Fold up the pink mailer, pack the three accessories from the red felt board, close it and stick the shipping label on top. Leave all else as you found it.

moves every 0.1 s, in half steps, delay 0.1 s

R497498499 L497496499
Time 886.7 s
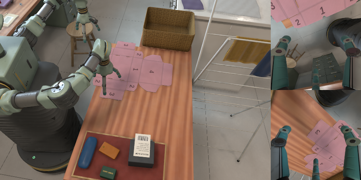C553 R469712427500600500500500600142t500418647i571541647m429541647e437657364 L430703520500600500499500400142t500582647i571459647m429459647e381668564

hold
hold
hold
L498498496
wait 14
R498492496 L497492499
R498478496e502484504 L497478499e502482499
R497460497e502466504 L497460499e504464498
R497444499e502452504 L498444496e504448498
R497440497e500448504 L497438497e504444498
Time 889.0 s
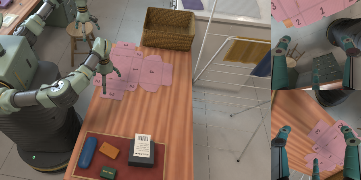C553 R469708427500600499500501600142t500418647i571541647m429541647e437654364 L430699520500600500499500400142t500582647i571459647m429459647e381665564

R497442497e500450506 L497440497e504446498
R497450499e502456504 L497450499e504452498
R497466499e504470505 L499466498e503464501
Re503486503
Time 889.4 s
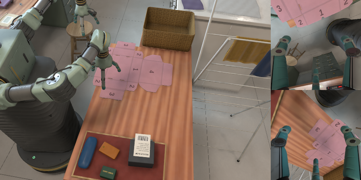C553 R469697427500600500500500600142t500418647i571541647m429541647e437642364 L430688520500600500499500400142t500582647i571459647m429459647e381653564

hold
hold
hold
L497496497
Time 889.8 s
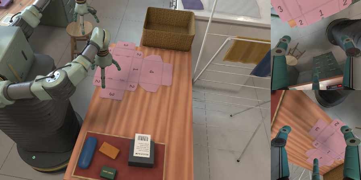C553 R469697427500600500500500600142t500418647i571541647m429541647e437642364 L430688520500600500499500400142t500582647i571459647m429459647e381652564

hold
R495498493t500507500i494496500m506496500 L496500495500486500500t500492500i493504500m507504500
R487500488502500499500t500512500i490494500m510494500 L494506490498460501500t500488500i489506500m511506500
R479504480504500500500t500511500i490495500m510495500 L492510481498434501500t500489500i490506500m510506500
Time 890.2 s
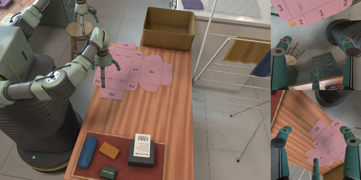C553 R468696426500600500500500600138t500423647i567538647m433538647e437642363 L430688520500600500505500400138t500577647i567462647m433462647e381652564

R476504478506500500500t500509499i491495499m509495499 L490512476496422502500t500492500i491505500m509505500
R475504476t500506500i491495500m509495500 L490512471496420502500t500494500i490506500m510506500
R475502476504500500500t500505500i491494500m509494500 L492512471496420502500t500495500i490506500m510506500
R476502478504500500500t500505500i490494500m510494500 L494512470496418502500t500494500i491505500m509505500
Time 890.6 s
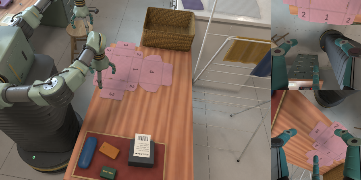C553 R464698422500600502500498600112t500434647i555532647m445532647e436643357 L429691516500600497551498414111t500566647i554469647m446469647e382655564

R476504478504500500500t500507500i490494500m510494500 L495514467497418503500t500493500i490506500m510506500
R476504478504500500500t500508500i490494500m510494500 L499512466497418503500t500492500i490506500m510506500
R475504476504500500500t500508500i490494498m510494498 L500512463495420504500t500492500i490506499m510506499
R477504475t500508500i490494494m510494494 L504512462495418504500t500492500i490506494m510506494
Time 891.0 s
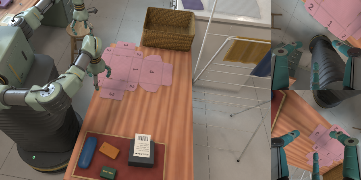C553 R460699419500600505500495600088t500443647i543524647m457524647e435643350 L428694510500600495587498451087t500557647i542476647m458476647e385657563

R475504476504500500500t500508500i490494490m510494490 L504512462496418506500t500491499i490506489m510506489
R476504478504500500500t500509500i489494488m511494488 L508512462496418506500t500492500i489506488m511506488
R476504478504500500500t500512495i491495492m509495492 L510510461496420506500t500488494i491505491m509505491
R476504478504500500500t500512491i496498496m504498496 L512510461496420506500t500488491i497502496m503502496
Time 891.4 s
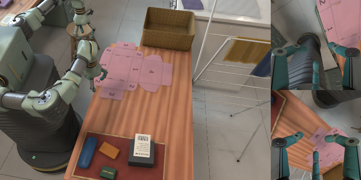C553 R456700415500600508500492600059t500454647i529516635m471516635e434645344 L430696503500600492600500501058t500546646i528484635m472484635e390660561

R475504476t500512488i497499499m503499499 L515510462497420508500t500489488i498501498m502501498
R475504476504500500500t500511491 L517510463497418508500t500490492
R475504476504500500500t500508498i492495496m508495496 L522510465497418508500t500492499i492504497m508504497
R476504478504500500500t500495504i499499499m501499499 L522510465497418508500t500505504i499501500m501501500e537518479
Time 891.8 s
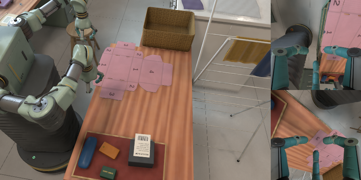C553 R452701411500599511500489599042t500470634i525515633m475515633e432646338 L433699496500599490586506551043t500531634i525485632m475485632e397663558

R476504478504500500500t500497500 L525512466496420510500t500503501e533514480
R476504478504500498500t500501496 L527510470496420510500t500499496e534518477
R476504478504500498500t500505496i502501501m498501501 L527510472496420510500t500494495
R476504478504500500500t500506497i492496497m508496497 L528510473496420510500t500492496i491505496m509505496
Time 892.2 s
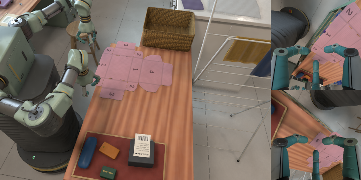C553 R448703407501599513500487599041t500469634i524514632m476514632e430648332 L438701490499599487549512586042t500531634i524486632m476486632e403666554

R476504478504500500500t500500499i501500501m499500501 L530510477496420510500t500500499i500499500m500499500
R478504479t500500499i502501501m498501501 L525510481497432510500t500501500
Rt500499501 L513504490499458507500t500501500
L502500495
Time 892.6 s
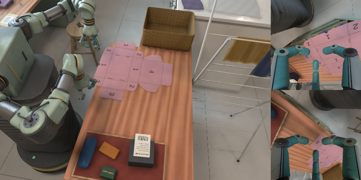C553 R444704403501599515500485599039t500471632i523513632m477513632e427649326 L444704486500599484504516599039t500529633i523486632m477486632e408671551

Li501500501m499500501
L497498499
Rt500500499
hold
hold
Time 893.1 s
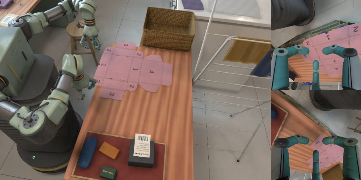C553 R444704403500599515500485599040t500471632i524514633m476514633e427649326 L444704486499599484500516599040t500528632i524486633m476486633e409672550

R497496497 L497494497
hold
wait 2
R497496499
B501505498
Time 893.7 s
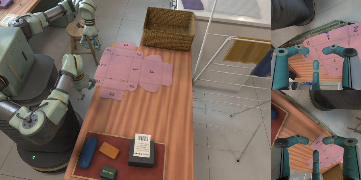C553 R444704403500599515500485599040t500471632i524514633m476514633e427649325 L444703486499599484500516599040t500528632i524486633m476486633e409671550

B502515495
B503528491
R499498509500500500500 B504539488
B506548485
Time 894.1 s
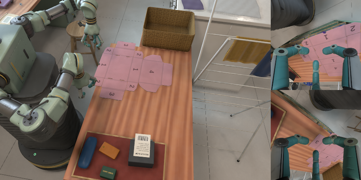C553 R444704407501599516502484599040t500471632i524514633m476514633e426649330 L446703491499599485502515599040t500528632i524486633m476486633e411671555

L497500508 B507554483
B508559481
B508561481
B508561481
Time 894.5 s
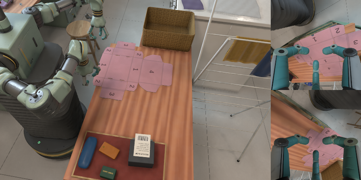C553 R447704427502599516507484598040t500471632i524514633m476514633e424649348 L453703511498599484507516598040t500528632i524486633m476486633e421672574

B508558481
B507554483
B506546485
B505537488
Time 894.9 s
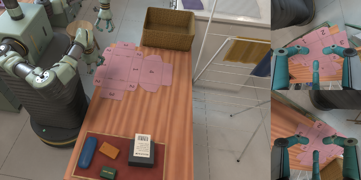C553 R450704447502599515513484598040t500471632i524514633m476514633e424649369 L461704530497599484512516598040t500528632i524486633m476486633e433671594

B503526492
B501515496
hold
hold
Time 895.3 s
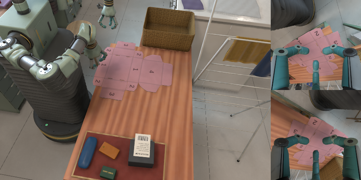C553 R452704454503599515515484598040t500471632i524514633m476514633e424650378 L465704537497599484515516598040t500528632i524486633m476486633e439671604

hold
hold
hold
hold
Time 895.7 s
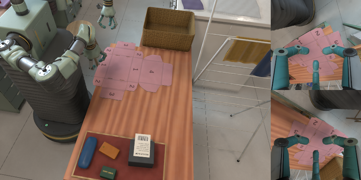C553 R452704453503599516515484598040t500471632i524514633m476514633e424649379 L464703536497599484515516598040t500528632i524486633m476486633e439671604

hold
hold
hold
R499538498 L499536498
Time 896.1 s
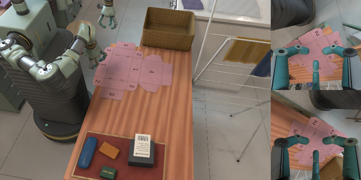C553 R452704454503599516515484598040t500471632i524514633m476514633e424649379 L464703536497599484515516598040t500528632i524486633m476486633e439672604

R499578498 L500576500
R499606498 L502606499
R502606499 L502608499
R499606498 L502606499
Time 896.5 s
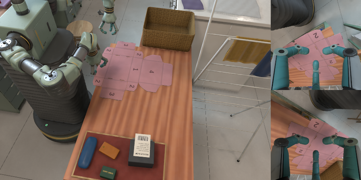C553 R452718453502599516515484598040t500471632i524514633m476514633e425658379 L465718536497599484515516598040t500528632i524486633m476486633e437678605

R497606499 L500604500501500497500
R497606499 L500606500
R499600498 L500600500
R499568498 L499566498
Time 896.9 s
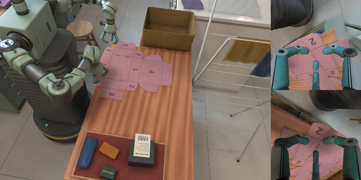C553 R453738453502599516515484598040t500471632i524514633m476514633e426673378 L465738536497599485515515598040t500528632i524486633m476486633e434689606

L499528498
hold
hold
hold
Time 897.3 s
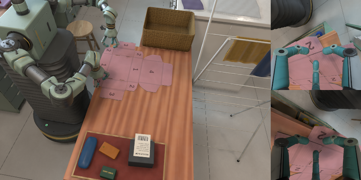C553 R453744453503599516515484598040t500471632i524514633m476514633e426679379 L466744536498599485515515598040t500528632i524486633m476486633e433694606

hold
R499512498498502501500 L497512499
R497526499e500528504 L497526499
R498534501 L496532500500502500500
R498528501 L497528499
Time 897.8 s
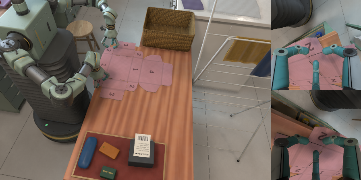C553 R453747453502599515516485598040t500471632i524514633m476514633e426681379 L466747536498599485515515598040t500528632i524486633m476486633e432695606

R498520501 L497522499
R496516500 L497516499
hold
R497504499t500500501 L497502499t500501501
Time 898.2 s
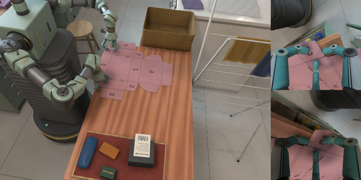C553 R453751453502599515516485598040t500472632i524514633m476514633e426685380 L465751536498599485516516598040t500528632i524486633m476486633e432697606

hold
Lt500501502
Rt500499502
Rt500499503
R497500499 L499500498t500502502
R497496499
R498498505t500498503 L497498493
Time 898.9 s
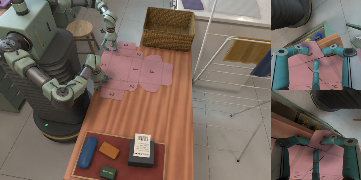C553 R453751453503599514516485598040t500473632i524514633m476514633e426685380 L465751536498599485516515598040t500527632i524486633m476486633e432697606

R500498511 L497498488t500502503
R500500515 L495500483
R500500515t500499501 L495500483
R498496512 L497498486t500500501
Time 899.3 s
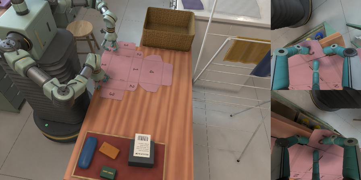C553 R453751454503599514516485598041t500470634i524514633m476514633e427685381 L465751535498599485516515598041t500530633i524486633m476486633e433697605

R498494505503500501500t500503500 L497494486t500497501
R495492487t500505499 L493494473t500495500
R493490468t500506498 L490492454t500494499
R490490454t500507497 L487492443t500492498
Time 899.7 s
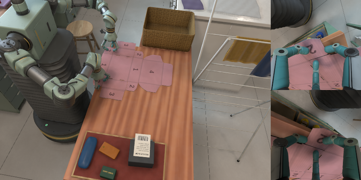C553 R453750455502599514516486598043t500467635i524514633m476514633e427684381 L465750533498599485515515598044t500534636i524486633m476486633e434697603

R488490451t500508497 L486490439t500491497
R488490451t500509496 L486490439t500489496
R488490451t500510495 L488490438t500488495
R489490453t500511495 L490490439t500487494
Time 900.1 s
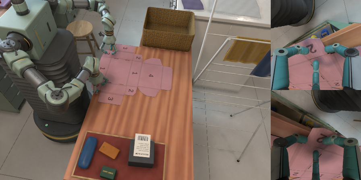C553 R451749445502599515516485598043t500467635i524514633m476514633e421683373 L463749523498599485515515598044t500534636i524486633m476486633e439699597

R491488456t500511495 L489490442t500487493
R493480477t500512494 L490482454t500486493
R496470500 L491472467t500486493
R500460522t500513494 L495460472t500486493
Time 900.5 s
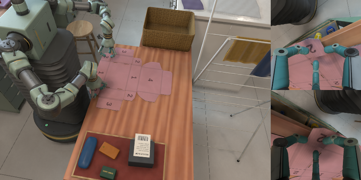C553 R450747436502599514516485598043t500468634i524514633m476514633e414681367 L462748515498599486515515598043t500533635i524486633m476486633e444700590

R501454534t500513494 L493456466t500485492
R504456546t500514494 L491456456t500484492
R505462554 L490464448
R506472558 L489474442
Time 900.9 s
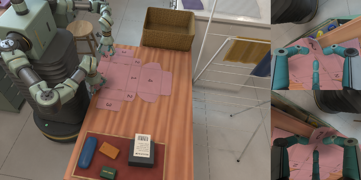C553 R451739439503599514516486598039t500473629i524514633m476514633e417676369 L461739510498599486515515598038t500525628i524486633m476486633e448696586

R506480558 L490480444t500499502
R505484560t500498504 L489484442t500503505
R505490560502500499500t500495505 L487490443498500501500t500506506
R505498560504500498500t500493506 L487498443496500502500t500507507
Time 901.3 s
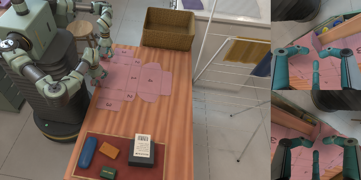C553 R452735450502599515516485598033t500482627i524514633m476514633e424672376 L460735500498599485516515598033t500517626i524486633m476486633e453695576

R506508558t500493505 L488508444t500508506
R506520552504500500500t500493504 L490520448496500500500t500508505
R506532545504500500500t500493504e519540531 L491532456496500500500t500508504
R502544532506500500500t500493503e508554520 L493542466496500500500t500505502
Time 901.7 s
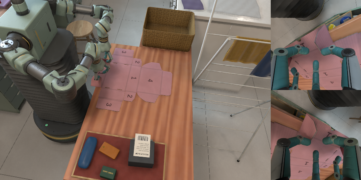C553 R454737461502599517516483597039t500474633i524514633m476514633e431675386 L458737488497598483516517597039t500527633i524486633m476486633e455699565

R500548522 L494548479496500500500
R499544509504500498500 L496546491496500500500t500502500
R499536503504500498500t500499500 L497538499t500501500
R497522499t500500499 L499522503498500501500t500500499
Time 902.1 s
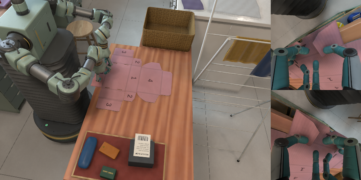C553 R454745465502598519515481597042t500470634i524514633m476514633e432682387 L457745484497598481516520597042t500530634i524486633m476486633e454704564

hold
Rt500501499 Lt500499499
hold
hold
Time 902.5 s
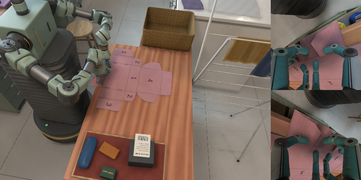C553 R454748465503598520515479597041t500470633i524514633m476514633e431684387 L457748485497598480516520597041t500530633i524486633m476486633e452706564

Rt500501500 Lt500499500
hold
R499498503 L498498501t500499500
Rt500501500
hold
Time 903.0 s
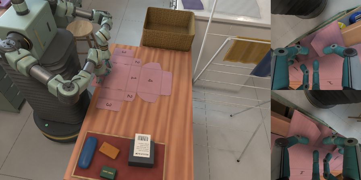C553 R454748465503598520515479597041t500471633i524514633m476514633e431684387 L457748485497598480516520597040t500529633i524486633m476486633e452706564

Lt500499500
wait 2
R499460503497500499500 L498460501502500499500
R497422499496500500500 L497424503504500498500
R495398478494500500500 L501400523506500498500
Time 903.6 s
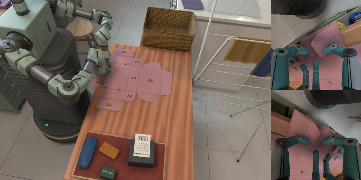C553 R454746465503598520515480597040t500472633i524514633m476514633e431683387 L457747485497598480516520597040t500528633i524486633m476486633e453705564

R492406449494500502500 L508406551506500500500
R509426421494500502500 L534424573t500501500
R531448407496500502500 L560448577504500500500
R564478409 L589478565
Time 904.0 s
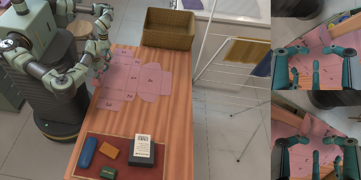C553 R454730457502599516515483597040t500472633i524514633m476514633e429668382 L460730493498599483516517597040t500528633i524486633m476486633e456692569

R588500419 L608498549
R602514426 L620512540
R605516429 L623516536
R604518432 L620518535499500498500
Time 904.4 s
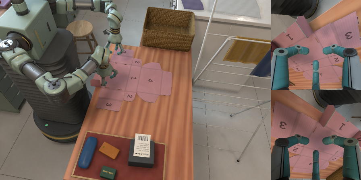C553 R469728441501599516516484597040t500472633i524514633m476514633e425669377 L479728503497599485516516598041t500529633i524486633m476486633e455686575

R599524436 L614524531
R588544447 L600542524
R575564461 L583564512
R559582476 L564582502
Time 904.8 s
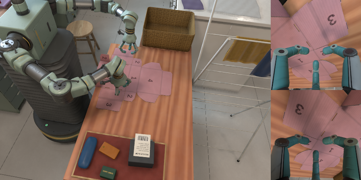C553 R488733429501599516516484597040t500472633i524514633m476514633e428674381 L501733509497599484516516597041t500529633i524486633m476486633e457685571

R545584488 L546586496
R524560496 L524558496
L507526497
hold
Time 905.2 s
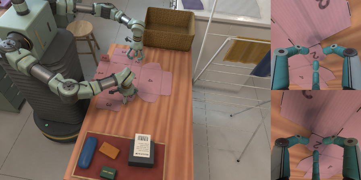C553 R498748426501599516516484597040t500472633i524514633m476514633e432683388 L511748509497599485516516597041t500529633i524486633m476486633e458691564

hold
hold
R498504501 L498504501
R499510503 L498510501
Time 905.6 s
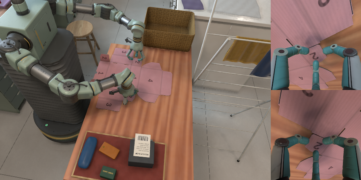C553 R498748426502599516516484598040t500472633i524514633m476514633e432684388 L511749509497599485516516597041t500529633i524486633m476486633e458691563

R499514503 L498512501
R499512503 L498512501
R498506505 L496506495
R498502512 L495502489
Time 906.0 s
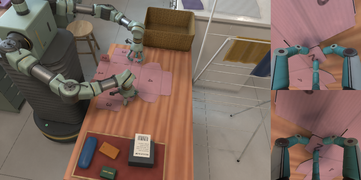C553 R498751426502599516516484598040t500472633i524514633m476514633e432685389 L511751509497599485516516598040t500529633i524486633m476486633e458692563

R498500516 L493500483
R501498517 L495500483
R500496515500500500500 L494496485t500499501
R499490513 L495492489t500497500
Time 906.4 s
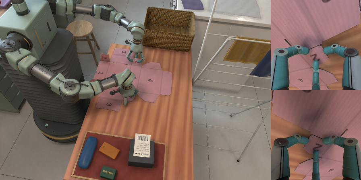C553 R498751428502599515516485598042t500470633i524514633m476514633e433685390 L511751508498599485515515598042t500531633i524486633m476486633e458692562

R498482512t500504499 L495482489t500495500
R498472512t500506498 L495474489t500493499
R499464513t500507497 L495464487t500492498
R499460518t500508497 L491462484t500490497
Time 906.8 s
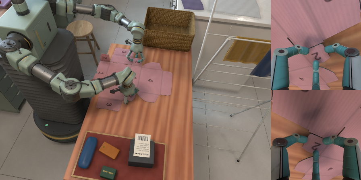C553 R499749428502599514516485598044t500467635i524514633m476514633e433684390 L511749507498599485515515598044t500534635i524486633m476486633e458691561

R501456528t500509496 L489456474t500489496
R502454536t500510496 L490454465t500488495
R503454549t500511495 L487456453t500487494
R504462557t500511496 L486464445t500487494
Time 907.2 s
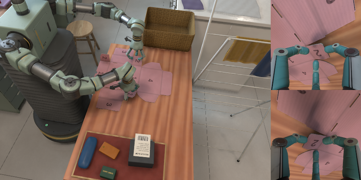C553 R499741431502599514516486598043t500467634i524514633m476514633e434679391 L511741505498599485515515598044t500533635i524486633m476486633e459687561

R505474560t500510498 L486476439t500489496
R505486560 L486486439t500495500
R505492559t500500503 L487492441t500500503
R505496559502500499500t500497504 L487496443498500501500t500503504
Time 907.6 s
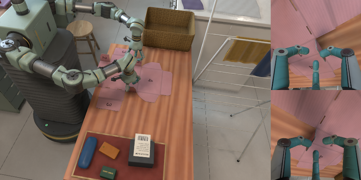C553 R501735440502599515516485598035t500480627i524514633m476514633e438676397 L509735495498599485516515598034t500519627i524486633m476486633e461683554

R505502559504500498500t500495505 L487502443496500502500t500505505
R506510556t500494505 L486510445496500500500t500507506
R505522550504500500500t500493504 L488522451496500500500t500507505
R504532542504500500500t500493503 L490534459496500500500t500507504
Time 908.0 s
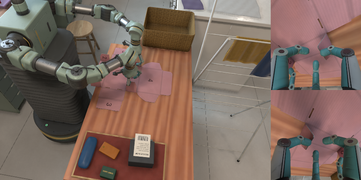C553 R502735451502599516515484597036t500477631i524514633m476514633e441676404 L507736484497599483516517597036t500522631i524486633m476486633e462684546

R501544530506500498500t500494502 L492542469t500505502
R500546522506500498500 L494546481496500500500
R497544510 L496544491t500502500
R497534503t500499500 L497534497496500502500t500501499e492532486
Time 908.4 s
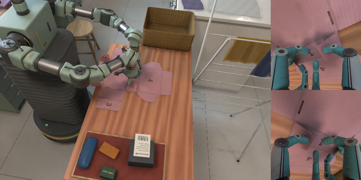C553 R503743458503598519515481597041t500470634i524514633m476514633e441682409 L506743478497598481516519597041t500529635i524486633m476486633e461689542

R497520499502500499500 L496520502
Rt500500499
hold
Rt500501499 Lt500500499
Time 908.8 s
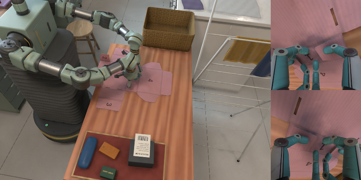C553 R503748458503598520515479597041t500470633i524514633m476514633e441685409 L506748477496598480516521597041t500530633i524486633m476486633e460693541

L498498501
hold
Rt500501500
L498494501t500499501
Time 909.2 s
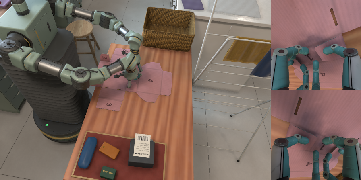C553 R503748458503598520515479597041t500471633i524514633m476514633e441685409 L506748477496598480516521597041t500529632i524486633m476486633e460693541

R496470502498500501500 L497468499502500499500
R496434502496500500500 L496434502504500498500
R494408485496500500500 L498410516504500498500
R490406461494500500500 L501406540506500498500
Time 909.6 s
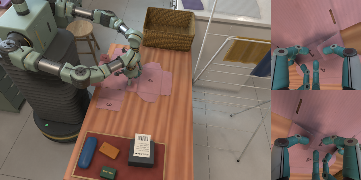C553 R503741458503598519515481597040t500471633i524514633m476514633e442682409 L506741477497598481516519597040t500528633i524486633m476486633e461690541

R481420432 L502420568
R468440411496500502500 L497440592504500500500
R451468401496502502500 L484468608
R436492401 L469494614503500501500
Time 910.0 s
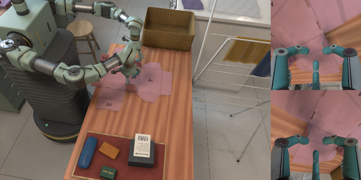C553 R499728445502599516516484597040t500472633i524514633m476514633e439673400 L507728491498599484516516597040t500528633i524486633m476486633e462680551

R426510405 L458510614
R423518406 L453518612
R422522409 L452520610
R424526410 L454526610
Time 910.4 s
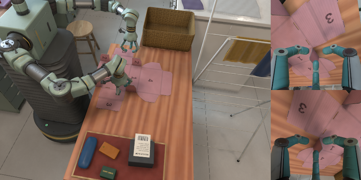C553 R486729427503599515516485597040t500472633i524514633m476514633e428673380 L499730512498599484516516597040t500528633i524486633m476486633e457682572

R431540420 L460540597
R440556434 L464558582
R454574450 L470574560
R466582464 L477582544
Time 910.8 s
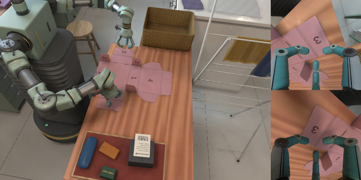C553 R474738413502599515516485597040t500472633i524514633m476514633e414678366 L492739529498599484516516597040t500528633i524486633m476486633e448687590

R478562479 L485562526
hold
R495504498
hold
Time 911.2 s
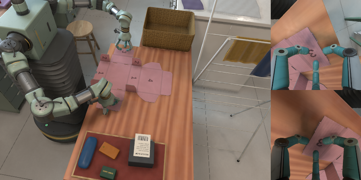C553 R471748409502599515516484597040t500472633i524514633m476514633e409685363 L490749534497599484516516597040t500528633i524486633m476486633e443693594

hold
R499504503 L500504500
R499508503 L501510502
R499512503 L501514502
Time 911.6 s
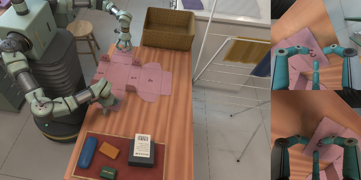C553 R471749409502599515516485597040t500472633i524514633m476514633e409685363 L490749534497599485516516597040t500528633i524486633m476486633e443693594

R499512503 L500512500
R499508509 L498508494
R500502515 L495502489
R501500517 L495502483
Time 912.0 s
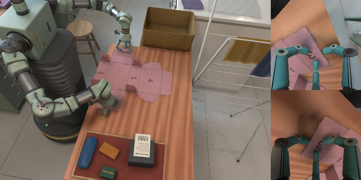C553 R471751410502599515516485597040t500472632i524514633m476514633e409686364 L490751534497599485516516598040t500528632i524486633m476486633e443694594

R502498516 L494500481
R501494513 L497496486
R500488511 L495490489
R499480509504500498500t500504500 L496482491496500500500
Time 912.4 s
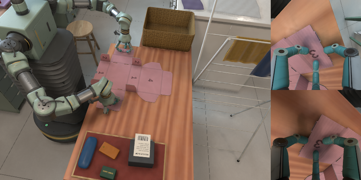C553 R471751412502599515516485598042t500468633i524514633m476514633e411686365 L490751532498599485515515598042t500532633i524486633m476486633e444694592

R499468509508500499500t500505499 L494470492492500501500t500495499
R500456515514500497500t500507498 L493456488486500502500t500494498
R500446522518498497500t500508497 L492448481484502502500t500492497
R501444530518498497500t500509496 L492444471482502503500t500491496
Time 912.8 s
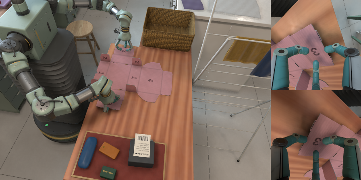C553 R471745413503598519516481597044t500466635i524514633m476514633e410684364 L490746531497598480515520597044t500534635i524486633m476486633e444693594

R503446538518500497500t500511495 L491448463482502503500t500489495
R504456548514500498500t500511495 L490454454486502502500t500488495
R504464548513500499500t500511496 L490464454490502502500t500489496
R499476509t500507499 L496476491t500492499
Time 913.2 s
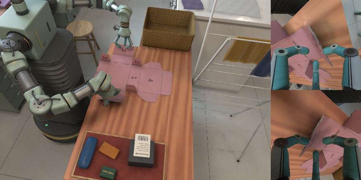C553 R472736419505596528516472595039t500474630i524514633m476514633e410681363 L489736525496596472515529595039t500527630i524486633m476486633e444691594

R491488463t500503501 L504488535496500502500
R488516440t500496503 L507516560t500504503
R487548447t500494503 L503548555t500506503
R490574454t500494502 L504574546t500506502
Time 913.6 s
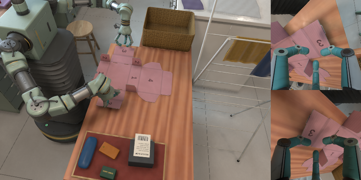C553 R471736413505595530516469594037t500476631i524514633m476514633e407681361 L490737530495595470515531594037t500524631i524486633m476486633e443690596

R492576460e483536496 L506576541
R495552472e490520497 L503552529e486530503
hold
hold
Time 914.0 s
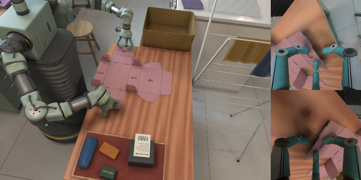C553 R470748407504595531516469594040t500472633i524514633m476514633e403687360 L491749537495595469515531594040t500528632i524486633m476486633e439696599

R496496502
hold
R499498503 L498498496
R502504514 L498504484
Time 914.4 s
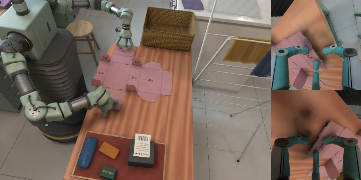C553 R470748407505595530516469594040t500472633i524514633m476514633e403687359 L491749537495595470515531594040t500528632i524486633m476486633e438697599

R505506528 L495508472
R505500534 L493502466
R505490533 L493490468500498500500
R503478529 L492480471
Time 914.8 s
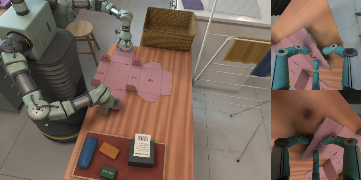C553 R471749411505595530516469594040t500472633i524514633m476514633e405687361 L490750532495595470515531594040t500528632i524486633m476486633e440698597

R502470527 L494470474
R501460528 L494460474
R502454532 L492454471
R504448537 L492450464
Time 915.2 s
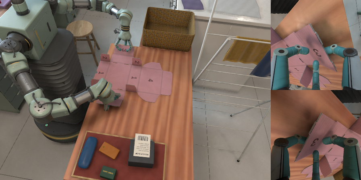C553 R472744417505595530516469594041t500471633i524514633m476514633e408685363 L489744527495595470514531594040t500529633i524486633m476486633e442696595

R504448542 L493448462
R506450545 L492450458
R506454545 L490452454
R505458550 L488456451
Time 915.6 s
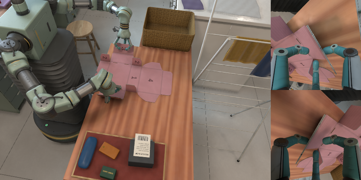C553 R473735424505595530516469594041t500471633i524514633m476514633e412680365 L488735520495595470514531594041t500529633i524486633m476486633e445693591

R506460552t500502499 L490460448
R506464558 L490464444t500498500
R507472560 L488472440
R507478564498500501500t500502500 L488478438502500499500
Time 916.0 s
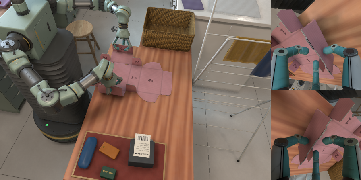C553 R475728434505595530516469594041t500471632i524514633m476514633e418676369 L487728510496595470514531594041t500529633i524486633m476486633e450690585

R507484564496500502500 L487484436
R507490564494500500500t500502501 L489490435506500500500
R507498564494500500500 L487498436506500500500t500499500
R509506565494500500500 L487506436508500499500
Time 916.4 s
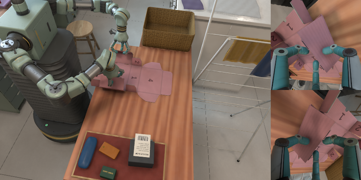C553 R477725445504596527516472595039t500473632i524514633m476514633e425673377 L485726498496596472514528595040t500528632i524486633m476486633e455688576

R509512563492500501500 L487512436508500499500
R508518562492500501500t500499501 L488518438508500499500
R508522557492500501500m500498499 L490522444508500499500
R504518537t500498502 L493516462t500501501
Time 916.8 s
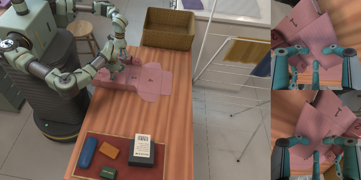C553 R478728457503598522516478596040t500474632i524514633m475515633e432672387 L483728487496597478515523596039t500527632i524486633m476486633e459687564

R501508517
Rt500497502 Lt500502502
Lt500503502
Rt500497502 L498500501
R498498494t500493502i504502500m497502500 L498498505t500498502i496502500m504502500
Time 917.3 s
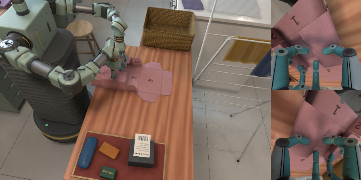C553 R479729460503598520516479597040t500473632i524514633m475514632e435672392 L483730483497598479515521597039t500527632i524486633m476486633e460687559

R493486473504500498500t500487508i511506510m490506510 L502484527494500500500t500496501i495503500m505503500
R490474448508500499500t500473514i516509514m484510514 L507470555490500502500
R488468427512500497500t500466511i521512511m478513511 L510466578487500501500t500497500i496502499m504502499
R486472419512500497500t500462504i521512505m478513505 L510470589487500501500t500499498i495503497m505503497
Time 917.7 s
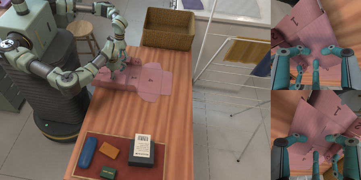C553 R478727457503597522516478596063t500461640i535520642m466520642e433671388 L483727487496597477515524596031t500523633i520488633m480488633e459687564

R484478414512500497500t500473498i515509501 L512474592490500502500t500491494i486508491m514508491
R483478412510500498500t500486496 L512470592494502500500t500485490i479512484m521512484
R483468412t500497498 L508454583502506499500t500487493i484510488m516510488
R483454423498496501500t500507502 L497438566514514498500t500507506i511493509m490494508
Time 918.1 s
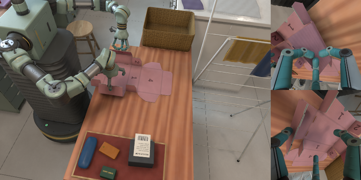C553 R476723441505596529515470594120t500423644i555532647m445532647e423672375 L486722504495595470515530594005t500514627i507496625m492496625e454686579

R484436466481482506500t500511503 L467432520529526497500t500510507i511492509
R486430519464466513500t500510503 L435440479540538497500t500509506
R495448573464456519500 L401466465534540495500
R505478606476456525500t500503501 L381494478522534495500
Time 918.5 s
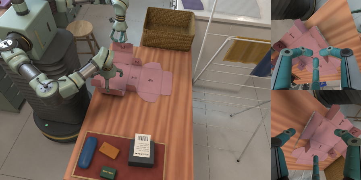C553 R473713433499598520506480598115t500432646i556532647m444532647e422663374 L481711510494599485529516594021t500520632i516491632m484491632e455672580

R511502623490460528500 L369512491511528495500
R512512625499462530500t500501500 L368518494507524497500e505528487
R511526617504464531500 L378532492506522498500e507538480
R510540604505468528500 L394552489506518500500
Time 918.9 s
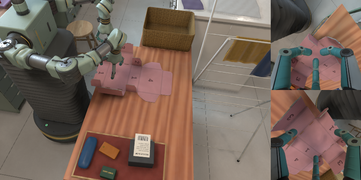C553 R475712457475597507480488597113t500435647i556532647m444532647e440658406 L456713507496600498549503587025t500521633i518490633m483490633e457672575

R508562572506476519500 L432574491502512499500
R503578540505486511500 L466588497
R501560513 L488564498501502502500
L497528497
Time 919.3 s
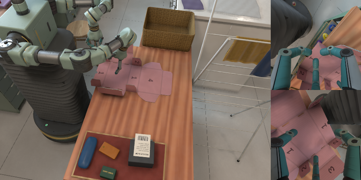C553 R476722469463593505468482593113t500436647i556532647m444532647e445665419 L445725506497600500555501583025t500521633i518490633m483490633e457680573

hold
hold
hold
R497498499
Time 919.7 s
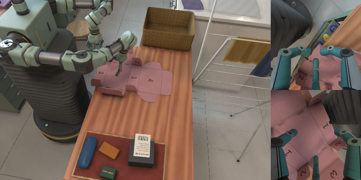C553 R476726469463593505468482593113t500436647i556532647m444532647e445668420 L444729506496600501556501583025t500521633i518490633m483490633e457683573

hold
hold
R497498497
hold
hold
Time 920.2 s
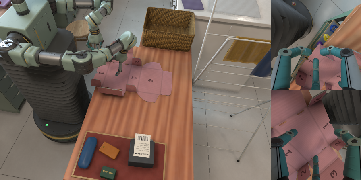C553 R476726469463593505468482593113t500436647i556532647m444532647e445668419 L444729506496600501556501583025t500521633i518490633m483490633e457683573

hold
Rt500493501i506503501m494504501
Rt500493500i515508496m494504500
Rt500492500i520512493m493504500
Rt500493499i520512491m495503499
Ri517510491m496502500
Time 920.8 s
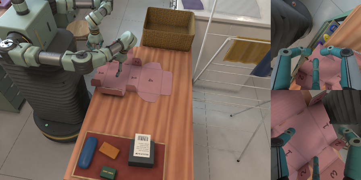C553 R476726469463593505468482593132t500428647i568539644m438536647e445668419 L444729506496600501556501583025t500521633i518490633m483490633e457683573

Ri513507493
Ri510506494
Ri508505495
Ri507504495
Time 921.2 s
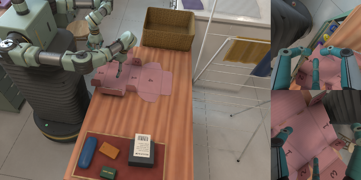C553 R476726469463593505468482593142t500423646i587550635m434538647e445668419 L444729506496600501556501583025t500521633i518490633m483490633e457683573

Ri507504495
Ri506503495
hold
hold
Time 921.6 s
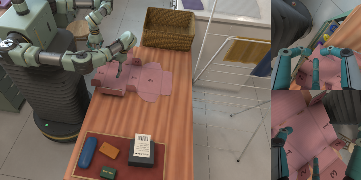C553 R476726469463593505468482593142t500423646i597556628m434538647e445668419 L444729506496600501556501583025t500521633i518490633m483490633e457683573

Rt500501500 Lt500489506i502499505m508505502
Lt500490507i517490506
Lt500488504i517490506m508505502
Rt500501501 Lt500485498i518490505m508505501
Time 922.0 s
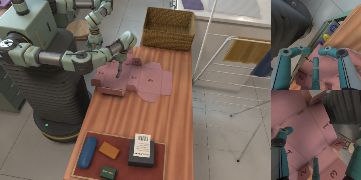C553 R476726469463593505468482593142t500424646i598556627m434538647e445668419 L444729506496600501556501583019t500513638i522487637m487493635e457683573

Lt500488498i518489503m508505501
Rt500501500 Li519489501m509505501
Lt500495499i519489499m508506500
Li519489497m507506500
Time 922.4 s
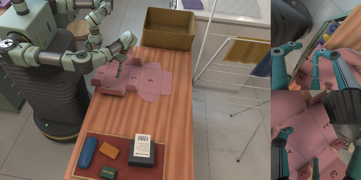C553 R476726469463593505468482593142t500425647i598556627m434538647e445668419 L444729506496600501556501583027t500504640i545474642m493494639e457683573

Lt500496498i517490497m505504501
Lt500498500i513493498m503503502
Lt500500502i509495498
Li508496499m503503500
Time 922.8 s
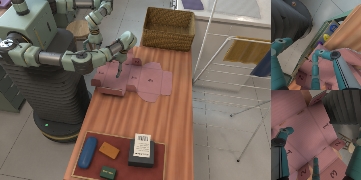C553 R476726469463593505468482593142t500425647i598556627m434538647e445668419 L444729506496600501556501583045t500505643i568461639m493495644e457683573

Li507496499
R497504499 L497500499i506496499
R497534497 L498510501i506496499
R497568497 L498522501i506496498
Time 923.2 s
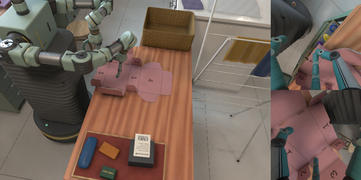C553 R476726469463593505468482593142t500425647i598556627m434538647e445668419 L444729506496600501556501583051t500506645i575457638m493496646e457683573

R494586496 L498530501i506496498
R493582499 L499530498i506496498
R490564497 L497530499i506497497
R487548501 L497530499i506497497
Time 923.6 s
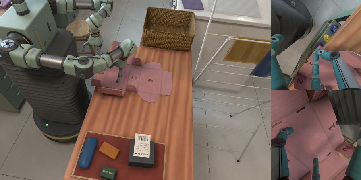C553 R476740469463593505468481593142t500425647i598556627m434538647e444678419 L445734506496600501556501583057t500506645i583452636m493496646e456686574

R487538499 L497530499i506497497
R485540500t500502500 L500530500i506497497
R485542500t500500499m499499500 L510520498i506497496
Rt500498498 L520508496i506497496
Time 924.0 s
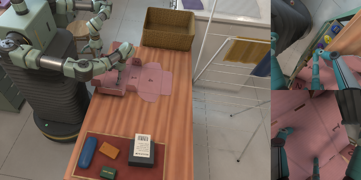C553 R475744469466594506468483593142t500424646i598556627m434539646e444682418 L444740506497600501556501583063t500506645i590448632m493496646e455690574

Rt500499499m498498501 L528488495i506497495
Rt500503500m497497501 L532474493
Rt500507502 L534464495i502499498
L536462494t500498499m503503498
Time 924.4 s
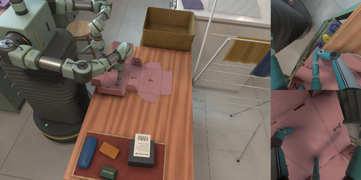C553 R475745469469595507468483593142t500424643i598556627m435539646e443682417 L448739506496600501556501583066t500505645i597445627m495496645e455689574

L543466493t500498500m503505498
L546468492t500497500m503507497
L551474492m502507498
L553478491t500496498m501510497
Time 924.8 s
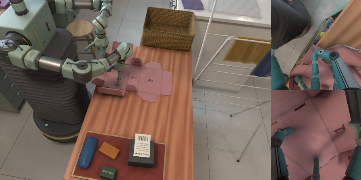C553 R475745469469595506468483593142t500425643i598556627m434540646e443683417 L455733505496600501556501583066t500505645i598444627m497495645e456684573

L555486493t500498499m499506499
L555492493499500498500t500499499m499505499
L557500492m499504500
R488538503498498512500 L555506493m498504500
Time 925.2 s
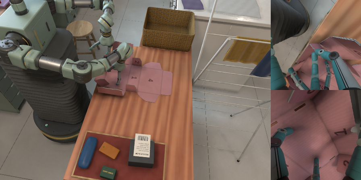C553 R475745469469595506467483593142t500425643i598556627m434540646e443683417 L464730503496600501556501583067t500506646i598444627m498494644e458680571

R484540502496498502500 L557514492m497506500
R482542503496498491500 L555520491m495509500
R482542503497498493500 L538518493m495511499
Lt500496497m496512498
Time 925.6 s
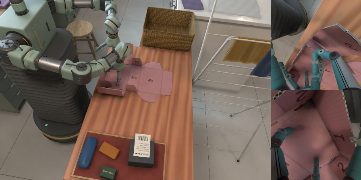C553 R475746469476597505466486593142t500425643i598556627m434540646e443683414 L474731501496600501556502583067t500506646i598444627m496496645e459679568

Lt500493495m498511497
R490536502499498513500 L503502501t500490493m502510496
Lm504504497
Rt500504504i496498503m500499500 Lt500495498m504501499
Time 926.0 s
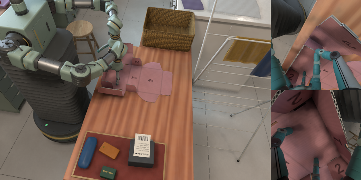C553 R474746469481598505466489593142t500425643i598556627m434539647e442683412 L476732501497600501556501583069t500507645i598444627m492499645e459679568

Rt500509506i485492513m500498500 Lt500497500m504501499
Rt500515507i482490514m500497500 Lt500499501m503501499
Rt500519507i481489513m499497501 Lt500500501
Rt500523506i481489511m499496502
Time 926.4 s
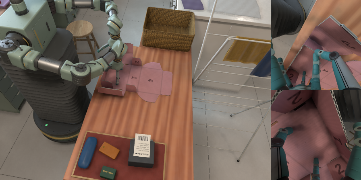C553 R474746469481598502465491593142t500425647i583548639m434539646e443682413 L476732501497600501556501583068t500504645i598444627m493495646e459679568

Rt500518504i480488509m498494502 Lt500501500
Rt500510502i480488507m498492502
Rt500503500i479488506m498491502 Lt500500499
Rt500499498i479487504m498490502
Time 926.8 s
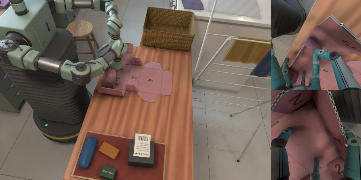C553 R474746469481598502465491593135t500427648i566538647m434539647e443682413 L476732501497600501556501583068t500506645i598444627m493496646e459679568

Rt500498497i479488503
Lt500498500
Lt500499500
hold
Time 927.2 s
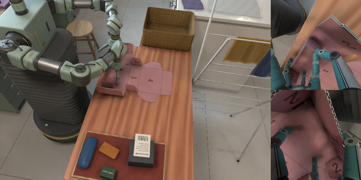C553 R473746470480598506464487592128t500421644i553530650m432533648e442683412 L476732501497600501556501583067t500506645i598444627m494496645e459680568

hold
L506478500
L516460498499500498500
L548464491499500492500
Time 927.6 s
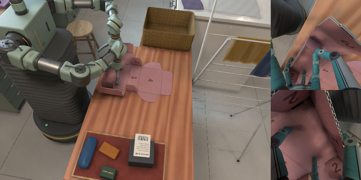C553 R473746470480598506464487592127t500421644i553530650m432533648e442683412 L476730501497600501556501583068t500506645i598444627m494496645e459679568

L579486487499498487500t500498499
L600502485499498483500
L606506485499496481500
Rt500504504m503508498 L606508485499498481500
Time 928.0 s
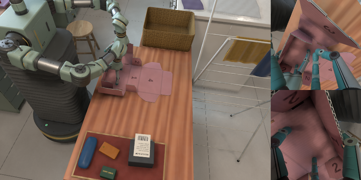C553 R473746470480598506464487592127t500421644i553530650m432532648e442683412 L491727499505600500555497584068t500507646i598444627m494495646e460675564

Rt500512507m503514496 L606510485499498481500
Rt500513506m502517494 L606510485499498481500
Rt500514506m503514495 L599508483499498481500
Rm501505498 L568506487498498486500
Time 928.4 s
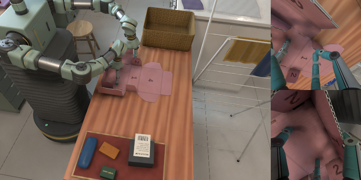C553 R474746470479598501463492593130t500423647i555528649m435547644e443682414 L511729497516599499553492585068t500507646i598444627m494495646e462675555

Rt500511505m499493503
hold
L502500499
Rt500498495m498483505 L502500499
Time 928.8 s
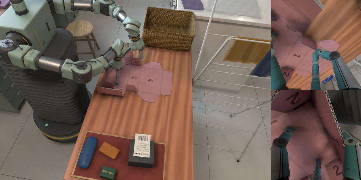C553 R473746470479598500463492593130t500423649i554528650m435548644e443682415 L517729495521598499552490585068t500507646i598444627m494495646e462675551

Rt500496494m501481506
Rt500497493m501481506
Rt500500495i489496501m504479505 L504502498
Rt500504500i491496500m506478503 L506504498
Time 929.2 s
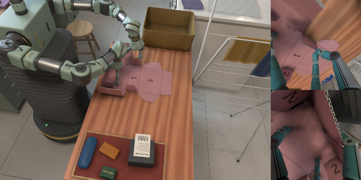C553 R473746470479598505463487592129t500419642i551528650m434544647e442683413 L517729495521598499552490585068t500507646i598444627m494495646e462676551

R500534489t500510506m501481501
Rt500507508m496494498
Rt500508507i493497500m494493497
Rt500510507m494492497
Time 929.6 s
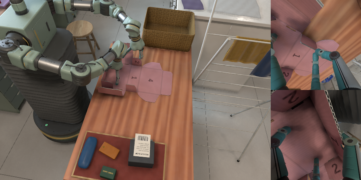C553 R473746470479598504463489592127t500420645i550527649m434541646e442683413 L517730495521598499552490585068t500507646i598444627m494495646e462676551

Rt500513506i492497499m496490498
Rt500514506m498488501 Lt500514501m490495501
Rt500511504m503489504
Lt500512501m489495501
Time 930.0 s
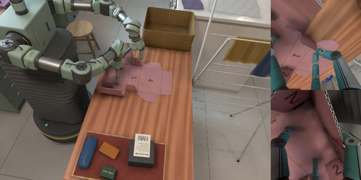C553 R473746470480598501463492593127t500422648i550527648m429538643e443682414 L517730495521598499552490585075t500513646i598444627m490494646e462676551

hold
Lm497498500
hold
Rt500498496m510506503
Rt500495493i492496499m515509503
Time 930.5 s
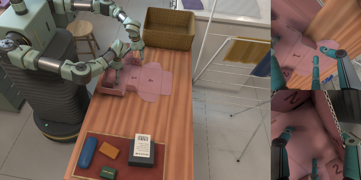C553 R474746470481598502464492593126t500423649i550527648m429535645e443682413 L517730495521598499552490585087t500521647i598444627m482490647e462676551

Rt500494492i492496499m518509504
Rt500493494m520507505
Rt500494499i491496499m520505504
Rt500512506i491496499m519497505
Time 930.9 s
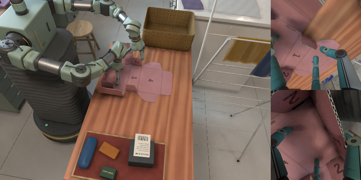C553 R474747470481598505466488593130t500421641i552529646m433544646e442683412 L517730495521598499552490585087t500521647i598444627m482489647e462676551

Rt500508507m498488500
Rt500508507m495484500
Rt500510507i492497499m495485500 L501506497
Rt500512507m499482501 L501524497
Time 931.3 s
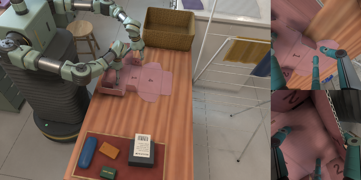C553 R474747470481598503465490593129t500419644i551527646m435546645e443683413 L517730495521598499552490585087t500521647i598444627m482489647e462676551

Rt500514506i493497498m501481502 L500542496501500502500
Rt500515506m504479504 L498552496
L500548494
L500532496
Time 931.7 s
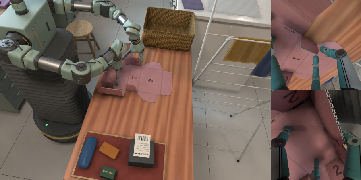C553 R473746470481598501463492593128t500419647i550527645m433541644e443682414 L517736495521598499552490585087t500521647i598444627m482489647e462679550

hold
hold
Rt500503497m502501502
Rt500496494m504503503
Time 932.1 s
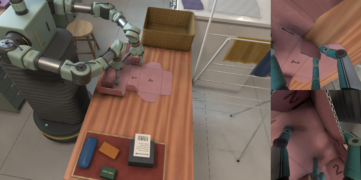C553 R474746470482598502464492593127t500420648i551528645m432536645e443682413 L517740495521598499552490585087t500521647i598444627m482489647e462682550

Rt500497493i493496498m508504504 Lt500485499m509506500
Rt500499494m509503504 Lt500482496m516510492
Rt500500498i492496498 Lt500483496m517510491
Rt500505504 Lt500489496m515509490
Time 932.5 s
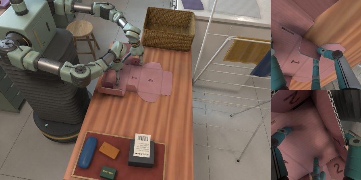C553 R474747469482598507466488593128t500421641i552530644m434540647e442684410 L517740494521598499552490585071t500508645i598444627m491495644e462682550

Lt500485493m516510488
Rt500507508m499497499 Lt500482490m515511488
Rt500509507i492495498m496496497 Lt500480488
Rt500511507i492496498m493496496 Lt500479486
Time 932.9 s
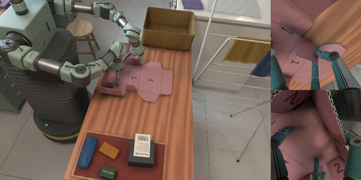C553 R474746469482598505466489593127t500422644i552530643m435540647e442683411 L517740495521598499552490585068t500504645i598444627m494492643e462682550

Rt500514506m495495497 L497502499501500502500t500480485
Rt500512505m496495499 L497502497t500481484
Rt500509504m497495502
hold
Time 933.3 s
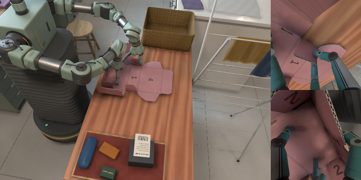C553 R474746470482598501464493593127t500422648i551529642m432538643e443682413 L517739495521598499552489585068t500501643i598444627m494490643e462682550

hold
Rt500500496m505500504
Rt500496494i493497498m508500505 L495500498
Rt500497493m510500505 L489492500
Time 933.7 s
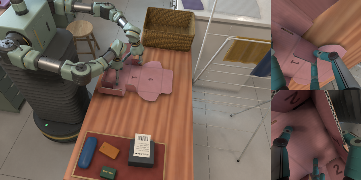C553 R474746470482598502464492593127t500421648i551529642m433538646e443682413 L517739495521598499552489585068t500501643i598444627m494489643e462682550

Rt500499494m510499505 L479484502
Rt500500498 L468476507
Rt500505504m508497503 L460472508500500504500
L454474508499500509500
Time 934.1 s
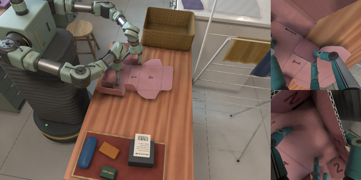C553 R474747469482598507466487593128t500421640i552531641m435540648e442684410 L515737495521598500552489585068t500501643i598444627m494489643e462680552

Rt500506508m494499496 L449478508500500515500
Rt500508507i492496498m490499494 L449484508500500522500
Rt500510507m490499494 L449488508501500528500e502494499
Rt500514506i493497498m491499495 L450494505502500532500e500498496
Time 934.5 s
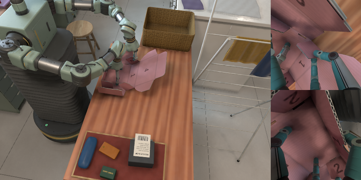C553 R474746470482598503465491593127t500421646i552529641m434539646e442682412 L506733497514599499552493585068t500501642i598444627m494489643e461678557

Rt500512505m492499498 L450500505501500530500
Rt500510504m496498501 L450508503501500517500
L450514505502500504500
L455516506500500489500
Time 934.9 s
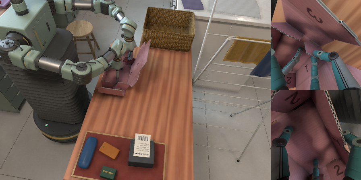C553 R474746470482598500464493593128t500422648i551530640m431539643e443682413 L498734498499600500553500585068t500500642i598444627m493490644e461678557

L462516503499500483500
L472512501500500478500t500501500
Rt500500495m506500504 L478514498499500477500i495502504
Rt500496494i493497499m510500506 Li494502506
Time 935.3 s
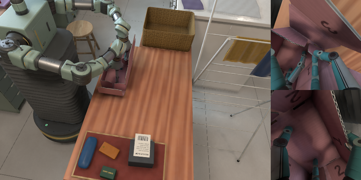C553 R474746470482598501464493593129t500421649i552530640m431538644e443682413 L492737499506600500553497585070t500502643i600443624m491491645e460681563

Rt500497493i494497498m510500505 L496504500500500489500t500494497i494501504
Rt500500495m510500505 Lt500488494i495500503
Rt500502499m511498505 Lt500483492
Rt500508505i493496498m511497504
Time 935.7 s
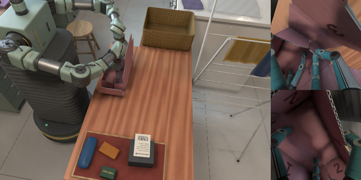C553 R474747469482598506466488593129t500421641i552531639m433540647e442683411 L491737499514599500552493585068t500506645i596445628m492495644e459682565

hold
Rt500507508m496499497
Rt500508507i493496498m491499495
Rt500509505i488493499m495499497
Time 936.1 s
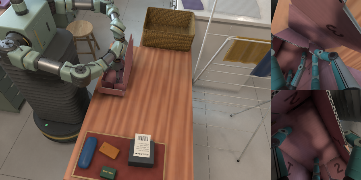C553 R474746469482598505466489593128t500422644i552531639m434540647e442683411 L491736499514599499552493585067t500503645i595444628m491493644e459682565

R491522495t500517501i481489502m507496501 L499504498
R490504496t500516500m514492502 L503502497
R484484493t500516500 L504502498
R480462493t500514501i485490501m515492502 Lt500497496i504500498
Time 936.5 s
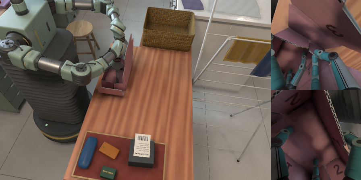C553 R473746469479598503465490593117t500430646i547528641m435537645e443682412 L491737499514599500552493585067t500503645i596443628m492492644e459682565

R480434489t500508500m513493501 Lt500496493i506501496
R482412483t500505500m505497500 L496500500t500494491i506504497
R486402477t500504500m504497500 Lt500490490i500507503
R489402472t500494500i502501501m502499500 Lt500485490i500506503
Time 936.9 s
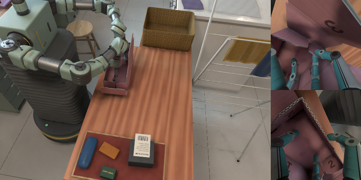C553 R471737467476597504466488593089t500441647i535521642m449529647e442675409 L492737499514599500552493585073t500506643i603441621m493494643e459682565

R495408457503492492500t500502500i514508505m502499500 Lt500483491i498502503
R502414441510482481500
R511420422512470467500
R516426411514462455500
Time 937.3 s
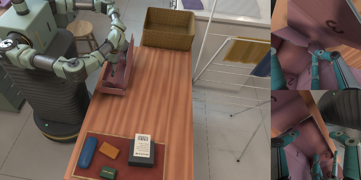C553 R470720460480598505460487591095t500443647i545526646m451528647e439663401 L491737499514599500552493585072t500503642i604444622m493492643e459682565

R514446427510468461500
R506472461506482478500
R501492491501494493500
hold
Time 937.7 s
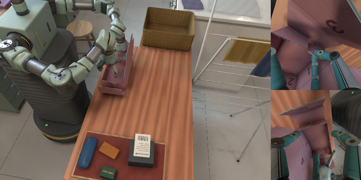C553 R473709447501599511441492581096t500444647i548528647m451528647e431663386 L491736498515599500552492585072t500503642i604444622m493492643e459682565

hold
hold
hold
hold
hold
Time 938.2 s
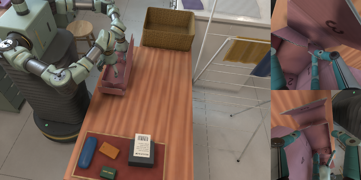C553 R473709447502599511441493580096t500444647i548528647m451528647e431663385 L491737499514599500552493585072t500502642i604444621m493492643e459682565

hold
R493500457504478477500t500507500i496497500m505497500e470542454
R490502411508456456500t500513499i490494500m511494500
R486502376508444441500t500512498m511494499
R486502372504444436500t500511494i490494495m511494495
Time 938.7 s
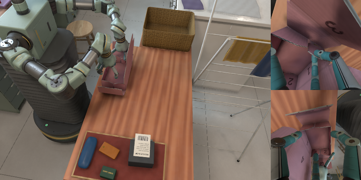C553 R473710441512598514431499572085t500451646i545526647m456525647e425669377 L492737499514599500552493585072t500502642i604443621m493492643e459681565

R488500375499446434500t500509493i490494490m509495491
R490508385495450435500t500505494i495497494m505497494
R492538411498462447500t500503496i497498495m503498495
R492576438504476462500t500505499i493496499m506496499
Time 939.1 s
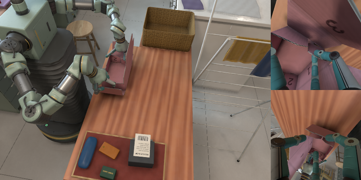C553 R472710418544586525416530545057t500464639i532518639m468518639e400687358 L491737498515599500552492585072t500502642i604444621m493492643e459681565

R495602472511488478500t500499501i499500498m501500498e414584490
R498608494513496488500t500501501i497499499m502499499e444578506
R500596515511498495500t500506499i490494495m510494495
R502572527510500498500t500500498i502501499m498501500
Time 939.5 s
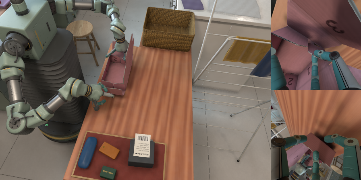C553 R472726410556575535418543538052t500465639i529517637m471517637e382701354 L491737498515599500552492585072t500502642i604444621m493492643e459682565

R504530542508500499500
R506494552508500499500
R509474559508500499500t500498500i503502501
R512472562508500499500
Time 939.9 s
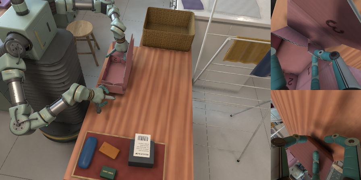C553 R473734418557572540419542540053t500465637i530517636m470517637e383709357 L491737498514599500552493585072t500502642i604444621m493492643e459682565

R514476566510500498500
R516478565510500498500
R516484565510500498500m499501500
R515488563510500498500e541528537
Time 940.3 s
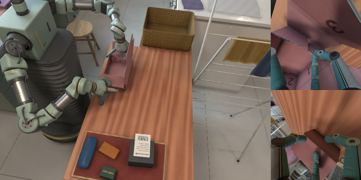C553 R476730429557569544419540543055t500464637i531518637m470517637e391711362 L491737498514599500552493585072t500502642i604444621m493492643e459682565

R512496562
R511500558504500500500
R509502555501504502500m498500501
R508504546497508503500
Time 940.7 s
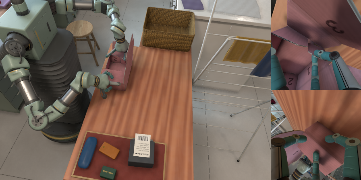C553 R478730439558567547419538544055t500464637i531518637m470518636e396715367 L491737498514599500552493585072t500502642i604444621m493492643e459682565

R507506532490518508500m498501501
R507506517486528512500
R507504506483536516500
R506506504480538515500
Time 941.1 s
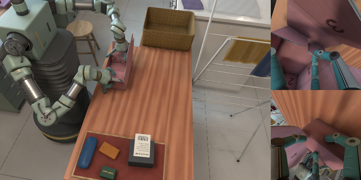C553 R480731445559571538422537551055t500464637i532517637m468517637e404715373 L491737499514599500552493585072t500502642i604444621m493492643e459682565

R507508501479538513500m500501501
R507512501477536514500
R505520502476532516500i498502500e557482550
R503526503473524518500m501501500
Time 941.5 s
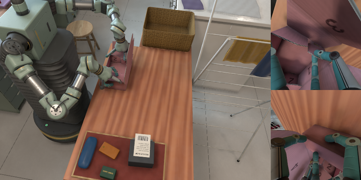C553 R482733445558580515432538563056t500464637i532517637m468518637e415711379 L491737499514599500552493585072t500502642i604444621m493492643e459682565

R500524504475502512500m502501500
R493516505479482506500
R486512503483466505500i499503501m502501500
R483510496486462502500
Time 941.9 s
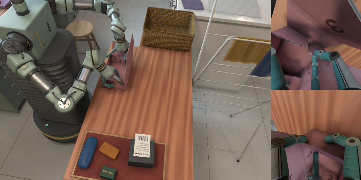C553 R482736445553585499432542560055t500464637i531516636m468518637e421708385 L491737499514599500552493585072t500502642i604444621m493492643e459682565

R484508492486460502500
R485508489483462501500t500503499i501499500m503501500
R489506489478468500500t500504499
R492504490476474499500t500505498m504501499
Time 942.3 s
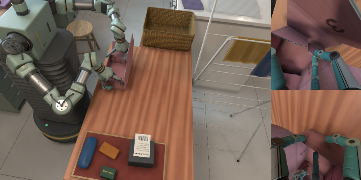C553 R480738443552585503421547538058t500461638i530519637m467518637e419708382 L491737499514599500552493585072t500502642i604444621m493492643e459682565

R493502492471478499500t500505499
R493502494471482499500t500505499m505500499e508498510
R494500496480486499500
R496500500t500504499m505500499
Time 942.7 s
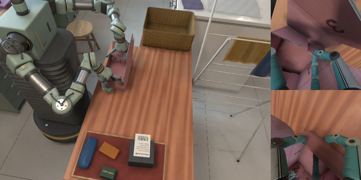C553 R480738441553584496417553519057t500464637i531518637m468518637e420707382 L491737499514599500552493585072t500502642i604444621m493492643e459682565

hold
R496500502498498501500m506499498
hold
R494500502498500501500
R494498502493504499500t500504498m507499498
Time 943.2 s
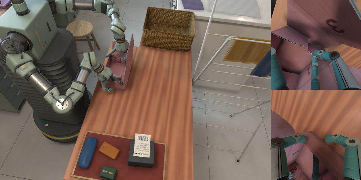C553 R480738441554584495417554515057t500464637i531518637m467519637e420707383 L491737499514599500552493585072t500502642i605444621m493492643e459682565

R494496502486508497500
R497492503481512495500
R497490503481512495500m507498498
R497490503481508495500t500503499
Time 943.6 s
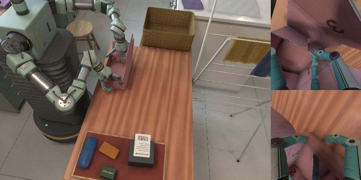C553 R479738441555583486419556516056t500465637i531518637m468519637e423705386 L491737499514599500552493585072t500502642i605444621m493491643e459682565

R496488502483502496500
R498488501486492497500
R498488501488482498500m507498499
R498492501491476499500t500502500
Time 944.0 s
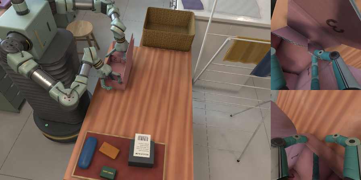C553 R479736441556580477421560512055t500465637i531518637m468519636e427702389 L491737499514599500552493585072t500502642i605444621m493491643e459682565

R497498503494474502500t500501499m508498498
R497508503499474503500m510499498
R495514504503474501500
R495518504505472502500t500502499m513500497e464536476
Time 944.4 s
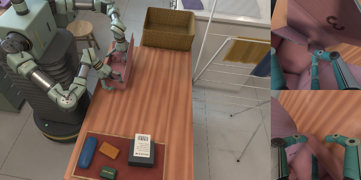C553 R480736441559579484419559498058t500464637i531518637m464515638e423705385 L491737499514599500553493585072t500502642i605445620m493492643e459682565

R495516504505470502500m514500497
R495514504504468505500t500501500m516500496
R493518505506470508500m518501495 L502500499
R494518507503476507500t500501501m520502495
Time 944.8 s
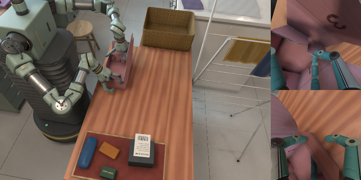C553 R480738440560580495420560491059t500464636i531518637m461513638e418708381 L491737499514599500553493585072t500502642i606445620m492492643e459682565

Rm522504494
Rt500501502m523505493
Rt500500503m524505493
Rm525506492
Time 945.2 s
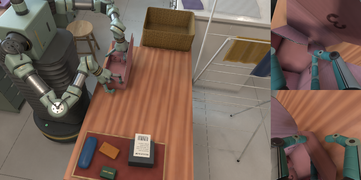C553 R480738440560580501421560487059t500465636i531518637m460512638e415709379 L491737499514599500553493585072t500502642i606445620m492492643e459682565

R492514512494492507500m527506491
R492506512492498506500t500499503m528506490
R492498512487502505500m529506490
R492488512484506502500t500499503m529506489
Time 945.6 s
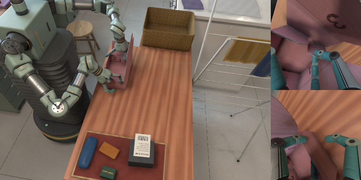C553 R480738440561580500421560488058t500465637i531518637m461513638e416708379 L491737499514599500553493585072t500502642i606445620m492492643e459682565

R493482509485504500500m530506488
R493484505489492500500m530505488
R494492500494478502500t500497501m530505487
R494500496497470503500t500496501m531505486
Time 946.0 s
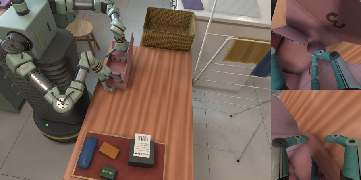C553 R480735441561578491421561489056t500467639i531518637m463516638e420706382 L491737499514599499553493585072t500502642i606445620m492491643e459682565

R494502496497466503500t500495501m531506486
R492504497497464503500t500494502m533505486
R493502499497466503500t500493502
R492504501497472503500t500492502m535505485
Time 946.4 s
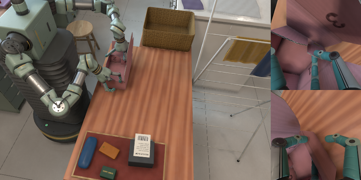C553 R481735440562579500423561480057t500468638i531518637m462516637e416706378 L491737499514599500553493585072t500502642i606444620m493491643e459682565

Rt500491502m537506484
R491502504t500490502m539506483
Rm540507483
Rm541508482
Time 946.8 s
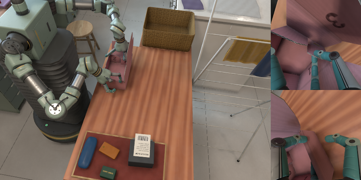C553 R481735439562579506424561476058t500466637i531518637m460513637e414707376 L491737499514599500553493585072t500502642i606444620m493491643e459682565

R492502506t500491503m542509482
R489504511t500491503m542508482
R488508518496484506500t500491503m543508481
R488514518497482510500
R487518516501482513500m543508481 Li493498505
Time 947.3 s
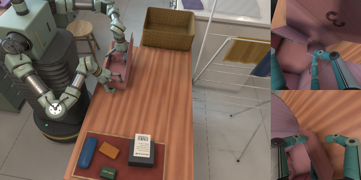C553 R481736440561579506424561477059t500465637i531518637m461512637e414707376 L491737499514599500553493585072t500501642i606445619m493491643e459682565

R486522514501480513500 Li490493505
R486522514502480514500m544508480 Li490492505
R487518516 Li491492504
Rt500494504 Li491493504
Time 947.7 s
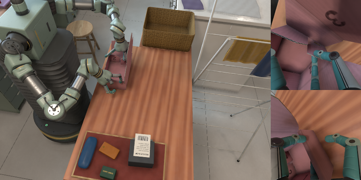C553 R481738440558581510422559479059t500463636i531518637m461511638e413707375 L490737499514599500553493584073t500501642i603438619m492491643e459682565

Rt500495504 Li493497504
Rt500496504 Li496502505
Rm544508479
Rt500497504
R488512518490488508500t500498504e512504514
R486506519488496507500
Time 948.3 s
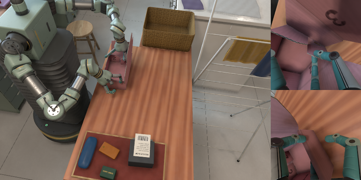C553 R481738440558581511422559480059t500463636i531518637m462511638e412707375 L490737499514599500553493584073t500501642i602437619m492491643e459682565

R487502521485502506500t500499504
R487498521484504504500
R489494520486504502500t500500503
R489492520485506500500
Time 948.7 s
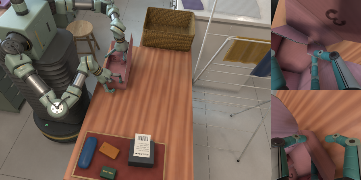C553 R480737441559581501420559486057t500464638i531518637m465513638e417707380 L491737499514599500553493584073t500501642i602437619m492491643e459682565

R490490517487506499500t500499501
R491490515487504499500m540506479
R491494510490492502500t500498500
R492498506493478503500m538506480
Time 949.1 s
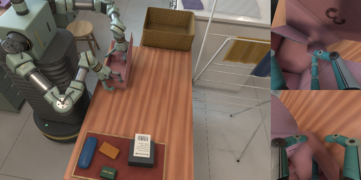C553 R480735442561579491421560491055t500464639i531518637m468515637e421705383 L491737499514599499553493584073t500501642i603437619m492491643e459682565

R492502501496470506500t500498500m537506480
R491504499498466505500
R491502499498464505500t500497500m538507480
R491502499497462503500m538507480
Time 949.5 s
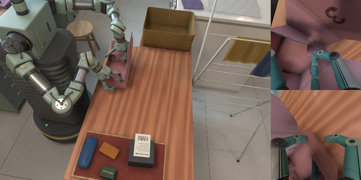C553 R480735442561579497421560486056t500464639i531518637m466514638e419705381 L491737499514599499553493584073t500501642i603437618m492491643e459682566

R492504501495462504500m539506480
R492504501494464502500m541509480
R491502504494470502500
R490502506494478502500m544510480
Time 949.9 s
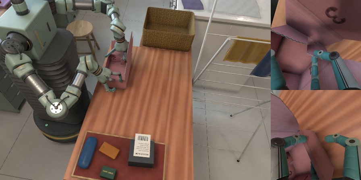C553 R481735440560579507424560476058t500464637i531518637m462512638e414706376 L491737499514599499553493584073t500501642i603438618m492491643e459682565

Rt500496502
Rm545510479
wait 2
R488506513493486503500t500495502
R488510518493490503500
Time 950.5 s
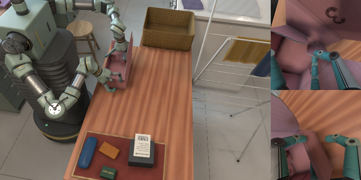C553 R481735440560579508424560475059t500464638i531518637m461511638e414706375 L491737499514599499553493584073t500501642i603438619m492491643e459682565

R488514518495488504500m545510479
R488516518497484508500
R486518514499482509500
R486518514500480511500
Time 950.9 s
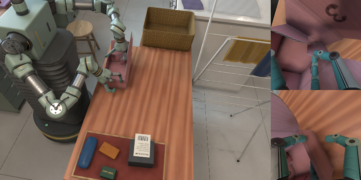C553 R481737441560580507423560477058t500463638i531518637m462511638e414707376 L490737499513599500553493584073t500501642i603438618m492491643e459682565

R486518514500480511500t500497502
R486522514499480513500
R486522514t500498503
R486522514t500499503m544510479
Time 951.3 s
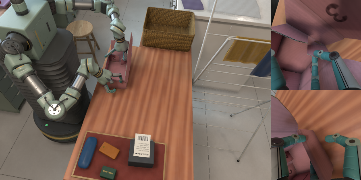C553 R481738441558581511422559478059t500462637i531518637m462510638e413707375 L490737499514599500553493584073t500501642i603438618m492491644e459682565

Rt500500503
Rt500501503
hold
Rt500502503
R485516517489488509500t500503503e513504516
R485510517486496508500
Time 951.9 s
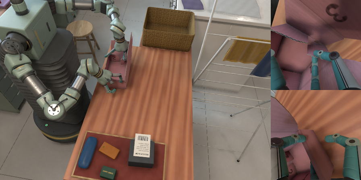C553 R481738441558580512422559479059t500462637i531518637m463510638e413708376 L490737499514599500553493584073t500501642i603437618m492491644e459682565

R486506519485502506500t500504503
R486502519485504506500t500504502
R486498519484504504500
R488494518486506502500
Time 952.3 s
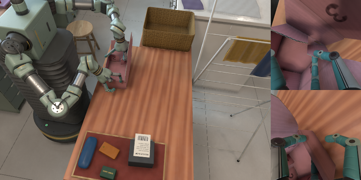C553 R480737442560580503421559484056t500464639i531518637m465513638e416707379 L490737499513599500553493584073t500501642i603437618m492491643e459682565

R488490518487506499500m539506479
R489488515487504499500t500501500m538506479
R489492511489492500500m537506480
R491498504493478505500t500500499
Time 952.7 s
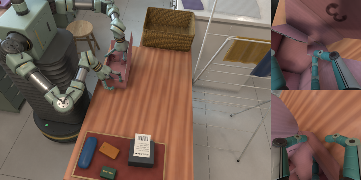C553 R480735443561579491421560491054t500465640i531518637m469516637e422705384 L490737499513599499553493584073t500501642i603438618m492491643e459682565

R492502501496468506500t500499499
R491502499498464505500t500498499
R489502500497464503500
R490502502497462503500t500497499 Li497505506
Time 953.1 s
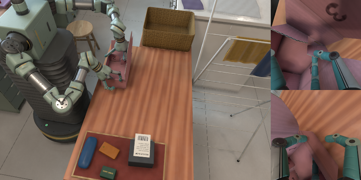C553 R480735442561579497421560485055t500465639i531518637m467516637e419705381 L490737499513599499554493584073t500501642i603438618m492491643e459682566

R492504501497462503500m539506481 L506502498500496496500i498506506
R492504501497464503500m539506481 Li498507506
R491504504494470502500m542509480 Li496505506
Li494502506
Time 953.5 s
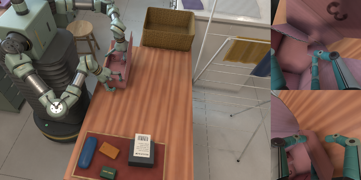C553 R481735441560580508424560476058t500464637i531518637m463512637e415705376 L490736499513599499553493584073t500501642i605443619m491492644e459682565

Rt500497501m544510480 Li492498506
Rm544510480 L507502501i490495507
hold
Rt500497502m545510480
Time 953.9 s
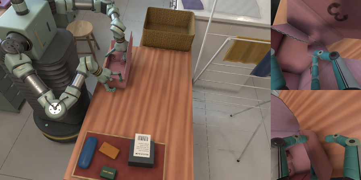C553 R481735441560580509424560474058t500464637i531518637m461511637e414706376 L490736499513599500553493585072t500501642i603441621m491492644e459682565

hold
Rt500496502m545509479
R488506513494488502500
R487512516494490502500
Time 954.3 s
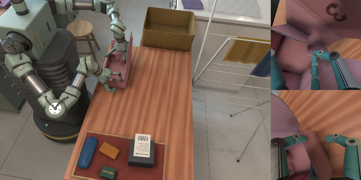C553 R481735441560579509424560474058t500464637i531518637m461511637e414706376 L490736499513599499554493584072t500501642i603439620m491492644e459682565

R485516517495488504500m545509479
R485518517497484508500t500496502
R485520517497482510500
R487520516500480511500m545509479
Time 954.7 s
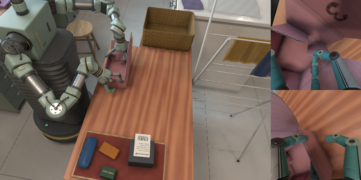C553 R481737441559580508423559477058t500463638i531518637m463511637e414707376 L490737499513599500554493584072t500501642i602439620m491492644e459682565

R487524516498478512500
R487528516498478512500
R488528518t500499503
R488528518494480511500
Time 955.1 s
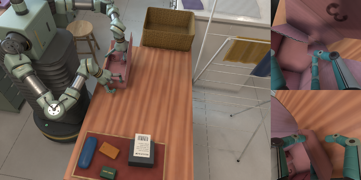C553 R480738441558580512423559478059t500462637i531518637m463510637e413707375 L490737499513599500554493584072t500501642i602439620m491492644e459682565

Rt500501503m544510479e505510511
hold
Rt500502503
Rt500503503
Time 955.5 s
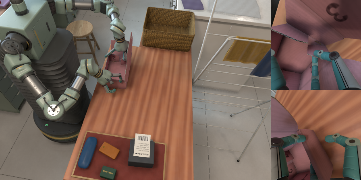C553 R480738441558580513423560479059t500462637i531518637m463510637e412708375 L490737499513599500554493584072t500501642i602438620m491492644e459682565

R488526518492484512500m544510479
R488520518492490512500t500504503
R489514515494498511500t500505503
R490510513496504510500m543510479
R493504509496508510500t500505502
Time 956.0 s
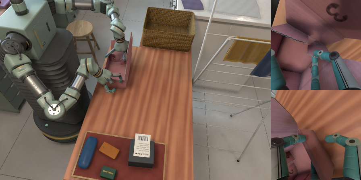C553 R480738442559580511422560482057t500463637i531518637m465512638e413708376 L490737499513599500553493584072t500501642i602438620m491492644e459682565

R494500507497508508500m539506479
R495496504496508506500m538506479
R494496500489504500500
R494494500483500496500t500499501m535502479
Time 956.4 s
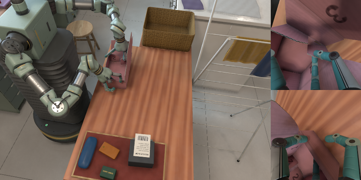C553 R481737442559581505420559494053t500467638i531518637m471519638e416707379 L490737499513599499553493584072t500501642i602438620m492491643e459682565

R493492503479496491500t500498501m534501480 Li497506506
R495490504479494491500t500497500m533501480 Li499510506
R495494504481484495500t500497500m532501482 Li501512505
R496496502485474500500t500497499m531501482 Li500512505
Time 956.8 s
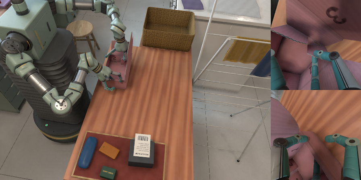C553 R481735442563577495422563494052t500467640i531518637m472519636e419706382 L491737499513599500553493585072t500501642i602440621m492491643e459682565

R496500502487468501500t500496499m531501483 Li498510506
R495502504488466503500m532502484 Li496506506
R496504506487464501500t500497499 Li492501507m517512488
R495502509489466500500t500497498
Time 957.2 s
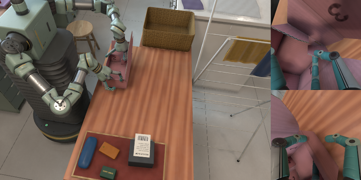C553 R482735442564577499424563484055t500465639i531518637m468516635e418705380 L491736498513599500551493586071t500502642i605446622m491493644e459682565

R493504509489472500500m536506484
hold
Rt500501500m516501491 L500502504
Rt500502500m510501495
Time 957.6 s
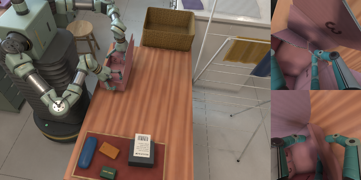C553 R481736444563578505427561471049t500462637i531518637m490522628e417705378 L491736498514599500551493586070t500502643i599441624m492491644e459682564

Rt500502500m506502498
Rm503502500
Rt500501500m500502502
Rt500501499m498502502
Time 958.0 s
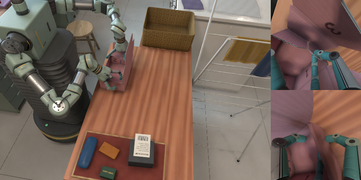C553 R481735444563578505427561469048t500464637i531518637m489523630e417705378 L491736498514599500551493586070t500502643i599441624m492491644e459682564

Rm496502503
Rm495502503
Rm494501502
Rm494500501
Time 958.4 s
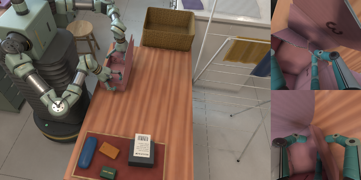C553 R481735443563577505427561469051t500465636i531518637m482524635e417705378 L491736498514599500551493586070t500502642i599442625m493491643e459682564

Rm495500501 Li499501501
Rm496500501 Li498502502
Rm496500501 Li497503503
Rt500499501m496499501 Li496505504
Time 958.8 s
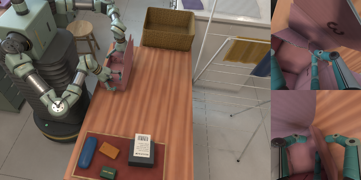C553 R481735443563577505427561469054t500465636i531518637m474523636e416705378 L491737498514599500552493585069t500502642i598442625m493491643e459682565

Rm496498501 Li496506505
Rm497499501
Rm497499501 Li498505503
Rm498499500
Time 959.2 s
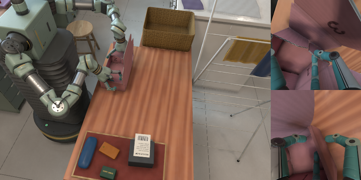C553 R481735443563578505427561469055t500464637i531518637m470520637e416705378 L491736498513599500552493585068t500502643i597444627m492491644e459682565

Rm498499500
hold
hold
hold
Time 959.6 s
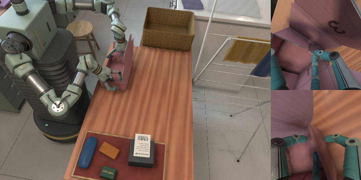C553 R481735443563578505427561469056t500464637i531518637m468518637e416705378 L491736498513599500552493585068t500502643i598445627m492491644e459682565

R496496500500508500500
R492496497501518502500m501500500
R491496493499524503500
R493496492499524503500
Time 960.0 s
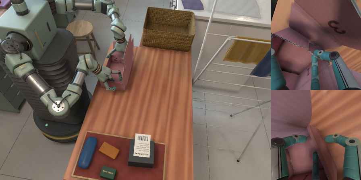C553 R481735442563578502426561472056t500464637i531518637m468517637e417705378 L491736498513599500552493585068t500502643i598445627m492491644e459682565

R492496490499516503500
R494496492501508502500m503501499
R496498491501494502500
R499498492503484501500m504501499
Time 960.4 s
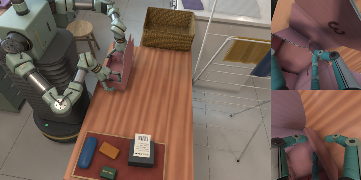C553 R479735441561579495422559481057t500464637i531518637m466517637e419704380 L491736498513599500552493585068t500502643i598445627m492491644e459682565

R498500490503476501500m505501499e470512475
R498500490504476500500m506501499
R500500494502484499500
Rm508501498
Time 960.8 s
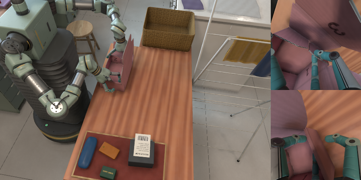C553 R479736440560580504424559473058t500464637i531518637m465518638e415705376 L491736498513599500552493585068t500502643i598445627m492491644e459682565

hold
Rm509501498
R498496496m510500498
hold
R494496492497502499500m510500497
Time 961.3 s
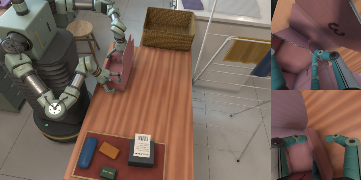C553 R479736440561579506425560472057t500464637i531518637m466518637e414705375 L491736498513599500552493585068t500502643i598445627m492491644e459682565

R489498489497504499500m511501497
R488500487500502500500
R491504489502500504500m512501497
R494504490502498504500
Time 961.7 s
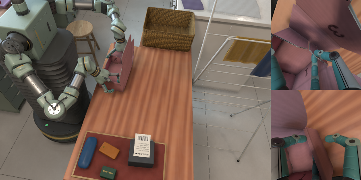C553 R478736439561579505424560473057t500464637i531518637m466517637e413705374 L491736498514599500552493585068t500502643i598445627m492491644e459682564

Rm512501497
R497500493m512502497
Rt500501500m513503496
hold
R497498493498500501500m513503496
R495498493497504499500m514504496
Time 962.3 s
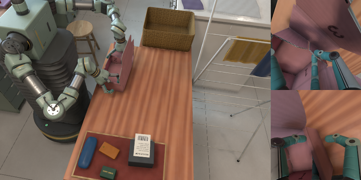C553 R478737439560580506424559474056t500464637i531518637m467516637e412705374 L491736498513599500552493585068t500502643i598445627m492491644e459682564

R493498492497508499500t500502500
R491498493495510498500
R491498493495510498500
R493502492498506501500
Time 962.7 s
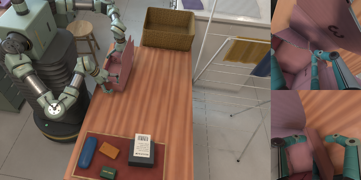C553 R477736439561580502423559478056t500464637i531518637m469517637e413705375 L491736498514599500552493585068t500502642i598445627m492490644e459682564

R494506492502502506500m513503496
R496510491506496508500
R497514493506494508500t500503499m512504497
R496516491506494508500
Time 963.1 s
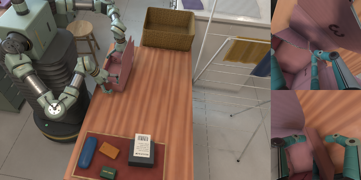C553 R476737439558581505421558480055t500463637i531518637m471517636e413705374 L491737498513599500552493585068t500502642i598445627m492490644e459682564

R494518492504496509500
Rt500504500
R496514491500498506500t500505500m510506498
R496514491t500506500m509506498
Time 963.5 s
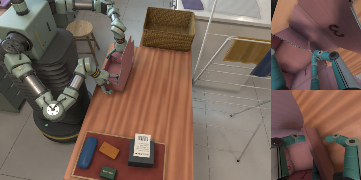C553 R476738439556582508420557480055t500462637i531518637m472516636e412705373 L491737498513599500552493585068t500501642i598445627m492489644e459682564

Rm508507498
Rt500507500
R496512491497500503500m507507499
R494506492493500499500
R493500494488498492500t500507499m507507499
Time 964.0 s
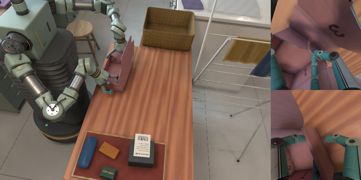C553 R476738439557582508420557480055t500463637i531518637m471517636e412705373 L491737498513599500552493585068t500501642i598445627m492489644e459682564

R493492494485498489500t500507499m506507499
R492488497484502487500
R491488495487508490500
R493492494493514494500
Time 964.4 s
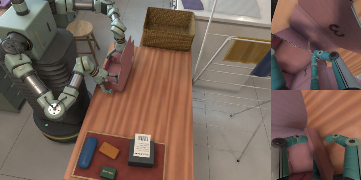C553 R476736439562578501424561476053t500468637i531518637m469519637e413705374 L491737498513599500552493585068t500501642i598445627m492489644e459682564

R495494493497518499500t500502499
R496496491498520501500t500501499m507504498
R497498488501512502500t500500499 Li500498500
R496504491502502506500t500500499m507501498 Lt500487490i499496499
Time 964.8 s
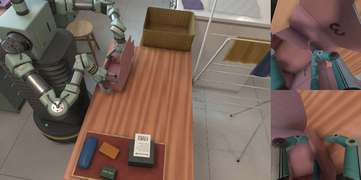C553 R475735438563578494423561484055t500468637i531518637m469522637e416705377 L491736498514599499552493585069t500501642i598445626m492489644e459682564

R495504493502498506500t500499499 Lt500486490i497497501
R496502495502498504500m509500498 Lt500487492i495499504m514517488
Rt500499500m509500497 Li497500503
Rm509500497 Li498502503
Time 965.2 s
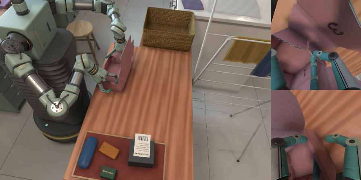C553 R475736438561579496421560485056t500466636i531518637m468520637e416705377 L491737498513599499553493585073t500499642i601439621m493487644e459682564

Rt500499501m509499497 Lt500488491i499505504m514518488
R496500495499496503500m510499497
R494502496499490503500m510499497
R491506495502484506500t500499502m510499497
R490512497506482508500
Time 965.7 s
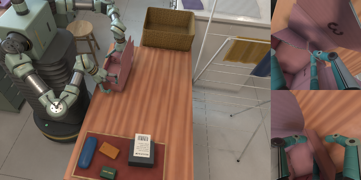C553 R475736438561579497421560484056t500465636i531518637m468519637e415705376 L491737498514599500552493585073t500499642i602441621m493487644e459682565

R492516497507484512500m511500496
R493522499508486514500
R493526499509488516500m512501495
R494526500506490515500t500503502m513502495
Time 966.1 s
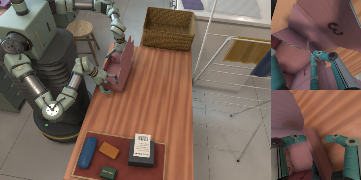C553 R475737438559581507421559480058t500462636i531518637m467517638e410705372 L491737498514599500552493585073t500499642i602441621m493487644e459682565

R494526500m513502494
Rt500505503
Rt500505504
Rt500506504m513503494
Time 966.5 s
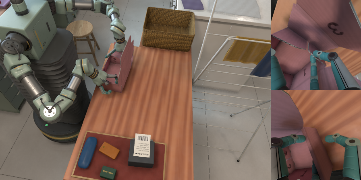C553 R475737438558581510421559480058t500462635i531518637m468516638e409705371 L491737498514599500552493585073t500499642i602441621m493487644e459682564

Rt500507504m514503493
hold
Rt500507503
Rt500507503m514502492
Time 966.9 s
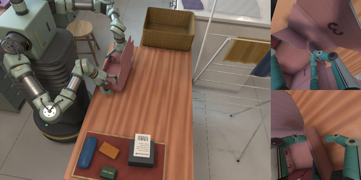C553 R475737438559580510422559480057t500463637i531518637m468518638e409705371 L491737498514599500552493585073t500499642i602441621m493487644e459682564

R494530500499496518500t500507503
R494532500502494521500t500507503
R494536500505494522500t500508503
R493538499505492524500m513501492
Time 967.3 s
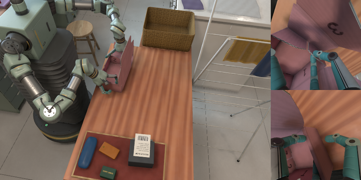C553 R475737438558581511421558480056t500463637i531518637m469519637e409705371 L491737498514599500552493585073t500499642i603441621m493487644e459682564

R491540499505492524500
Rm513500492
Rt500509502
hold
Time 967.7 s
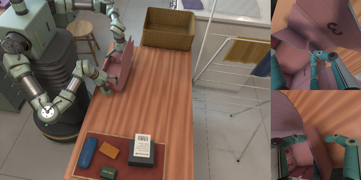C553 R474737438555582516420557482057t500463637i531518637m469519637e408705370 L491737498514599500552493585073t500499642i603440621m493487644e459682564

hold
R493540503495504519500t500510502m513499492
R492542506494512518500
R492542507493518516500
R492544507495518515500t500511502
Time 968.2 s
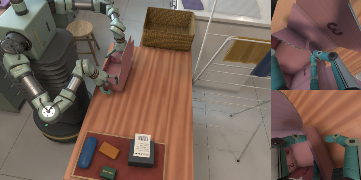C553 R474737438556582512420558485056t500463637i531518637m471519636e409705371 L491737498514599500552493585073t500499642i603440621m493487644e459682564

R493542505496512517500t500512501m509498495
Rm507499497
R496542502t500514500m505499498
Rt500515500m504499499
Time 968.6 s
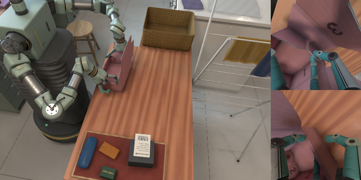C553 R474737439558581505419559492054t500461638i531518637m475518633e412705373 L491737498514599500552493585073t500499642i603440621m493487644e459682564

R496542502499498518500t500516499m503499499
Rm502499500
Rt500517498m501499500
R496542500498498516500t500517498m500499501
R496544500492496512500t500518498m499499501
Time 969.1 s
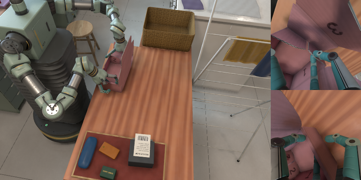C553 R474737439558581505419559492054t500461638i531518637m475518634e412705374 L491737498514599500552493585073t500499642i603440621m493487644e459682564

R497548499487494505500m498499502e497528514
R497550499483492501500t500519497m498499501
R497550499482492499500t500519497m498500501
R499550498480492499500m498500501
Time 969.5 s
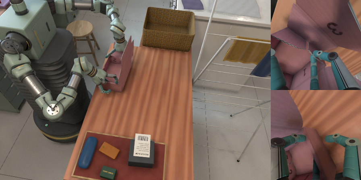C553 R474737438564577501424564485055t500462638i531518637m472517636e412708374 L491737498515599500552493585073t500499642i603440621m493487644e459682564

R499550498480494499500t500520496m498501501
R498548501485494506500
hold
Rt500520495m500502501
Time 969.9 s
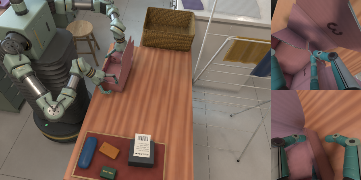C553 R475738438571570496431569477056t500463638i531518637m469516637e411711376 L491736498515599500552493585073t500499642i603440621m493487644e459682564

Rt500520495
hold
R496546502498498516500t500521494m501502500
R496546500495492513500
R497546497491486510500
R498546494489482509500
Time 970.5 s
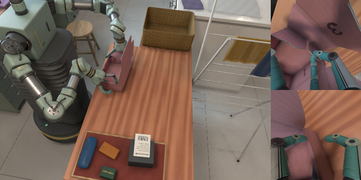C553 R475738438572570496432569476056t500464638i531518637m468518637e410711375 L491737498514599500552493585073t500499642i603440621m493487644e459682564

R496546491486482508500t500520494m502502500
R495544489
R497538486492490506500t500516494m503503500
R495530483t500511494m503503499
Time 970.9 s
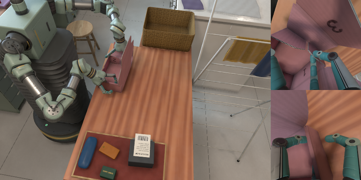C553 R476740439570571499432566467051t500472637i531518637m468517637e410710375 L491737499514599499552493585074t500498642i603440620m494486644e459682564

Rt500508495m503503499
Rt500506496m503502499
R496524484t500505497
R495520489501494497500t500504497
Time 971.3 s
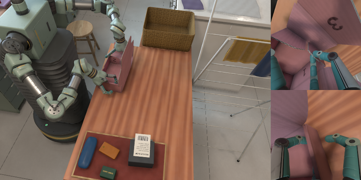C553 R476740439567574499430563466050t500473635i531518637m469518636e411709375 L491736498514599499552493585075t500498641i603440620m494486644e459682564

R497514493505492502500t500502498 L502502504502502499500
R497506497507492506500t500501499 L502502504503502501500
R498494501506492504500t500500499m502502501 L502500504
R498482501504492500500t500498500 L502500504501500502500
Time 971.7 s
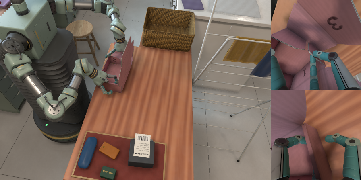C553 R475741439563577501427560467050t500472634i531518637m470518636e412707374 L491737498514599500552493585074t500498641i603440620m494486644e459682564

R497472499505492496500t500497501m502501501 L502500504501500502500i496503505
R495468498502498495500t500496501m502500500
R495472498502504495500t500495502 L500500504501502502500i496503505
R492480497501512497500t500496502 Li495504505
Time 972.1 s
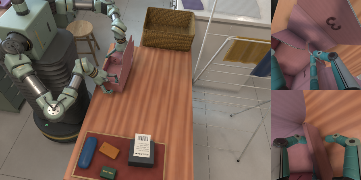C553 R476737439564577504428561468053t500468635i531518637m469519638e413704373 L491737498512599500552494585073t500499642i601442623m493486644e460681564

R491488495499520498500m503500499 L500500506503500501500i495504505
R491494495499524498500 L502500506503498501500i495504505
R493496494499524498500t500499500 L502502506503498503500
R495496493499518498500m502500498
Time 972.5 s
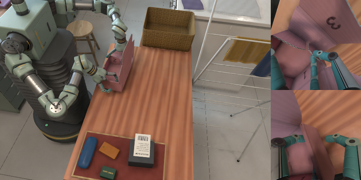C553 R475736439564577497425562476056t500464637i531518637m470519638e415704376 L491736498510599500553494585070t500499642i599444626m492487644e460681563

Rt500501499
Rt500503499m501500499
R500494494
R500494494502502499500t500504499
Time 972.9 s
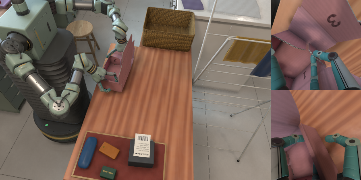C553 R474736439564576492424562481056t500462638i531518637m471518636e417704378 L491736498509600500553495585070t500499642i599444626m492487644e460681563

Rm500499500
Rt500504498
hold
R498502496 L499500507
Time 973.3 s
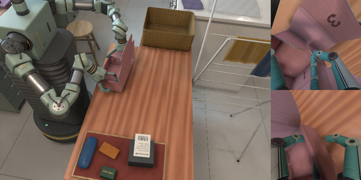C553 R474736439564576492424562481055t500463637i531518637m470518636e417704378 L491737498510600500553495585070t500499642i599444626m492487644e460681563

R499508498m499500500 L499500503
R498512501500500500500 L498500501
R499512503 L497500499
R498514505t500502499 L497500497
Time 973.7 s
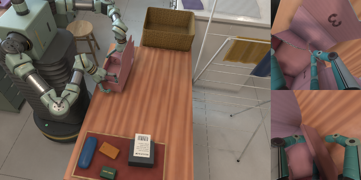C553 R475737439564576492424562481055t500465636i531518637m469517636e417705378 L491737497510600501553494585070t500500642i599445626m492487644e460681562

R499514507 L496500495500500500500
Rt500499501
Rt500498501m501501500
R497498503t500498501
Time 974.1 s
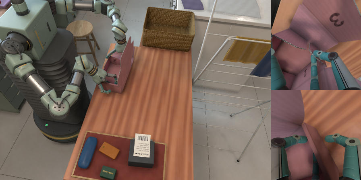C553 R475740439564577492424562481054t500466636i531518637m469517636e416707378 L491737496510600501553494585068t500500642i598445627m492488644e460681562

Rm501501501
hold
hold
R502486499500494500500e496500495 L500500500501498502500
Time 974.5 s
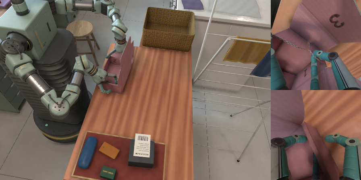C553 R474740440564577492424562481055t500465637i531518637m470518637e416707379 L491737496510600501553494585068t500500642i598446627m492488644e460681562

R504476498503490501500
R502472495 L500500500502500504500
R499476492503500501500 L501500502502500504500
R495484487501508502500 L501500502502500506500
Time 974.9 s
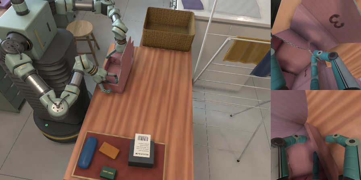C553 R475737439564577496424562479055t500465637i531518637m469518637e416706377 L491737496509600501553495585068t500500642i598445627m492488644e460681561

R493490483500514500500m500500499
R495494487m501500499
R495496493500506500500
Rm503500499
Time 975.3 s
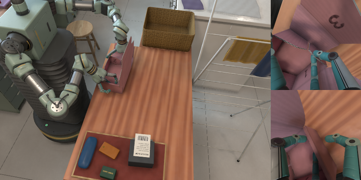C553 R475735437563577492423562484057t500465637i531518637m467518638e416704376 L491737496507600502553495585068t500500642i598445627m493488644e460681560

Rm504501499
Rm505501498
Li501500500
Rm505501498
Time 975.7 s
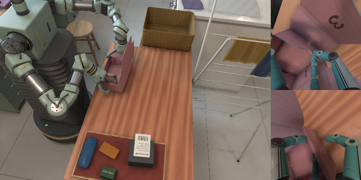C553 R474735436563577492423561485056t500465637i531518637m467518637e416704376 L491737496507600502553495584068t500500642i598445627m493488644e460681560

Rm505501498
Rm505500499 Li497501502
Li498500501
Rm505500499 Li497501502
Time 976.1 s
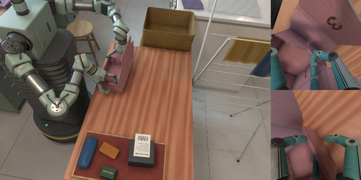C553 R474735436563577492423561485056t500464637i531518637m468518637e416704376 L491737496506600502553495585070t500499642i600444625m493488644e460681560

hold
hold
Rm505500499
hold
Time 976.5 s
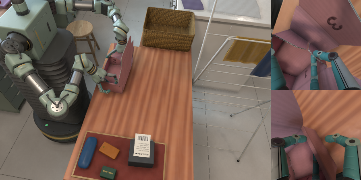C553 R474735436563577492423561485056t500464637i531518637m469518637e416704376 L491737496506600502553495585069t500499642i598445627m493488644e460681560

Li500501500
hold
hold
L501500502503500507500
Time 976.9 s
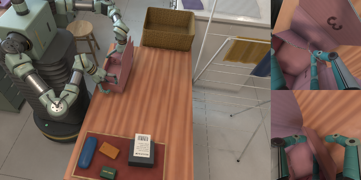C553 R474735437563577492423561485055t500464637i531518637m469518637e416704376 L491737496506600502553495585069t500499642i598446627m493488644e460681560

L501500502503500514500
hold
hold
Li501498498
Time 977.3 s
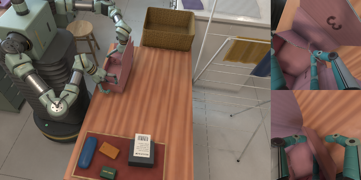C553 R474735436563577492423561485055t500464637i531518637m470518637e416704376 L491737496500600503553497584068t500499642i597446628m493488644e461680558

Li502497497
Rm504500498 Li502496496
R498498501 L499500503502500504500i503495496
R500500500503500503500 L499498503503500512500i503496495
R501502497505502507500 L500498500506498519500i504497496
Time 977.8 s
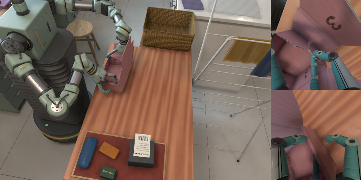C553 R474735436563577492423561485055t500464637i531518637m470518637e416704376 L491737496500600503554498584069t500499642i598444627m493488644e461680558

R501500497505502507500m503500499 L500500500505498517500
Li500502501
hold
Rm502500500 L495502504
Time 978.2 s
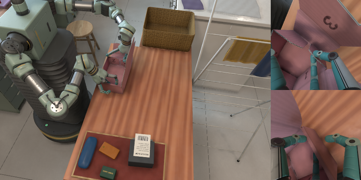C553 R475736436560580493420559487055t500464637i531518637m470518636e416703376 L491736496491599505553500585070t500499642i599443625m493488644e462678554

hold
hold
R501498497500498500500
R505498496m501500500
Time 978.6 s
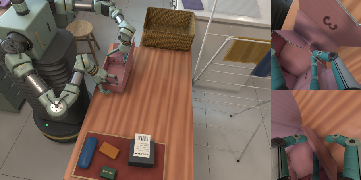C553 R475736436560580493420559487055t500464637i531518637m470518637e416703376 L491736496491599505553500585069t500499642i598445627m493488644e462678554

R504502494503494503500
R500504496507490506500
R498504496506484504500
R500504494502480504500
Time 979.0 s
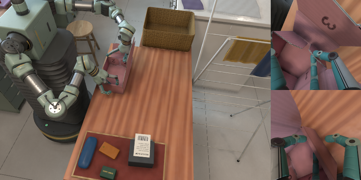C553 R476736435559580497420558486055t500464637i531518637m469517637e414703374 L491736496491599505553500585069t500499642i598445627m493488644e462678554

R499504492499478503500m502501499
R499504492499480503500
R500504494501486502500t500501501
Rm504502499
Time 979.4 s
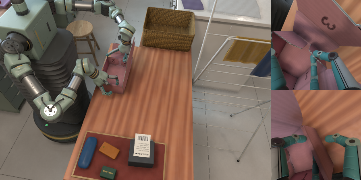C553 R476736435559581506423558475056t500464636i531518637m468517637e409703370 L491736496491599505553501585069t500499642i598445627m493488644e462678554

hold
Rm505502498
Rt500501501
hold
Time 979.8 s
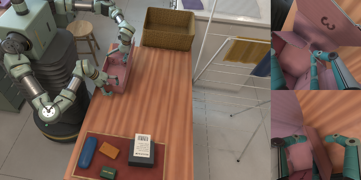C553 R476736435559581507423559474056t500464637i531518637m468518637e409703370 L491736496491599505553500585069t500499642i598445627m493488643e462678554

R500506496499496503500m506502498
R503506492499492503500
R503512492500492504500
R501516493500494506500t500501501m506501498
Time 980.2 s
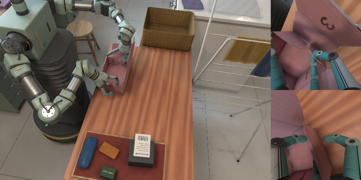C553 R477736434559580509424559472056t500464637i531518637m468519637e408703369 L491736496491599505553500585069t500499642i598445627m494487643e462678554

R500522494501496508500
R498528496502498510500
R498528496502498510500m507500498
Rt500503502
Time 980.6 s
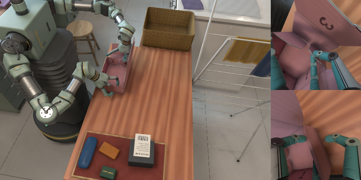C553 R477737434558580512424559471057t500463636i531518637m468518637e407703368 L491736496491599505553500585069t500499642i598445627m494487643e462678554

Rm507501498
Rt500504503
hold
R500526496t500505503
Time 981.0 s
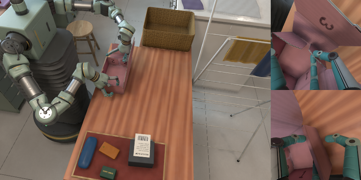C553 R477737434558580513425559472057t500463636i531518637m468518637e406704368 L491736496491599505553501585069t500499642i598445627m494487643e462678554

R502534495497502503500
R501544493497502499500
R503552490497504497500t500505503
R504556490497504497500
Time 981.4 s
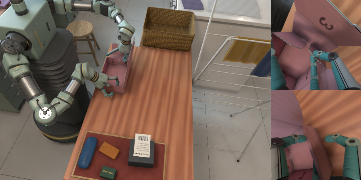C553 R477738434563577513428563472056t500462637i531518637m469517636e404707368 L491736496491599505553501585069t500499642i598445627m494487643e462678554

R504556490
R507554491495502509500t500508502
hold
Rt500510501m505504500
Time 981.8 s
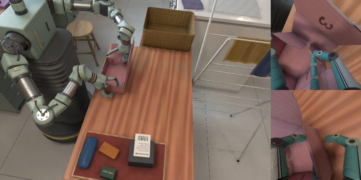C553 R477738434567573513431567474056t500461637i531518637m471516635e402709368 L490736496491599505553501585069t500499642i598445627m494487643e462678554

Rm504504501
R507550491t500511501
R505542491493502516500m504504501 L503504497
R506532493t500512501m504504501 L504504494
R505522496492502518500t500513501m503504501 L503504492
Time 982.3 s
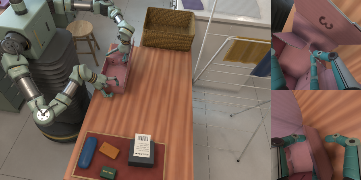C553 R477738434566574512431567474056t500461637i531518637m470517636e403708368 L490736496491599505553501585069t500499642i598445627m494487643e462678554

R506514498494502518500 L503504490
R504516498496502517500t500511500
Rm503501499
hold
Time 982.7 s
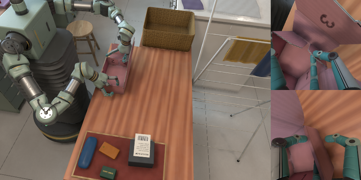C553 R477737434563577510428563473054t500467638i531518637m470521638e406706369 L490736495490599505553501585069t500499641i598445627m494487643e462678553

Rt500507499m503499498
Rm503498498
Rt500506499m503497498 Lt500511506m500504497
Lt500517504m492495499
Rt500505499m502496498 Lt500514500
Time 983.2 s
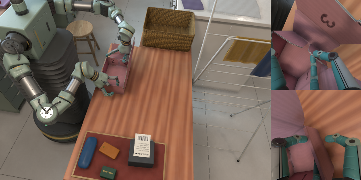C553 R478737434563577510427563473054t500467637i531518637m470521637e407706369 L490736495490599505553501585068t500500642i598445627m494488643e462678553

Lt500514500m492495498
Rt500505500m502496499 Lt500517502m487497503
Lt500513503i500499500m490501504
Rt500505501m501498500 Lt500506502m493502505
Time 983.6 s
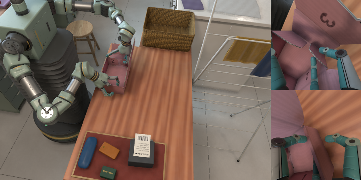C553 R478737434562578510427562473054t500466636i531518637m470517636e407705369 L491737495490599505553501585092t500525646i598445627m482483643e462679553

hold
Lt500499500m500502501
hold
Rm500501500 Li500500499
Rt500505501
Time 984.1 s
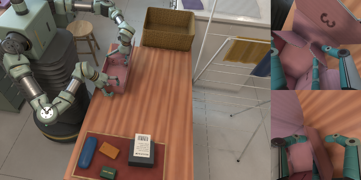C553 R477737434562578510427562472054t500465637i531518637m470516636e407705369 L491737495490599505553501585095t500527647i598444627m477486646e462679553

Li500500499
hold
Rm500501500 Li501499499
hold
L498498501
Rm499501501
hold
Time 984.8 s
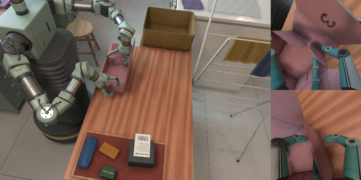C553 R477737434562578510427562472054t500465637i531518637m470517636e407705369 L490737495490599505553501585095t500527647i597444627m477486646e462678553

Rt500504500
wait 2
Rt500504501 L497478499
L494458500
L490436502
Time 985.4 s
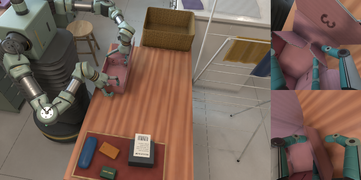C553 R477737434562578510427562472055t500465636i531518637m469518637e407705369 L490736495490599506553500585095t500527647i597444627m477486646e462678553

L487426505
L483414507501500502500
L484416509
L488440507
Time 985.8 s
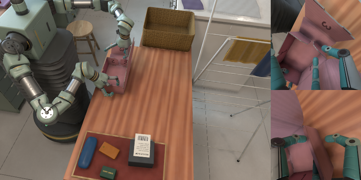C553 R477737434562578510427562472055t500465636i531518637m469518637e407705369 L488723496490599505553500585095t500527647i597444627m477486646e462669555

hold
hold
hold
L500502532488524487500t500510498i475514518m489495497
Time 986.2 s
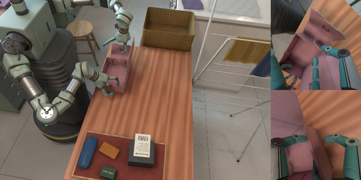C553 R477737434562578510427562472055t500465636i531518637m469518637e407705369 L487715497490599506553501585095t500527647i597444627m477486646e462664556

Rt500504502 L500502565474548474500t500512494i463521520m489494495
L500502591468564463500
L501502592470566458500t500504495i481511505m497499495
L504500589475566454500t500498495i487507501m501501495
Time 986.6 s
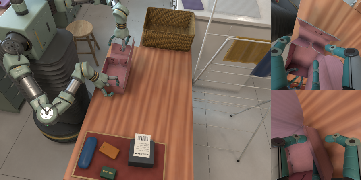C553 R477737434562578510427562472055t500464637i531518637m469518637e407705369 L487716506503600494572502569084t500537642i566462646m468481642e458668573

Rt500504501 L504498583480564452500i489506500
L503494581483562449500i490506500
L503496576485560448500i490506500
L502516575485554448500i489507500
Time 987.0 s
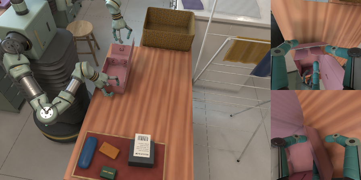C553 R477737434562578510427562472055t500465637i531518637m469518637e407705369 L489716521527593474592483535071t500535637i552470646m469482637e443674599

L500542565484546450500i489506500
L500574543482528466500t500504504i490506496
L500594515483512485500i490506492
L500602489484502498500t500499502i496503500m503502499
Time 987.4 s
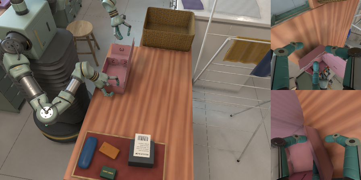C553 R477737434562578509427562472055t500465637i531518637m469518637e407705369 L489722534542578455590457510062t500536638i539477646m469482637e424682617

L498594473487500501500t500488495i488507500m513507494
Rt500503501 L495554461490500502500t500497497i497502497m501500500
L492510454494500500500t500495499i488507494m507504498
L493478447494500500500t500505500i502498495m492496503
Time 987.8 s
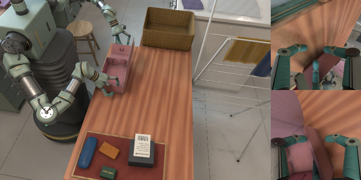C553 R477737434562578510427562473055t500465637i531518637m469518637e407705369 L489739530542574447590458512044t500531637i528484642m477486634e421691616

L494466444494500500500i504498497
L495464441492500501500m493496502
L495464441492500501500
L497468441492500501500
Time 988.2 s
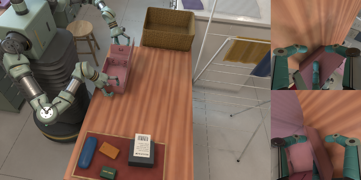C553 R477737434562578509427562472055t500465637i531518637m469518637e407705369 L488734520542572444590459514053t500536637i530483637m470483637e426693612

L497474439492500501500t500499499
L496484437492500501500t500500499
L496490437492500501500t500501500
L496494437493500503500t500500501
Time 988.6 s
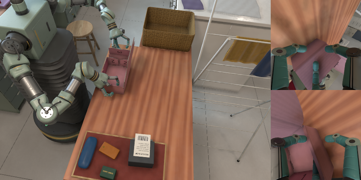C553 R477737434562578509427562472055t500465637i531518637m469518637e407705369 L487729508541568440590460517054t500535636i531482637m470482637e433696605

L495498440494500502500m499499500e530514462
L494502442
Rt500502502 L493508447500498500500m498499500
L494510455505492502500
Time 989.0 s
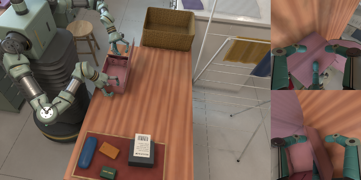C553 R477737434562578509427562472055t500465637i531518637m469518637e407705369 L486729498540567437591462518054t500535637i531482637m470482637e437698599

L498510464510486504500
L502508478516476507500m497498502
L505508487519468510500
L507506495521464509500m498498502
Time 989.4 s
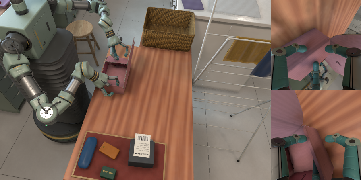C553 R477737434562578509427562472055t500464637i531518637m469518637e407705369 L486731492543571444590463523054t500535637i531482637m469483636e443699591

Rt500503501 L507508497523462508500
L507514497525464507500e545460436
L507518495528468506500e549438435
L507524495530476505500m501499501e547428429
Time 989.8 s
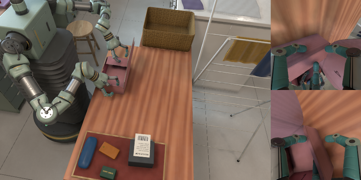C553 R477737434562578510427562472056t500464637i531518637m469518637e407705369 L487733491550579465585464539056t500535637i531483637m467482637e451695581

L505526496533484506500e540432434
L498522496526504505500i499499500m502499500e525444455
L492512497520522501500e512456487
L488506503514534497500m502499500e500474511
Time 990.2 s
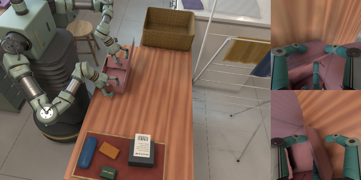C553 R477737434562578510427562472056t500464637i531518637m469518637e407706369 L488737491550586486583458538056t500535637i531483637m467482637e458681569

L489504509512538497500m503500500
Rt500503502 L490506513514538497500t500499499
L493504516516534496500m504500499
L496504512520528492500
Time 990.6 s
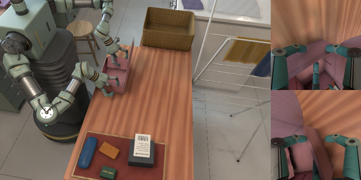C553 R477737434562578510427562472056t500464637i531518637m469518637e407705369 L486738493548586482588454514057t500537637i531482637m467482638e457678573

L497502510521522489500t500498499m504500499
L500500506525520488500t500497499m504500499
L500498506524518490500m505500499
Rt500504501 L500498506517512493500
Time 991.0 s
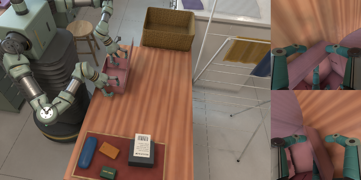C553 R477737434562578509427562473056t500464637i531518637m469518637e407705369 L486739495551585486585448497057t500536637i531482637m468482637e458675572

Lm506499498
hold
Rt500505501 Lm508499497
Lm509499497
L499498503502500499500m510499497
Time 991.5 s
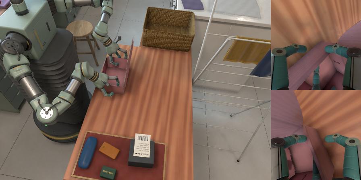C553 R477737434562578510427562473056t500464637i531518637m469518637e407705369 L486739495553584489584446489057t500535637i531482637m465482637e459673570

L498496501507494497500m511499498
L496494502512490493500
L496492500514486492500t500499500m512499497e513464447
L496492500515484489500m512500497e514452438
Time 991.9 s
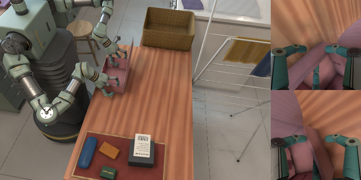C553 R477737434562578510427562473056t500464637i531518637m469518637e407705369 L486738495555583495582444490056t500535636i531482637m466482637e460671566

L496492502515484489500m512500497e511448431
Rt500505500 L497490503517486489500m512500497e507446428
L499490503519492488500t500500499m512501496e504444429
L502488504520498490500e500448435
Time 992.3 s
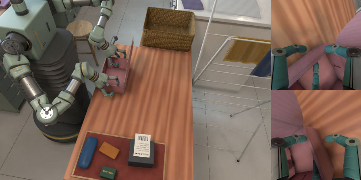C553 R477737434562578510427562472056t500464637i531518637m469518637e407705369 L485736495562578509579439491055t500534636i531482637m468481637e462660551

Rt500506500 L502490504515506494500t500501500m512502496e498462468
L500494504508514499500t500501501
L500498504503520503500m510501498
L500500504502522504500
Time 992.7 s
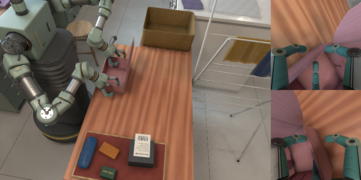C553 R477737434562578510427562472056t500464637i531518637m469518637e407706369 L485735494564576510576438482054t500535637i531482637m471483636e461655547

hold
hold
Lm508498498
Lm507498499
Rt500507500
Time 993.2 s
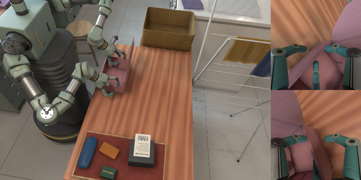C553 R477737434562578510427562472056t500464637i531518637m469518637e407706369 L485735494564577505575439476053t500536637i531482637m471484636e461655550

L500500506m506497499
L505500507499496503500
L507502508497492503500
L507506508493500505500m506497499
L505512507492512506500m505497499
L503518507493522505500m505497500
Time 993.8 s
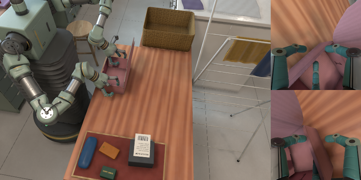C553 R477737434562578510427562472056t500464637i531518637m469518637e407706369 L486735494563578505577440479054t500536637i531482637m471483636e461656552

L503520507495524504500m504496501
Rt500508499 L501524508496524506500m503495501
L503526507497526508500
L503530507497526510500t500498501m503494501
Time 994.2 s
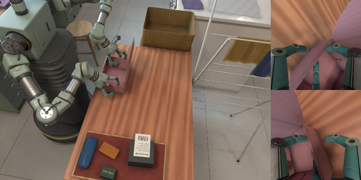C553 R477737434562578510427562472056t500464637i531518637m469518637e407706369 L486736494561579492574440471054t500537636i531482637m471485636e460658561

L501534508498524512500t500497501m503493501
L500534506501516513500t500496502m503493501
hold
Lt500495503m503493500
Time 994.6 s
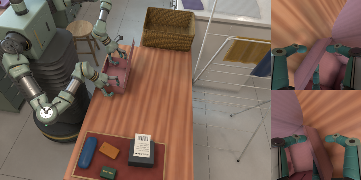C553 R477737434562578509426562472056t500464637i531518637m469518637e407706369 L487737495558579481570440463056t500539635i531482637m470484637e458661569

Lt500494504
Rt500509498 Lt500493504m501496500
Lt500492503m500497499
Lt500491502m499500499
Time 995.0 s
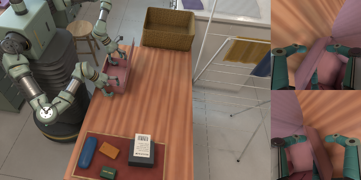C553 R477737434562578509426562473056t500464637i531518637m469518637e407706369 L487737494557579480570440461057t500539636i531482637m472478637e458661569

L500526506506498508500
L502516506508494503500t500490501m499502500
L503506507509490501500t500489500m498504500e506486472
L505496507509488496500t500488499m498504500
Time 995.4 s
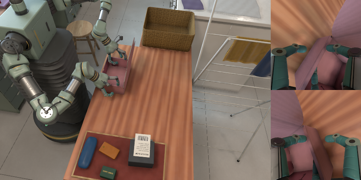C553 R478737434562578509426562473056t500464637i531518637m469518637e407706369 L487737495559579481569439461058t500539638i531482637m471478636e459661569

L506490508509488496500
L501490508507486497500
L499496507504486500500t500494498m501501500
L500504504500492504500t500497498m503501500
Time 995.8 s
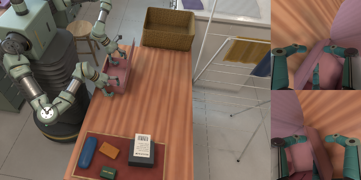C553 R478737434562578510427562472055t500465636i531518637m469518637e407706369 L488735495563577489569438462054t500531638i531482637m467481637e460657563

L501508502497502508500t500500498
L501512502495508509500t500502499m505501499
L499514503495512509500t500503499
L500512504497514508500t500503500m505501499
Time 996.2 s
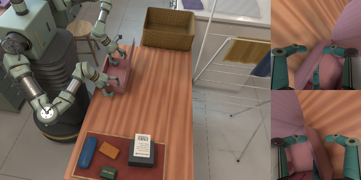C553 R478737434562578509426562472055t500465637i531518637m469518637e407706369 L487736496560579489571440464053t500530636i531482637m467482637e459657565

L502510504498518505500t500502501
Rt500508499 L502508504498520505500t500502502
L502508504498520505500m504499499
L502508504498520505500t500502503m505498499
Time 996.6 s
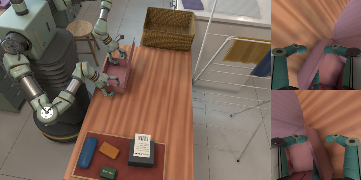C553 R478737434562578509426562473056t500464637i531518637m469518637e407706369 L488737497557580480569441458054t500533635i531482637m468484637e458659571

L503508503499518503500
L501508502501514502500
Lt500503502m508497498
Lm510497497
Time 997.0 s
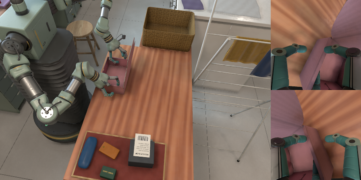C553 R478737434562578509426562473056t500464637i531518637m469518637e407706369 L488737497554580473565440453055t500533635i531482637m465485638e456660576

Lt500504502
Lt500504503m511497497
L497508499503502503500m512497497
L498512496505498502500
L500516494508494503500t500505503m513496496
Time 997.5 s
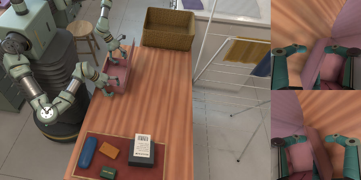C553 R478737434562578509426562473056t500464637i531518637m469518637e407706369 L488737497554580473565440453055t500533634i531482637m465485638e456661576

L500520494509498505500t500505504m514496496
Rt500508499 L500526496507504506500m514495496
L501532497t500505505e505506491
L501536497507508506500m515495496e505510491
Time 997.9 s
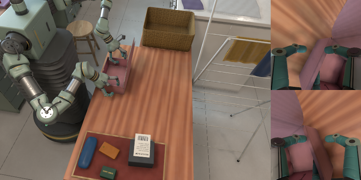C553 R478737434562578509426562473056t500464637i531518637m469518637e407706369 L488737497554580475566441454055t500533633i531482637m466484637e457660574

Lm515494496e507510484
L499534498t500504506m516494496
Rt500509499
Lm517493496
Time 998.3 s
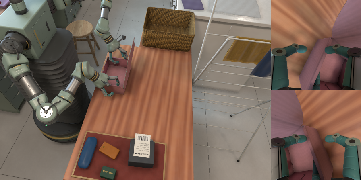C553 R478737434562578509426562473056t500464637i531518637m469518637e407705369 L488738496554580474565440453055t500534632i531482637m466484636e457660574

Lm518493496
R499518498499502507500t500507503i502501503m498501503 L499530498507502508500t500505509i503499503m516492500
R498508501500510511500t500506504 L497524499507494508500m516491501
R500500504501518513500 L497516497507486508500t500503508i502499503m515491501
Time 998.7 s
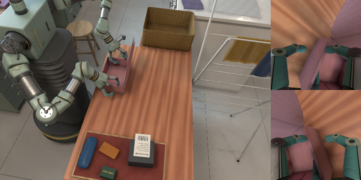C553 R477737434562578509426562473058t500464639i532519639m468519639e407705369 L488737496554580474566440454057t500535634i532481638m468482638e457661574

R503496507499526513500 L499508498507480508500t500500504
R505494507497528508500t500504500 L500502500505478507500t500496501m509492500
R502492510495530504500t500502499 L499496503504476505500t500495499m506492500
R498482512494528500500t500499499 L498492501504474500500t500495498m503495500
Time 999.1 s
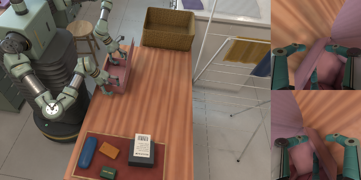C553 R478736435559581498420558486056t500468641i533519640m467519640e414702374 L488737494555582483573443463056t500537638i533481640m477476639e459659568

R497458514495526498500t500498499e547472535 L495488498506474498500t500497499m500497500
R495432509497526497500t500495500 L493482492505474496500t500499500m497500501
R486408493506526508500t500495500 L494468490504476494500t500503502m493503501
R478398472515528522500t500496500 L494452492504478494500t500504503m491506501
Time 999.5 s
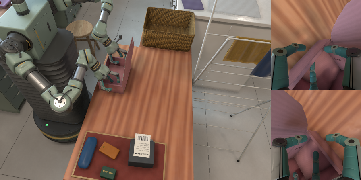C553 R478728436558580487419559497058t500465640i533519640m467519640e421697378 L488735494558581493577443473056t500534638i533481640m477474640e460657562

R470406443528536536500 L494430500t500503502m492505500e492444486
R465422419533540549500t500499500 L490414517499494503500m494504500
R465436400532538552500 L480422551492500512500t500501500m497502500
R472448388526530548500 L472440585487504521500
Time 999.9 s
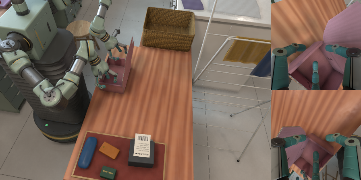C553 R472712424535593491410536525060t500462640i533519640m467519640e420677372 L486722496559581499579442478060t500538640i533481640m467480640e459648559

R482466382514514535500 L468456606482504525500
R491480378506498526500 L468460612483504527500
R496488374501488519500e462508470 L466462613483504527500
R499492371500484515500 L468462612483506527500
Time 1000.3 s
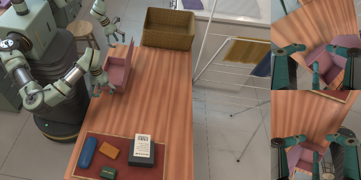C553 R469706402513599498407513534060t500462640i533519640m467519640e409669362 L480714514546588488586453482061t500538640i533481640m467481640e448646586

R500494368499482513500 L468464612483504527500
R501492370500480511500 L471466613483504527500e399524606
R502492372500480511500 L472468615483504527500e401528590
R499494382500482511500e497488499 L474472606484504524500e412526570
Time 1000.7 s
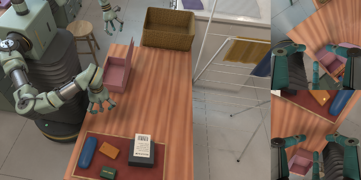C553 R469705378504600500403504523060t500462640i533519640m467519640e403670358 L475708535530593477593466484061t500538640i533481640m467481640e430650610

R499496423 L482480568490504517500
L491490530495502509500
hold
hold
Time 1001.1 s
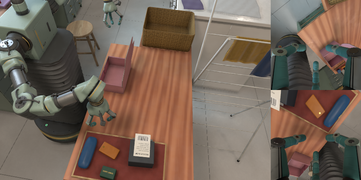C553 R469705365500600501401500516060t500462640i533519640m467519640e402669357 L471705547520593470595474484061t500538640i533481640m467481640e417654620

R498498501
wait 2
R498496501
L496498502
hold
R498496501
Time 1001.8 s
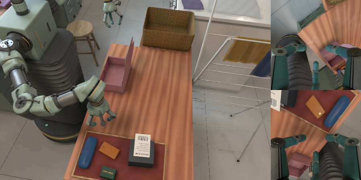C553 R469705365500600500401500517060t500462640i533519640m467519640e402669357 L471705547520593471595474484061t500538640i533481640m467481640e417654620

hold
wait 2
B503496500
B510486499
B520473499
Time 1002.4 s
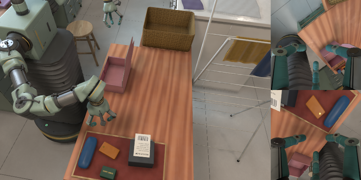C553 R469704365500600500401500517060t500462640i533519640m467519640e403668357 L471705546520593470595474484061t500538640i533481640m467481640e417654620

B527463498
B530458497
B529460497
L493496505 B525467498
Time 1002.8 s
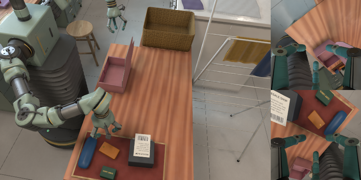C553 R478705344500600501402500517060t500462640i533519640m467519640e412669336 L482705526520594471595475483061t500538640i533481640m467481640e429653598

B516478499
R492486516
hold
hold
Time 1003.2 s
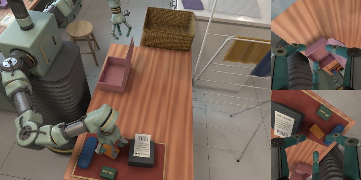C553 R482705335500600501402500518060t500462640i533519640m467519640e415668329 L486705517520594471595475483061t500538640i533481640m467481640e431654593

hold
hold
hold
hold
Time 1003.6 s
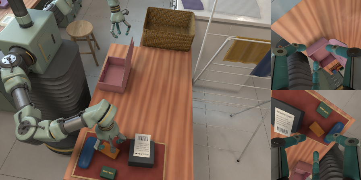C553 R481704337500600500402500518060t500462640i533519640m467519640e415668330 L485705519520593470595474483061t500538640i533481640m467481640e432654593

hold
hold
hold
hold
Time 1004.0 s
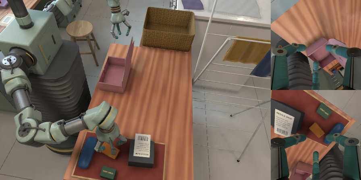C553 R481704337500600500402500518060t500462640i533519640m467519640e415668330 L486705518520593470595474483061t500538640i533481640m467481640e432654593

hold
Rt500497502i503502502m498501502
Rt500486506i512507506m488507506
Rt500471508i525515508m475514508
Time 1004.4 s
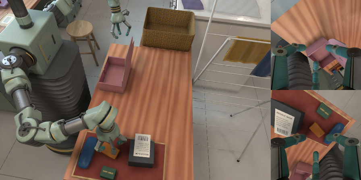C553 R482705337500600500402500518062t500461641i534519641m466520641e415668330 L486705518520593470595474483061t500538640i533481640m467481640e432654593

Rt500464504i532518504m468518504
Rm476514500
Rt500488499i514508498m486508498
Rt500494499
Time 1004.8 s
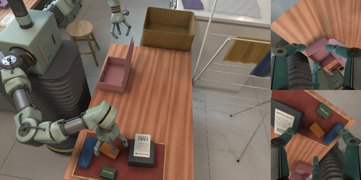C553 R482704337500600500402500518135t500424648i565537648m435537648e415668330 L486705518520593470595474483061t500538640i533481640m467481640e432654593

hold
hold
hold
Lt500503502i502499502m498498502
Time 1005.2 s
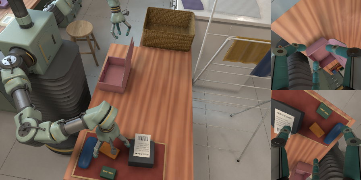C553 R482704337500600500402500518142t500418647i571541646m429541647e415668330 L486705518520593470595474483061t500538640i533481640m467481640e432654593

Lt500514507i512493506m488493506
Lt500529508i525486508m475486508
Lt500536504i532482504m468482504
Lt500525500i524486500m476486500
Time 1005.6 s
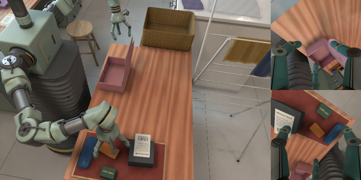C553 R482704337500600500402500518142t500418647i571541646m429541647e415668330 L486705518520593470595474483103t500560648i551470648m449471648e432654593

Lt500512499i514492498m486492498
Lt500506499
hold
hold
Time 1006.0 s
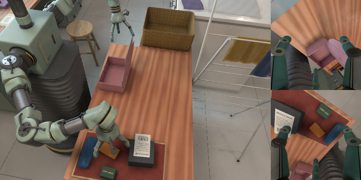C553 R482704337500600500402500518142t500418647i571541646m429541647e415668330 L486705518520593470595474483142t500581647i571459647m430459647e432654593

R492500501t500501500i499499500m501500500
R465512504500502500500t500509500i492495500m508496500
R432526504t500512500i489494500m510494500
R411536504500504500500t500511500i490495500m509494500
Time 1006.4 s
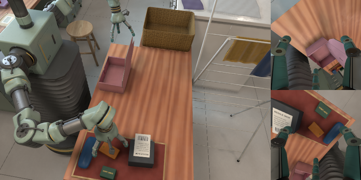C553 R478706337500600500402500518136t500424647i565537647m434538647e413669329 L486705518520593470595474483142t500582647i571459647m429459647e432654593

R405538506t500508500i490495500m509495500
R406540508500504500500t500505500i491495500m509495500
R410542507501504502500t500505500i496498500m508496500
R419550507t500506500i496498500m503498500
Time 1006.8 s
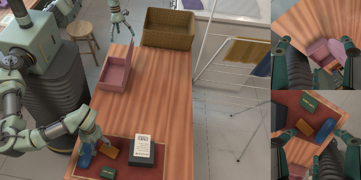C553 R461714338501600499402501520110t500435647i553531647m446531647e397673322 L486705518520593470595474483142t500582647i571459647m429459647e432654593

R431558506501502502500t500503500i499499500
R452570504t500505500i487492500m512493500
R473572502t500499500i499499500m502499500
R489550500t500503500i496497500m504498500
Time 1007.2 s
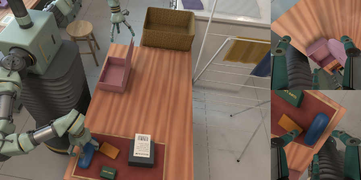C553 R450726339500600500402500522096t500440647i547527647m453527647e384676318 L486705518520593470595474483142t500582647i571459647m429459647e432654593

Rt500501499i505503499m496503499
R498502501
Ri503502500
hold
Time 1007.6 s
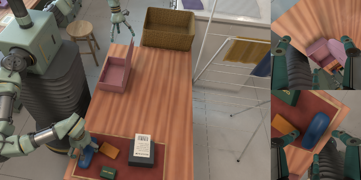C553 R449731339500600500402500522100t500441646i550529646m450529646e382678318 L486705518520593470595474483142t500582647i571459647m429459647e432654592

R498500501m499500500
R497516499
R497534499
R497542499500498500500
R497538499
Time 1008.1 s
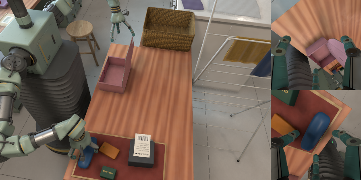C553 R449734339500600500402500522101t500441646i551529647m449529646e382679318 L486705518520593470595474483142t500582647i571459647m429459647e432654592

R498534501
R498532501
R498520501
R498508501
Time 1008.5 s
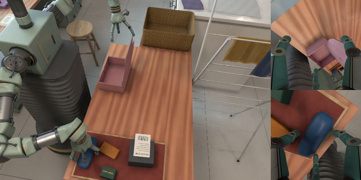C553 R449741339500600500402500521101t500441646i551529647m449529646e381681319 L486705518520593470595474483142t500582647i571459647m429459647e432654592

hold
hold
R498498501t500506500i496498500m505497500
R498500501
Ri496498500m505497500
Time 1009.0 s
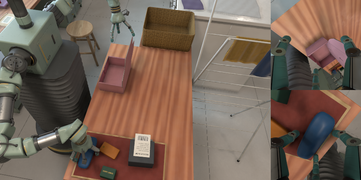C553 R449742339500600500402500521099t500443646i550529647m450529646e381682319 L486705518520593470595474483142t500582647i571459647m429459647e432654592

R498500501i496498500m505497500
Ri496497500m505497500
R498500501t500501500i496497500m505497500
Rt500505500i496497500m505497500
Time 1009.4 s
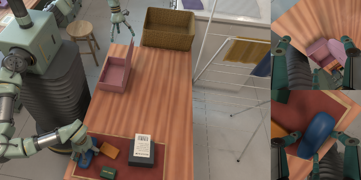C553 R449743339500600500402500521087t500447646i545526647m456525646e381682319 L486705518520593470595474483142t500582647i571459647m429459647e432654592

Ri496498500m504497500
Rt500505500i496498500m504498500
Rt500500501i496498500m501500500
Ri496498500
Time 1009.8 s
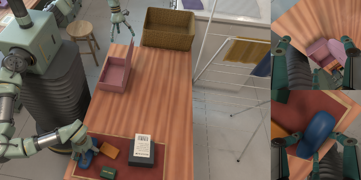C553 R449743339500600500402500521078t500451646i540523647m461523646e381682319 L486705518520593470595474483142t500582647i571459647m429459647e432654592

Ri499500500m499500500
R497500499t500505499i496498499m505497499
Rt500510498i492495498m510494498
Rt500512498i488492497m513492497
R498498501m511492498
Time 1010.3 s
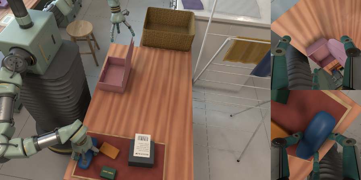C553 R449743339500600500402500521072t500453646i537523646m464522646e381682319 L486705518520593470595474483142t500582647i571459647m429459647e432654592

Rt500513498i489490497m509491498
Ri491491498
Rt500512498
hold
Ri492490498m507491499
R498496501
R498484501
R498466501
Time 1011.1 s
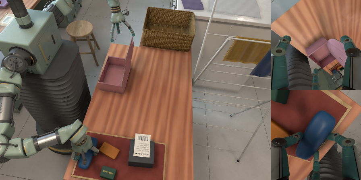C553 R449743339500600500402500521070t500452646i535521646m466521646e381682319 L486705518520593470595474483142t500582647i571459647m429459647e432654592

R498436501i493490498m506491498
R499412503
R502398510
R504400524
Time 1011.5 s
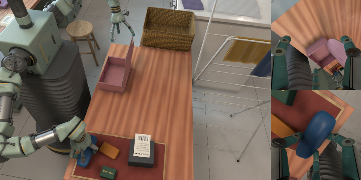C553 R449734339500600500402500521069t500452646i535521646m466520646e381679318 L486705518520593470595474483142t500582647i571459647m429459647e432654592

R512426560i494490498m505491498
R520458598500500500500
R527484625
R527496636
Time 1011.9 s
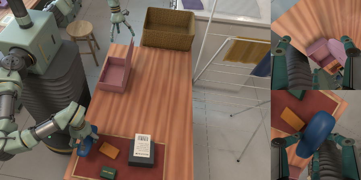C553 R451720348500600500402500521069t500452646i535520646m466520646e389675319 L486705518520593470595474483142t500582647i571459647m429459647e432654592

R528500638i495489498m504491498
R528500638
R528500638
R528500638502502499500
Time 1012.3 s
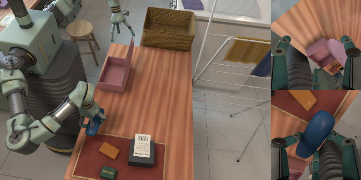C553 R457720373500600499402500521069t500451646i535519646m466520646e407675326 L486705518520593470595474483142t500582647i571459647m429459647e432654592

R527500636502506499500
R529500635502512499500
R529502635500518500500
R529502635500522500500e599492604
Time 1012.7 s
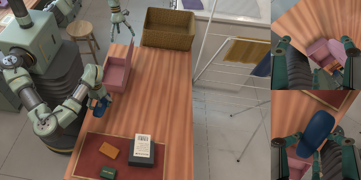C553 R463720399500600500403500524069t500451646i535519646m467519646e428673339 L486705519520593470595474483142t500582647i571459647m429459647e432654593

R529500635502526499500
R529500635502530499500
R528502633502534499500
R528504633502536499500t500511499i487498498m512497498
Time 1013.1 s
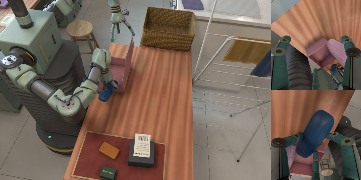C553 R469721425499600500408500540059t500459645i533514645m468515645e445670359 L486705519520593470595474483142t500582647i571459647m429459647e432654593

R528504627501538497500t500508499i487500498m513498498e552492621
R523502603501532497500t500501502i497504502m502503502e537496601
R512500556t500501502i500502503m500502503e519502557
Ri500501503m500501503e506502519
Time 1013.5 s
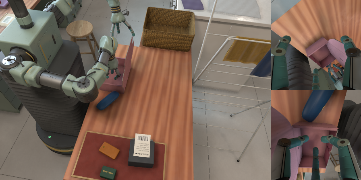C553 R474722448500600499420500560037t500469645i521512644m479512644e455667381 L486705519520593470595475483142t500582647i571459647m429459647e432654592

Rt500503501i498499501m502499501
Rt500504500i496498500m504498500
R497496499t500505500i496497500m504497500
Rt500505500i496497500m504498500
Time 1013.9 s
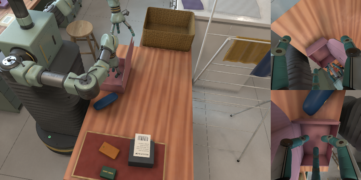C553 R475722450500600500421500562035t500472647i521512646m479512646e456667383 L486705518520593470595474483142t500582647i571459647m429459647e432654592

R497498499t500505500i496497500m504498500
Rt500505500i496498500m504498500
Rt500505500i496498500m504497500
Rt500505500i496498500m504497500
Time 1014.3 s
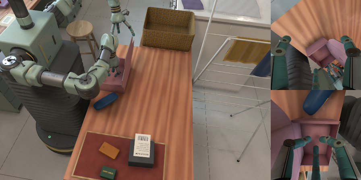C553 R475722451500600500421500562025t500477646i517509647m483510647e456667383 L486705519520593470595474483142t500582647i571459647m429459647e432654592

Rt500505500i496497500m504497500
Rt500505500i496497500m504498500
Rt500505500i495497500m505498500
Rt500505500i495498500m505498500
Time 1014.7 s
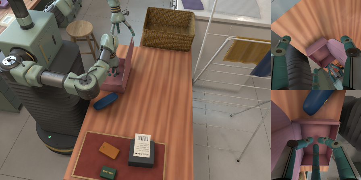C553 R475722450500600500421500562014t500484647i512507647m488507647e456667383 L486705519520593470595474483142t500582647i571459647m429459647e432654592

Rt500505500i495498500m505497500
Rt500505500i495497500m505497500
Rt500505500i496497500m505497500
R494498492500502500500t500494500i507504499m493504499 Le504490498
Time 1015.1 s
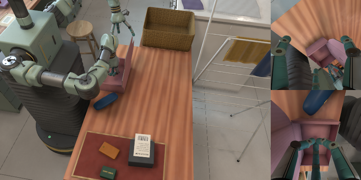C553 R475722450500600500421500562002t500490647i507504647m493504647e456667383 L486705519520593470595474483142t500582647i571459647m429459647e432654592

R488498470500506500500t500484500i515509499m485509499
R481498449500508500500t500477500i521513499m479512499
R477502438500510500500t500474500i524514500m476514500
R476500436500510500500t500474500i525514500m475514500
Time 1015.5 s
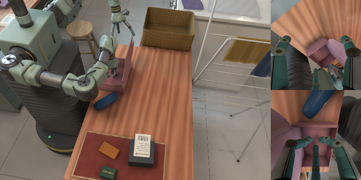C553 R473722446500600500423500564029t500476647i519511647m481511647e454666378 L486705519520593470595474483142t500582647i571459647m429459647e432653592

R477498438500510500500t500478500i521512500m479512500
R477498438500510500500
R477500438500510500500 L497496499
R479500437500510500500
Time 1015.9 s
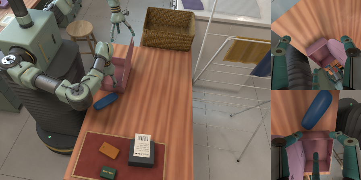C553 R469723435501600500428500569087t500448647i544525647m456525647e450666367 L486705519520593470595474483142t500582647i571459647m429459647e432653593

R479502437500510500500
R480508441500510500500e469518450
R482522451499508503500
R486538465
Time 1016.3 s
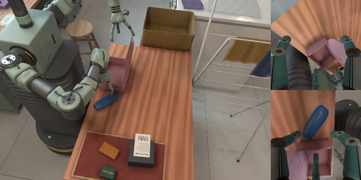C553 R466724423501600500432500574091t500446647i547527647m454527647e443667356 L486705519520593470595474483142t500582647i571459647m429459647e432653593

R491550482500502500500
R495546493
R497528499
hold
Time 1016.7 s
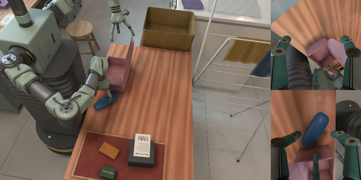C553 R464732419500600500434500575092t500446647i547527647m454527647e440674353 L486705519520593470595474483142t500582647i571459647m429459647e432652593

hold
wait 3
R498498496
hold
hold
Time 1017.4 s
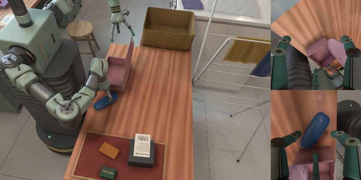C553 R464733419500600500434500575092t500446647i547527647m454527647e440675353 L486705519520593470595474483142t500582647i571459647m429459647e432652593

hold
R493516494500504500500
R493532492500508500500
R491542493
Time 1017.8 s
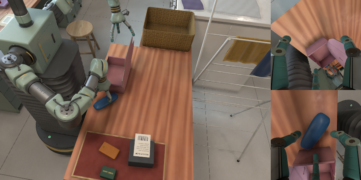C553 R464735418500600500435500576092t500446647i547527647m454527647e440675352 L486705519520593470595474483142t500582647i571459647m429459647e432652593

R494540496500504500500
R497538497
R499534498
R497522499
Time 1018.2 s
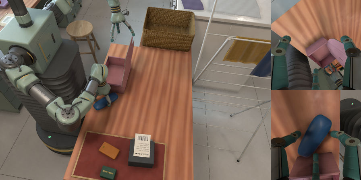C553 R463743418500600500437500578092t500446647i547527647m454527647e439681352 L486705519520593470595474483142t500582647i571459647m429459647e432652593

R497508499500500500500
R497500499
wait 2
R497500499t500504500i496498500m504498500
hold
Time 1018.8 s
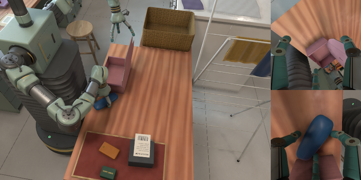C553 R463745418500600500437500578092t500446647i547527647m454527647e438684352 L486705519520593470595474483142t500582647i571459647m429459647e432652593

R497502499i496498500m504498500
Rt500504500i496498500m504498500
Rt500504500i496498500m504497500
Rt500504500i496497500m504497500
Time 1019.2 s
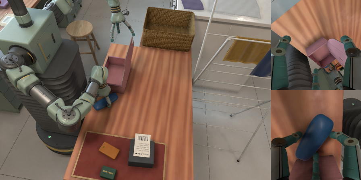C553 R463746418500600500437500578082t500450647i542525647m458525647e438684352 L486705519520593470595474483142t500582647i571459647m429459647e432652593

Rt500500499i496497500m500499500
R497500499i496497500
Rt500503499i497499499m503498499
Rt500509499i494496498m510495498
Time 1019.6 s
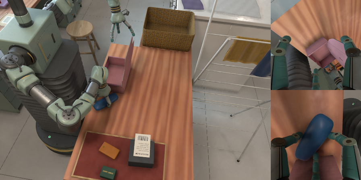C553 R463746418500600500437500578078t500451646i538522647m459524647e438684352 L486705519520593470595474483142t500582647i571459647m429459647e432652593

Rt500514498i489494497m515492497
Ri488492498m514491498
Rt500515498i488491498m511490498
Ri490490498m508490498
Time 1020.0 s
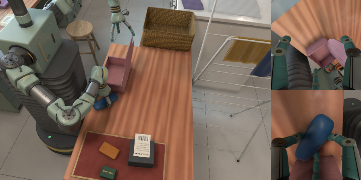C553 R463746418500600500437500578069t500453646i534522646m466523646e438685352 L486705519520593470595474483142t500582647i571459647m429459647e432652593

Rt500514498i491490497m508489498
Ri492490497
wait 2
R499486498i493489498m507488498
R499468498
R499438498
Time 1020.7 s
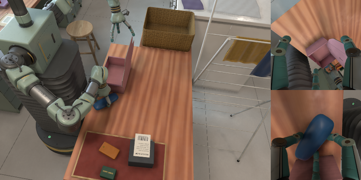C553 R463745418500600500437500578069t500453646i534521646m465521646e438684352 L486705519520593470595474483142t500582647i571459647m429459647e432652593

R497416499
R498400501
R499398507i495489498m507489498e509428507 Le504502498
R507412532500498500500
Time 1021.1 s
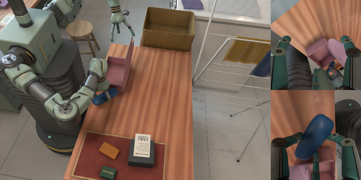C553 R463730418500600500437500578069t500453647i533520646m465521646e440673351 L486705519520593470595474483142t500582647i571459647m429459647e432652593

R516434565500496500500
R527466597500492500500m505489498
R533490618500490500500
R535506628500490500500
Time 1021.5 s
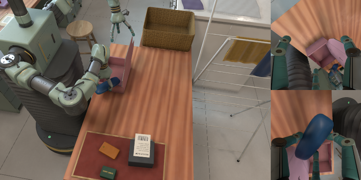C553 R467720431500600500434500575069t500452647i534520646m465521646e446663361 L486705519520593470595474483142t500582647i571459647m429459647e432653593

R538510629500492500500
R537510621i496490498e542522623
R534510609502498499500
R522506569
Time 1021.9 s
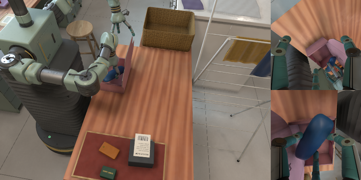C553 R475722455499600499431500572069t500452647i534520646m465521646e456664384 L486705519520593470595474483142t500582647i571459647m429459647e432653593

R508502531
hold
hold
hold
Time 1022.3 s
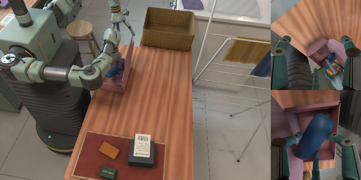C553 R477723461499600500431500572069t500452647i534520646m465521646e458666393 L486705519520593470595474483142t500582647i571459647m429459647e432652593

R498518501499488498500
R500542504499478498500
R498566505500480500500
R498574501
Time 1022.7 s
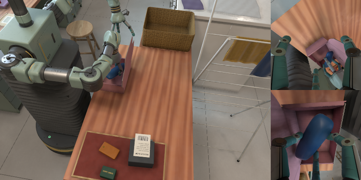C553 R477728462500600499425500566069t500452647i534520646m465521646e458669394 L486705519520593470595474483142t500582647i571459647m429459647e432652593

R497576499
R497570497
R497554497
R497534499
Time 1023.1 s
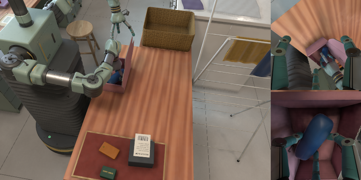C553 R477742462499600500424500565069t500452647i534520646m465521646e458681395 L486705519520593470595474483142t500582647i571459647m429459647e432652593

R497516499
hold
hold
hold
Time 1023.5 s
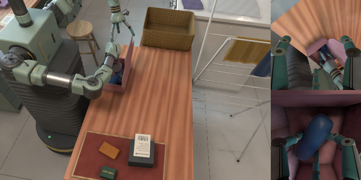C553 R477745462500600500424500565069t500452647i534520646m465520646e457684395 L486705519520593470595474483142t500582647i571459647m429459647e432652593

Rt500508499i498495499m503495499
Rt500500501i499500500m501500500
Rt500499500i501501500m499501500
Rt500498500i503501500m497501500
Rt500497500i504501500m496501500
Rt500493500i511506500m490505500
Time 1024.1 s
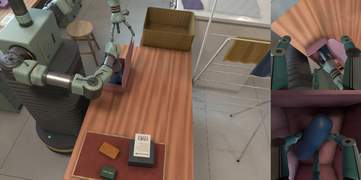C553 R477746462500600500424500565074t500449647i536521646m464522646e457685394 L486705519520593470595474483142t500582647i571459647m429459647e432652593

Rm489505500
Rt500499499i507504500m493504500
Rt500503500
hold
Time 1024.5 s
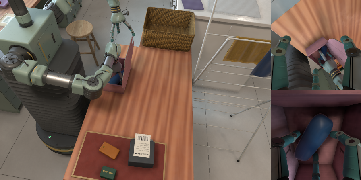C553 R477746462500600500424500565092t500444646i545526646m454527646e457685395 L486705519520593470595474483142t500582647i571459647m429459647e432652593

hold
Rm500500501
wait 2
R497468499t500505500i496498500m504497500
R497436499
R499402498m504498500e508432499
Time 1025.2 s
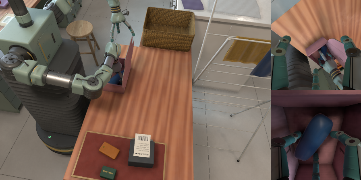C553 R477745462499600500424500565089t500448647i545526646m454527647e457684395 L486705519520593470595474483142t500582647i571459647m429459647e432652593

R497388493t500503500i496498500m504498500
R491398463500496500500t500507499i491495499m509495499
R483420427500492500500t500501500i500499500m501500500
R478454392500490500500t500498500i502501500m498501500
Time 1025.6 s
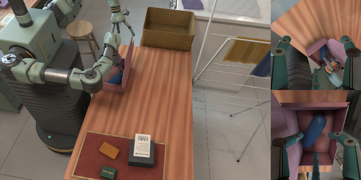C553 R477726460500600500423500564076t500454647i539523646m460523647e458669392 L486705519520593470595474483142t500582647i571459647m429459647e432652593

R476478372500490500500
R476494363500488500500e455516378
R478498362501488502500
R481498363499488503500
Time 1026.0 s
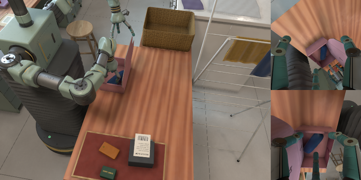C553 R473720438501600500419500559079t500452647i541524646m459524647e452666371 L486705518520593470595474483142t500582647i571459647m429459647e432652593

R483498362498488501500
R487496363498488501500
R491496361500488500500
R494498360500488500500e418526417
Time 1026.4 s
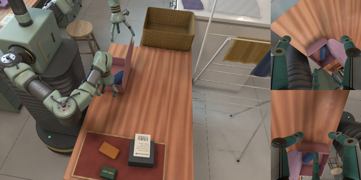C553 R470720413500600500415500552079t500452647i541524646m459524647e439668350 L486705519520593470595474483142t500582647i571459647m429459647e432652593

R496498359500488500500
R499498360498488501500
R503494360497488499500
R507496363497488499500
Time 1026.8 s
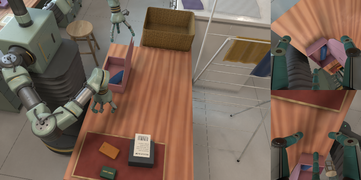C553 R470720387500600500411500545079t500452647i541524646m459524647e423672335 L486705518520593470595474483142t500582647i571459647m429459647e432652593

R509496363500490500500
R511496364500490500500
R513496363500488500500
R516498364497488499500
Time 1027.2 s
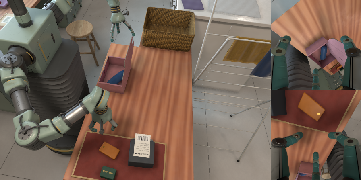C553 R471720361500600501408499539079t500452647i541524646m459524647e411674328 L486705518520593470595474483142t500582647i571459647m429459647e432652593

R518498365497488499500
R522496368497488499500
R524496374499488498500
R524504380499490498500
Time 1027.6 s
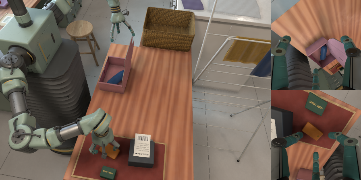C553 R475720335499600500405499532079t500452647i541524646m459524647e407675326 L486705518520593470595474483142t500582647i571459647m429459647e432652593

R523518391497492499500
R514550423498494501500
R507572460
R503558486497498499500
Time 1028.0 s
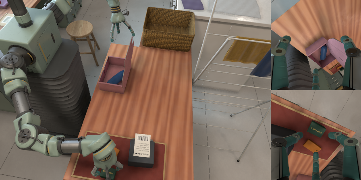C553 R479723315499600501404499527079t500452647i541524646m459524647e412678329 L486705518520593470595474483142t500582647i571459647m429459647e432652593

R501526497
hold
hold
hold
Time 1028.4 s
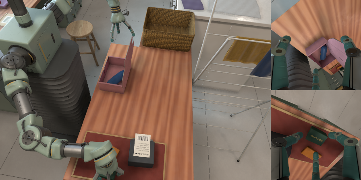C553 R480731313500600500403500526079t500452647i541524646m459524647e412682329 L486705518520593470595474483142t500582647i571459647m429459647e432652593

hold
hold
R497496503
R498496505
hold
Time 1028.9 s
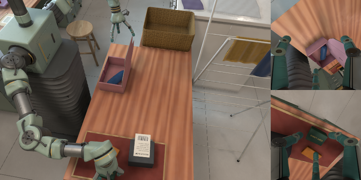C553 R480731313500600500403500526079t500452647i541524646m459524647e412682329 L486705518520593470595474483142t500582647i571459647m429459647e432652593

hold
hold
R499516503 Le505508496
R500534504
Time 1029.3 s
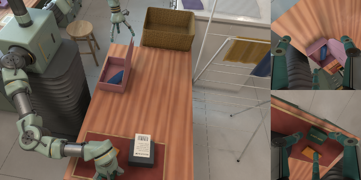C553 R480731314500600500403500526079t500452647i541524646m459524647e412682329 L486705518520593470595474483142t500582647i571459647m429459647e432652593

R498544505
R499536503
R498534501
R498532501
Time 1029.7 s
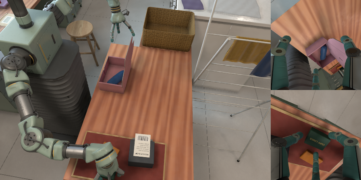C553 R480739314500600500403500526079t500452647i541524646m459524647e412686330 L486705518520593470595474483142t500582647i571459647m429459647e432653593

R497522503
hold
hold
hold
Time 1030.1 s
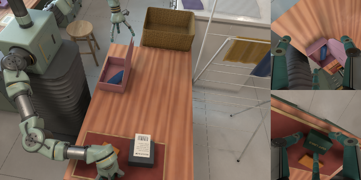C553 R480743314500600500403500526079t500452647i541524646m459524647e411689330 L486705518520593470595474483142t500582647i571459647m429459647e432653593

R498498501t500504500i496498500m504498500
R498500501t500505500
Rt500505500i496497500m504497500
R498500501t500505500i496498500m504497500
Rt500505500i496498500m504497500
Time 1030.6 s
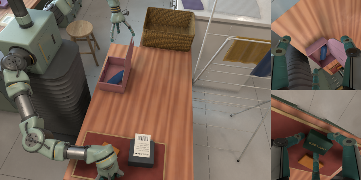C553 R480743314500600500403500526070t500457647i537521646m462522647e411689330 L486705518520593470595474483142t500582647i571459647m429459647e432653593

R498500501t500505500i496498500m504498500
Rt500505500i496498500m505498500
Rt500505500i496498500m505498500
Rt500505500i496498500m505497500
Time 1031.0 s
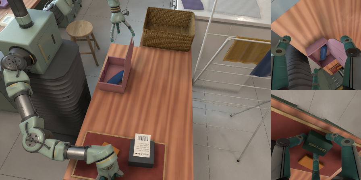C553 R480744314500600500403500526060t500463647i533519646m467519647e412689330 L486705518520593470595474483142t500582647i571459647m429459647e432653593

Rt500499500i496497500m504497500
Rt500501500i500499500m501499500
Rt500505499i496497499m505497499
Rt500507498i495497498m506498498
Ri494497498m506497498
hold
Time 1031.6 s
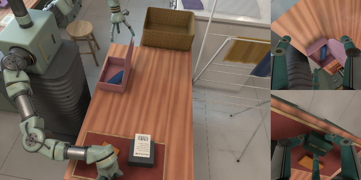C553 R480744314500600500403500526054t500465647i531518646m470517647e412689330 L486705518520593470595474483142t500582647i571459647m429459647e432653593

R496494502t500505499i494497499
R496482502
R498464501
R498436501
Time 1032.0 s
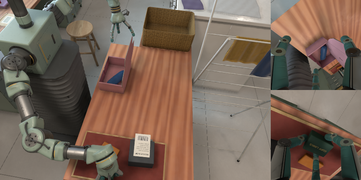C553 R480742314500600500403500526053t500466646i531518646m471517647e411689330 L486705518520593470595474483142t500582647i571459647m429459647e432653593

R499412503
R498396512
R496398528
R495426567
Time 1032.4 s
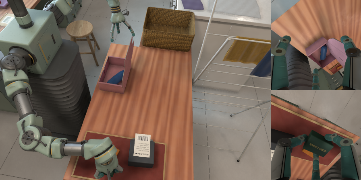C553 R480727315500600499403500526053t500466646i531518646m471518647e412682329 L486705518520593470595474483142t500582647i571459647m429459647e432653593

R495460604
R495486632
R495496640
R494500645
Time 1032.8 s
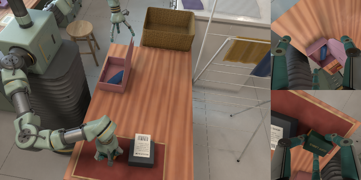C553 R480720334500600499403500526053t500466646i531518646m471518647e411677328 L486705518520593470595474483142t500582647i571459647m429459647e432653593

R494502645
R494502643
R494500643503504501500
R494500643503518501500
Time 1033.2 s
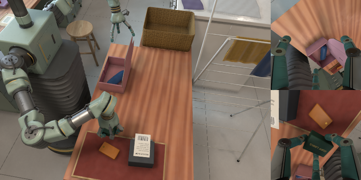C553 R479720361500600499403500526053t500466646i531518646m471518647e416676331 L486705518520593470595474483142t500582647i571459647m429459647e432653593

R494502643502532499500
R493500641502542499500
R493500641502548499500
R493500641500556500500
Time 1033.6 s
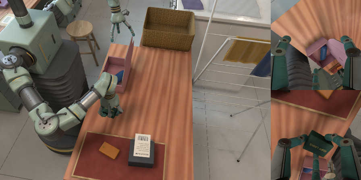C553 R478721387500600499411500545053t500466646i531518646m471518647e426673338 L486705518520593470595474483142t500582647i571459647m429459647e432653593

R493500641500566500500
R493500641502572499500
R495500640502576499500e568470593
R495500640503578501500e565470601
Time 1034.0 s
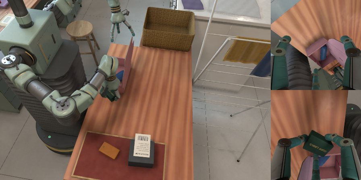C553 R477722414500600499437501577053t500466646i531518646m471518647e440667352 L486705519520593470595474483142t500582647i571459647m429459647e432653593

R492502639503578501500e561470611
R492498639502578499500e555466618
R493502637500576500500e547474621
R495498630502572499500e538474619
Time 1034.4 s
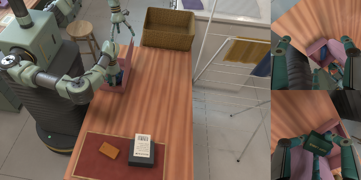C553 R476723441499600499482500598053t500466646i531518646m471518647e451660372 L486705519520593470595474483142t500582647i571459647m429459647e432654593

R493500620502566499500
R493500611502562499500
R493498604502558499500
R494500602500558500500
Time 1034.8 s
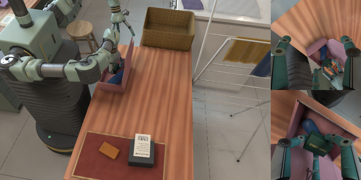C553 R476723463499600500524501597053t500466646i531518646m471518647e457655394 L486705519520593470595474483142t500582647i571459647m429459647e432653593

R494498595500554500500
R494500565502536499500
R497498529
R499498503502504499500
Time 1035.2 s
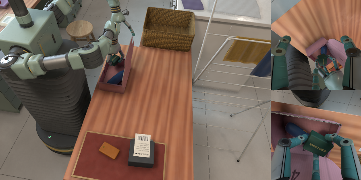C553 R475724479499600500551501586053t500466646i531518646m471518647e458651411 L486705519520593470595474483142t500582647i571459647m429459647e432653592

hold
hold
hold
hold
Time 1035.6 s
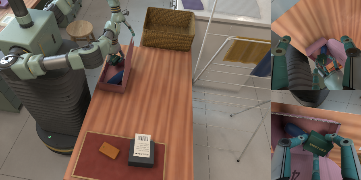C553 R476724479499600500552500585053t500466646i531518646m471518647e458651412 L486705518520593470595474483142t500582647i571459647m429459647e432653592

R497496497
hold
R496496495
hold
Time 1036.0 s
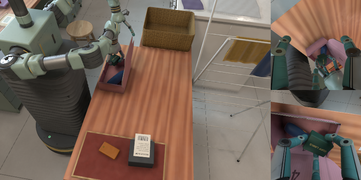C553 R475723479500600500552500586053t500466646i531518646m471518647e458651412 L486705519520593470595474483142t500582647i571459647m429459647e432653592

hold
hold
R501520502500488500500
R502544506500478500500
R502566504
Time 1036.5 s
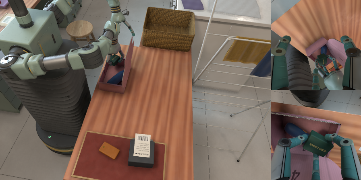C553 R475724479500600500550500586053t500466646i531518646m471518647e458652412 L486705519520593470595474483142t500582647i571459647m429459647e432653592

R498574501
R497576499499498498500
R496570500
R497552499
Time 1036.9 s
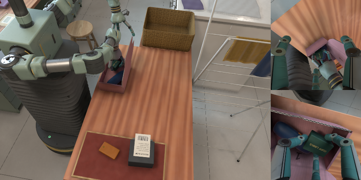C553 R476738479499600500543500590053t500466646i531518646m471518647e459662413 L486705519520593470595474483142t500582647i571459647m429459647e432653592

R497534499502500499500
R498516496
hold
R497498499
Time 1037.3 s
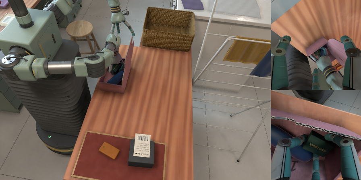C553 R476746480500600500543500590053t500466646i531518646m471518647e459669413 L486705519520593470595474483142t500582647i571459647m429459647e432653592

Rt500504499i493496498
hold
Rt500503500i495497499m504497499
Rt500501500i499499500m502499500
Rt500499500i501501500m500501500
Rt500498500i502501500m498501500
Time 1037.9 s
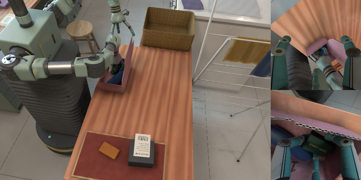C553 R476746480500600500543500590056t500465647i532519646m469518647e459669413 L486705519520593470595474483142t500582647i571459647m429459647e432653592

Rt500497500i503502500m497502500
Rt500496500i504502500m496502500
Rt500494500i504502500m495503500
hold
hold
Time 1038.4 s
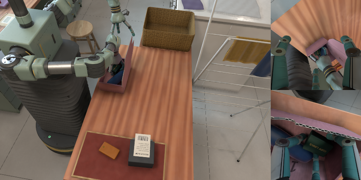C553 R476746480500600500543500590066t500459647i536521646m465520647e459669413 L486705519520593470595474483142t500582647i571459647m429459647e432653592

hold
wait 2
R497468497t500492500i507504500m493504500
R497434499t500491500i508504500m492505500
R499398498m493504500
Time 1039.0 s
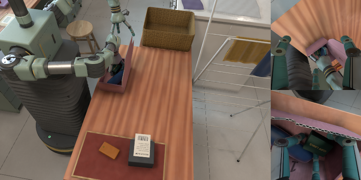C553 R476745480500600500543500590072t500456647i538522646m462522647e459668413 L486705519520593470595474483142t500582647i571459647m429459647e432653592

R499386492500496500500
R499396461500480500500
R499420423500460500500t500499500
R503454386500444500500e494502390
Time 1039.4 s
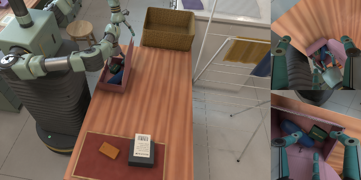C553 R476726478500600500539500592086t500449647i544525646m456526647e458654410 L486705519520593470595474483142t500582647i571459647m429459647e432653592

R504480367500434500500
R504494358498428501500
R502496357498426501500
R501496359498426501500
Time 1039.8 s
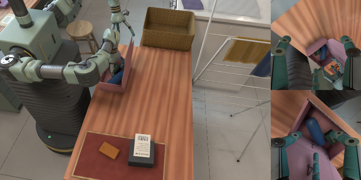C553 R477720455500600501500499600086t500449647i544525646m456526647e456656387 L486705518520593470595474483142t500582647i571459647m429459647e432653592

R503496358500426500500
R503498358500426500500
R504498356500426500500e445546397
R502498357497430499500e439542404
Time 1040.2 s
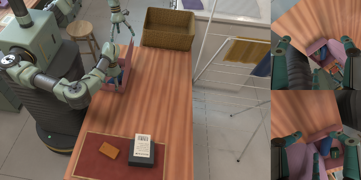C553 R478720429500600501454499589087t500449647i544525646m456526647e448662364 L486705519520593470595474483142t500582647i571459647m429459647e432653593

R504496356497436499500e438540411
R503496358498444501500
R503494358500454500500
R502498357500466500500
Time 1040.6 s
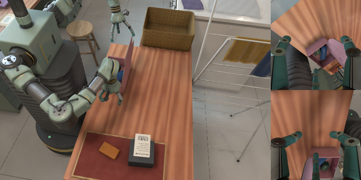C553 R479720402500600500422500562087t500449647i544525646m456526647e436670347 L486705519520593470595474483142t500582647i571459647m429459647e432654593

R502498357499478498500
R504496358
R503496360
R502496363
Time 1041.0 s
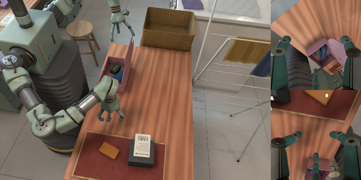C553 R480720375500600500412500548087t500449647i544525646m456526647e423673335 L486705518520593470595474483142t500582647i571459647m429459647e432654593

R501498366498500501500
R502508374
R501524387
R499556425
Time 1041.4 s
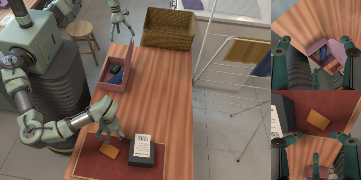C553 R481721348499600500412499548087t500449647i544525646m456526647e413676329 L486705518520593470595474483142t500582647i571459647m429459647e432654593

R499576461
R500560489
R499528498
hold
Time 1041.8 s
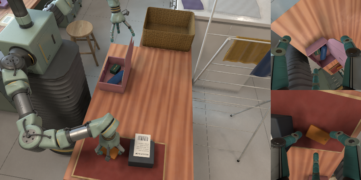C553 R481732340499600500412499548087t500449647i544525646m456526647e412682329 L486705518520593470595474483142t500582647i571459647m429459647e432654593

hold
hold
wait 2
R499498503
hold
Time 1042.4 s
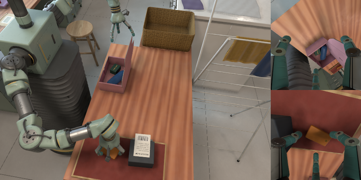C553 R481732340500600500412500548087t500449647i544525646m456526647e412682329 L486705518520593470595474483142t500582647i571459647m429459647e432654593

hold
hold
R501514502500498500500
R502532504502496499500e506528508
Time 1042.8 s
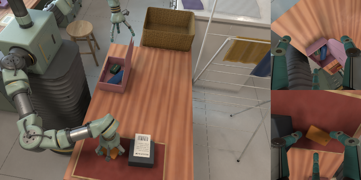C553 R481733340500600500412500548087t500449647i544525646m456526647e412682329 L486705518520593470595474483142t500582647i571459647m429459647e432654593

R501542502e504536509
R500538500
R498534501
R498530501
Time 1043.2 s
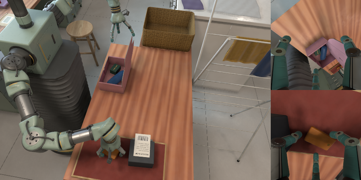C553 R482740340500600501412499547087t500449647i544525646m456526647e412687330 L486705518520593470595474483142t500582647i571459647m429459647e432654593

R498520501
R498508501
hold
hold
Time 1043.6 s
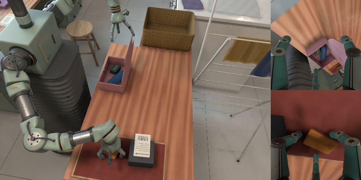C553 R482744341500600501411500547087t500449647i544525646m456526647e412689331 L486705518520593470595474483142t500582647i571459647m429459647e432654593

hold
R498498501t500505500i495498500m504497500
R498500501
R498502501t500505500i495498500
Rt500505500i496497500m504498500
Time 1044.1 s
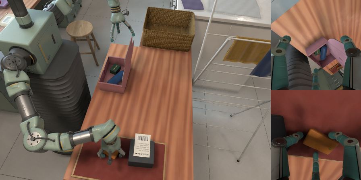C553 R482744341500600501411500547079t500453647i541524646m459524647e412690331 L486705518520593470595474483142t500582647i571459647m429459647e432654593

R498500501t500505500i496497500m504498500
Rt500505500i496497500m504498500
Rt500505500i496498500m505497500
R498498501t500505500i496498500m505497500
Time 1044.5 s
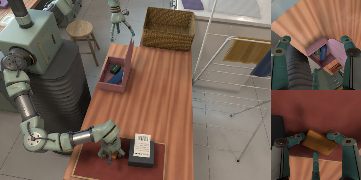C553 R482745341500600501411500547069t500458647i537521647m463521647e412690331 L486705518520593470595474483142t500582647i571459647m429459647e432654593

Rt500505500i496498500m505497500
Rt500501500i499500500m501500500
Rt500504499i495497499m505497499
Rt500507498i491494498m509495497
hold
R497498499
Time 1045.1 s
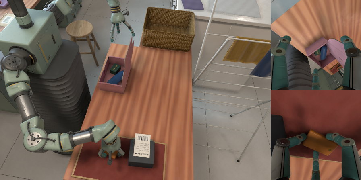C553 R482745341500600501411500547062t500462647i534520646m466520647e412690331 L486705518520593470595474483142t500582647i571459647m429459647e432654593

hold
R497496499
R498484501
R498466501
R498438501
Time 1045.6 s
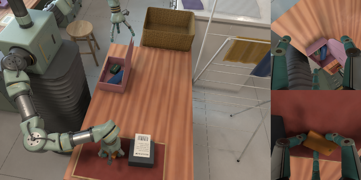C553 R482744340500600500412500547060t500462646i533519646m468519646e412690330 L486705518520593470595474483142t500582647i571459647m429459647e432654593

R498414501
R497400508
R495400519
R489426557m506495499
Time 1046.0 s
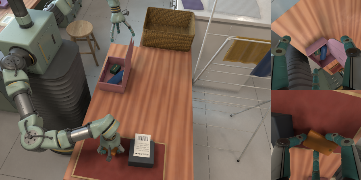C553 R482731341500600500411500547060t500462646i533519646m468519646e412682329 L486705518520593470595474483142t500582647i571459647m429459647e432654593

R485456595
R482484624
R484496634500502500500
R485502638500508500500
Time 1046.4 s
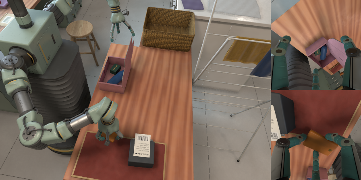C553 R480721355500600500412500547060t500462646i533519646m467519646e415676330 L486705518520593470595474483142t500582647i571459647m429459647e432654593

R487502637500516500500
R488502639501528502500
R490502638503538501500
R491502637502550499500
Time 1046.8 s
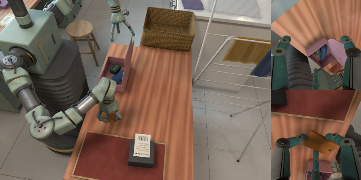C553 R477722381500600499416501555059t500462646i533519646m467518646e424674336 L486705518520593470595474483142t500582647i571459647m429459647e432654593

R492500635502556499500
R492500635500562500500
R493500637500562500500e572480587
R495502636500562500500e569478595
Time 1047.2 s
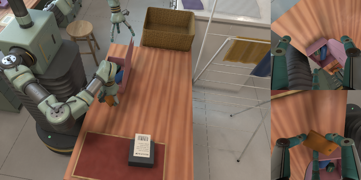C553 R476723407500600499439501580059t500462646i533519646m467518646e437668348 L486705518520593470595474483142t500582647i571459647m429459647e432654593

R495502636502560499500e564476604
R496500633502558499500e559474608 Le502498499
R495498632502556499500i493494498
R498496622502550499500
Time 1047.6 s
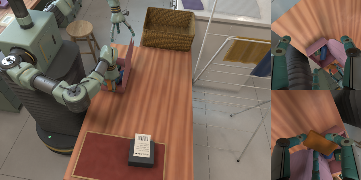C553 R476724436500600499478501598059t500462646i533519646m467518646e452662373 L486705519520593470595475483142t500582647i571459647m429459647e432653593

R498502611502546499500
R499500602502540499500
R498498600502538499500
R497500598502538499500
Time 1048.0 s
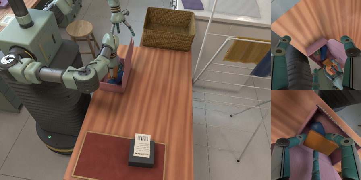C553 R476724454500600499505501600059t500462646i533518646m468518646e456658387 L486705519520593470595474483142t500582647i571459647m429459647e432653593

R497500594502536499500
R498498564500524500500
hold
hold
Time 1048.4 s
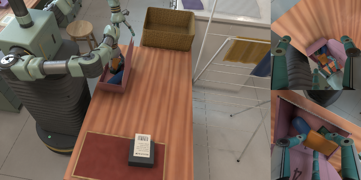C553 R476724472500600499526501597059t500462646i533518646m468518646e458656404 L486705519520593470595474483142t500582647i571459647m429459647e432653592

R498496494502500499500
hold
R498500501
R497520510502494499500
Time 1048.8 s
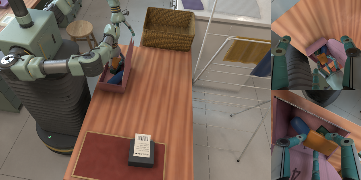C553 R476724472500600500527500596059t500462646i533518646m468518646e458656405 L486705518520593470595474483142t500582647i571459647m429459647e432653592

R497542514500490500500e506550515
R496558512500490500500
R498562505
R497550499
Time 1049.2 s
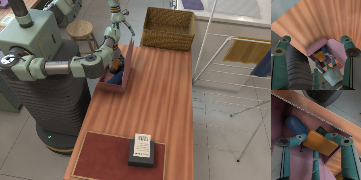C553 R476733474500600500523500597059t500462646i533518646m468518646e459665407 L486705519520593470595474483142t500582647i571459647m429459647e432653592

R497534497
R497516497
hold
hold
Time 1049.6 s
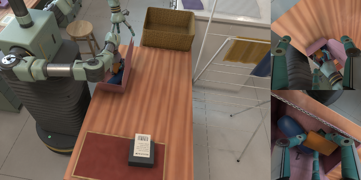C553 R476739474500600500522500598059t500462646i533518646m468518646e460668407 L486705519520593470595474483142t500582647i571459647m429459647e432653592

hold
Rt500505499i495497499m504497499
Rt500502500i498499500m501499500
Rt500499500i501500500m499500500
Rt500498500i502501500m498501500
Rt500496500i503502500m497502500
R497498499t500495500i503502500m497503500
Rt500494500i505504500m495504500
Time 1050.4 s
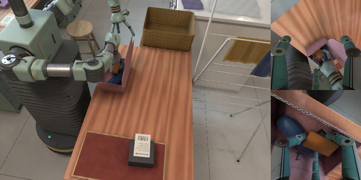C553 R476739474500600500522500598064t500460647i535519646m465519646e460668407 L486705519520593470595474483142t500582647i571459647m429459647e432653592

Ri504503500
hold
hold
hold
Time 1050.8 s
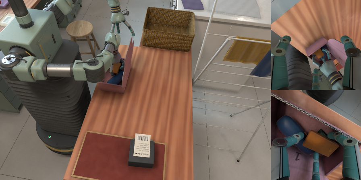C553 R476739474500600500522500598075t500454646i540522646m460523646e460668407 L486705519520593470595474483142t500582647i571459647m429459647e432653592

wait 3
R498498496
hold
hold
R497496497
hold
hold
R497468499 L504486494486490508500t500496500i496502500m504502500
R497434497 L511476491472480516500t500488500i490506500m510506500
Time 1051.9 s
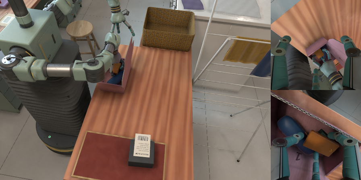C553 R476739474500600500522500598075t500454646i540522646m460523646e460668406 L486705519520593470595474483142t500582647i571459647m429459647e432653592

R496400491500498500500 L517470489462474524500t500488500i490506500m510506500
R488386477500492500500 L518472491463474526500t500490499i491505499m509505499
R478396442500482500500 L518474491463474526500t500494500i491505500m509505500
R468414405500472500500 L517476489464474528500t500495500i490506500m510505500
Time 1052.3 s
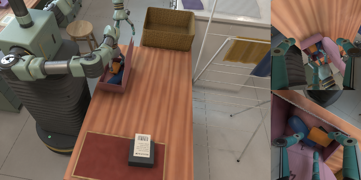C553 R475724472500600500520500598075t500454646i540522646m460523646e459657404 L489701517513588454599486501121t500569647i559466647m441466647e432655593

R462430381502464499500 L515478489463476530500t500495500i490506500m510506500
R465436376507460497500e465486367 L517480489463478532500t500494500i490506500m510506500
R483448384526456489500e455536343 L516482491463478532500t500493500i490506500m510506500
R504460393544452480500e442590327 L520482490466480533500t500492500i496502500m504502500
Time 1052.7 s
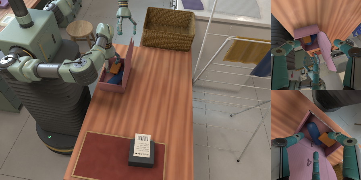C553 R469710453501600502500498600075t500454646i540522646m460523646e453648384 L492697515506577436598507518098t500562647i548473647m452473647e432658594

R520470401555452471500e427626331 L530480488467482535500t500491500i496502500m504502500
R527472407558452463500e411634351 L543478483470484532500t500491500i497502500m503502500e524506484
R527470413559454459500 L556476484479488524500t500496500i499500500m501500500
R527466418556456453500 L564472482490494513500t500494499i487508498m513508498
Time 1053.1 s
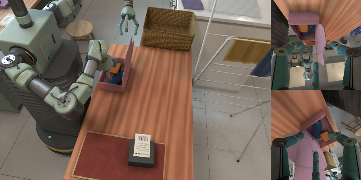C553 R472703436512593535467470590075t500454646i540522646m460523646e440667352 L497693512499562421591533525082t500551647i542476647m458476647e435660592

R532460420554460448500 L566472477495498504500t500497500i499501500m501501500
R542454422550466447500 L558480468t500490499i489506498m511506498
R566450434537476459500 L534494456t500499500i505497500m495497500
R588450456524486473500 L511504448
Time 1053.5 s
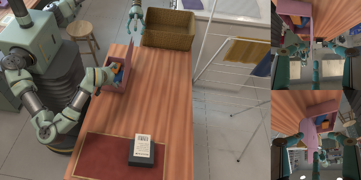C553 R479695422523569569435458563075t500454646i540522646m460523646e422688337 L510689508498557418588540526068t500545646i535480646m465480646e445659584

R592464497512494487500 L495510446i506496501
R575484536 L489514446
R550504568499500498500 L487514447
R527516582 L486512450
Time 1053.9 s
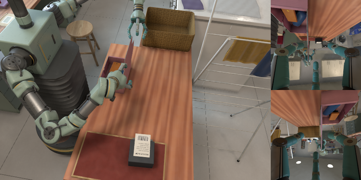C553 R495689419526557578426460554075t500454646i540522646m460523646e427691342 L511691498498558418588540526075t500545646i539477646m461477646e449659580

R513520579 L487510453
R508518568 L490508459
R504510542 L494504474
L495500489
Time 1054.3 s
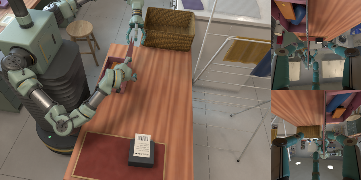C553 R500693435526558577426460555075t500454646i540522646m460523646e436693352 L509693489498557418588540526075t500545646i539477647m460477646e452660577

hold
R496498500
hold
hold
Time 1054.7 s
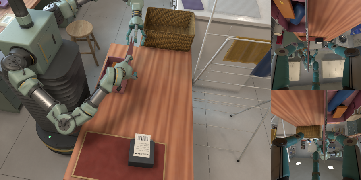C553 R500693436526558577426461555075t500454646i540522646m460523646e436693352 L509694488498557418588540526075t500545646i539477647m460477646e452660577

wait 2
L498498496
hold
L497496497
hold
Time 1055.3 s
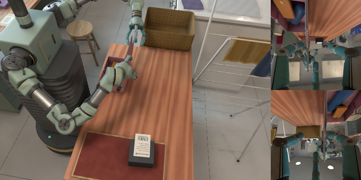C553 R500693436526558577426461555075t500454646i540522646m460523646e436694352 L509694488498557418588540526075t500545646i539477647m460477646e452660577

hold
R499494503496492495500 L498496494504508494500
R502494506492484490500 L499494492506516489500
R503492507489480489500 L500492489507520486500
R503494507489478489500 L500494489507522486500
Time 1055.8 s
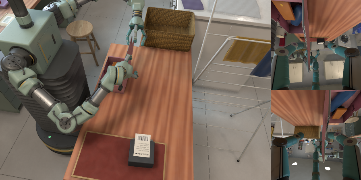C553 R500693437524559577422465551075t500454646i540522646m460523646e437693353 L509693487496560420591535521075t500545646i539477647m460477646e453659576

R503494507489478489500 L499492487505522485500
R501494508491478489500 L497492488505522485500e521486472
R500492506490478487500 L496492491505522485500
R497492508492478486500 L494494492504522483500
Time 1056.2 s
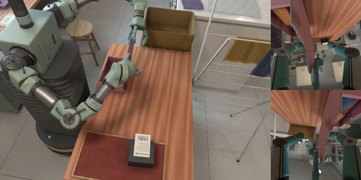C553 R501692438517563576413474541076t500454646i540523646m460523646e441690357 L509693485490563423596526509075t500545646i539477647m460477646e456657572

R492492507491482482500 L491494493502518480500
R488492507492484480500i499500500 L485492495501516476500m500500501
R483492507492486475500 L479490496500514474500
R481492508493486473500 L477492496500514474500i500501500
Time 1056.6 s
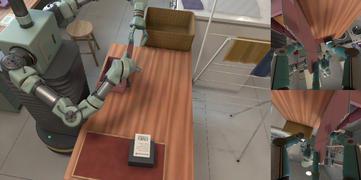C553 R500691440515566574406486532077t500454646i541524646m460523646e443688359 L508692485490565425599513498076t500545646i540476647m460478646e457656571

R480492508490486471500i498498500 L477492496501514470500
R478492509487484469500 L474492495502516467500i500502500m501498500
R474492511484484466500i497496500 L472492494504516462500i499503500
R472494511481484464500 L470494495507516458500m500497500
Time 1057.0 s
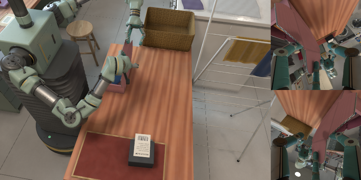C553 R496690441521567571403507523077t500454646i542526646m460522646e442689358 L504691484495567426599494488076t500545646i541474647m461479647e454656574

R470496512479484463500i496495500e503506507 L470496495509516458500i498505500m500496500
R473496513475484465500i495494500 L469498493510516457500
R477498514473486466500m500502501 L473500492515514457500i497506499
R479500513471488466500i494495500 L475502493518512458500i496507499m499496500
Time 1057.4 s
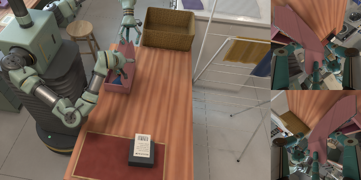C553 R492690443530571564405531510077t500454646i542525647m460522646e442690359 L499690484506571430592469478076t500545646i542474647m461479647e450654579

R482502514467490468500i494494500m499503501 L479502491520510459500m499494500
R484502513466492469500i493494499 L481504490523508460500i496508499
R486504512464494471500m499505500 L483504490525506460500m499492501
R486506512464498471500i494494499 L483506490525504460500i495509499m498492501
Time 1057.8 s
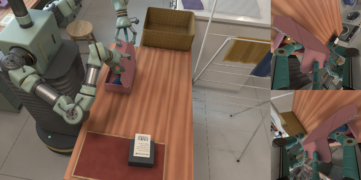C553 R489691445541575551413550496075t500454646i541524647m461521647e444686360 L496692483521576438581451467075t500545646i541474647m462480646e448651580

R489506511465500473500i494494499m498505500 L485508489523500462500m497491501e504464483
R489506511468502474500 L487508490522498465500i495509499m496491501e507466480
R493506509469504476500i497495499 L489508489523496467500i496508499m496491501
R492506507475504480500 L491508493519496473500i496508499m495491501
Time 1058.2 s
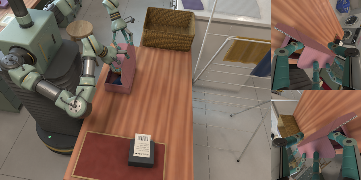C553 R488693447554577535423562484075t500454646i538523647m460523647e447680364 L494693482539577449568439460073t500545646i539478647m462478646e448645578

R497498499497504497500 L497500499503496497500
R502488488522502517500 L505492507486498523500
R505484481538500530500e476546469 L511486511475500540500i497504499
R505482476544500534500i497496499m499500500 L513484516471500544500m498496500
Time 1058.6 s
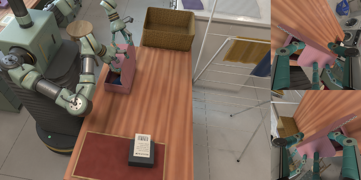C553 R488693447554577535422561487076t500454646i539521646m459526647e448677365 L494693482538577449570440461075t500545646i538482646m459475647e448644577

R508480462547506537500i498497500m500498500 L520480528468494548500i499500500
R507478443547512537500i499499500m501497500 L526478548468488550500i501497500m501498500
R503476417539514532500m501498500 L528476573474486543500i503495501m502499500
R496484400527510524500i502503500 L528482590482492531500m503501501
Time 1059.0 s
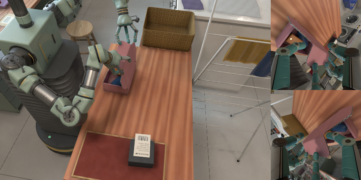C553 R490689440538574555409542506073t500454646i537519646m459524647e442685357 L498690488517574435587458475076t500545646i537481646m457473647e446650582

R493498399513494512500i503504500 L526498591493506516500m503502500
R496520417502476504500 L527518576500524504500i501498500m503502500
R519542458497456497500e501538513 L534540529503544497500m501503499
R541554494496446495500 L541552490501554493500
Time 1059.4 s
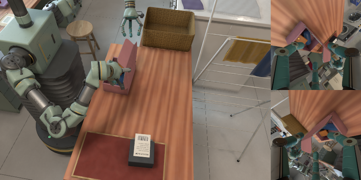C553 R489690423529572563406535503076t500454646i539522646m460523647e432688346 L503691504505572431590466471076t500545646i539478647m460474647e442655586

R538542513498458496500 L531540475500542494500m500502500
R518518508 L515518483
hold
hold
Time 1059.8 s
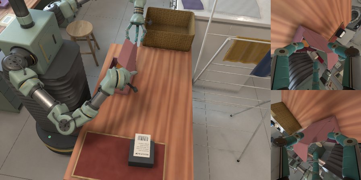C553 R495697424515572568408536482076t500454646i539523646m460523647e436693352 L509698501491572431580464452075t500545646i540477647m460477647e452657577

hold
hold
hold
R502500499 L502500499
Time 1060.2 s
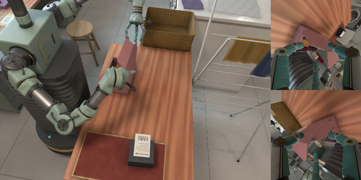C553 R494697424515572567409536482076t500454646i539523646m460523647e436693352 L508697501492572431580463452075t500545646i540477647m460477647e452657578

R502500499 L500500500
hold
hold
hold
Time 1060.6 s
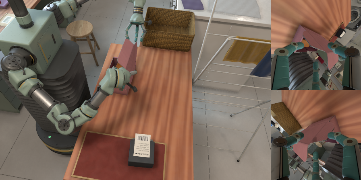C553 R495697424515572567409536482076t500454646i539523646m460523647e436693352 L508698501492572431580463452075t500545646i540477647m460477647e452657577

R515504494500502496500 L519498488500502496500
R530510494499504492500 L534500477500504494500
R530522505502506495500 L534514467
R519530514508512503500 L520528464496498502500e527512470
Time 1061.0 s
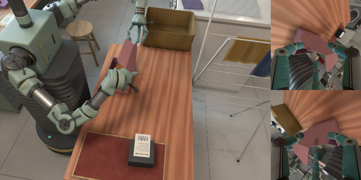C553 R498699424519572567409539483076t500454646i539523646m460523647e437694353 L512698499493572431578461451075t500545646i540477646m460477647e454657575

R506528515513520512500 L508530471494488511500
R498520505516528519500 L500524485490476519500
R494512496517534521500 L497518497491468525500
R495508493514540524500 L497512503492464529500
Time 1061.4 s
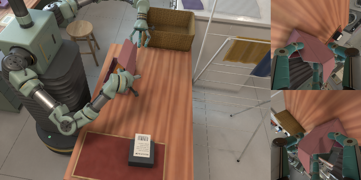C553 R500704426522568570405532499076t500454646i539523646m460523647e436700355 L515704494493569428585466460075t500545646i540477646m460477647e457660572

R493506494512544525500 L497508503498460531500
R491504495510546524500 L497506503501456530500
R487502499508548520500 L489504505502450525500
R479502502508552514500m501498500 L482502503501446519500
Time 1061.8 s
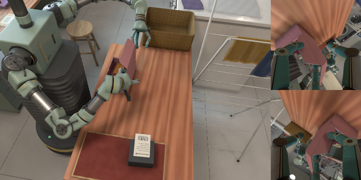C553 R500705425531567568405516528076t500454646i540521646m459525647e432702351 L515706495500567426597483485075t500545646i540478646m460476647e455662575

R474502506506554510500i500503501m501497500 L473502502499444513500
R472502511507554508500 L470502499496444510500m500502500
R476502514509554505500i500504501e493512499 L471502497495444509500i500497501
R479502513508548503500e498514505 L474502495494450507500i500496501m501502500
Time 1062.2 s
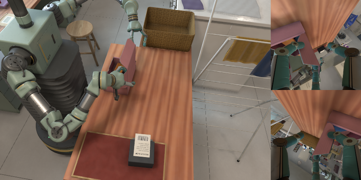C553 R496706425548567557419508558076t500454646i541521647m460524647e428702347 L511707496520567429598492520075t500545646i540479646m460476647e447660583

R493498505500514500500i499504500m500498500 L490496496500484500500
R508492494488474498500 L508492499508524493500i499496500
R520488490482448494500i498504500 L522488500514552488500
R521484487484438492500 L523484499512562487500
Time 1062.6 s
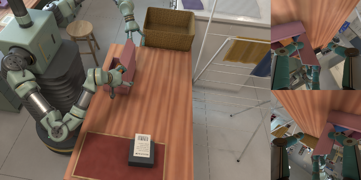C553 R496706426550568554421510560076t500454646i540523647m461523647e428702347 L510706496524568431597490524075t500545646i540477647m460477647e444659585

R511466480488446492500i499502500 L518464508506556489500i499498500
R501446471495460498500i499500500 L511444521502540495500
R489452472501492513500i500499499 L500452526505508511500i500501500m500500499
R481478480505524528500i501498500m500500499 L489478522508476529500
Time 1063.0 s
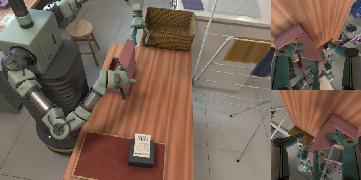C553 R498699422533571562407515532076t500454646i539525647m460522647e431695347 L514700498505571429599485492075t500545646i539475647m461477647e451658579

R483502485507546538500i501498500m500501500 L490502517511456539500
R490510487508554542500 L495510515510448541500
R498512484508556542500 L503512514510446539500i500501500m500500501
R503512481508556540500 L510512513510444539500
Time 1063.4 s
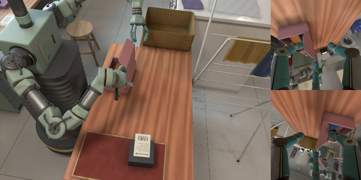C553 R495700419532576557418492557076t500454646i540523647m460523647e430688344 L513700502506576435598508519075t500545646i539476647m461477646e450654579

R508514477507556538500e504482498 L517512515509444537500
R512514471506556536500 L522514517509442537500
R516520465507558534500 L528518521508442536500
R519520462507556532500 L531520524507444532500
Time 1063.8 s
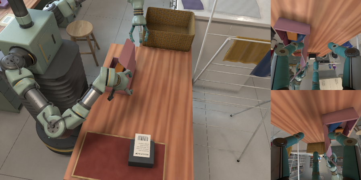C553 R497703415532582548448472581076t500454646i540523647m460523647e430684343 L517704505509581443580529553075t500545646i540477647m461477647e451652577

R512514471505540522500 L523514519505460522500
R505504485503520512500
hold
hold
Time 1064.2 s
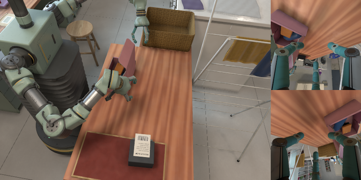C553 R500706410532584543472465589076t500454646i540523647m460523647e430681342 L521706508511584447562536570075t500545646i540477647m461477647e453651575

L497498499502500499500
L497498499
hold
hold
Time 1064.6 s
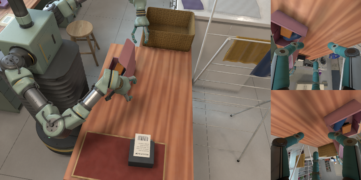C553 R500706410532584543472464589076t500454646i540523647m460523647e430681342 L521706508511584448562535570075t500545646i540477647m461477647e453651575

hold
R496496500 L496496500
R492496501 L494494500
L493494499
L493494499
R497496499
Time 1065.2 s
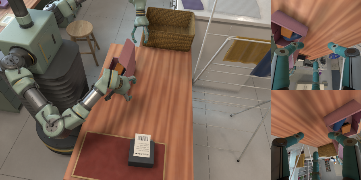C553 R499706410532584543472465589076t500454646i540523647m460523647e430681342 L520706509511584448562535570075t500545646i540477647m461477647e452651575

hold
hold
R497496514 L492498486498498501500
R495494530 L486496476
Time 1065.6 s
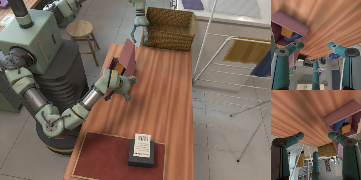C553 R499706410532584543472464589076t500454646i540523647m460523647e430681342 L520706508511584448562535570075t500545646i540477647m461477647e452651575

R494494537 L481496469
R490496534 L479496474
R481498532 L469496476
R471498536 L458496476
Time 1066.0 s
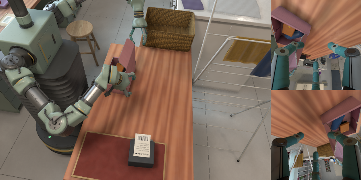C553 R498705416532584543472465589076t500454646i541521647m460523647e432680344 L517706504511584447561536570075t500545646i541479647m461477647e452650575

R468498539 L453498474
R470500543i498503500 L454500471i498496500
R476502547 L458502465
R483504548i498504500 L464504461i498495500e505490491
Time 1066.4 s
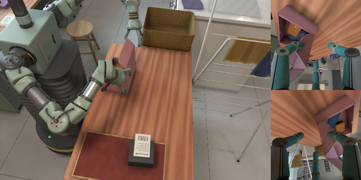C553 R493706425532584543472465589075t500454646i540521647m460523647e434680346 L508706498512584447561536570074t500545646i540480647m461477647e450650577

R493502551i499504500 L471504456i499495500
R499502546i500504500 L479502454i499495500
R502500532i500504500 L487500469
Ri500505500 L493498483
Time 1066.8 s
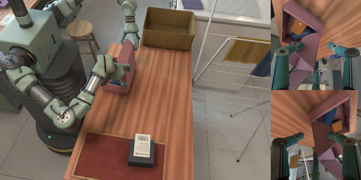C553 R492706433531584543472465589075t500454646i539522646m460523647e438680350 L504707491511584447561536570075t500545646i539477647m461477647e451648576

Ri501504500
Li500497500
hold
R496498500501500497500 L496498500499502498500
R488500503500494489500 L488500498496506491500
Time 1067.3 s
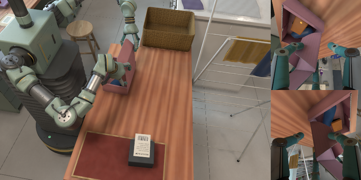C553 R492706434532584543472465589076t500454646i540524646m460523647e439680351 L504707490511584447561536570075t500545646i539477647m461477647e452648575

R481504506500488478500 L481504497492512481500i501498500
R475506508498484473500 L475506497490516476500
R473508509497484471500i501502501 L473506498490518471500
R473510509497484471500e481546490 L473508498490520471500i501499500
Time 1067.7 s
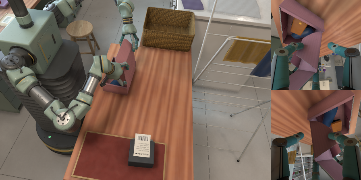C553 R490707435538581545463469587076t500454646i540524646m460523647e437684350 L502708490516581443569532565075t500545646i539476646m460478647e449650578

R473512509497482471500e480550493 L473510498493520473500
R471518510496478474500i500501500 L472516496494522474500m500498499
R474520511495476476500i499500500 L470520495495524476500
R475524512492474480500 L470524495498526479500i499500500m500497499
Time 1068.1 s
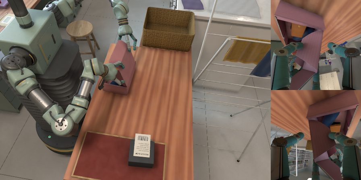C553 R486710437546574548448479583077t500454646i541525647m460522647e433691348 L498710490521574437582522553076t500545646i540476646m460479647e445655584

R477524514491474482500i499499500m501501500 L472526496502528480500m501496500
R479526513488474486500 L474526495506528482500
R481526512487474490500i498499500m501502500 L478526494508526484500i498500500
R488516507491482493500 L482518494506518489500m501496501
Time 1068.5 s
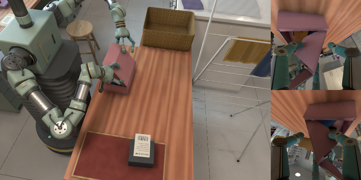C553 R482714439546572552433491573077t500454646i541524647m460522647e430697348 L493715489520572433592510538076t500545646i541476646m460478646e443659586

Rm501502500 Lm501496501
Ri497500499 Li497500500
R497498499
Ri496499499
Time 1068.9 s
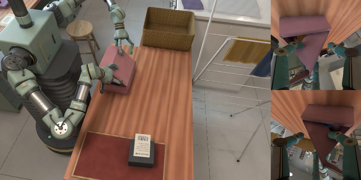C553 R480717440544573552427496568076t500454646i541523646m460523646e430699348 L491717489518572433595505531076t500545646i541477646m460478646e443660586

R497498499498500501500 L497500497503502501500
R495504504492494501500 L493506494510506498500i497500500m502496501
R493510509484486502500 L490512491517512495500
R492514512477482503500i497500500 L487514490523518493500i497500500m502496501
R492512512476480504500 L485516491525520492500
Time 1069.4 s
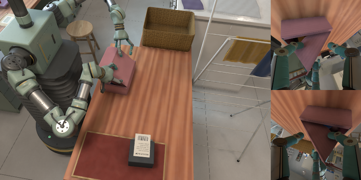C553 R480718441541577550423500564076t500454646i540522646m461523646e432697349 L490719488516576437597501526076t500545646i540477647m460477647e444659585

R491512510475482502500i497501500 L487514490527518493500i497500500e534470462
R493510509473484502500 L487512490527516493500e535464458
R493508509473484502500i496501500m499500500 L488510487529516490500i497500500
R496506510476484504500 L489510489527516491500m502497500
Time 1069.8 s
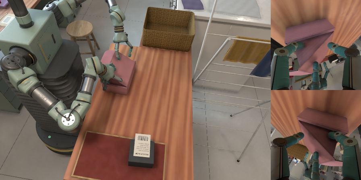C553 R478722443534586539416509553076t500454646i541523646m460523646e440690355 L488722487513585449599492513076t500545646i540477647m461477647e450652578

R496502506484490502500i496500500 L493506492519510494500i496500500
R497498503
Ri494499500 L495502498504500498500
Li495501500
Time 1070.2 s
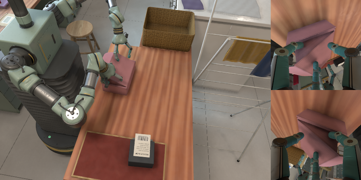C553 R478723444531589534413512548077t500454646i542524647m460523646e442687358 L488723486513588455599489507075t500545646i541477647m461477647e453650575

Rm500499500 Lm500496500
R498494496t500496500i497501499m497502500 L500500500
R506484482 L510490509i495501499
R515470462i498502499 L524478521i495501499
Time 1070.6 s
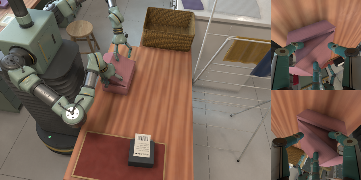C553 R478722443531589534413512548080t500452647i542524647m459524646e442687358 L488723487514588455599488507076t500545646i540477647m460477646e452650575

R522454443 L537464532i496501499
R525440434499506503500t500499500i502500500m499500500e481462464 L546454538503502501500i501500500
R522420443496524512500i503500500 L560454525504508505500i503499500m501501500
R518406458490546523500 L575460504507514508500m500503500
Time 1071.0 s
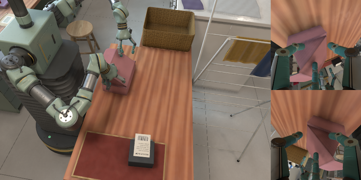C553 R482714433531589533414511550082t500450646i541525646m457525646e439682352 L495717493513589456599489506074t500545646i536478646m461474647e450649577

R516400472485564528500i502500500 L585478470512522514500
R514406477482574529500 L589496442514528518500i502500500
R510410483480578525500 L584510425513532521500m500501500
R505414491480576521500 L576518421512530519500m500501500
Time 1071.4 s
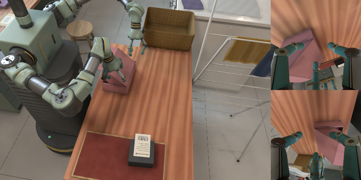C553 R486697427524596513440504580084t500450646i543525646m457525646e442658356 L511714487497592462600499491075t500545646i539477646m460476647e461646562

R497428534484558513500 L556530425508526514500
R487446583490536506500 L537542433506520510500
R481464618494516502500 L515552446502512506500
R482476630 L499558460
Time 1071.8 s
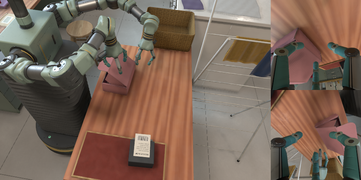C553 R485685435517598497470509595084t500450646i543525646m457525646e444634371 L520721473482593469596511476075t500545646i540477646m460477647e473652535

R492490622 L486560467
R502500611e532506604 L481558469500500500500
R513510601 L479558470
R516514591 L481554469
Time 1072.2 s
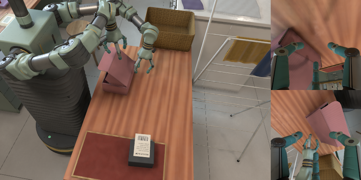C553 R485684460517598496471509595084t500450646i543525646m457525646e450629397 L518733466481593469596511474075t500545646i540477646m460477647e476660528

R512510560 L485538478
L491516489
R497496503
R495496498
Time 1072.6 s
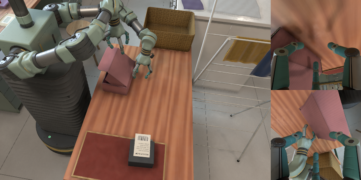C553 R487685468517598496471509595084t500450646i543525646m457525646e451631405 L517739464481593469596511474075t500545646i540477646m460477647e476663526

hold
R497500499
R486516502 L494498502
R473534502 L492498501
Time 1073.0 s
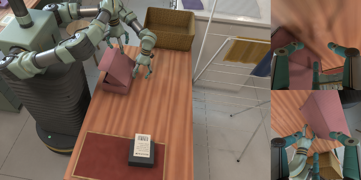C553 R487686468517598496471509595084t500450646i543525646m457525646e451631405 L517739464481593469596511474075t500545646i540477646m460477647e476663526

R463546504 L490496502
R461550505501500502500 L489496500
R459552506 L489496500
R461550505 L489498500
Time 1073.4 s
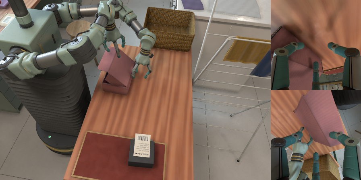C553 R480694469517598496470509595084t500450646i543525646m457525646e452634404 L515739464481593469596511474075t500545646i540477646m460477647e476663528

R471532503
R486514502
hold
hold
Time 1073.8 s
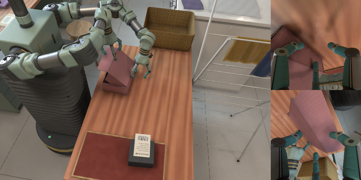C553 R476700470517599496470509595084t500450646i543525646m457525646e453637403 L514739464481593469596511474075t500545646i540477646m460477647e476663529

hold
hold
hold
R497496497
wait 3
R498514496
R498530496502500504500
R501540497502500506500
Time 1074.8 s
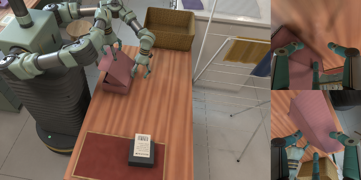C553 R476701470517599496470509595084t500450646i543525646m457525646e454637403 L514739464481593469596511474075t500545646i540477646m460477647e476663529

R503540497503500507500
R509540496
R515538494
R519536494498500496500i499499501
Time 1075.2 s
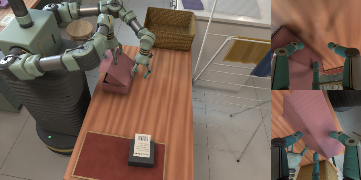C553 R477709470512599498470506595085t500450646i545526646m457525646e456644402 L514739464481593469596511474075t500545646i540477646m460477647e476663529

R521534494497500493500
R523534493499500492500i496497501
R522534491500500494500i494497500
R517522493i492496500
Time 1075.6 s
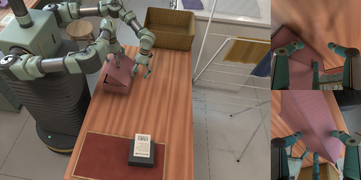C553 R481715469514599497470507595088t500450646i549527647m457525646e457649403 L515739464481593469596511474075t500545646i540478646m460477647e476663528

R507510495i491496500
Ri490495500 Li499498501
Ri490495500
R501498497i490495500 Li499497501
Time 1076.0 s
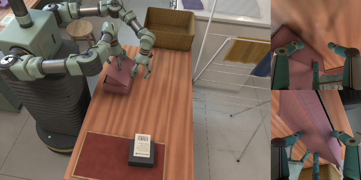C553 R483718468515599497470508595087t500450646i547527646m457525646e458652402 L515739464481593469596511474075t500545646i540478646m460477647e476663528

Ri490495500 Li499497500
Ri490496500
Ri490496500
Li499496500
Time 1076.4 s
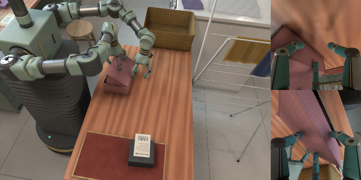C553 R483718468515599497470508595085t500450646i545525647m457525646e458652402 L515739464481593469596511474075t500545646i540478647m460477647e476663528

Ri490497499
Li498496500
R499498498
R499502498498500494500 Li498496499
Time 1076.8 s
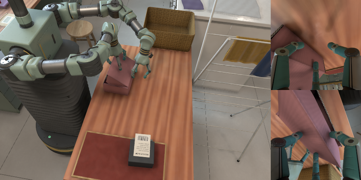C553 R483719468515599497470508595083t500450646i543524646m457525646e458652402 L515739464481593469596511474075t500545646i540478647m460477647e476663528

R497506499497500488500
R497510499498498484500i492498500
R497512497498498484500i493499501
R495512498498500486500i494499501 Li499495500
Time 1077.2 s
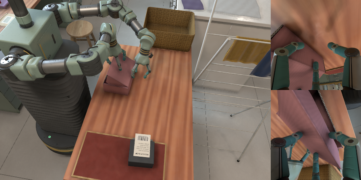C553 R483720468522598496470511595082t500450646i541523646m457525646e458652403 L515739464481593469596511474075t500545646i539478646m460477647e476663528

R495510498497500488500i495499501
R494510500498500490500i495499500
R492510501499500492500i495499500
R492510501499500492500i496500500e503516501
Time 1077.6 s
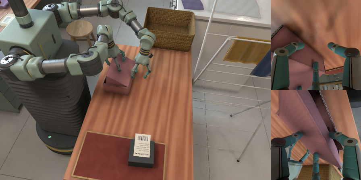C553 R482722468527596494470514594082t500450646i541524647m457525646e458652403 L515739464481593469596511474075t500545646i539478646m460477647e476663528

R491510499 Li500495501
R491510499500500494500i497500500
R491510499500500500500m501501500
R490510502502500510500 Li499495500
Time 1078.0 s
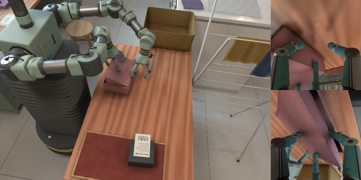C553 R481724469531595494471515594084t500450646i542525647m455524646e458653404 L515739464481593469596511474076t500545646i540477647m460477647e476663528

R490508502504500520500
R489510500505500524500i494498500m503502501
R489512500505500528500t500502500i496498500m505501501
R489512500505500528500t500506500i493495499m509498500
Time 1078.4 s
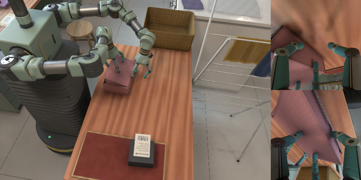C553 R480725469523597496469511594087t500448646i545527647m455523646e458656403 L515739464481593469596511474076t500545646i540476647m460477647e476663528

R489512500505500524500t500508499i490493498m512497499
R489512500503500518500 L496496500
R487514499504500516500t500507500i492495499 Li499498499
R487514499t500503500i495497499m506500500
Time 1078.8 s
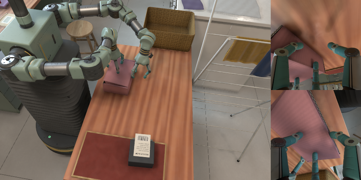C553 R479727469509600498468505595081t500452646i543525647m458521646e459659402 L515739464481593469596511474076t500545646i540475647m460477647e476663529

R488514498500500506500i497498500m503501501 Li499499499
R489512500t500503500i497498500m502500500 Li499499500
R489512500t500497501i501500501m497503501
Rt500497501m497504501
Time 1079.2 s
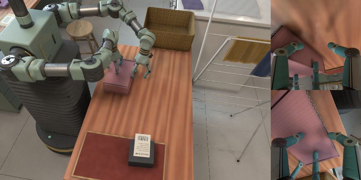C553 R477730469505600499468503595073t500455646i539523646m462520646e459661402 L514739464481593469596511474076t500545646i539476646m460477647e476663529

Rt500493500i505503500m494506501 Li500499500
Rt500494500i506504500m494507501
R496502500t500495500i505503500m494507501 Li500500501
Rt500499500i501501500m493507501
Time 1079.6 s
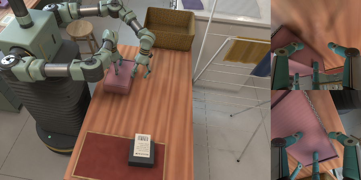C553 R477731469505600499468502595081t500450646i543525646m460522646e459662402 L514739464481593469596511474075t500545646i539476646m460477647e476663529

R496488500t500509500i492496500m507498501 L500490500t500493500i494504500m507504500
R494462496t500512500i490494500m510495500 L507474501t500488500i490507500m510506500
R489438474t500512500i490494500m510494500 L512458504t500488500i490507500m510506500
R480428435t500512500i490494500m510493500 L513448505t500488500i490507500m511506500
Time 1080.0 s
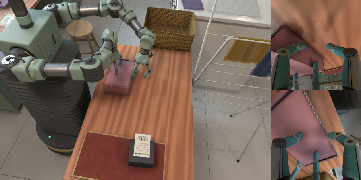C553 R476729469505600499468502595072t500456647i539523647m463522647e459660402 L515737464481593469596511474064t500539646i535479647m465480647e476662528

R470432400t500512500i490494500m510493500 L507444508t500489500i489506500m511506500
R469438381t500512500i490494500m511494500 L503440512t500493498i490506497m510506497e495464498
R478446377494502500500t500505500i491494500m505497500 L497436519t500499500i498501499m502501499e492460507
R499456375485504500500t500505500i496497500m505498500 L493434525502498499500t500495498i493504497m507504497
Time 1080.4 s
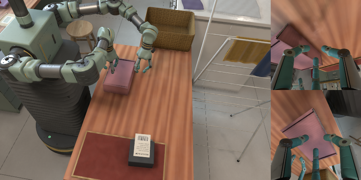C553 R472715451505600499468502595041t500472647i526515647m476514647e453648381 L518726467481593469596511474033t500525645i521488646m479488646e475654529

R524470378476508499500t500501500i499500500m501499500 L485438526502494499500t500484494i481511491m519511491
R548484385467510498500t500505499i496498498m506496498e483480475 L472446527502488499500t500500501i499500500m500500501
R565494389461512499500t500502500i498499500m501499500 L456458524503480501500t500493498i491505496m509505496
R575500392456512498500t500503499i496498499m504498499 L444472521503472503500t500508504i510494505m490494505
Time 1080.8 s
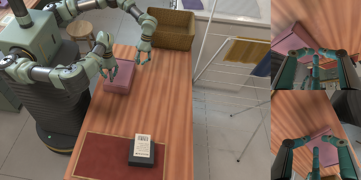C553 R476710431506599486472515595034t500475646i522513646m479512647e448643374 L515717470483593469597511478011t500516643i510494641m489494641e473648534

R577502393455512497500t500500501i500500501m499501501 L436482518503466503500
R577504393455512495500 L431490515503464501500i509495504
R577504393454512493500 L428492514501462502500
R577504393456510492500 L427492512502462504500
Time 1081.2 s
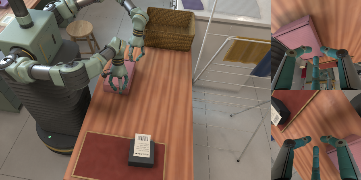C553 R490711410504591459480541589030t500477647i520512646m480511647e449641377 L505713474488594468599512498029t500523646i519489646m481489646e467642546

R579506392455510490500 L430492514502462504500
R579508392455510490500 L432494513502462504500
R579508392455510490500 L442494511499468503500
R577512393457508490500 L463494504499480503500
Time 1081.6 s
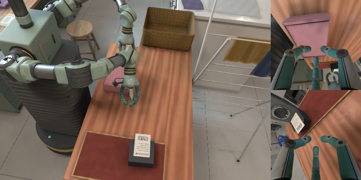C553 R505712389504576435488565575031t500476647i521512647m480512647e452646382 L492712477495594466597513522031t500524647i520488646m480488646e461639556

R568526401459506491500
R551552414468504491500
R532576435478502494500 L499498498
R514590455
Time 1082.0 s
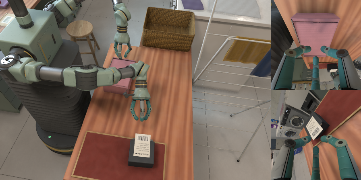C553 R519718368503556417496583556031t500476647i521512647m480512647e457664387 L488712478497594465594515531031t500524647i520488646m480488646e459638559

R501580476
R496548491
R495516498499498498500
hold
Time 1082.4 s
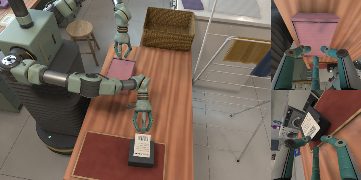C553 R520730364504553415496585553031t500476647i521512647m480512647e457672388 L488712477497594465594515531031t500524647i520488646m480488646e459638559

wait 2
R497498499
R497498497t500503500i497498500m502499500
R495498487t500504498i496498498m504497498
R494496474t500502500i498499500m502499500
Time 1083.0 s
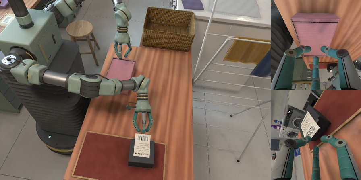C553 R521730364505553415497585553030t500477647i520512647m480512647e457672388 L488712478497594465594515531031t500524647i520488646m480488646e459638559

R493494462t500501500i499499500
R495494461501500497500i500500501
R495496472
hold
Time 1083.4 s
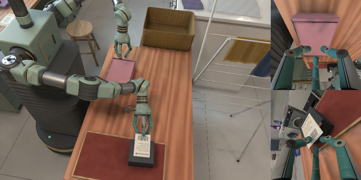C553 R520730357505553415497585553025t500480647i518510647m482511647e456672382 L488712477497594465594515531031t500524647i520488646m480488646e459638559

R495496498500498500500
R496496500
hold
hold
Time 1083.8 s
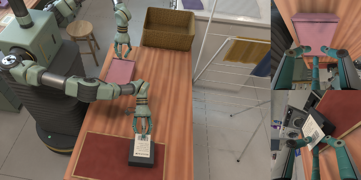C553 R520730357506553416497585553025t500480647i518510647m482511647e456672382 L488712478497594465594515531031t500524647i520488646m480488646e459638559

hold
R496498500
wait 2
Rt500505500i495497500m505497500
hold
Rt500505500i495497500m505497500
Rt500505500i495497500m505497500
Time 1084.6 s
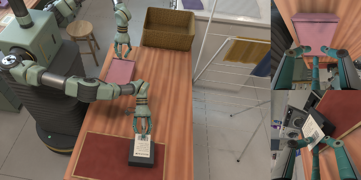C553 R520730357506553416497585553017t500484647i514508647m486508647e456672382 L488712478497594465594515531031t500524647i520488646m480488646e459638559

Rt500505500i495497500m505497500
Rt500505500i495497500m505497500
Rt500500499i495497500m506497500
Rt500499499i494497499m506497499
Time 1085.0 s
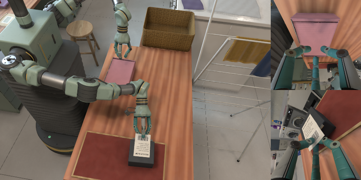C553 R520730357506553416497585553007t500488647i510506647m490506647e456672382 L488712478497594465594515531031t500524647i520488646m480488646e459638559

R496498500t500504499i496498498m504497498
Rt500510497i491495494m508495494
Rt500514494i486492490m514492490
Rt500515492i484491488m516491488
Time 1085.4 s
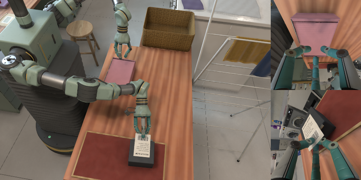C553 R520730357506553415497585553002t500488647i507504647m494504647e456672382 L488712478497594465594515531031t500524647i520488646m480488646e459638559

Rt500513493i486492490m514492490
Rt500510495i490494493m510494493
Rt500506498i495497497m505497497
hold
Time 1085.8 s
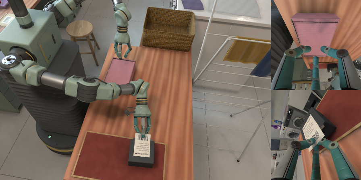C553 R520730356506553415497585553000t500490646i506504646m495503646e456671382 L488712478497594465594515531031t500524647i520488646m480488646e459638559

Rt500506497
hold
R496494500
R496480500
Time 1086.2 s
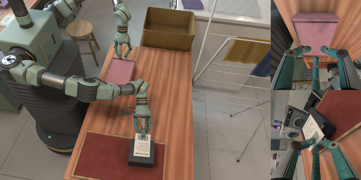C553 R520730357506553415497585553001t500489647i506504646m494504646e456671382 L488712478497594465594515531031t500524647i520488646m480488646e459638559

R496458500
R496436502
R494420507503498501500t500506497i493496496m507496496
R491408510507496506500t500507496i492496495m508496495
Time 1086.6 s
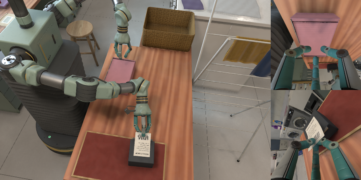C553 R520724356506553416497585553000t500490646i506503646m494503646e455667380 L488712477497594465594515531031t500524647i520488646m480488646e459638559

R482416520517486515500t500508496i491495494m509495494
R470436538530468527500t500509496i490494494m510494494
R460458555542452535500i489494493m511494493
R454472562547444537500t500510495i488493493m512493493
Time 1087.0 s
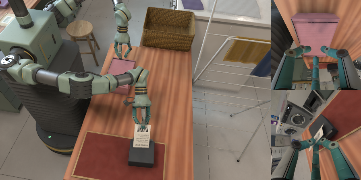C553 R518710361508562422484578560000t500491646i506503645m494503646e452655374 L488712478497594465594515531031t500524647i520488646m480488646e459638559

R454480562548438532500t500511494i487493492m513493492
R454484562546434527500t500512494i486492491m514492491
R454486562543432521500t500512493i485492490m515492490
R454488562542428518500
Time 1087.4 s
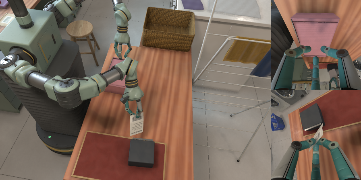C553 R510706373518584449445551566000t500491646i506503646m495503646e443650360 L488712477497594465594515531031t500524647i520488646m480488646e459638559

R456488561541426509500
R455488559538424504500
R455490559537424496500
R455490559535424490500
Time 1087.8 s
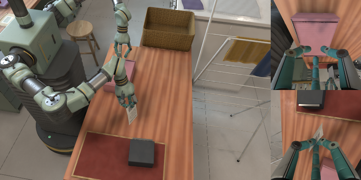C553 R502705386527595484415532542000t500492646i506503646m495503646e435656347 L488712477497594465594515531031t500524647i520488646m480488646e459638559

R456492561534426482500
R456492561531426476500
R458494560530428468500
R458494560530430462500
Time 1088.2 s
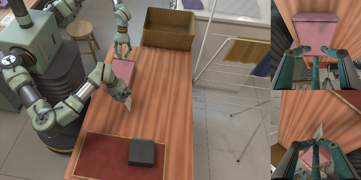C553 R494704398536591520407535505000t500492646i506503646m495503646e426667337 L488712477497594465594515531031t500524647i520488646m480488646e459638559

R459496562528432456500
R457496563527436450500
R459498564525440444500
R461498568525444440500
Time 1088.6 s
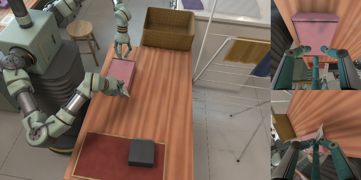C553 R487703411542574553424560475000t500492646i506503646m495503646e417682332 L488712477497594465594515531031t500524647i520488646m480488646e460638559

R466500566521452446500
R477502555516464459500
R488506546508474473500
R495506541505478481500
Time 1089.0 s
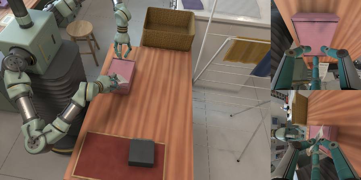C553 R481702423543551575458584467000t500492646i506503646m495503646e410697332 L488712477497594465594515531031t500524647i520488646m480488646e460638559

R495506541507480484500e515560537
R492504544507478484500e524608574
R495510545505478485500e533654627
R505518554503476490500e547660673
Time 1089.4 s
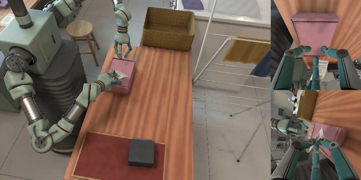C553 R480703431537543582473590465000t500492646i506503646m495503646e412709339 L488712477497594465594515531031t500524647i520488646m480488646e460638559

R512526566502472495500e557630697
R517530579501466497500e561590708
R520534591504460498500e559558718
R522534595504460498500e553526714
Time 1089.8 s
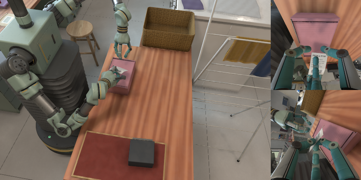C553 R482708443524540589484592463000t500492646i506503646m495503646e422734372 L488712477497594465594515531031t500524647i520488646m480488646e460638559

R514526572504470498500e535506650
R504510537e519496572
hold
hold
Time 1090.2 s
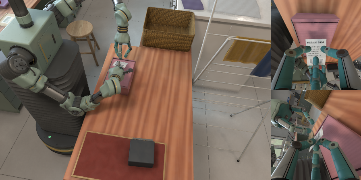C553 R484713456506537593492593464000t500492646i506503646m495503646e428738401 L488712478497594465594515531031t500524647i520488646m480488646e460638559

hold
hold
hold
hold
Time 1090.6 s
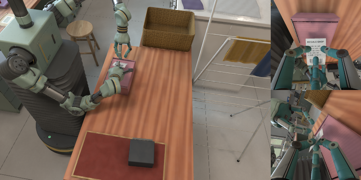C553 R484713456506537593492593463000t500492646i506503646m495503646e428738402 L488712477497594465594515531031t500524647i520488646m480488646e460638559

R499498498
R499498498
hold
hold
R497512499e497504519 L498512494
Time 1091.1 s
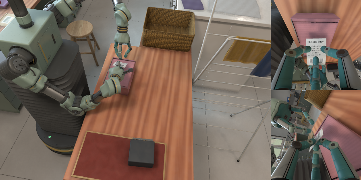C553 R484713456506537593492593463000t500492646i506503646m495503646e428738402 L488712478497594465594515531031t500524647i520488646m480488646e460638559

R498526496e491510532 L498524490
R497536493e488514533 L497534486
R495536487e486512525 L497536486500502500500
R493534483e487510521 L497536486
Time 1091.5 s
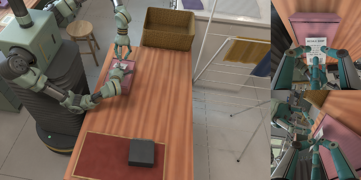C553 R485717456506537593492593463000t500492646i506503646m495503646e427740406 L488715476497594465594515531031t500524647i520488646m480488646e461639558

R494534481e489508520 L497534486
R495534483e489508520 L497534486
R494532485e490508519 L497534486
R494522490e496504512 L496530491
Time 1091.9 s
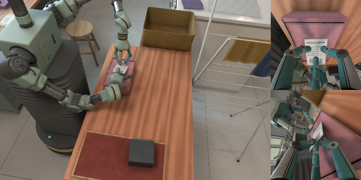C553 R484724453506537593492593463000t500492646i506503646m495503646e424742409 L488723474496594465594515530031t500524647i520488646m480488646e464643555

R496508495 L495526493
L496524495
L496524495
hold
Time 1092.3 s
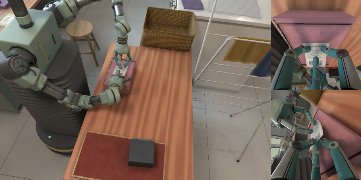C553 R484727452506537593492593463000t500492646i506503646m495503646e422743411 L488728473496594465594515530031t500524647i520488646m480488646e465646553

hold
Lt500502501i502501501
L496510500
Lt500503501
hold
L496510500501500502500i503501502
R498496496 Lt500503502
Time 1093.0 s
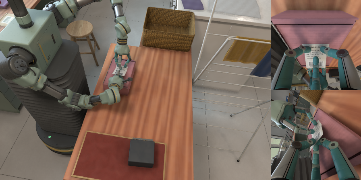C553 R484727452506537593492593463000t500492646i506503646m495503646e422743411 L488729472497594465595514530030t500523646i519488646m480488646e466646553

Lt500504502
Li504501502
hold
Lt500505502
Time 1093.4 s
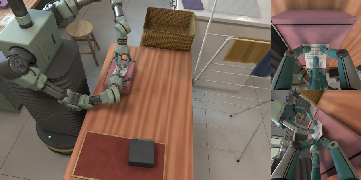C553 R484727452506537593492593463000t500492646i506503646m495503646e423743411 L488729472497594465595514529030t500523646i519488646m480488646e466646553

hold
Li505501501
Rt500506497i492496495m508495495 Li505501502
Rt500500499i499500500m501500500 Lt500506503
Rt500499500i501501500m499501500 Li506501502
Rt500498500i502501500m497502500
Rt500497500i503502500m496502500
Rt500493500i506503500m492504500 Lt500507502
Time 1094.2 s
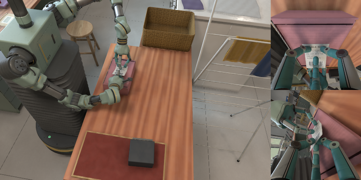C553 R484727452506537593492593463003t500489646i508505646m494505646e423743411 L488729472497594465594514530030t500523646i520488647m480488646e466646553

Ri506503500m490505500 Li507501501
Ri505503500m489504501
Rm490503501
Rm491502501 Lt500508503
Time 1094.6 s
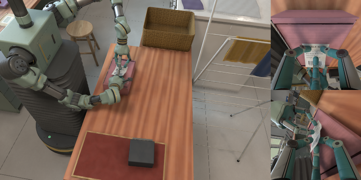C553 R484727452506537593492593463017t500483646i514508646m487509645e423743411 L488729472497594465595514529031t500523646i521488646m480488646e466646553

R495498489m493501501 L498512501504500500500i506500502
R494498474 L498512501509500501500
R489496457m495499501 L497512499514498498500
R487494441499502498500m497498501 L496510500516498498500t500509502
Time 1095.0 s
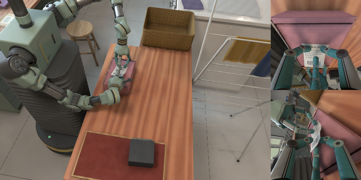C553 R483727450506537593492593463022t500483646i515509646m481512647e422743410 L488729472497595468595513530031t500523646i521489646m480488646e466645552

R484492429499504498500m502498500 L495510498516500498500
R481490421498510496500m505499500 L497512499516500498500t500509503i505499503
R480494420498514496500e474510448 L498512501516498498500i505497503
R480504424500514494500 L498510501516498498500
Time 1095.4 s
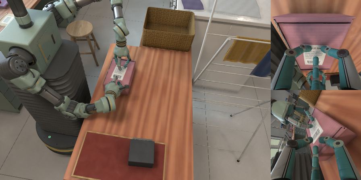C553 R480726436511538592492592463020t500483646i515509646m482509647e420744398 L487729472500598478595507531031t500524646i521490646m480488646e467642546

R487518447500510496500 L498512501517498499500
R494538479 L498512501517500499500t500507502i505496502
R500538511 L498512501516500498500
R505526528 L498514501516500498500i505495502
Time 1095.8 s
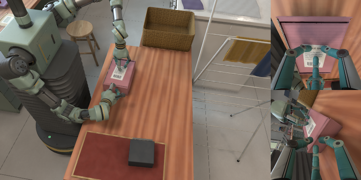C553 R479730428517537591492593463019t500483646i515509646m484509647e414747394 L487730471502599489595502532031t500525647i521490647m480488646e468638539

R505510528 L496512491513498499500e509496453
L492512475t500507502e509498449
L489512457504500500500i505494502e510504446
Rm501499500 L487512447
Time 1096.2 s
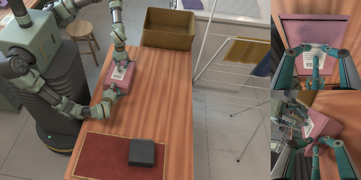C553 R479733431517538591492593463019t500483646i515509646m484509647e414748401 L487730468504600497594498533036t500529648i524489647m480488646e469635528

L485512443t500496499i495499499m503502499
L485514443499500503500t500488496i486504496m509506496
L485512443501500502500t500481493i479509491m516510492
L484510446t500482493i479511489m518510490
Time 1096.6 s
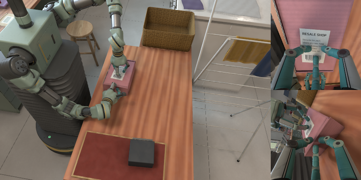C553 R479733431517538591492593463019t500483646i515509646m484509647e414748401 L485730459504600498594497533023t500522645i517491645m485492644e470635521

L484506446t500506503i507496503m491495504
L485502448500500500500t500514506i514492507
Rm501500500 L487500458t500518507
L492504475t500514506i508494504m492495503
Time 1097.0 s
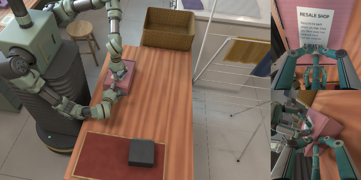C553 R479733431517538591492593463019t500483646i515509646m486509647e414748401 L483730449504600499594496533024t500521645i517491645m483491645e471636509

Lt500511504i506495503m494496502
Rm499499500 Lt500509504
Li504495502m496497501
Rt500499501m499499500
R498496496t500488501i508504500m490504500 L500500500t500518502i512491501m489493501
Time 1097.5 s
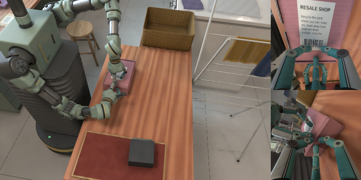C553 R479733431517538591492593463018t500484646i515509646m486509646e414748401 L482730447504600499594496533032t500525647i520489646m479488646e471636508

R497494486t500477501i515509501m481509500 L500480500t500529500i522485500m480488500
R493490477500502500500t500466500i521512501m475513500 L499460520t500538497i531481498m470482498
R489484474t500456498i524513500m477514500e499496477 L496446554496502500500t500521497i520489498m466480496
R482476473496504502500t500458497i518510500m484510500e499496470 L491444588492502497500t500503499i507497499m470481495
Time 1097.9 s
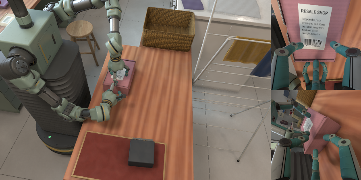C553 R479732428518538591492593463058t500464645i531518647m466519647e414748398 L483726449504600499594497533086t500558646i544473646m462479646e470634510

R475464469490510502500t500469496m492506500 L490450614490502496500t500493501i499502501m479487496
R469456465486516503500t500495500 L494454628491500493500m499499500
R464450465485518506500t500513504 L495456630491500495500m511507503e453478644
R461450464485520506500t500517504 L495458630491500495500m514509504
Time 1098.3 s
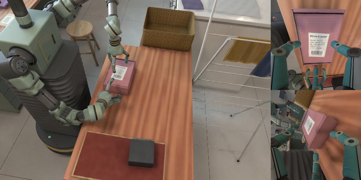C553 R475726422524543587488590458099t500431643i545526647m455526647e412748390 L482717470507599492595496532102t500554647i547473647m441465643e465628533

R461448464487520505500 L492458629490502496500t500499500m511507503e437512653
R461448464487522505500t500506501 L492458629490502496500e430530652
R462448466489522505500 L494458628490502496500e424548648
R460448467489522505500t500501500 L496458627491500495500e417560635
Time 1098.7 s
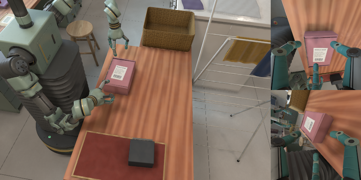C553 R468717415533552579478585453090t500446647i545526647m454527647e409745377 L481709494510598485595495532091t500553647i546473647m454473647e453628561

R460448465490520502500 L496458627491500493500e410566623
R467460472492516501500 L494466602
R482476483496510502500 L495480556497500497500
hold
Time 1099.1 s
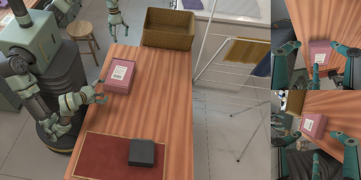C553 R462709409542557570471582451089t500447647i545526647m454527647e407739364 L481703515513597479595494532090t500553647i546473647m454474647e437639585

L500498500
hold
R496498500
hold
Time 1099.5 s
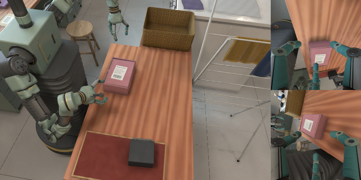C553 R462709409542558570469582451089t500447647i545526647m454527647e407738362 L481703516513597479595494532090t500553647i546473647m454474647e435640587

hold
hold
R499498498
hold
hold
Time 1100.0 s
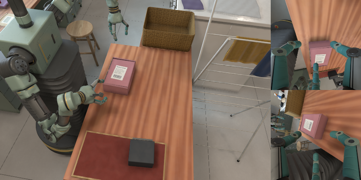C553 R462709409542558570470582451089t500447647i545526647m454527647e407738362 L481702516513597480595494532090t500553647i546473647m454474647e435640587

hold
hold
hold
hold
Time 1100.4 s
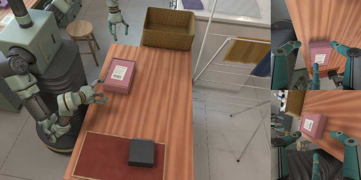C553 R462709409542558570470582451089t500447647i545526647m454527647e407738362 L481702516513597480595494532090t500553647i546473647m454474647e435640587

hold
hold
hold
hold
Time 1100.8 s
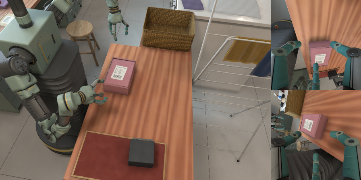C553 R462709409542558570470582451089t500447647i545526647m454527647e407738362 L481702516513597480595494532090t500553647i546473647m454474647e435640587

done
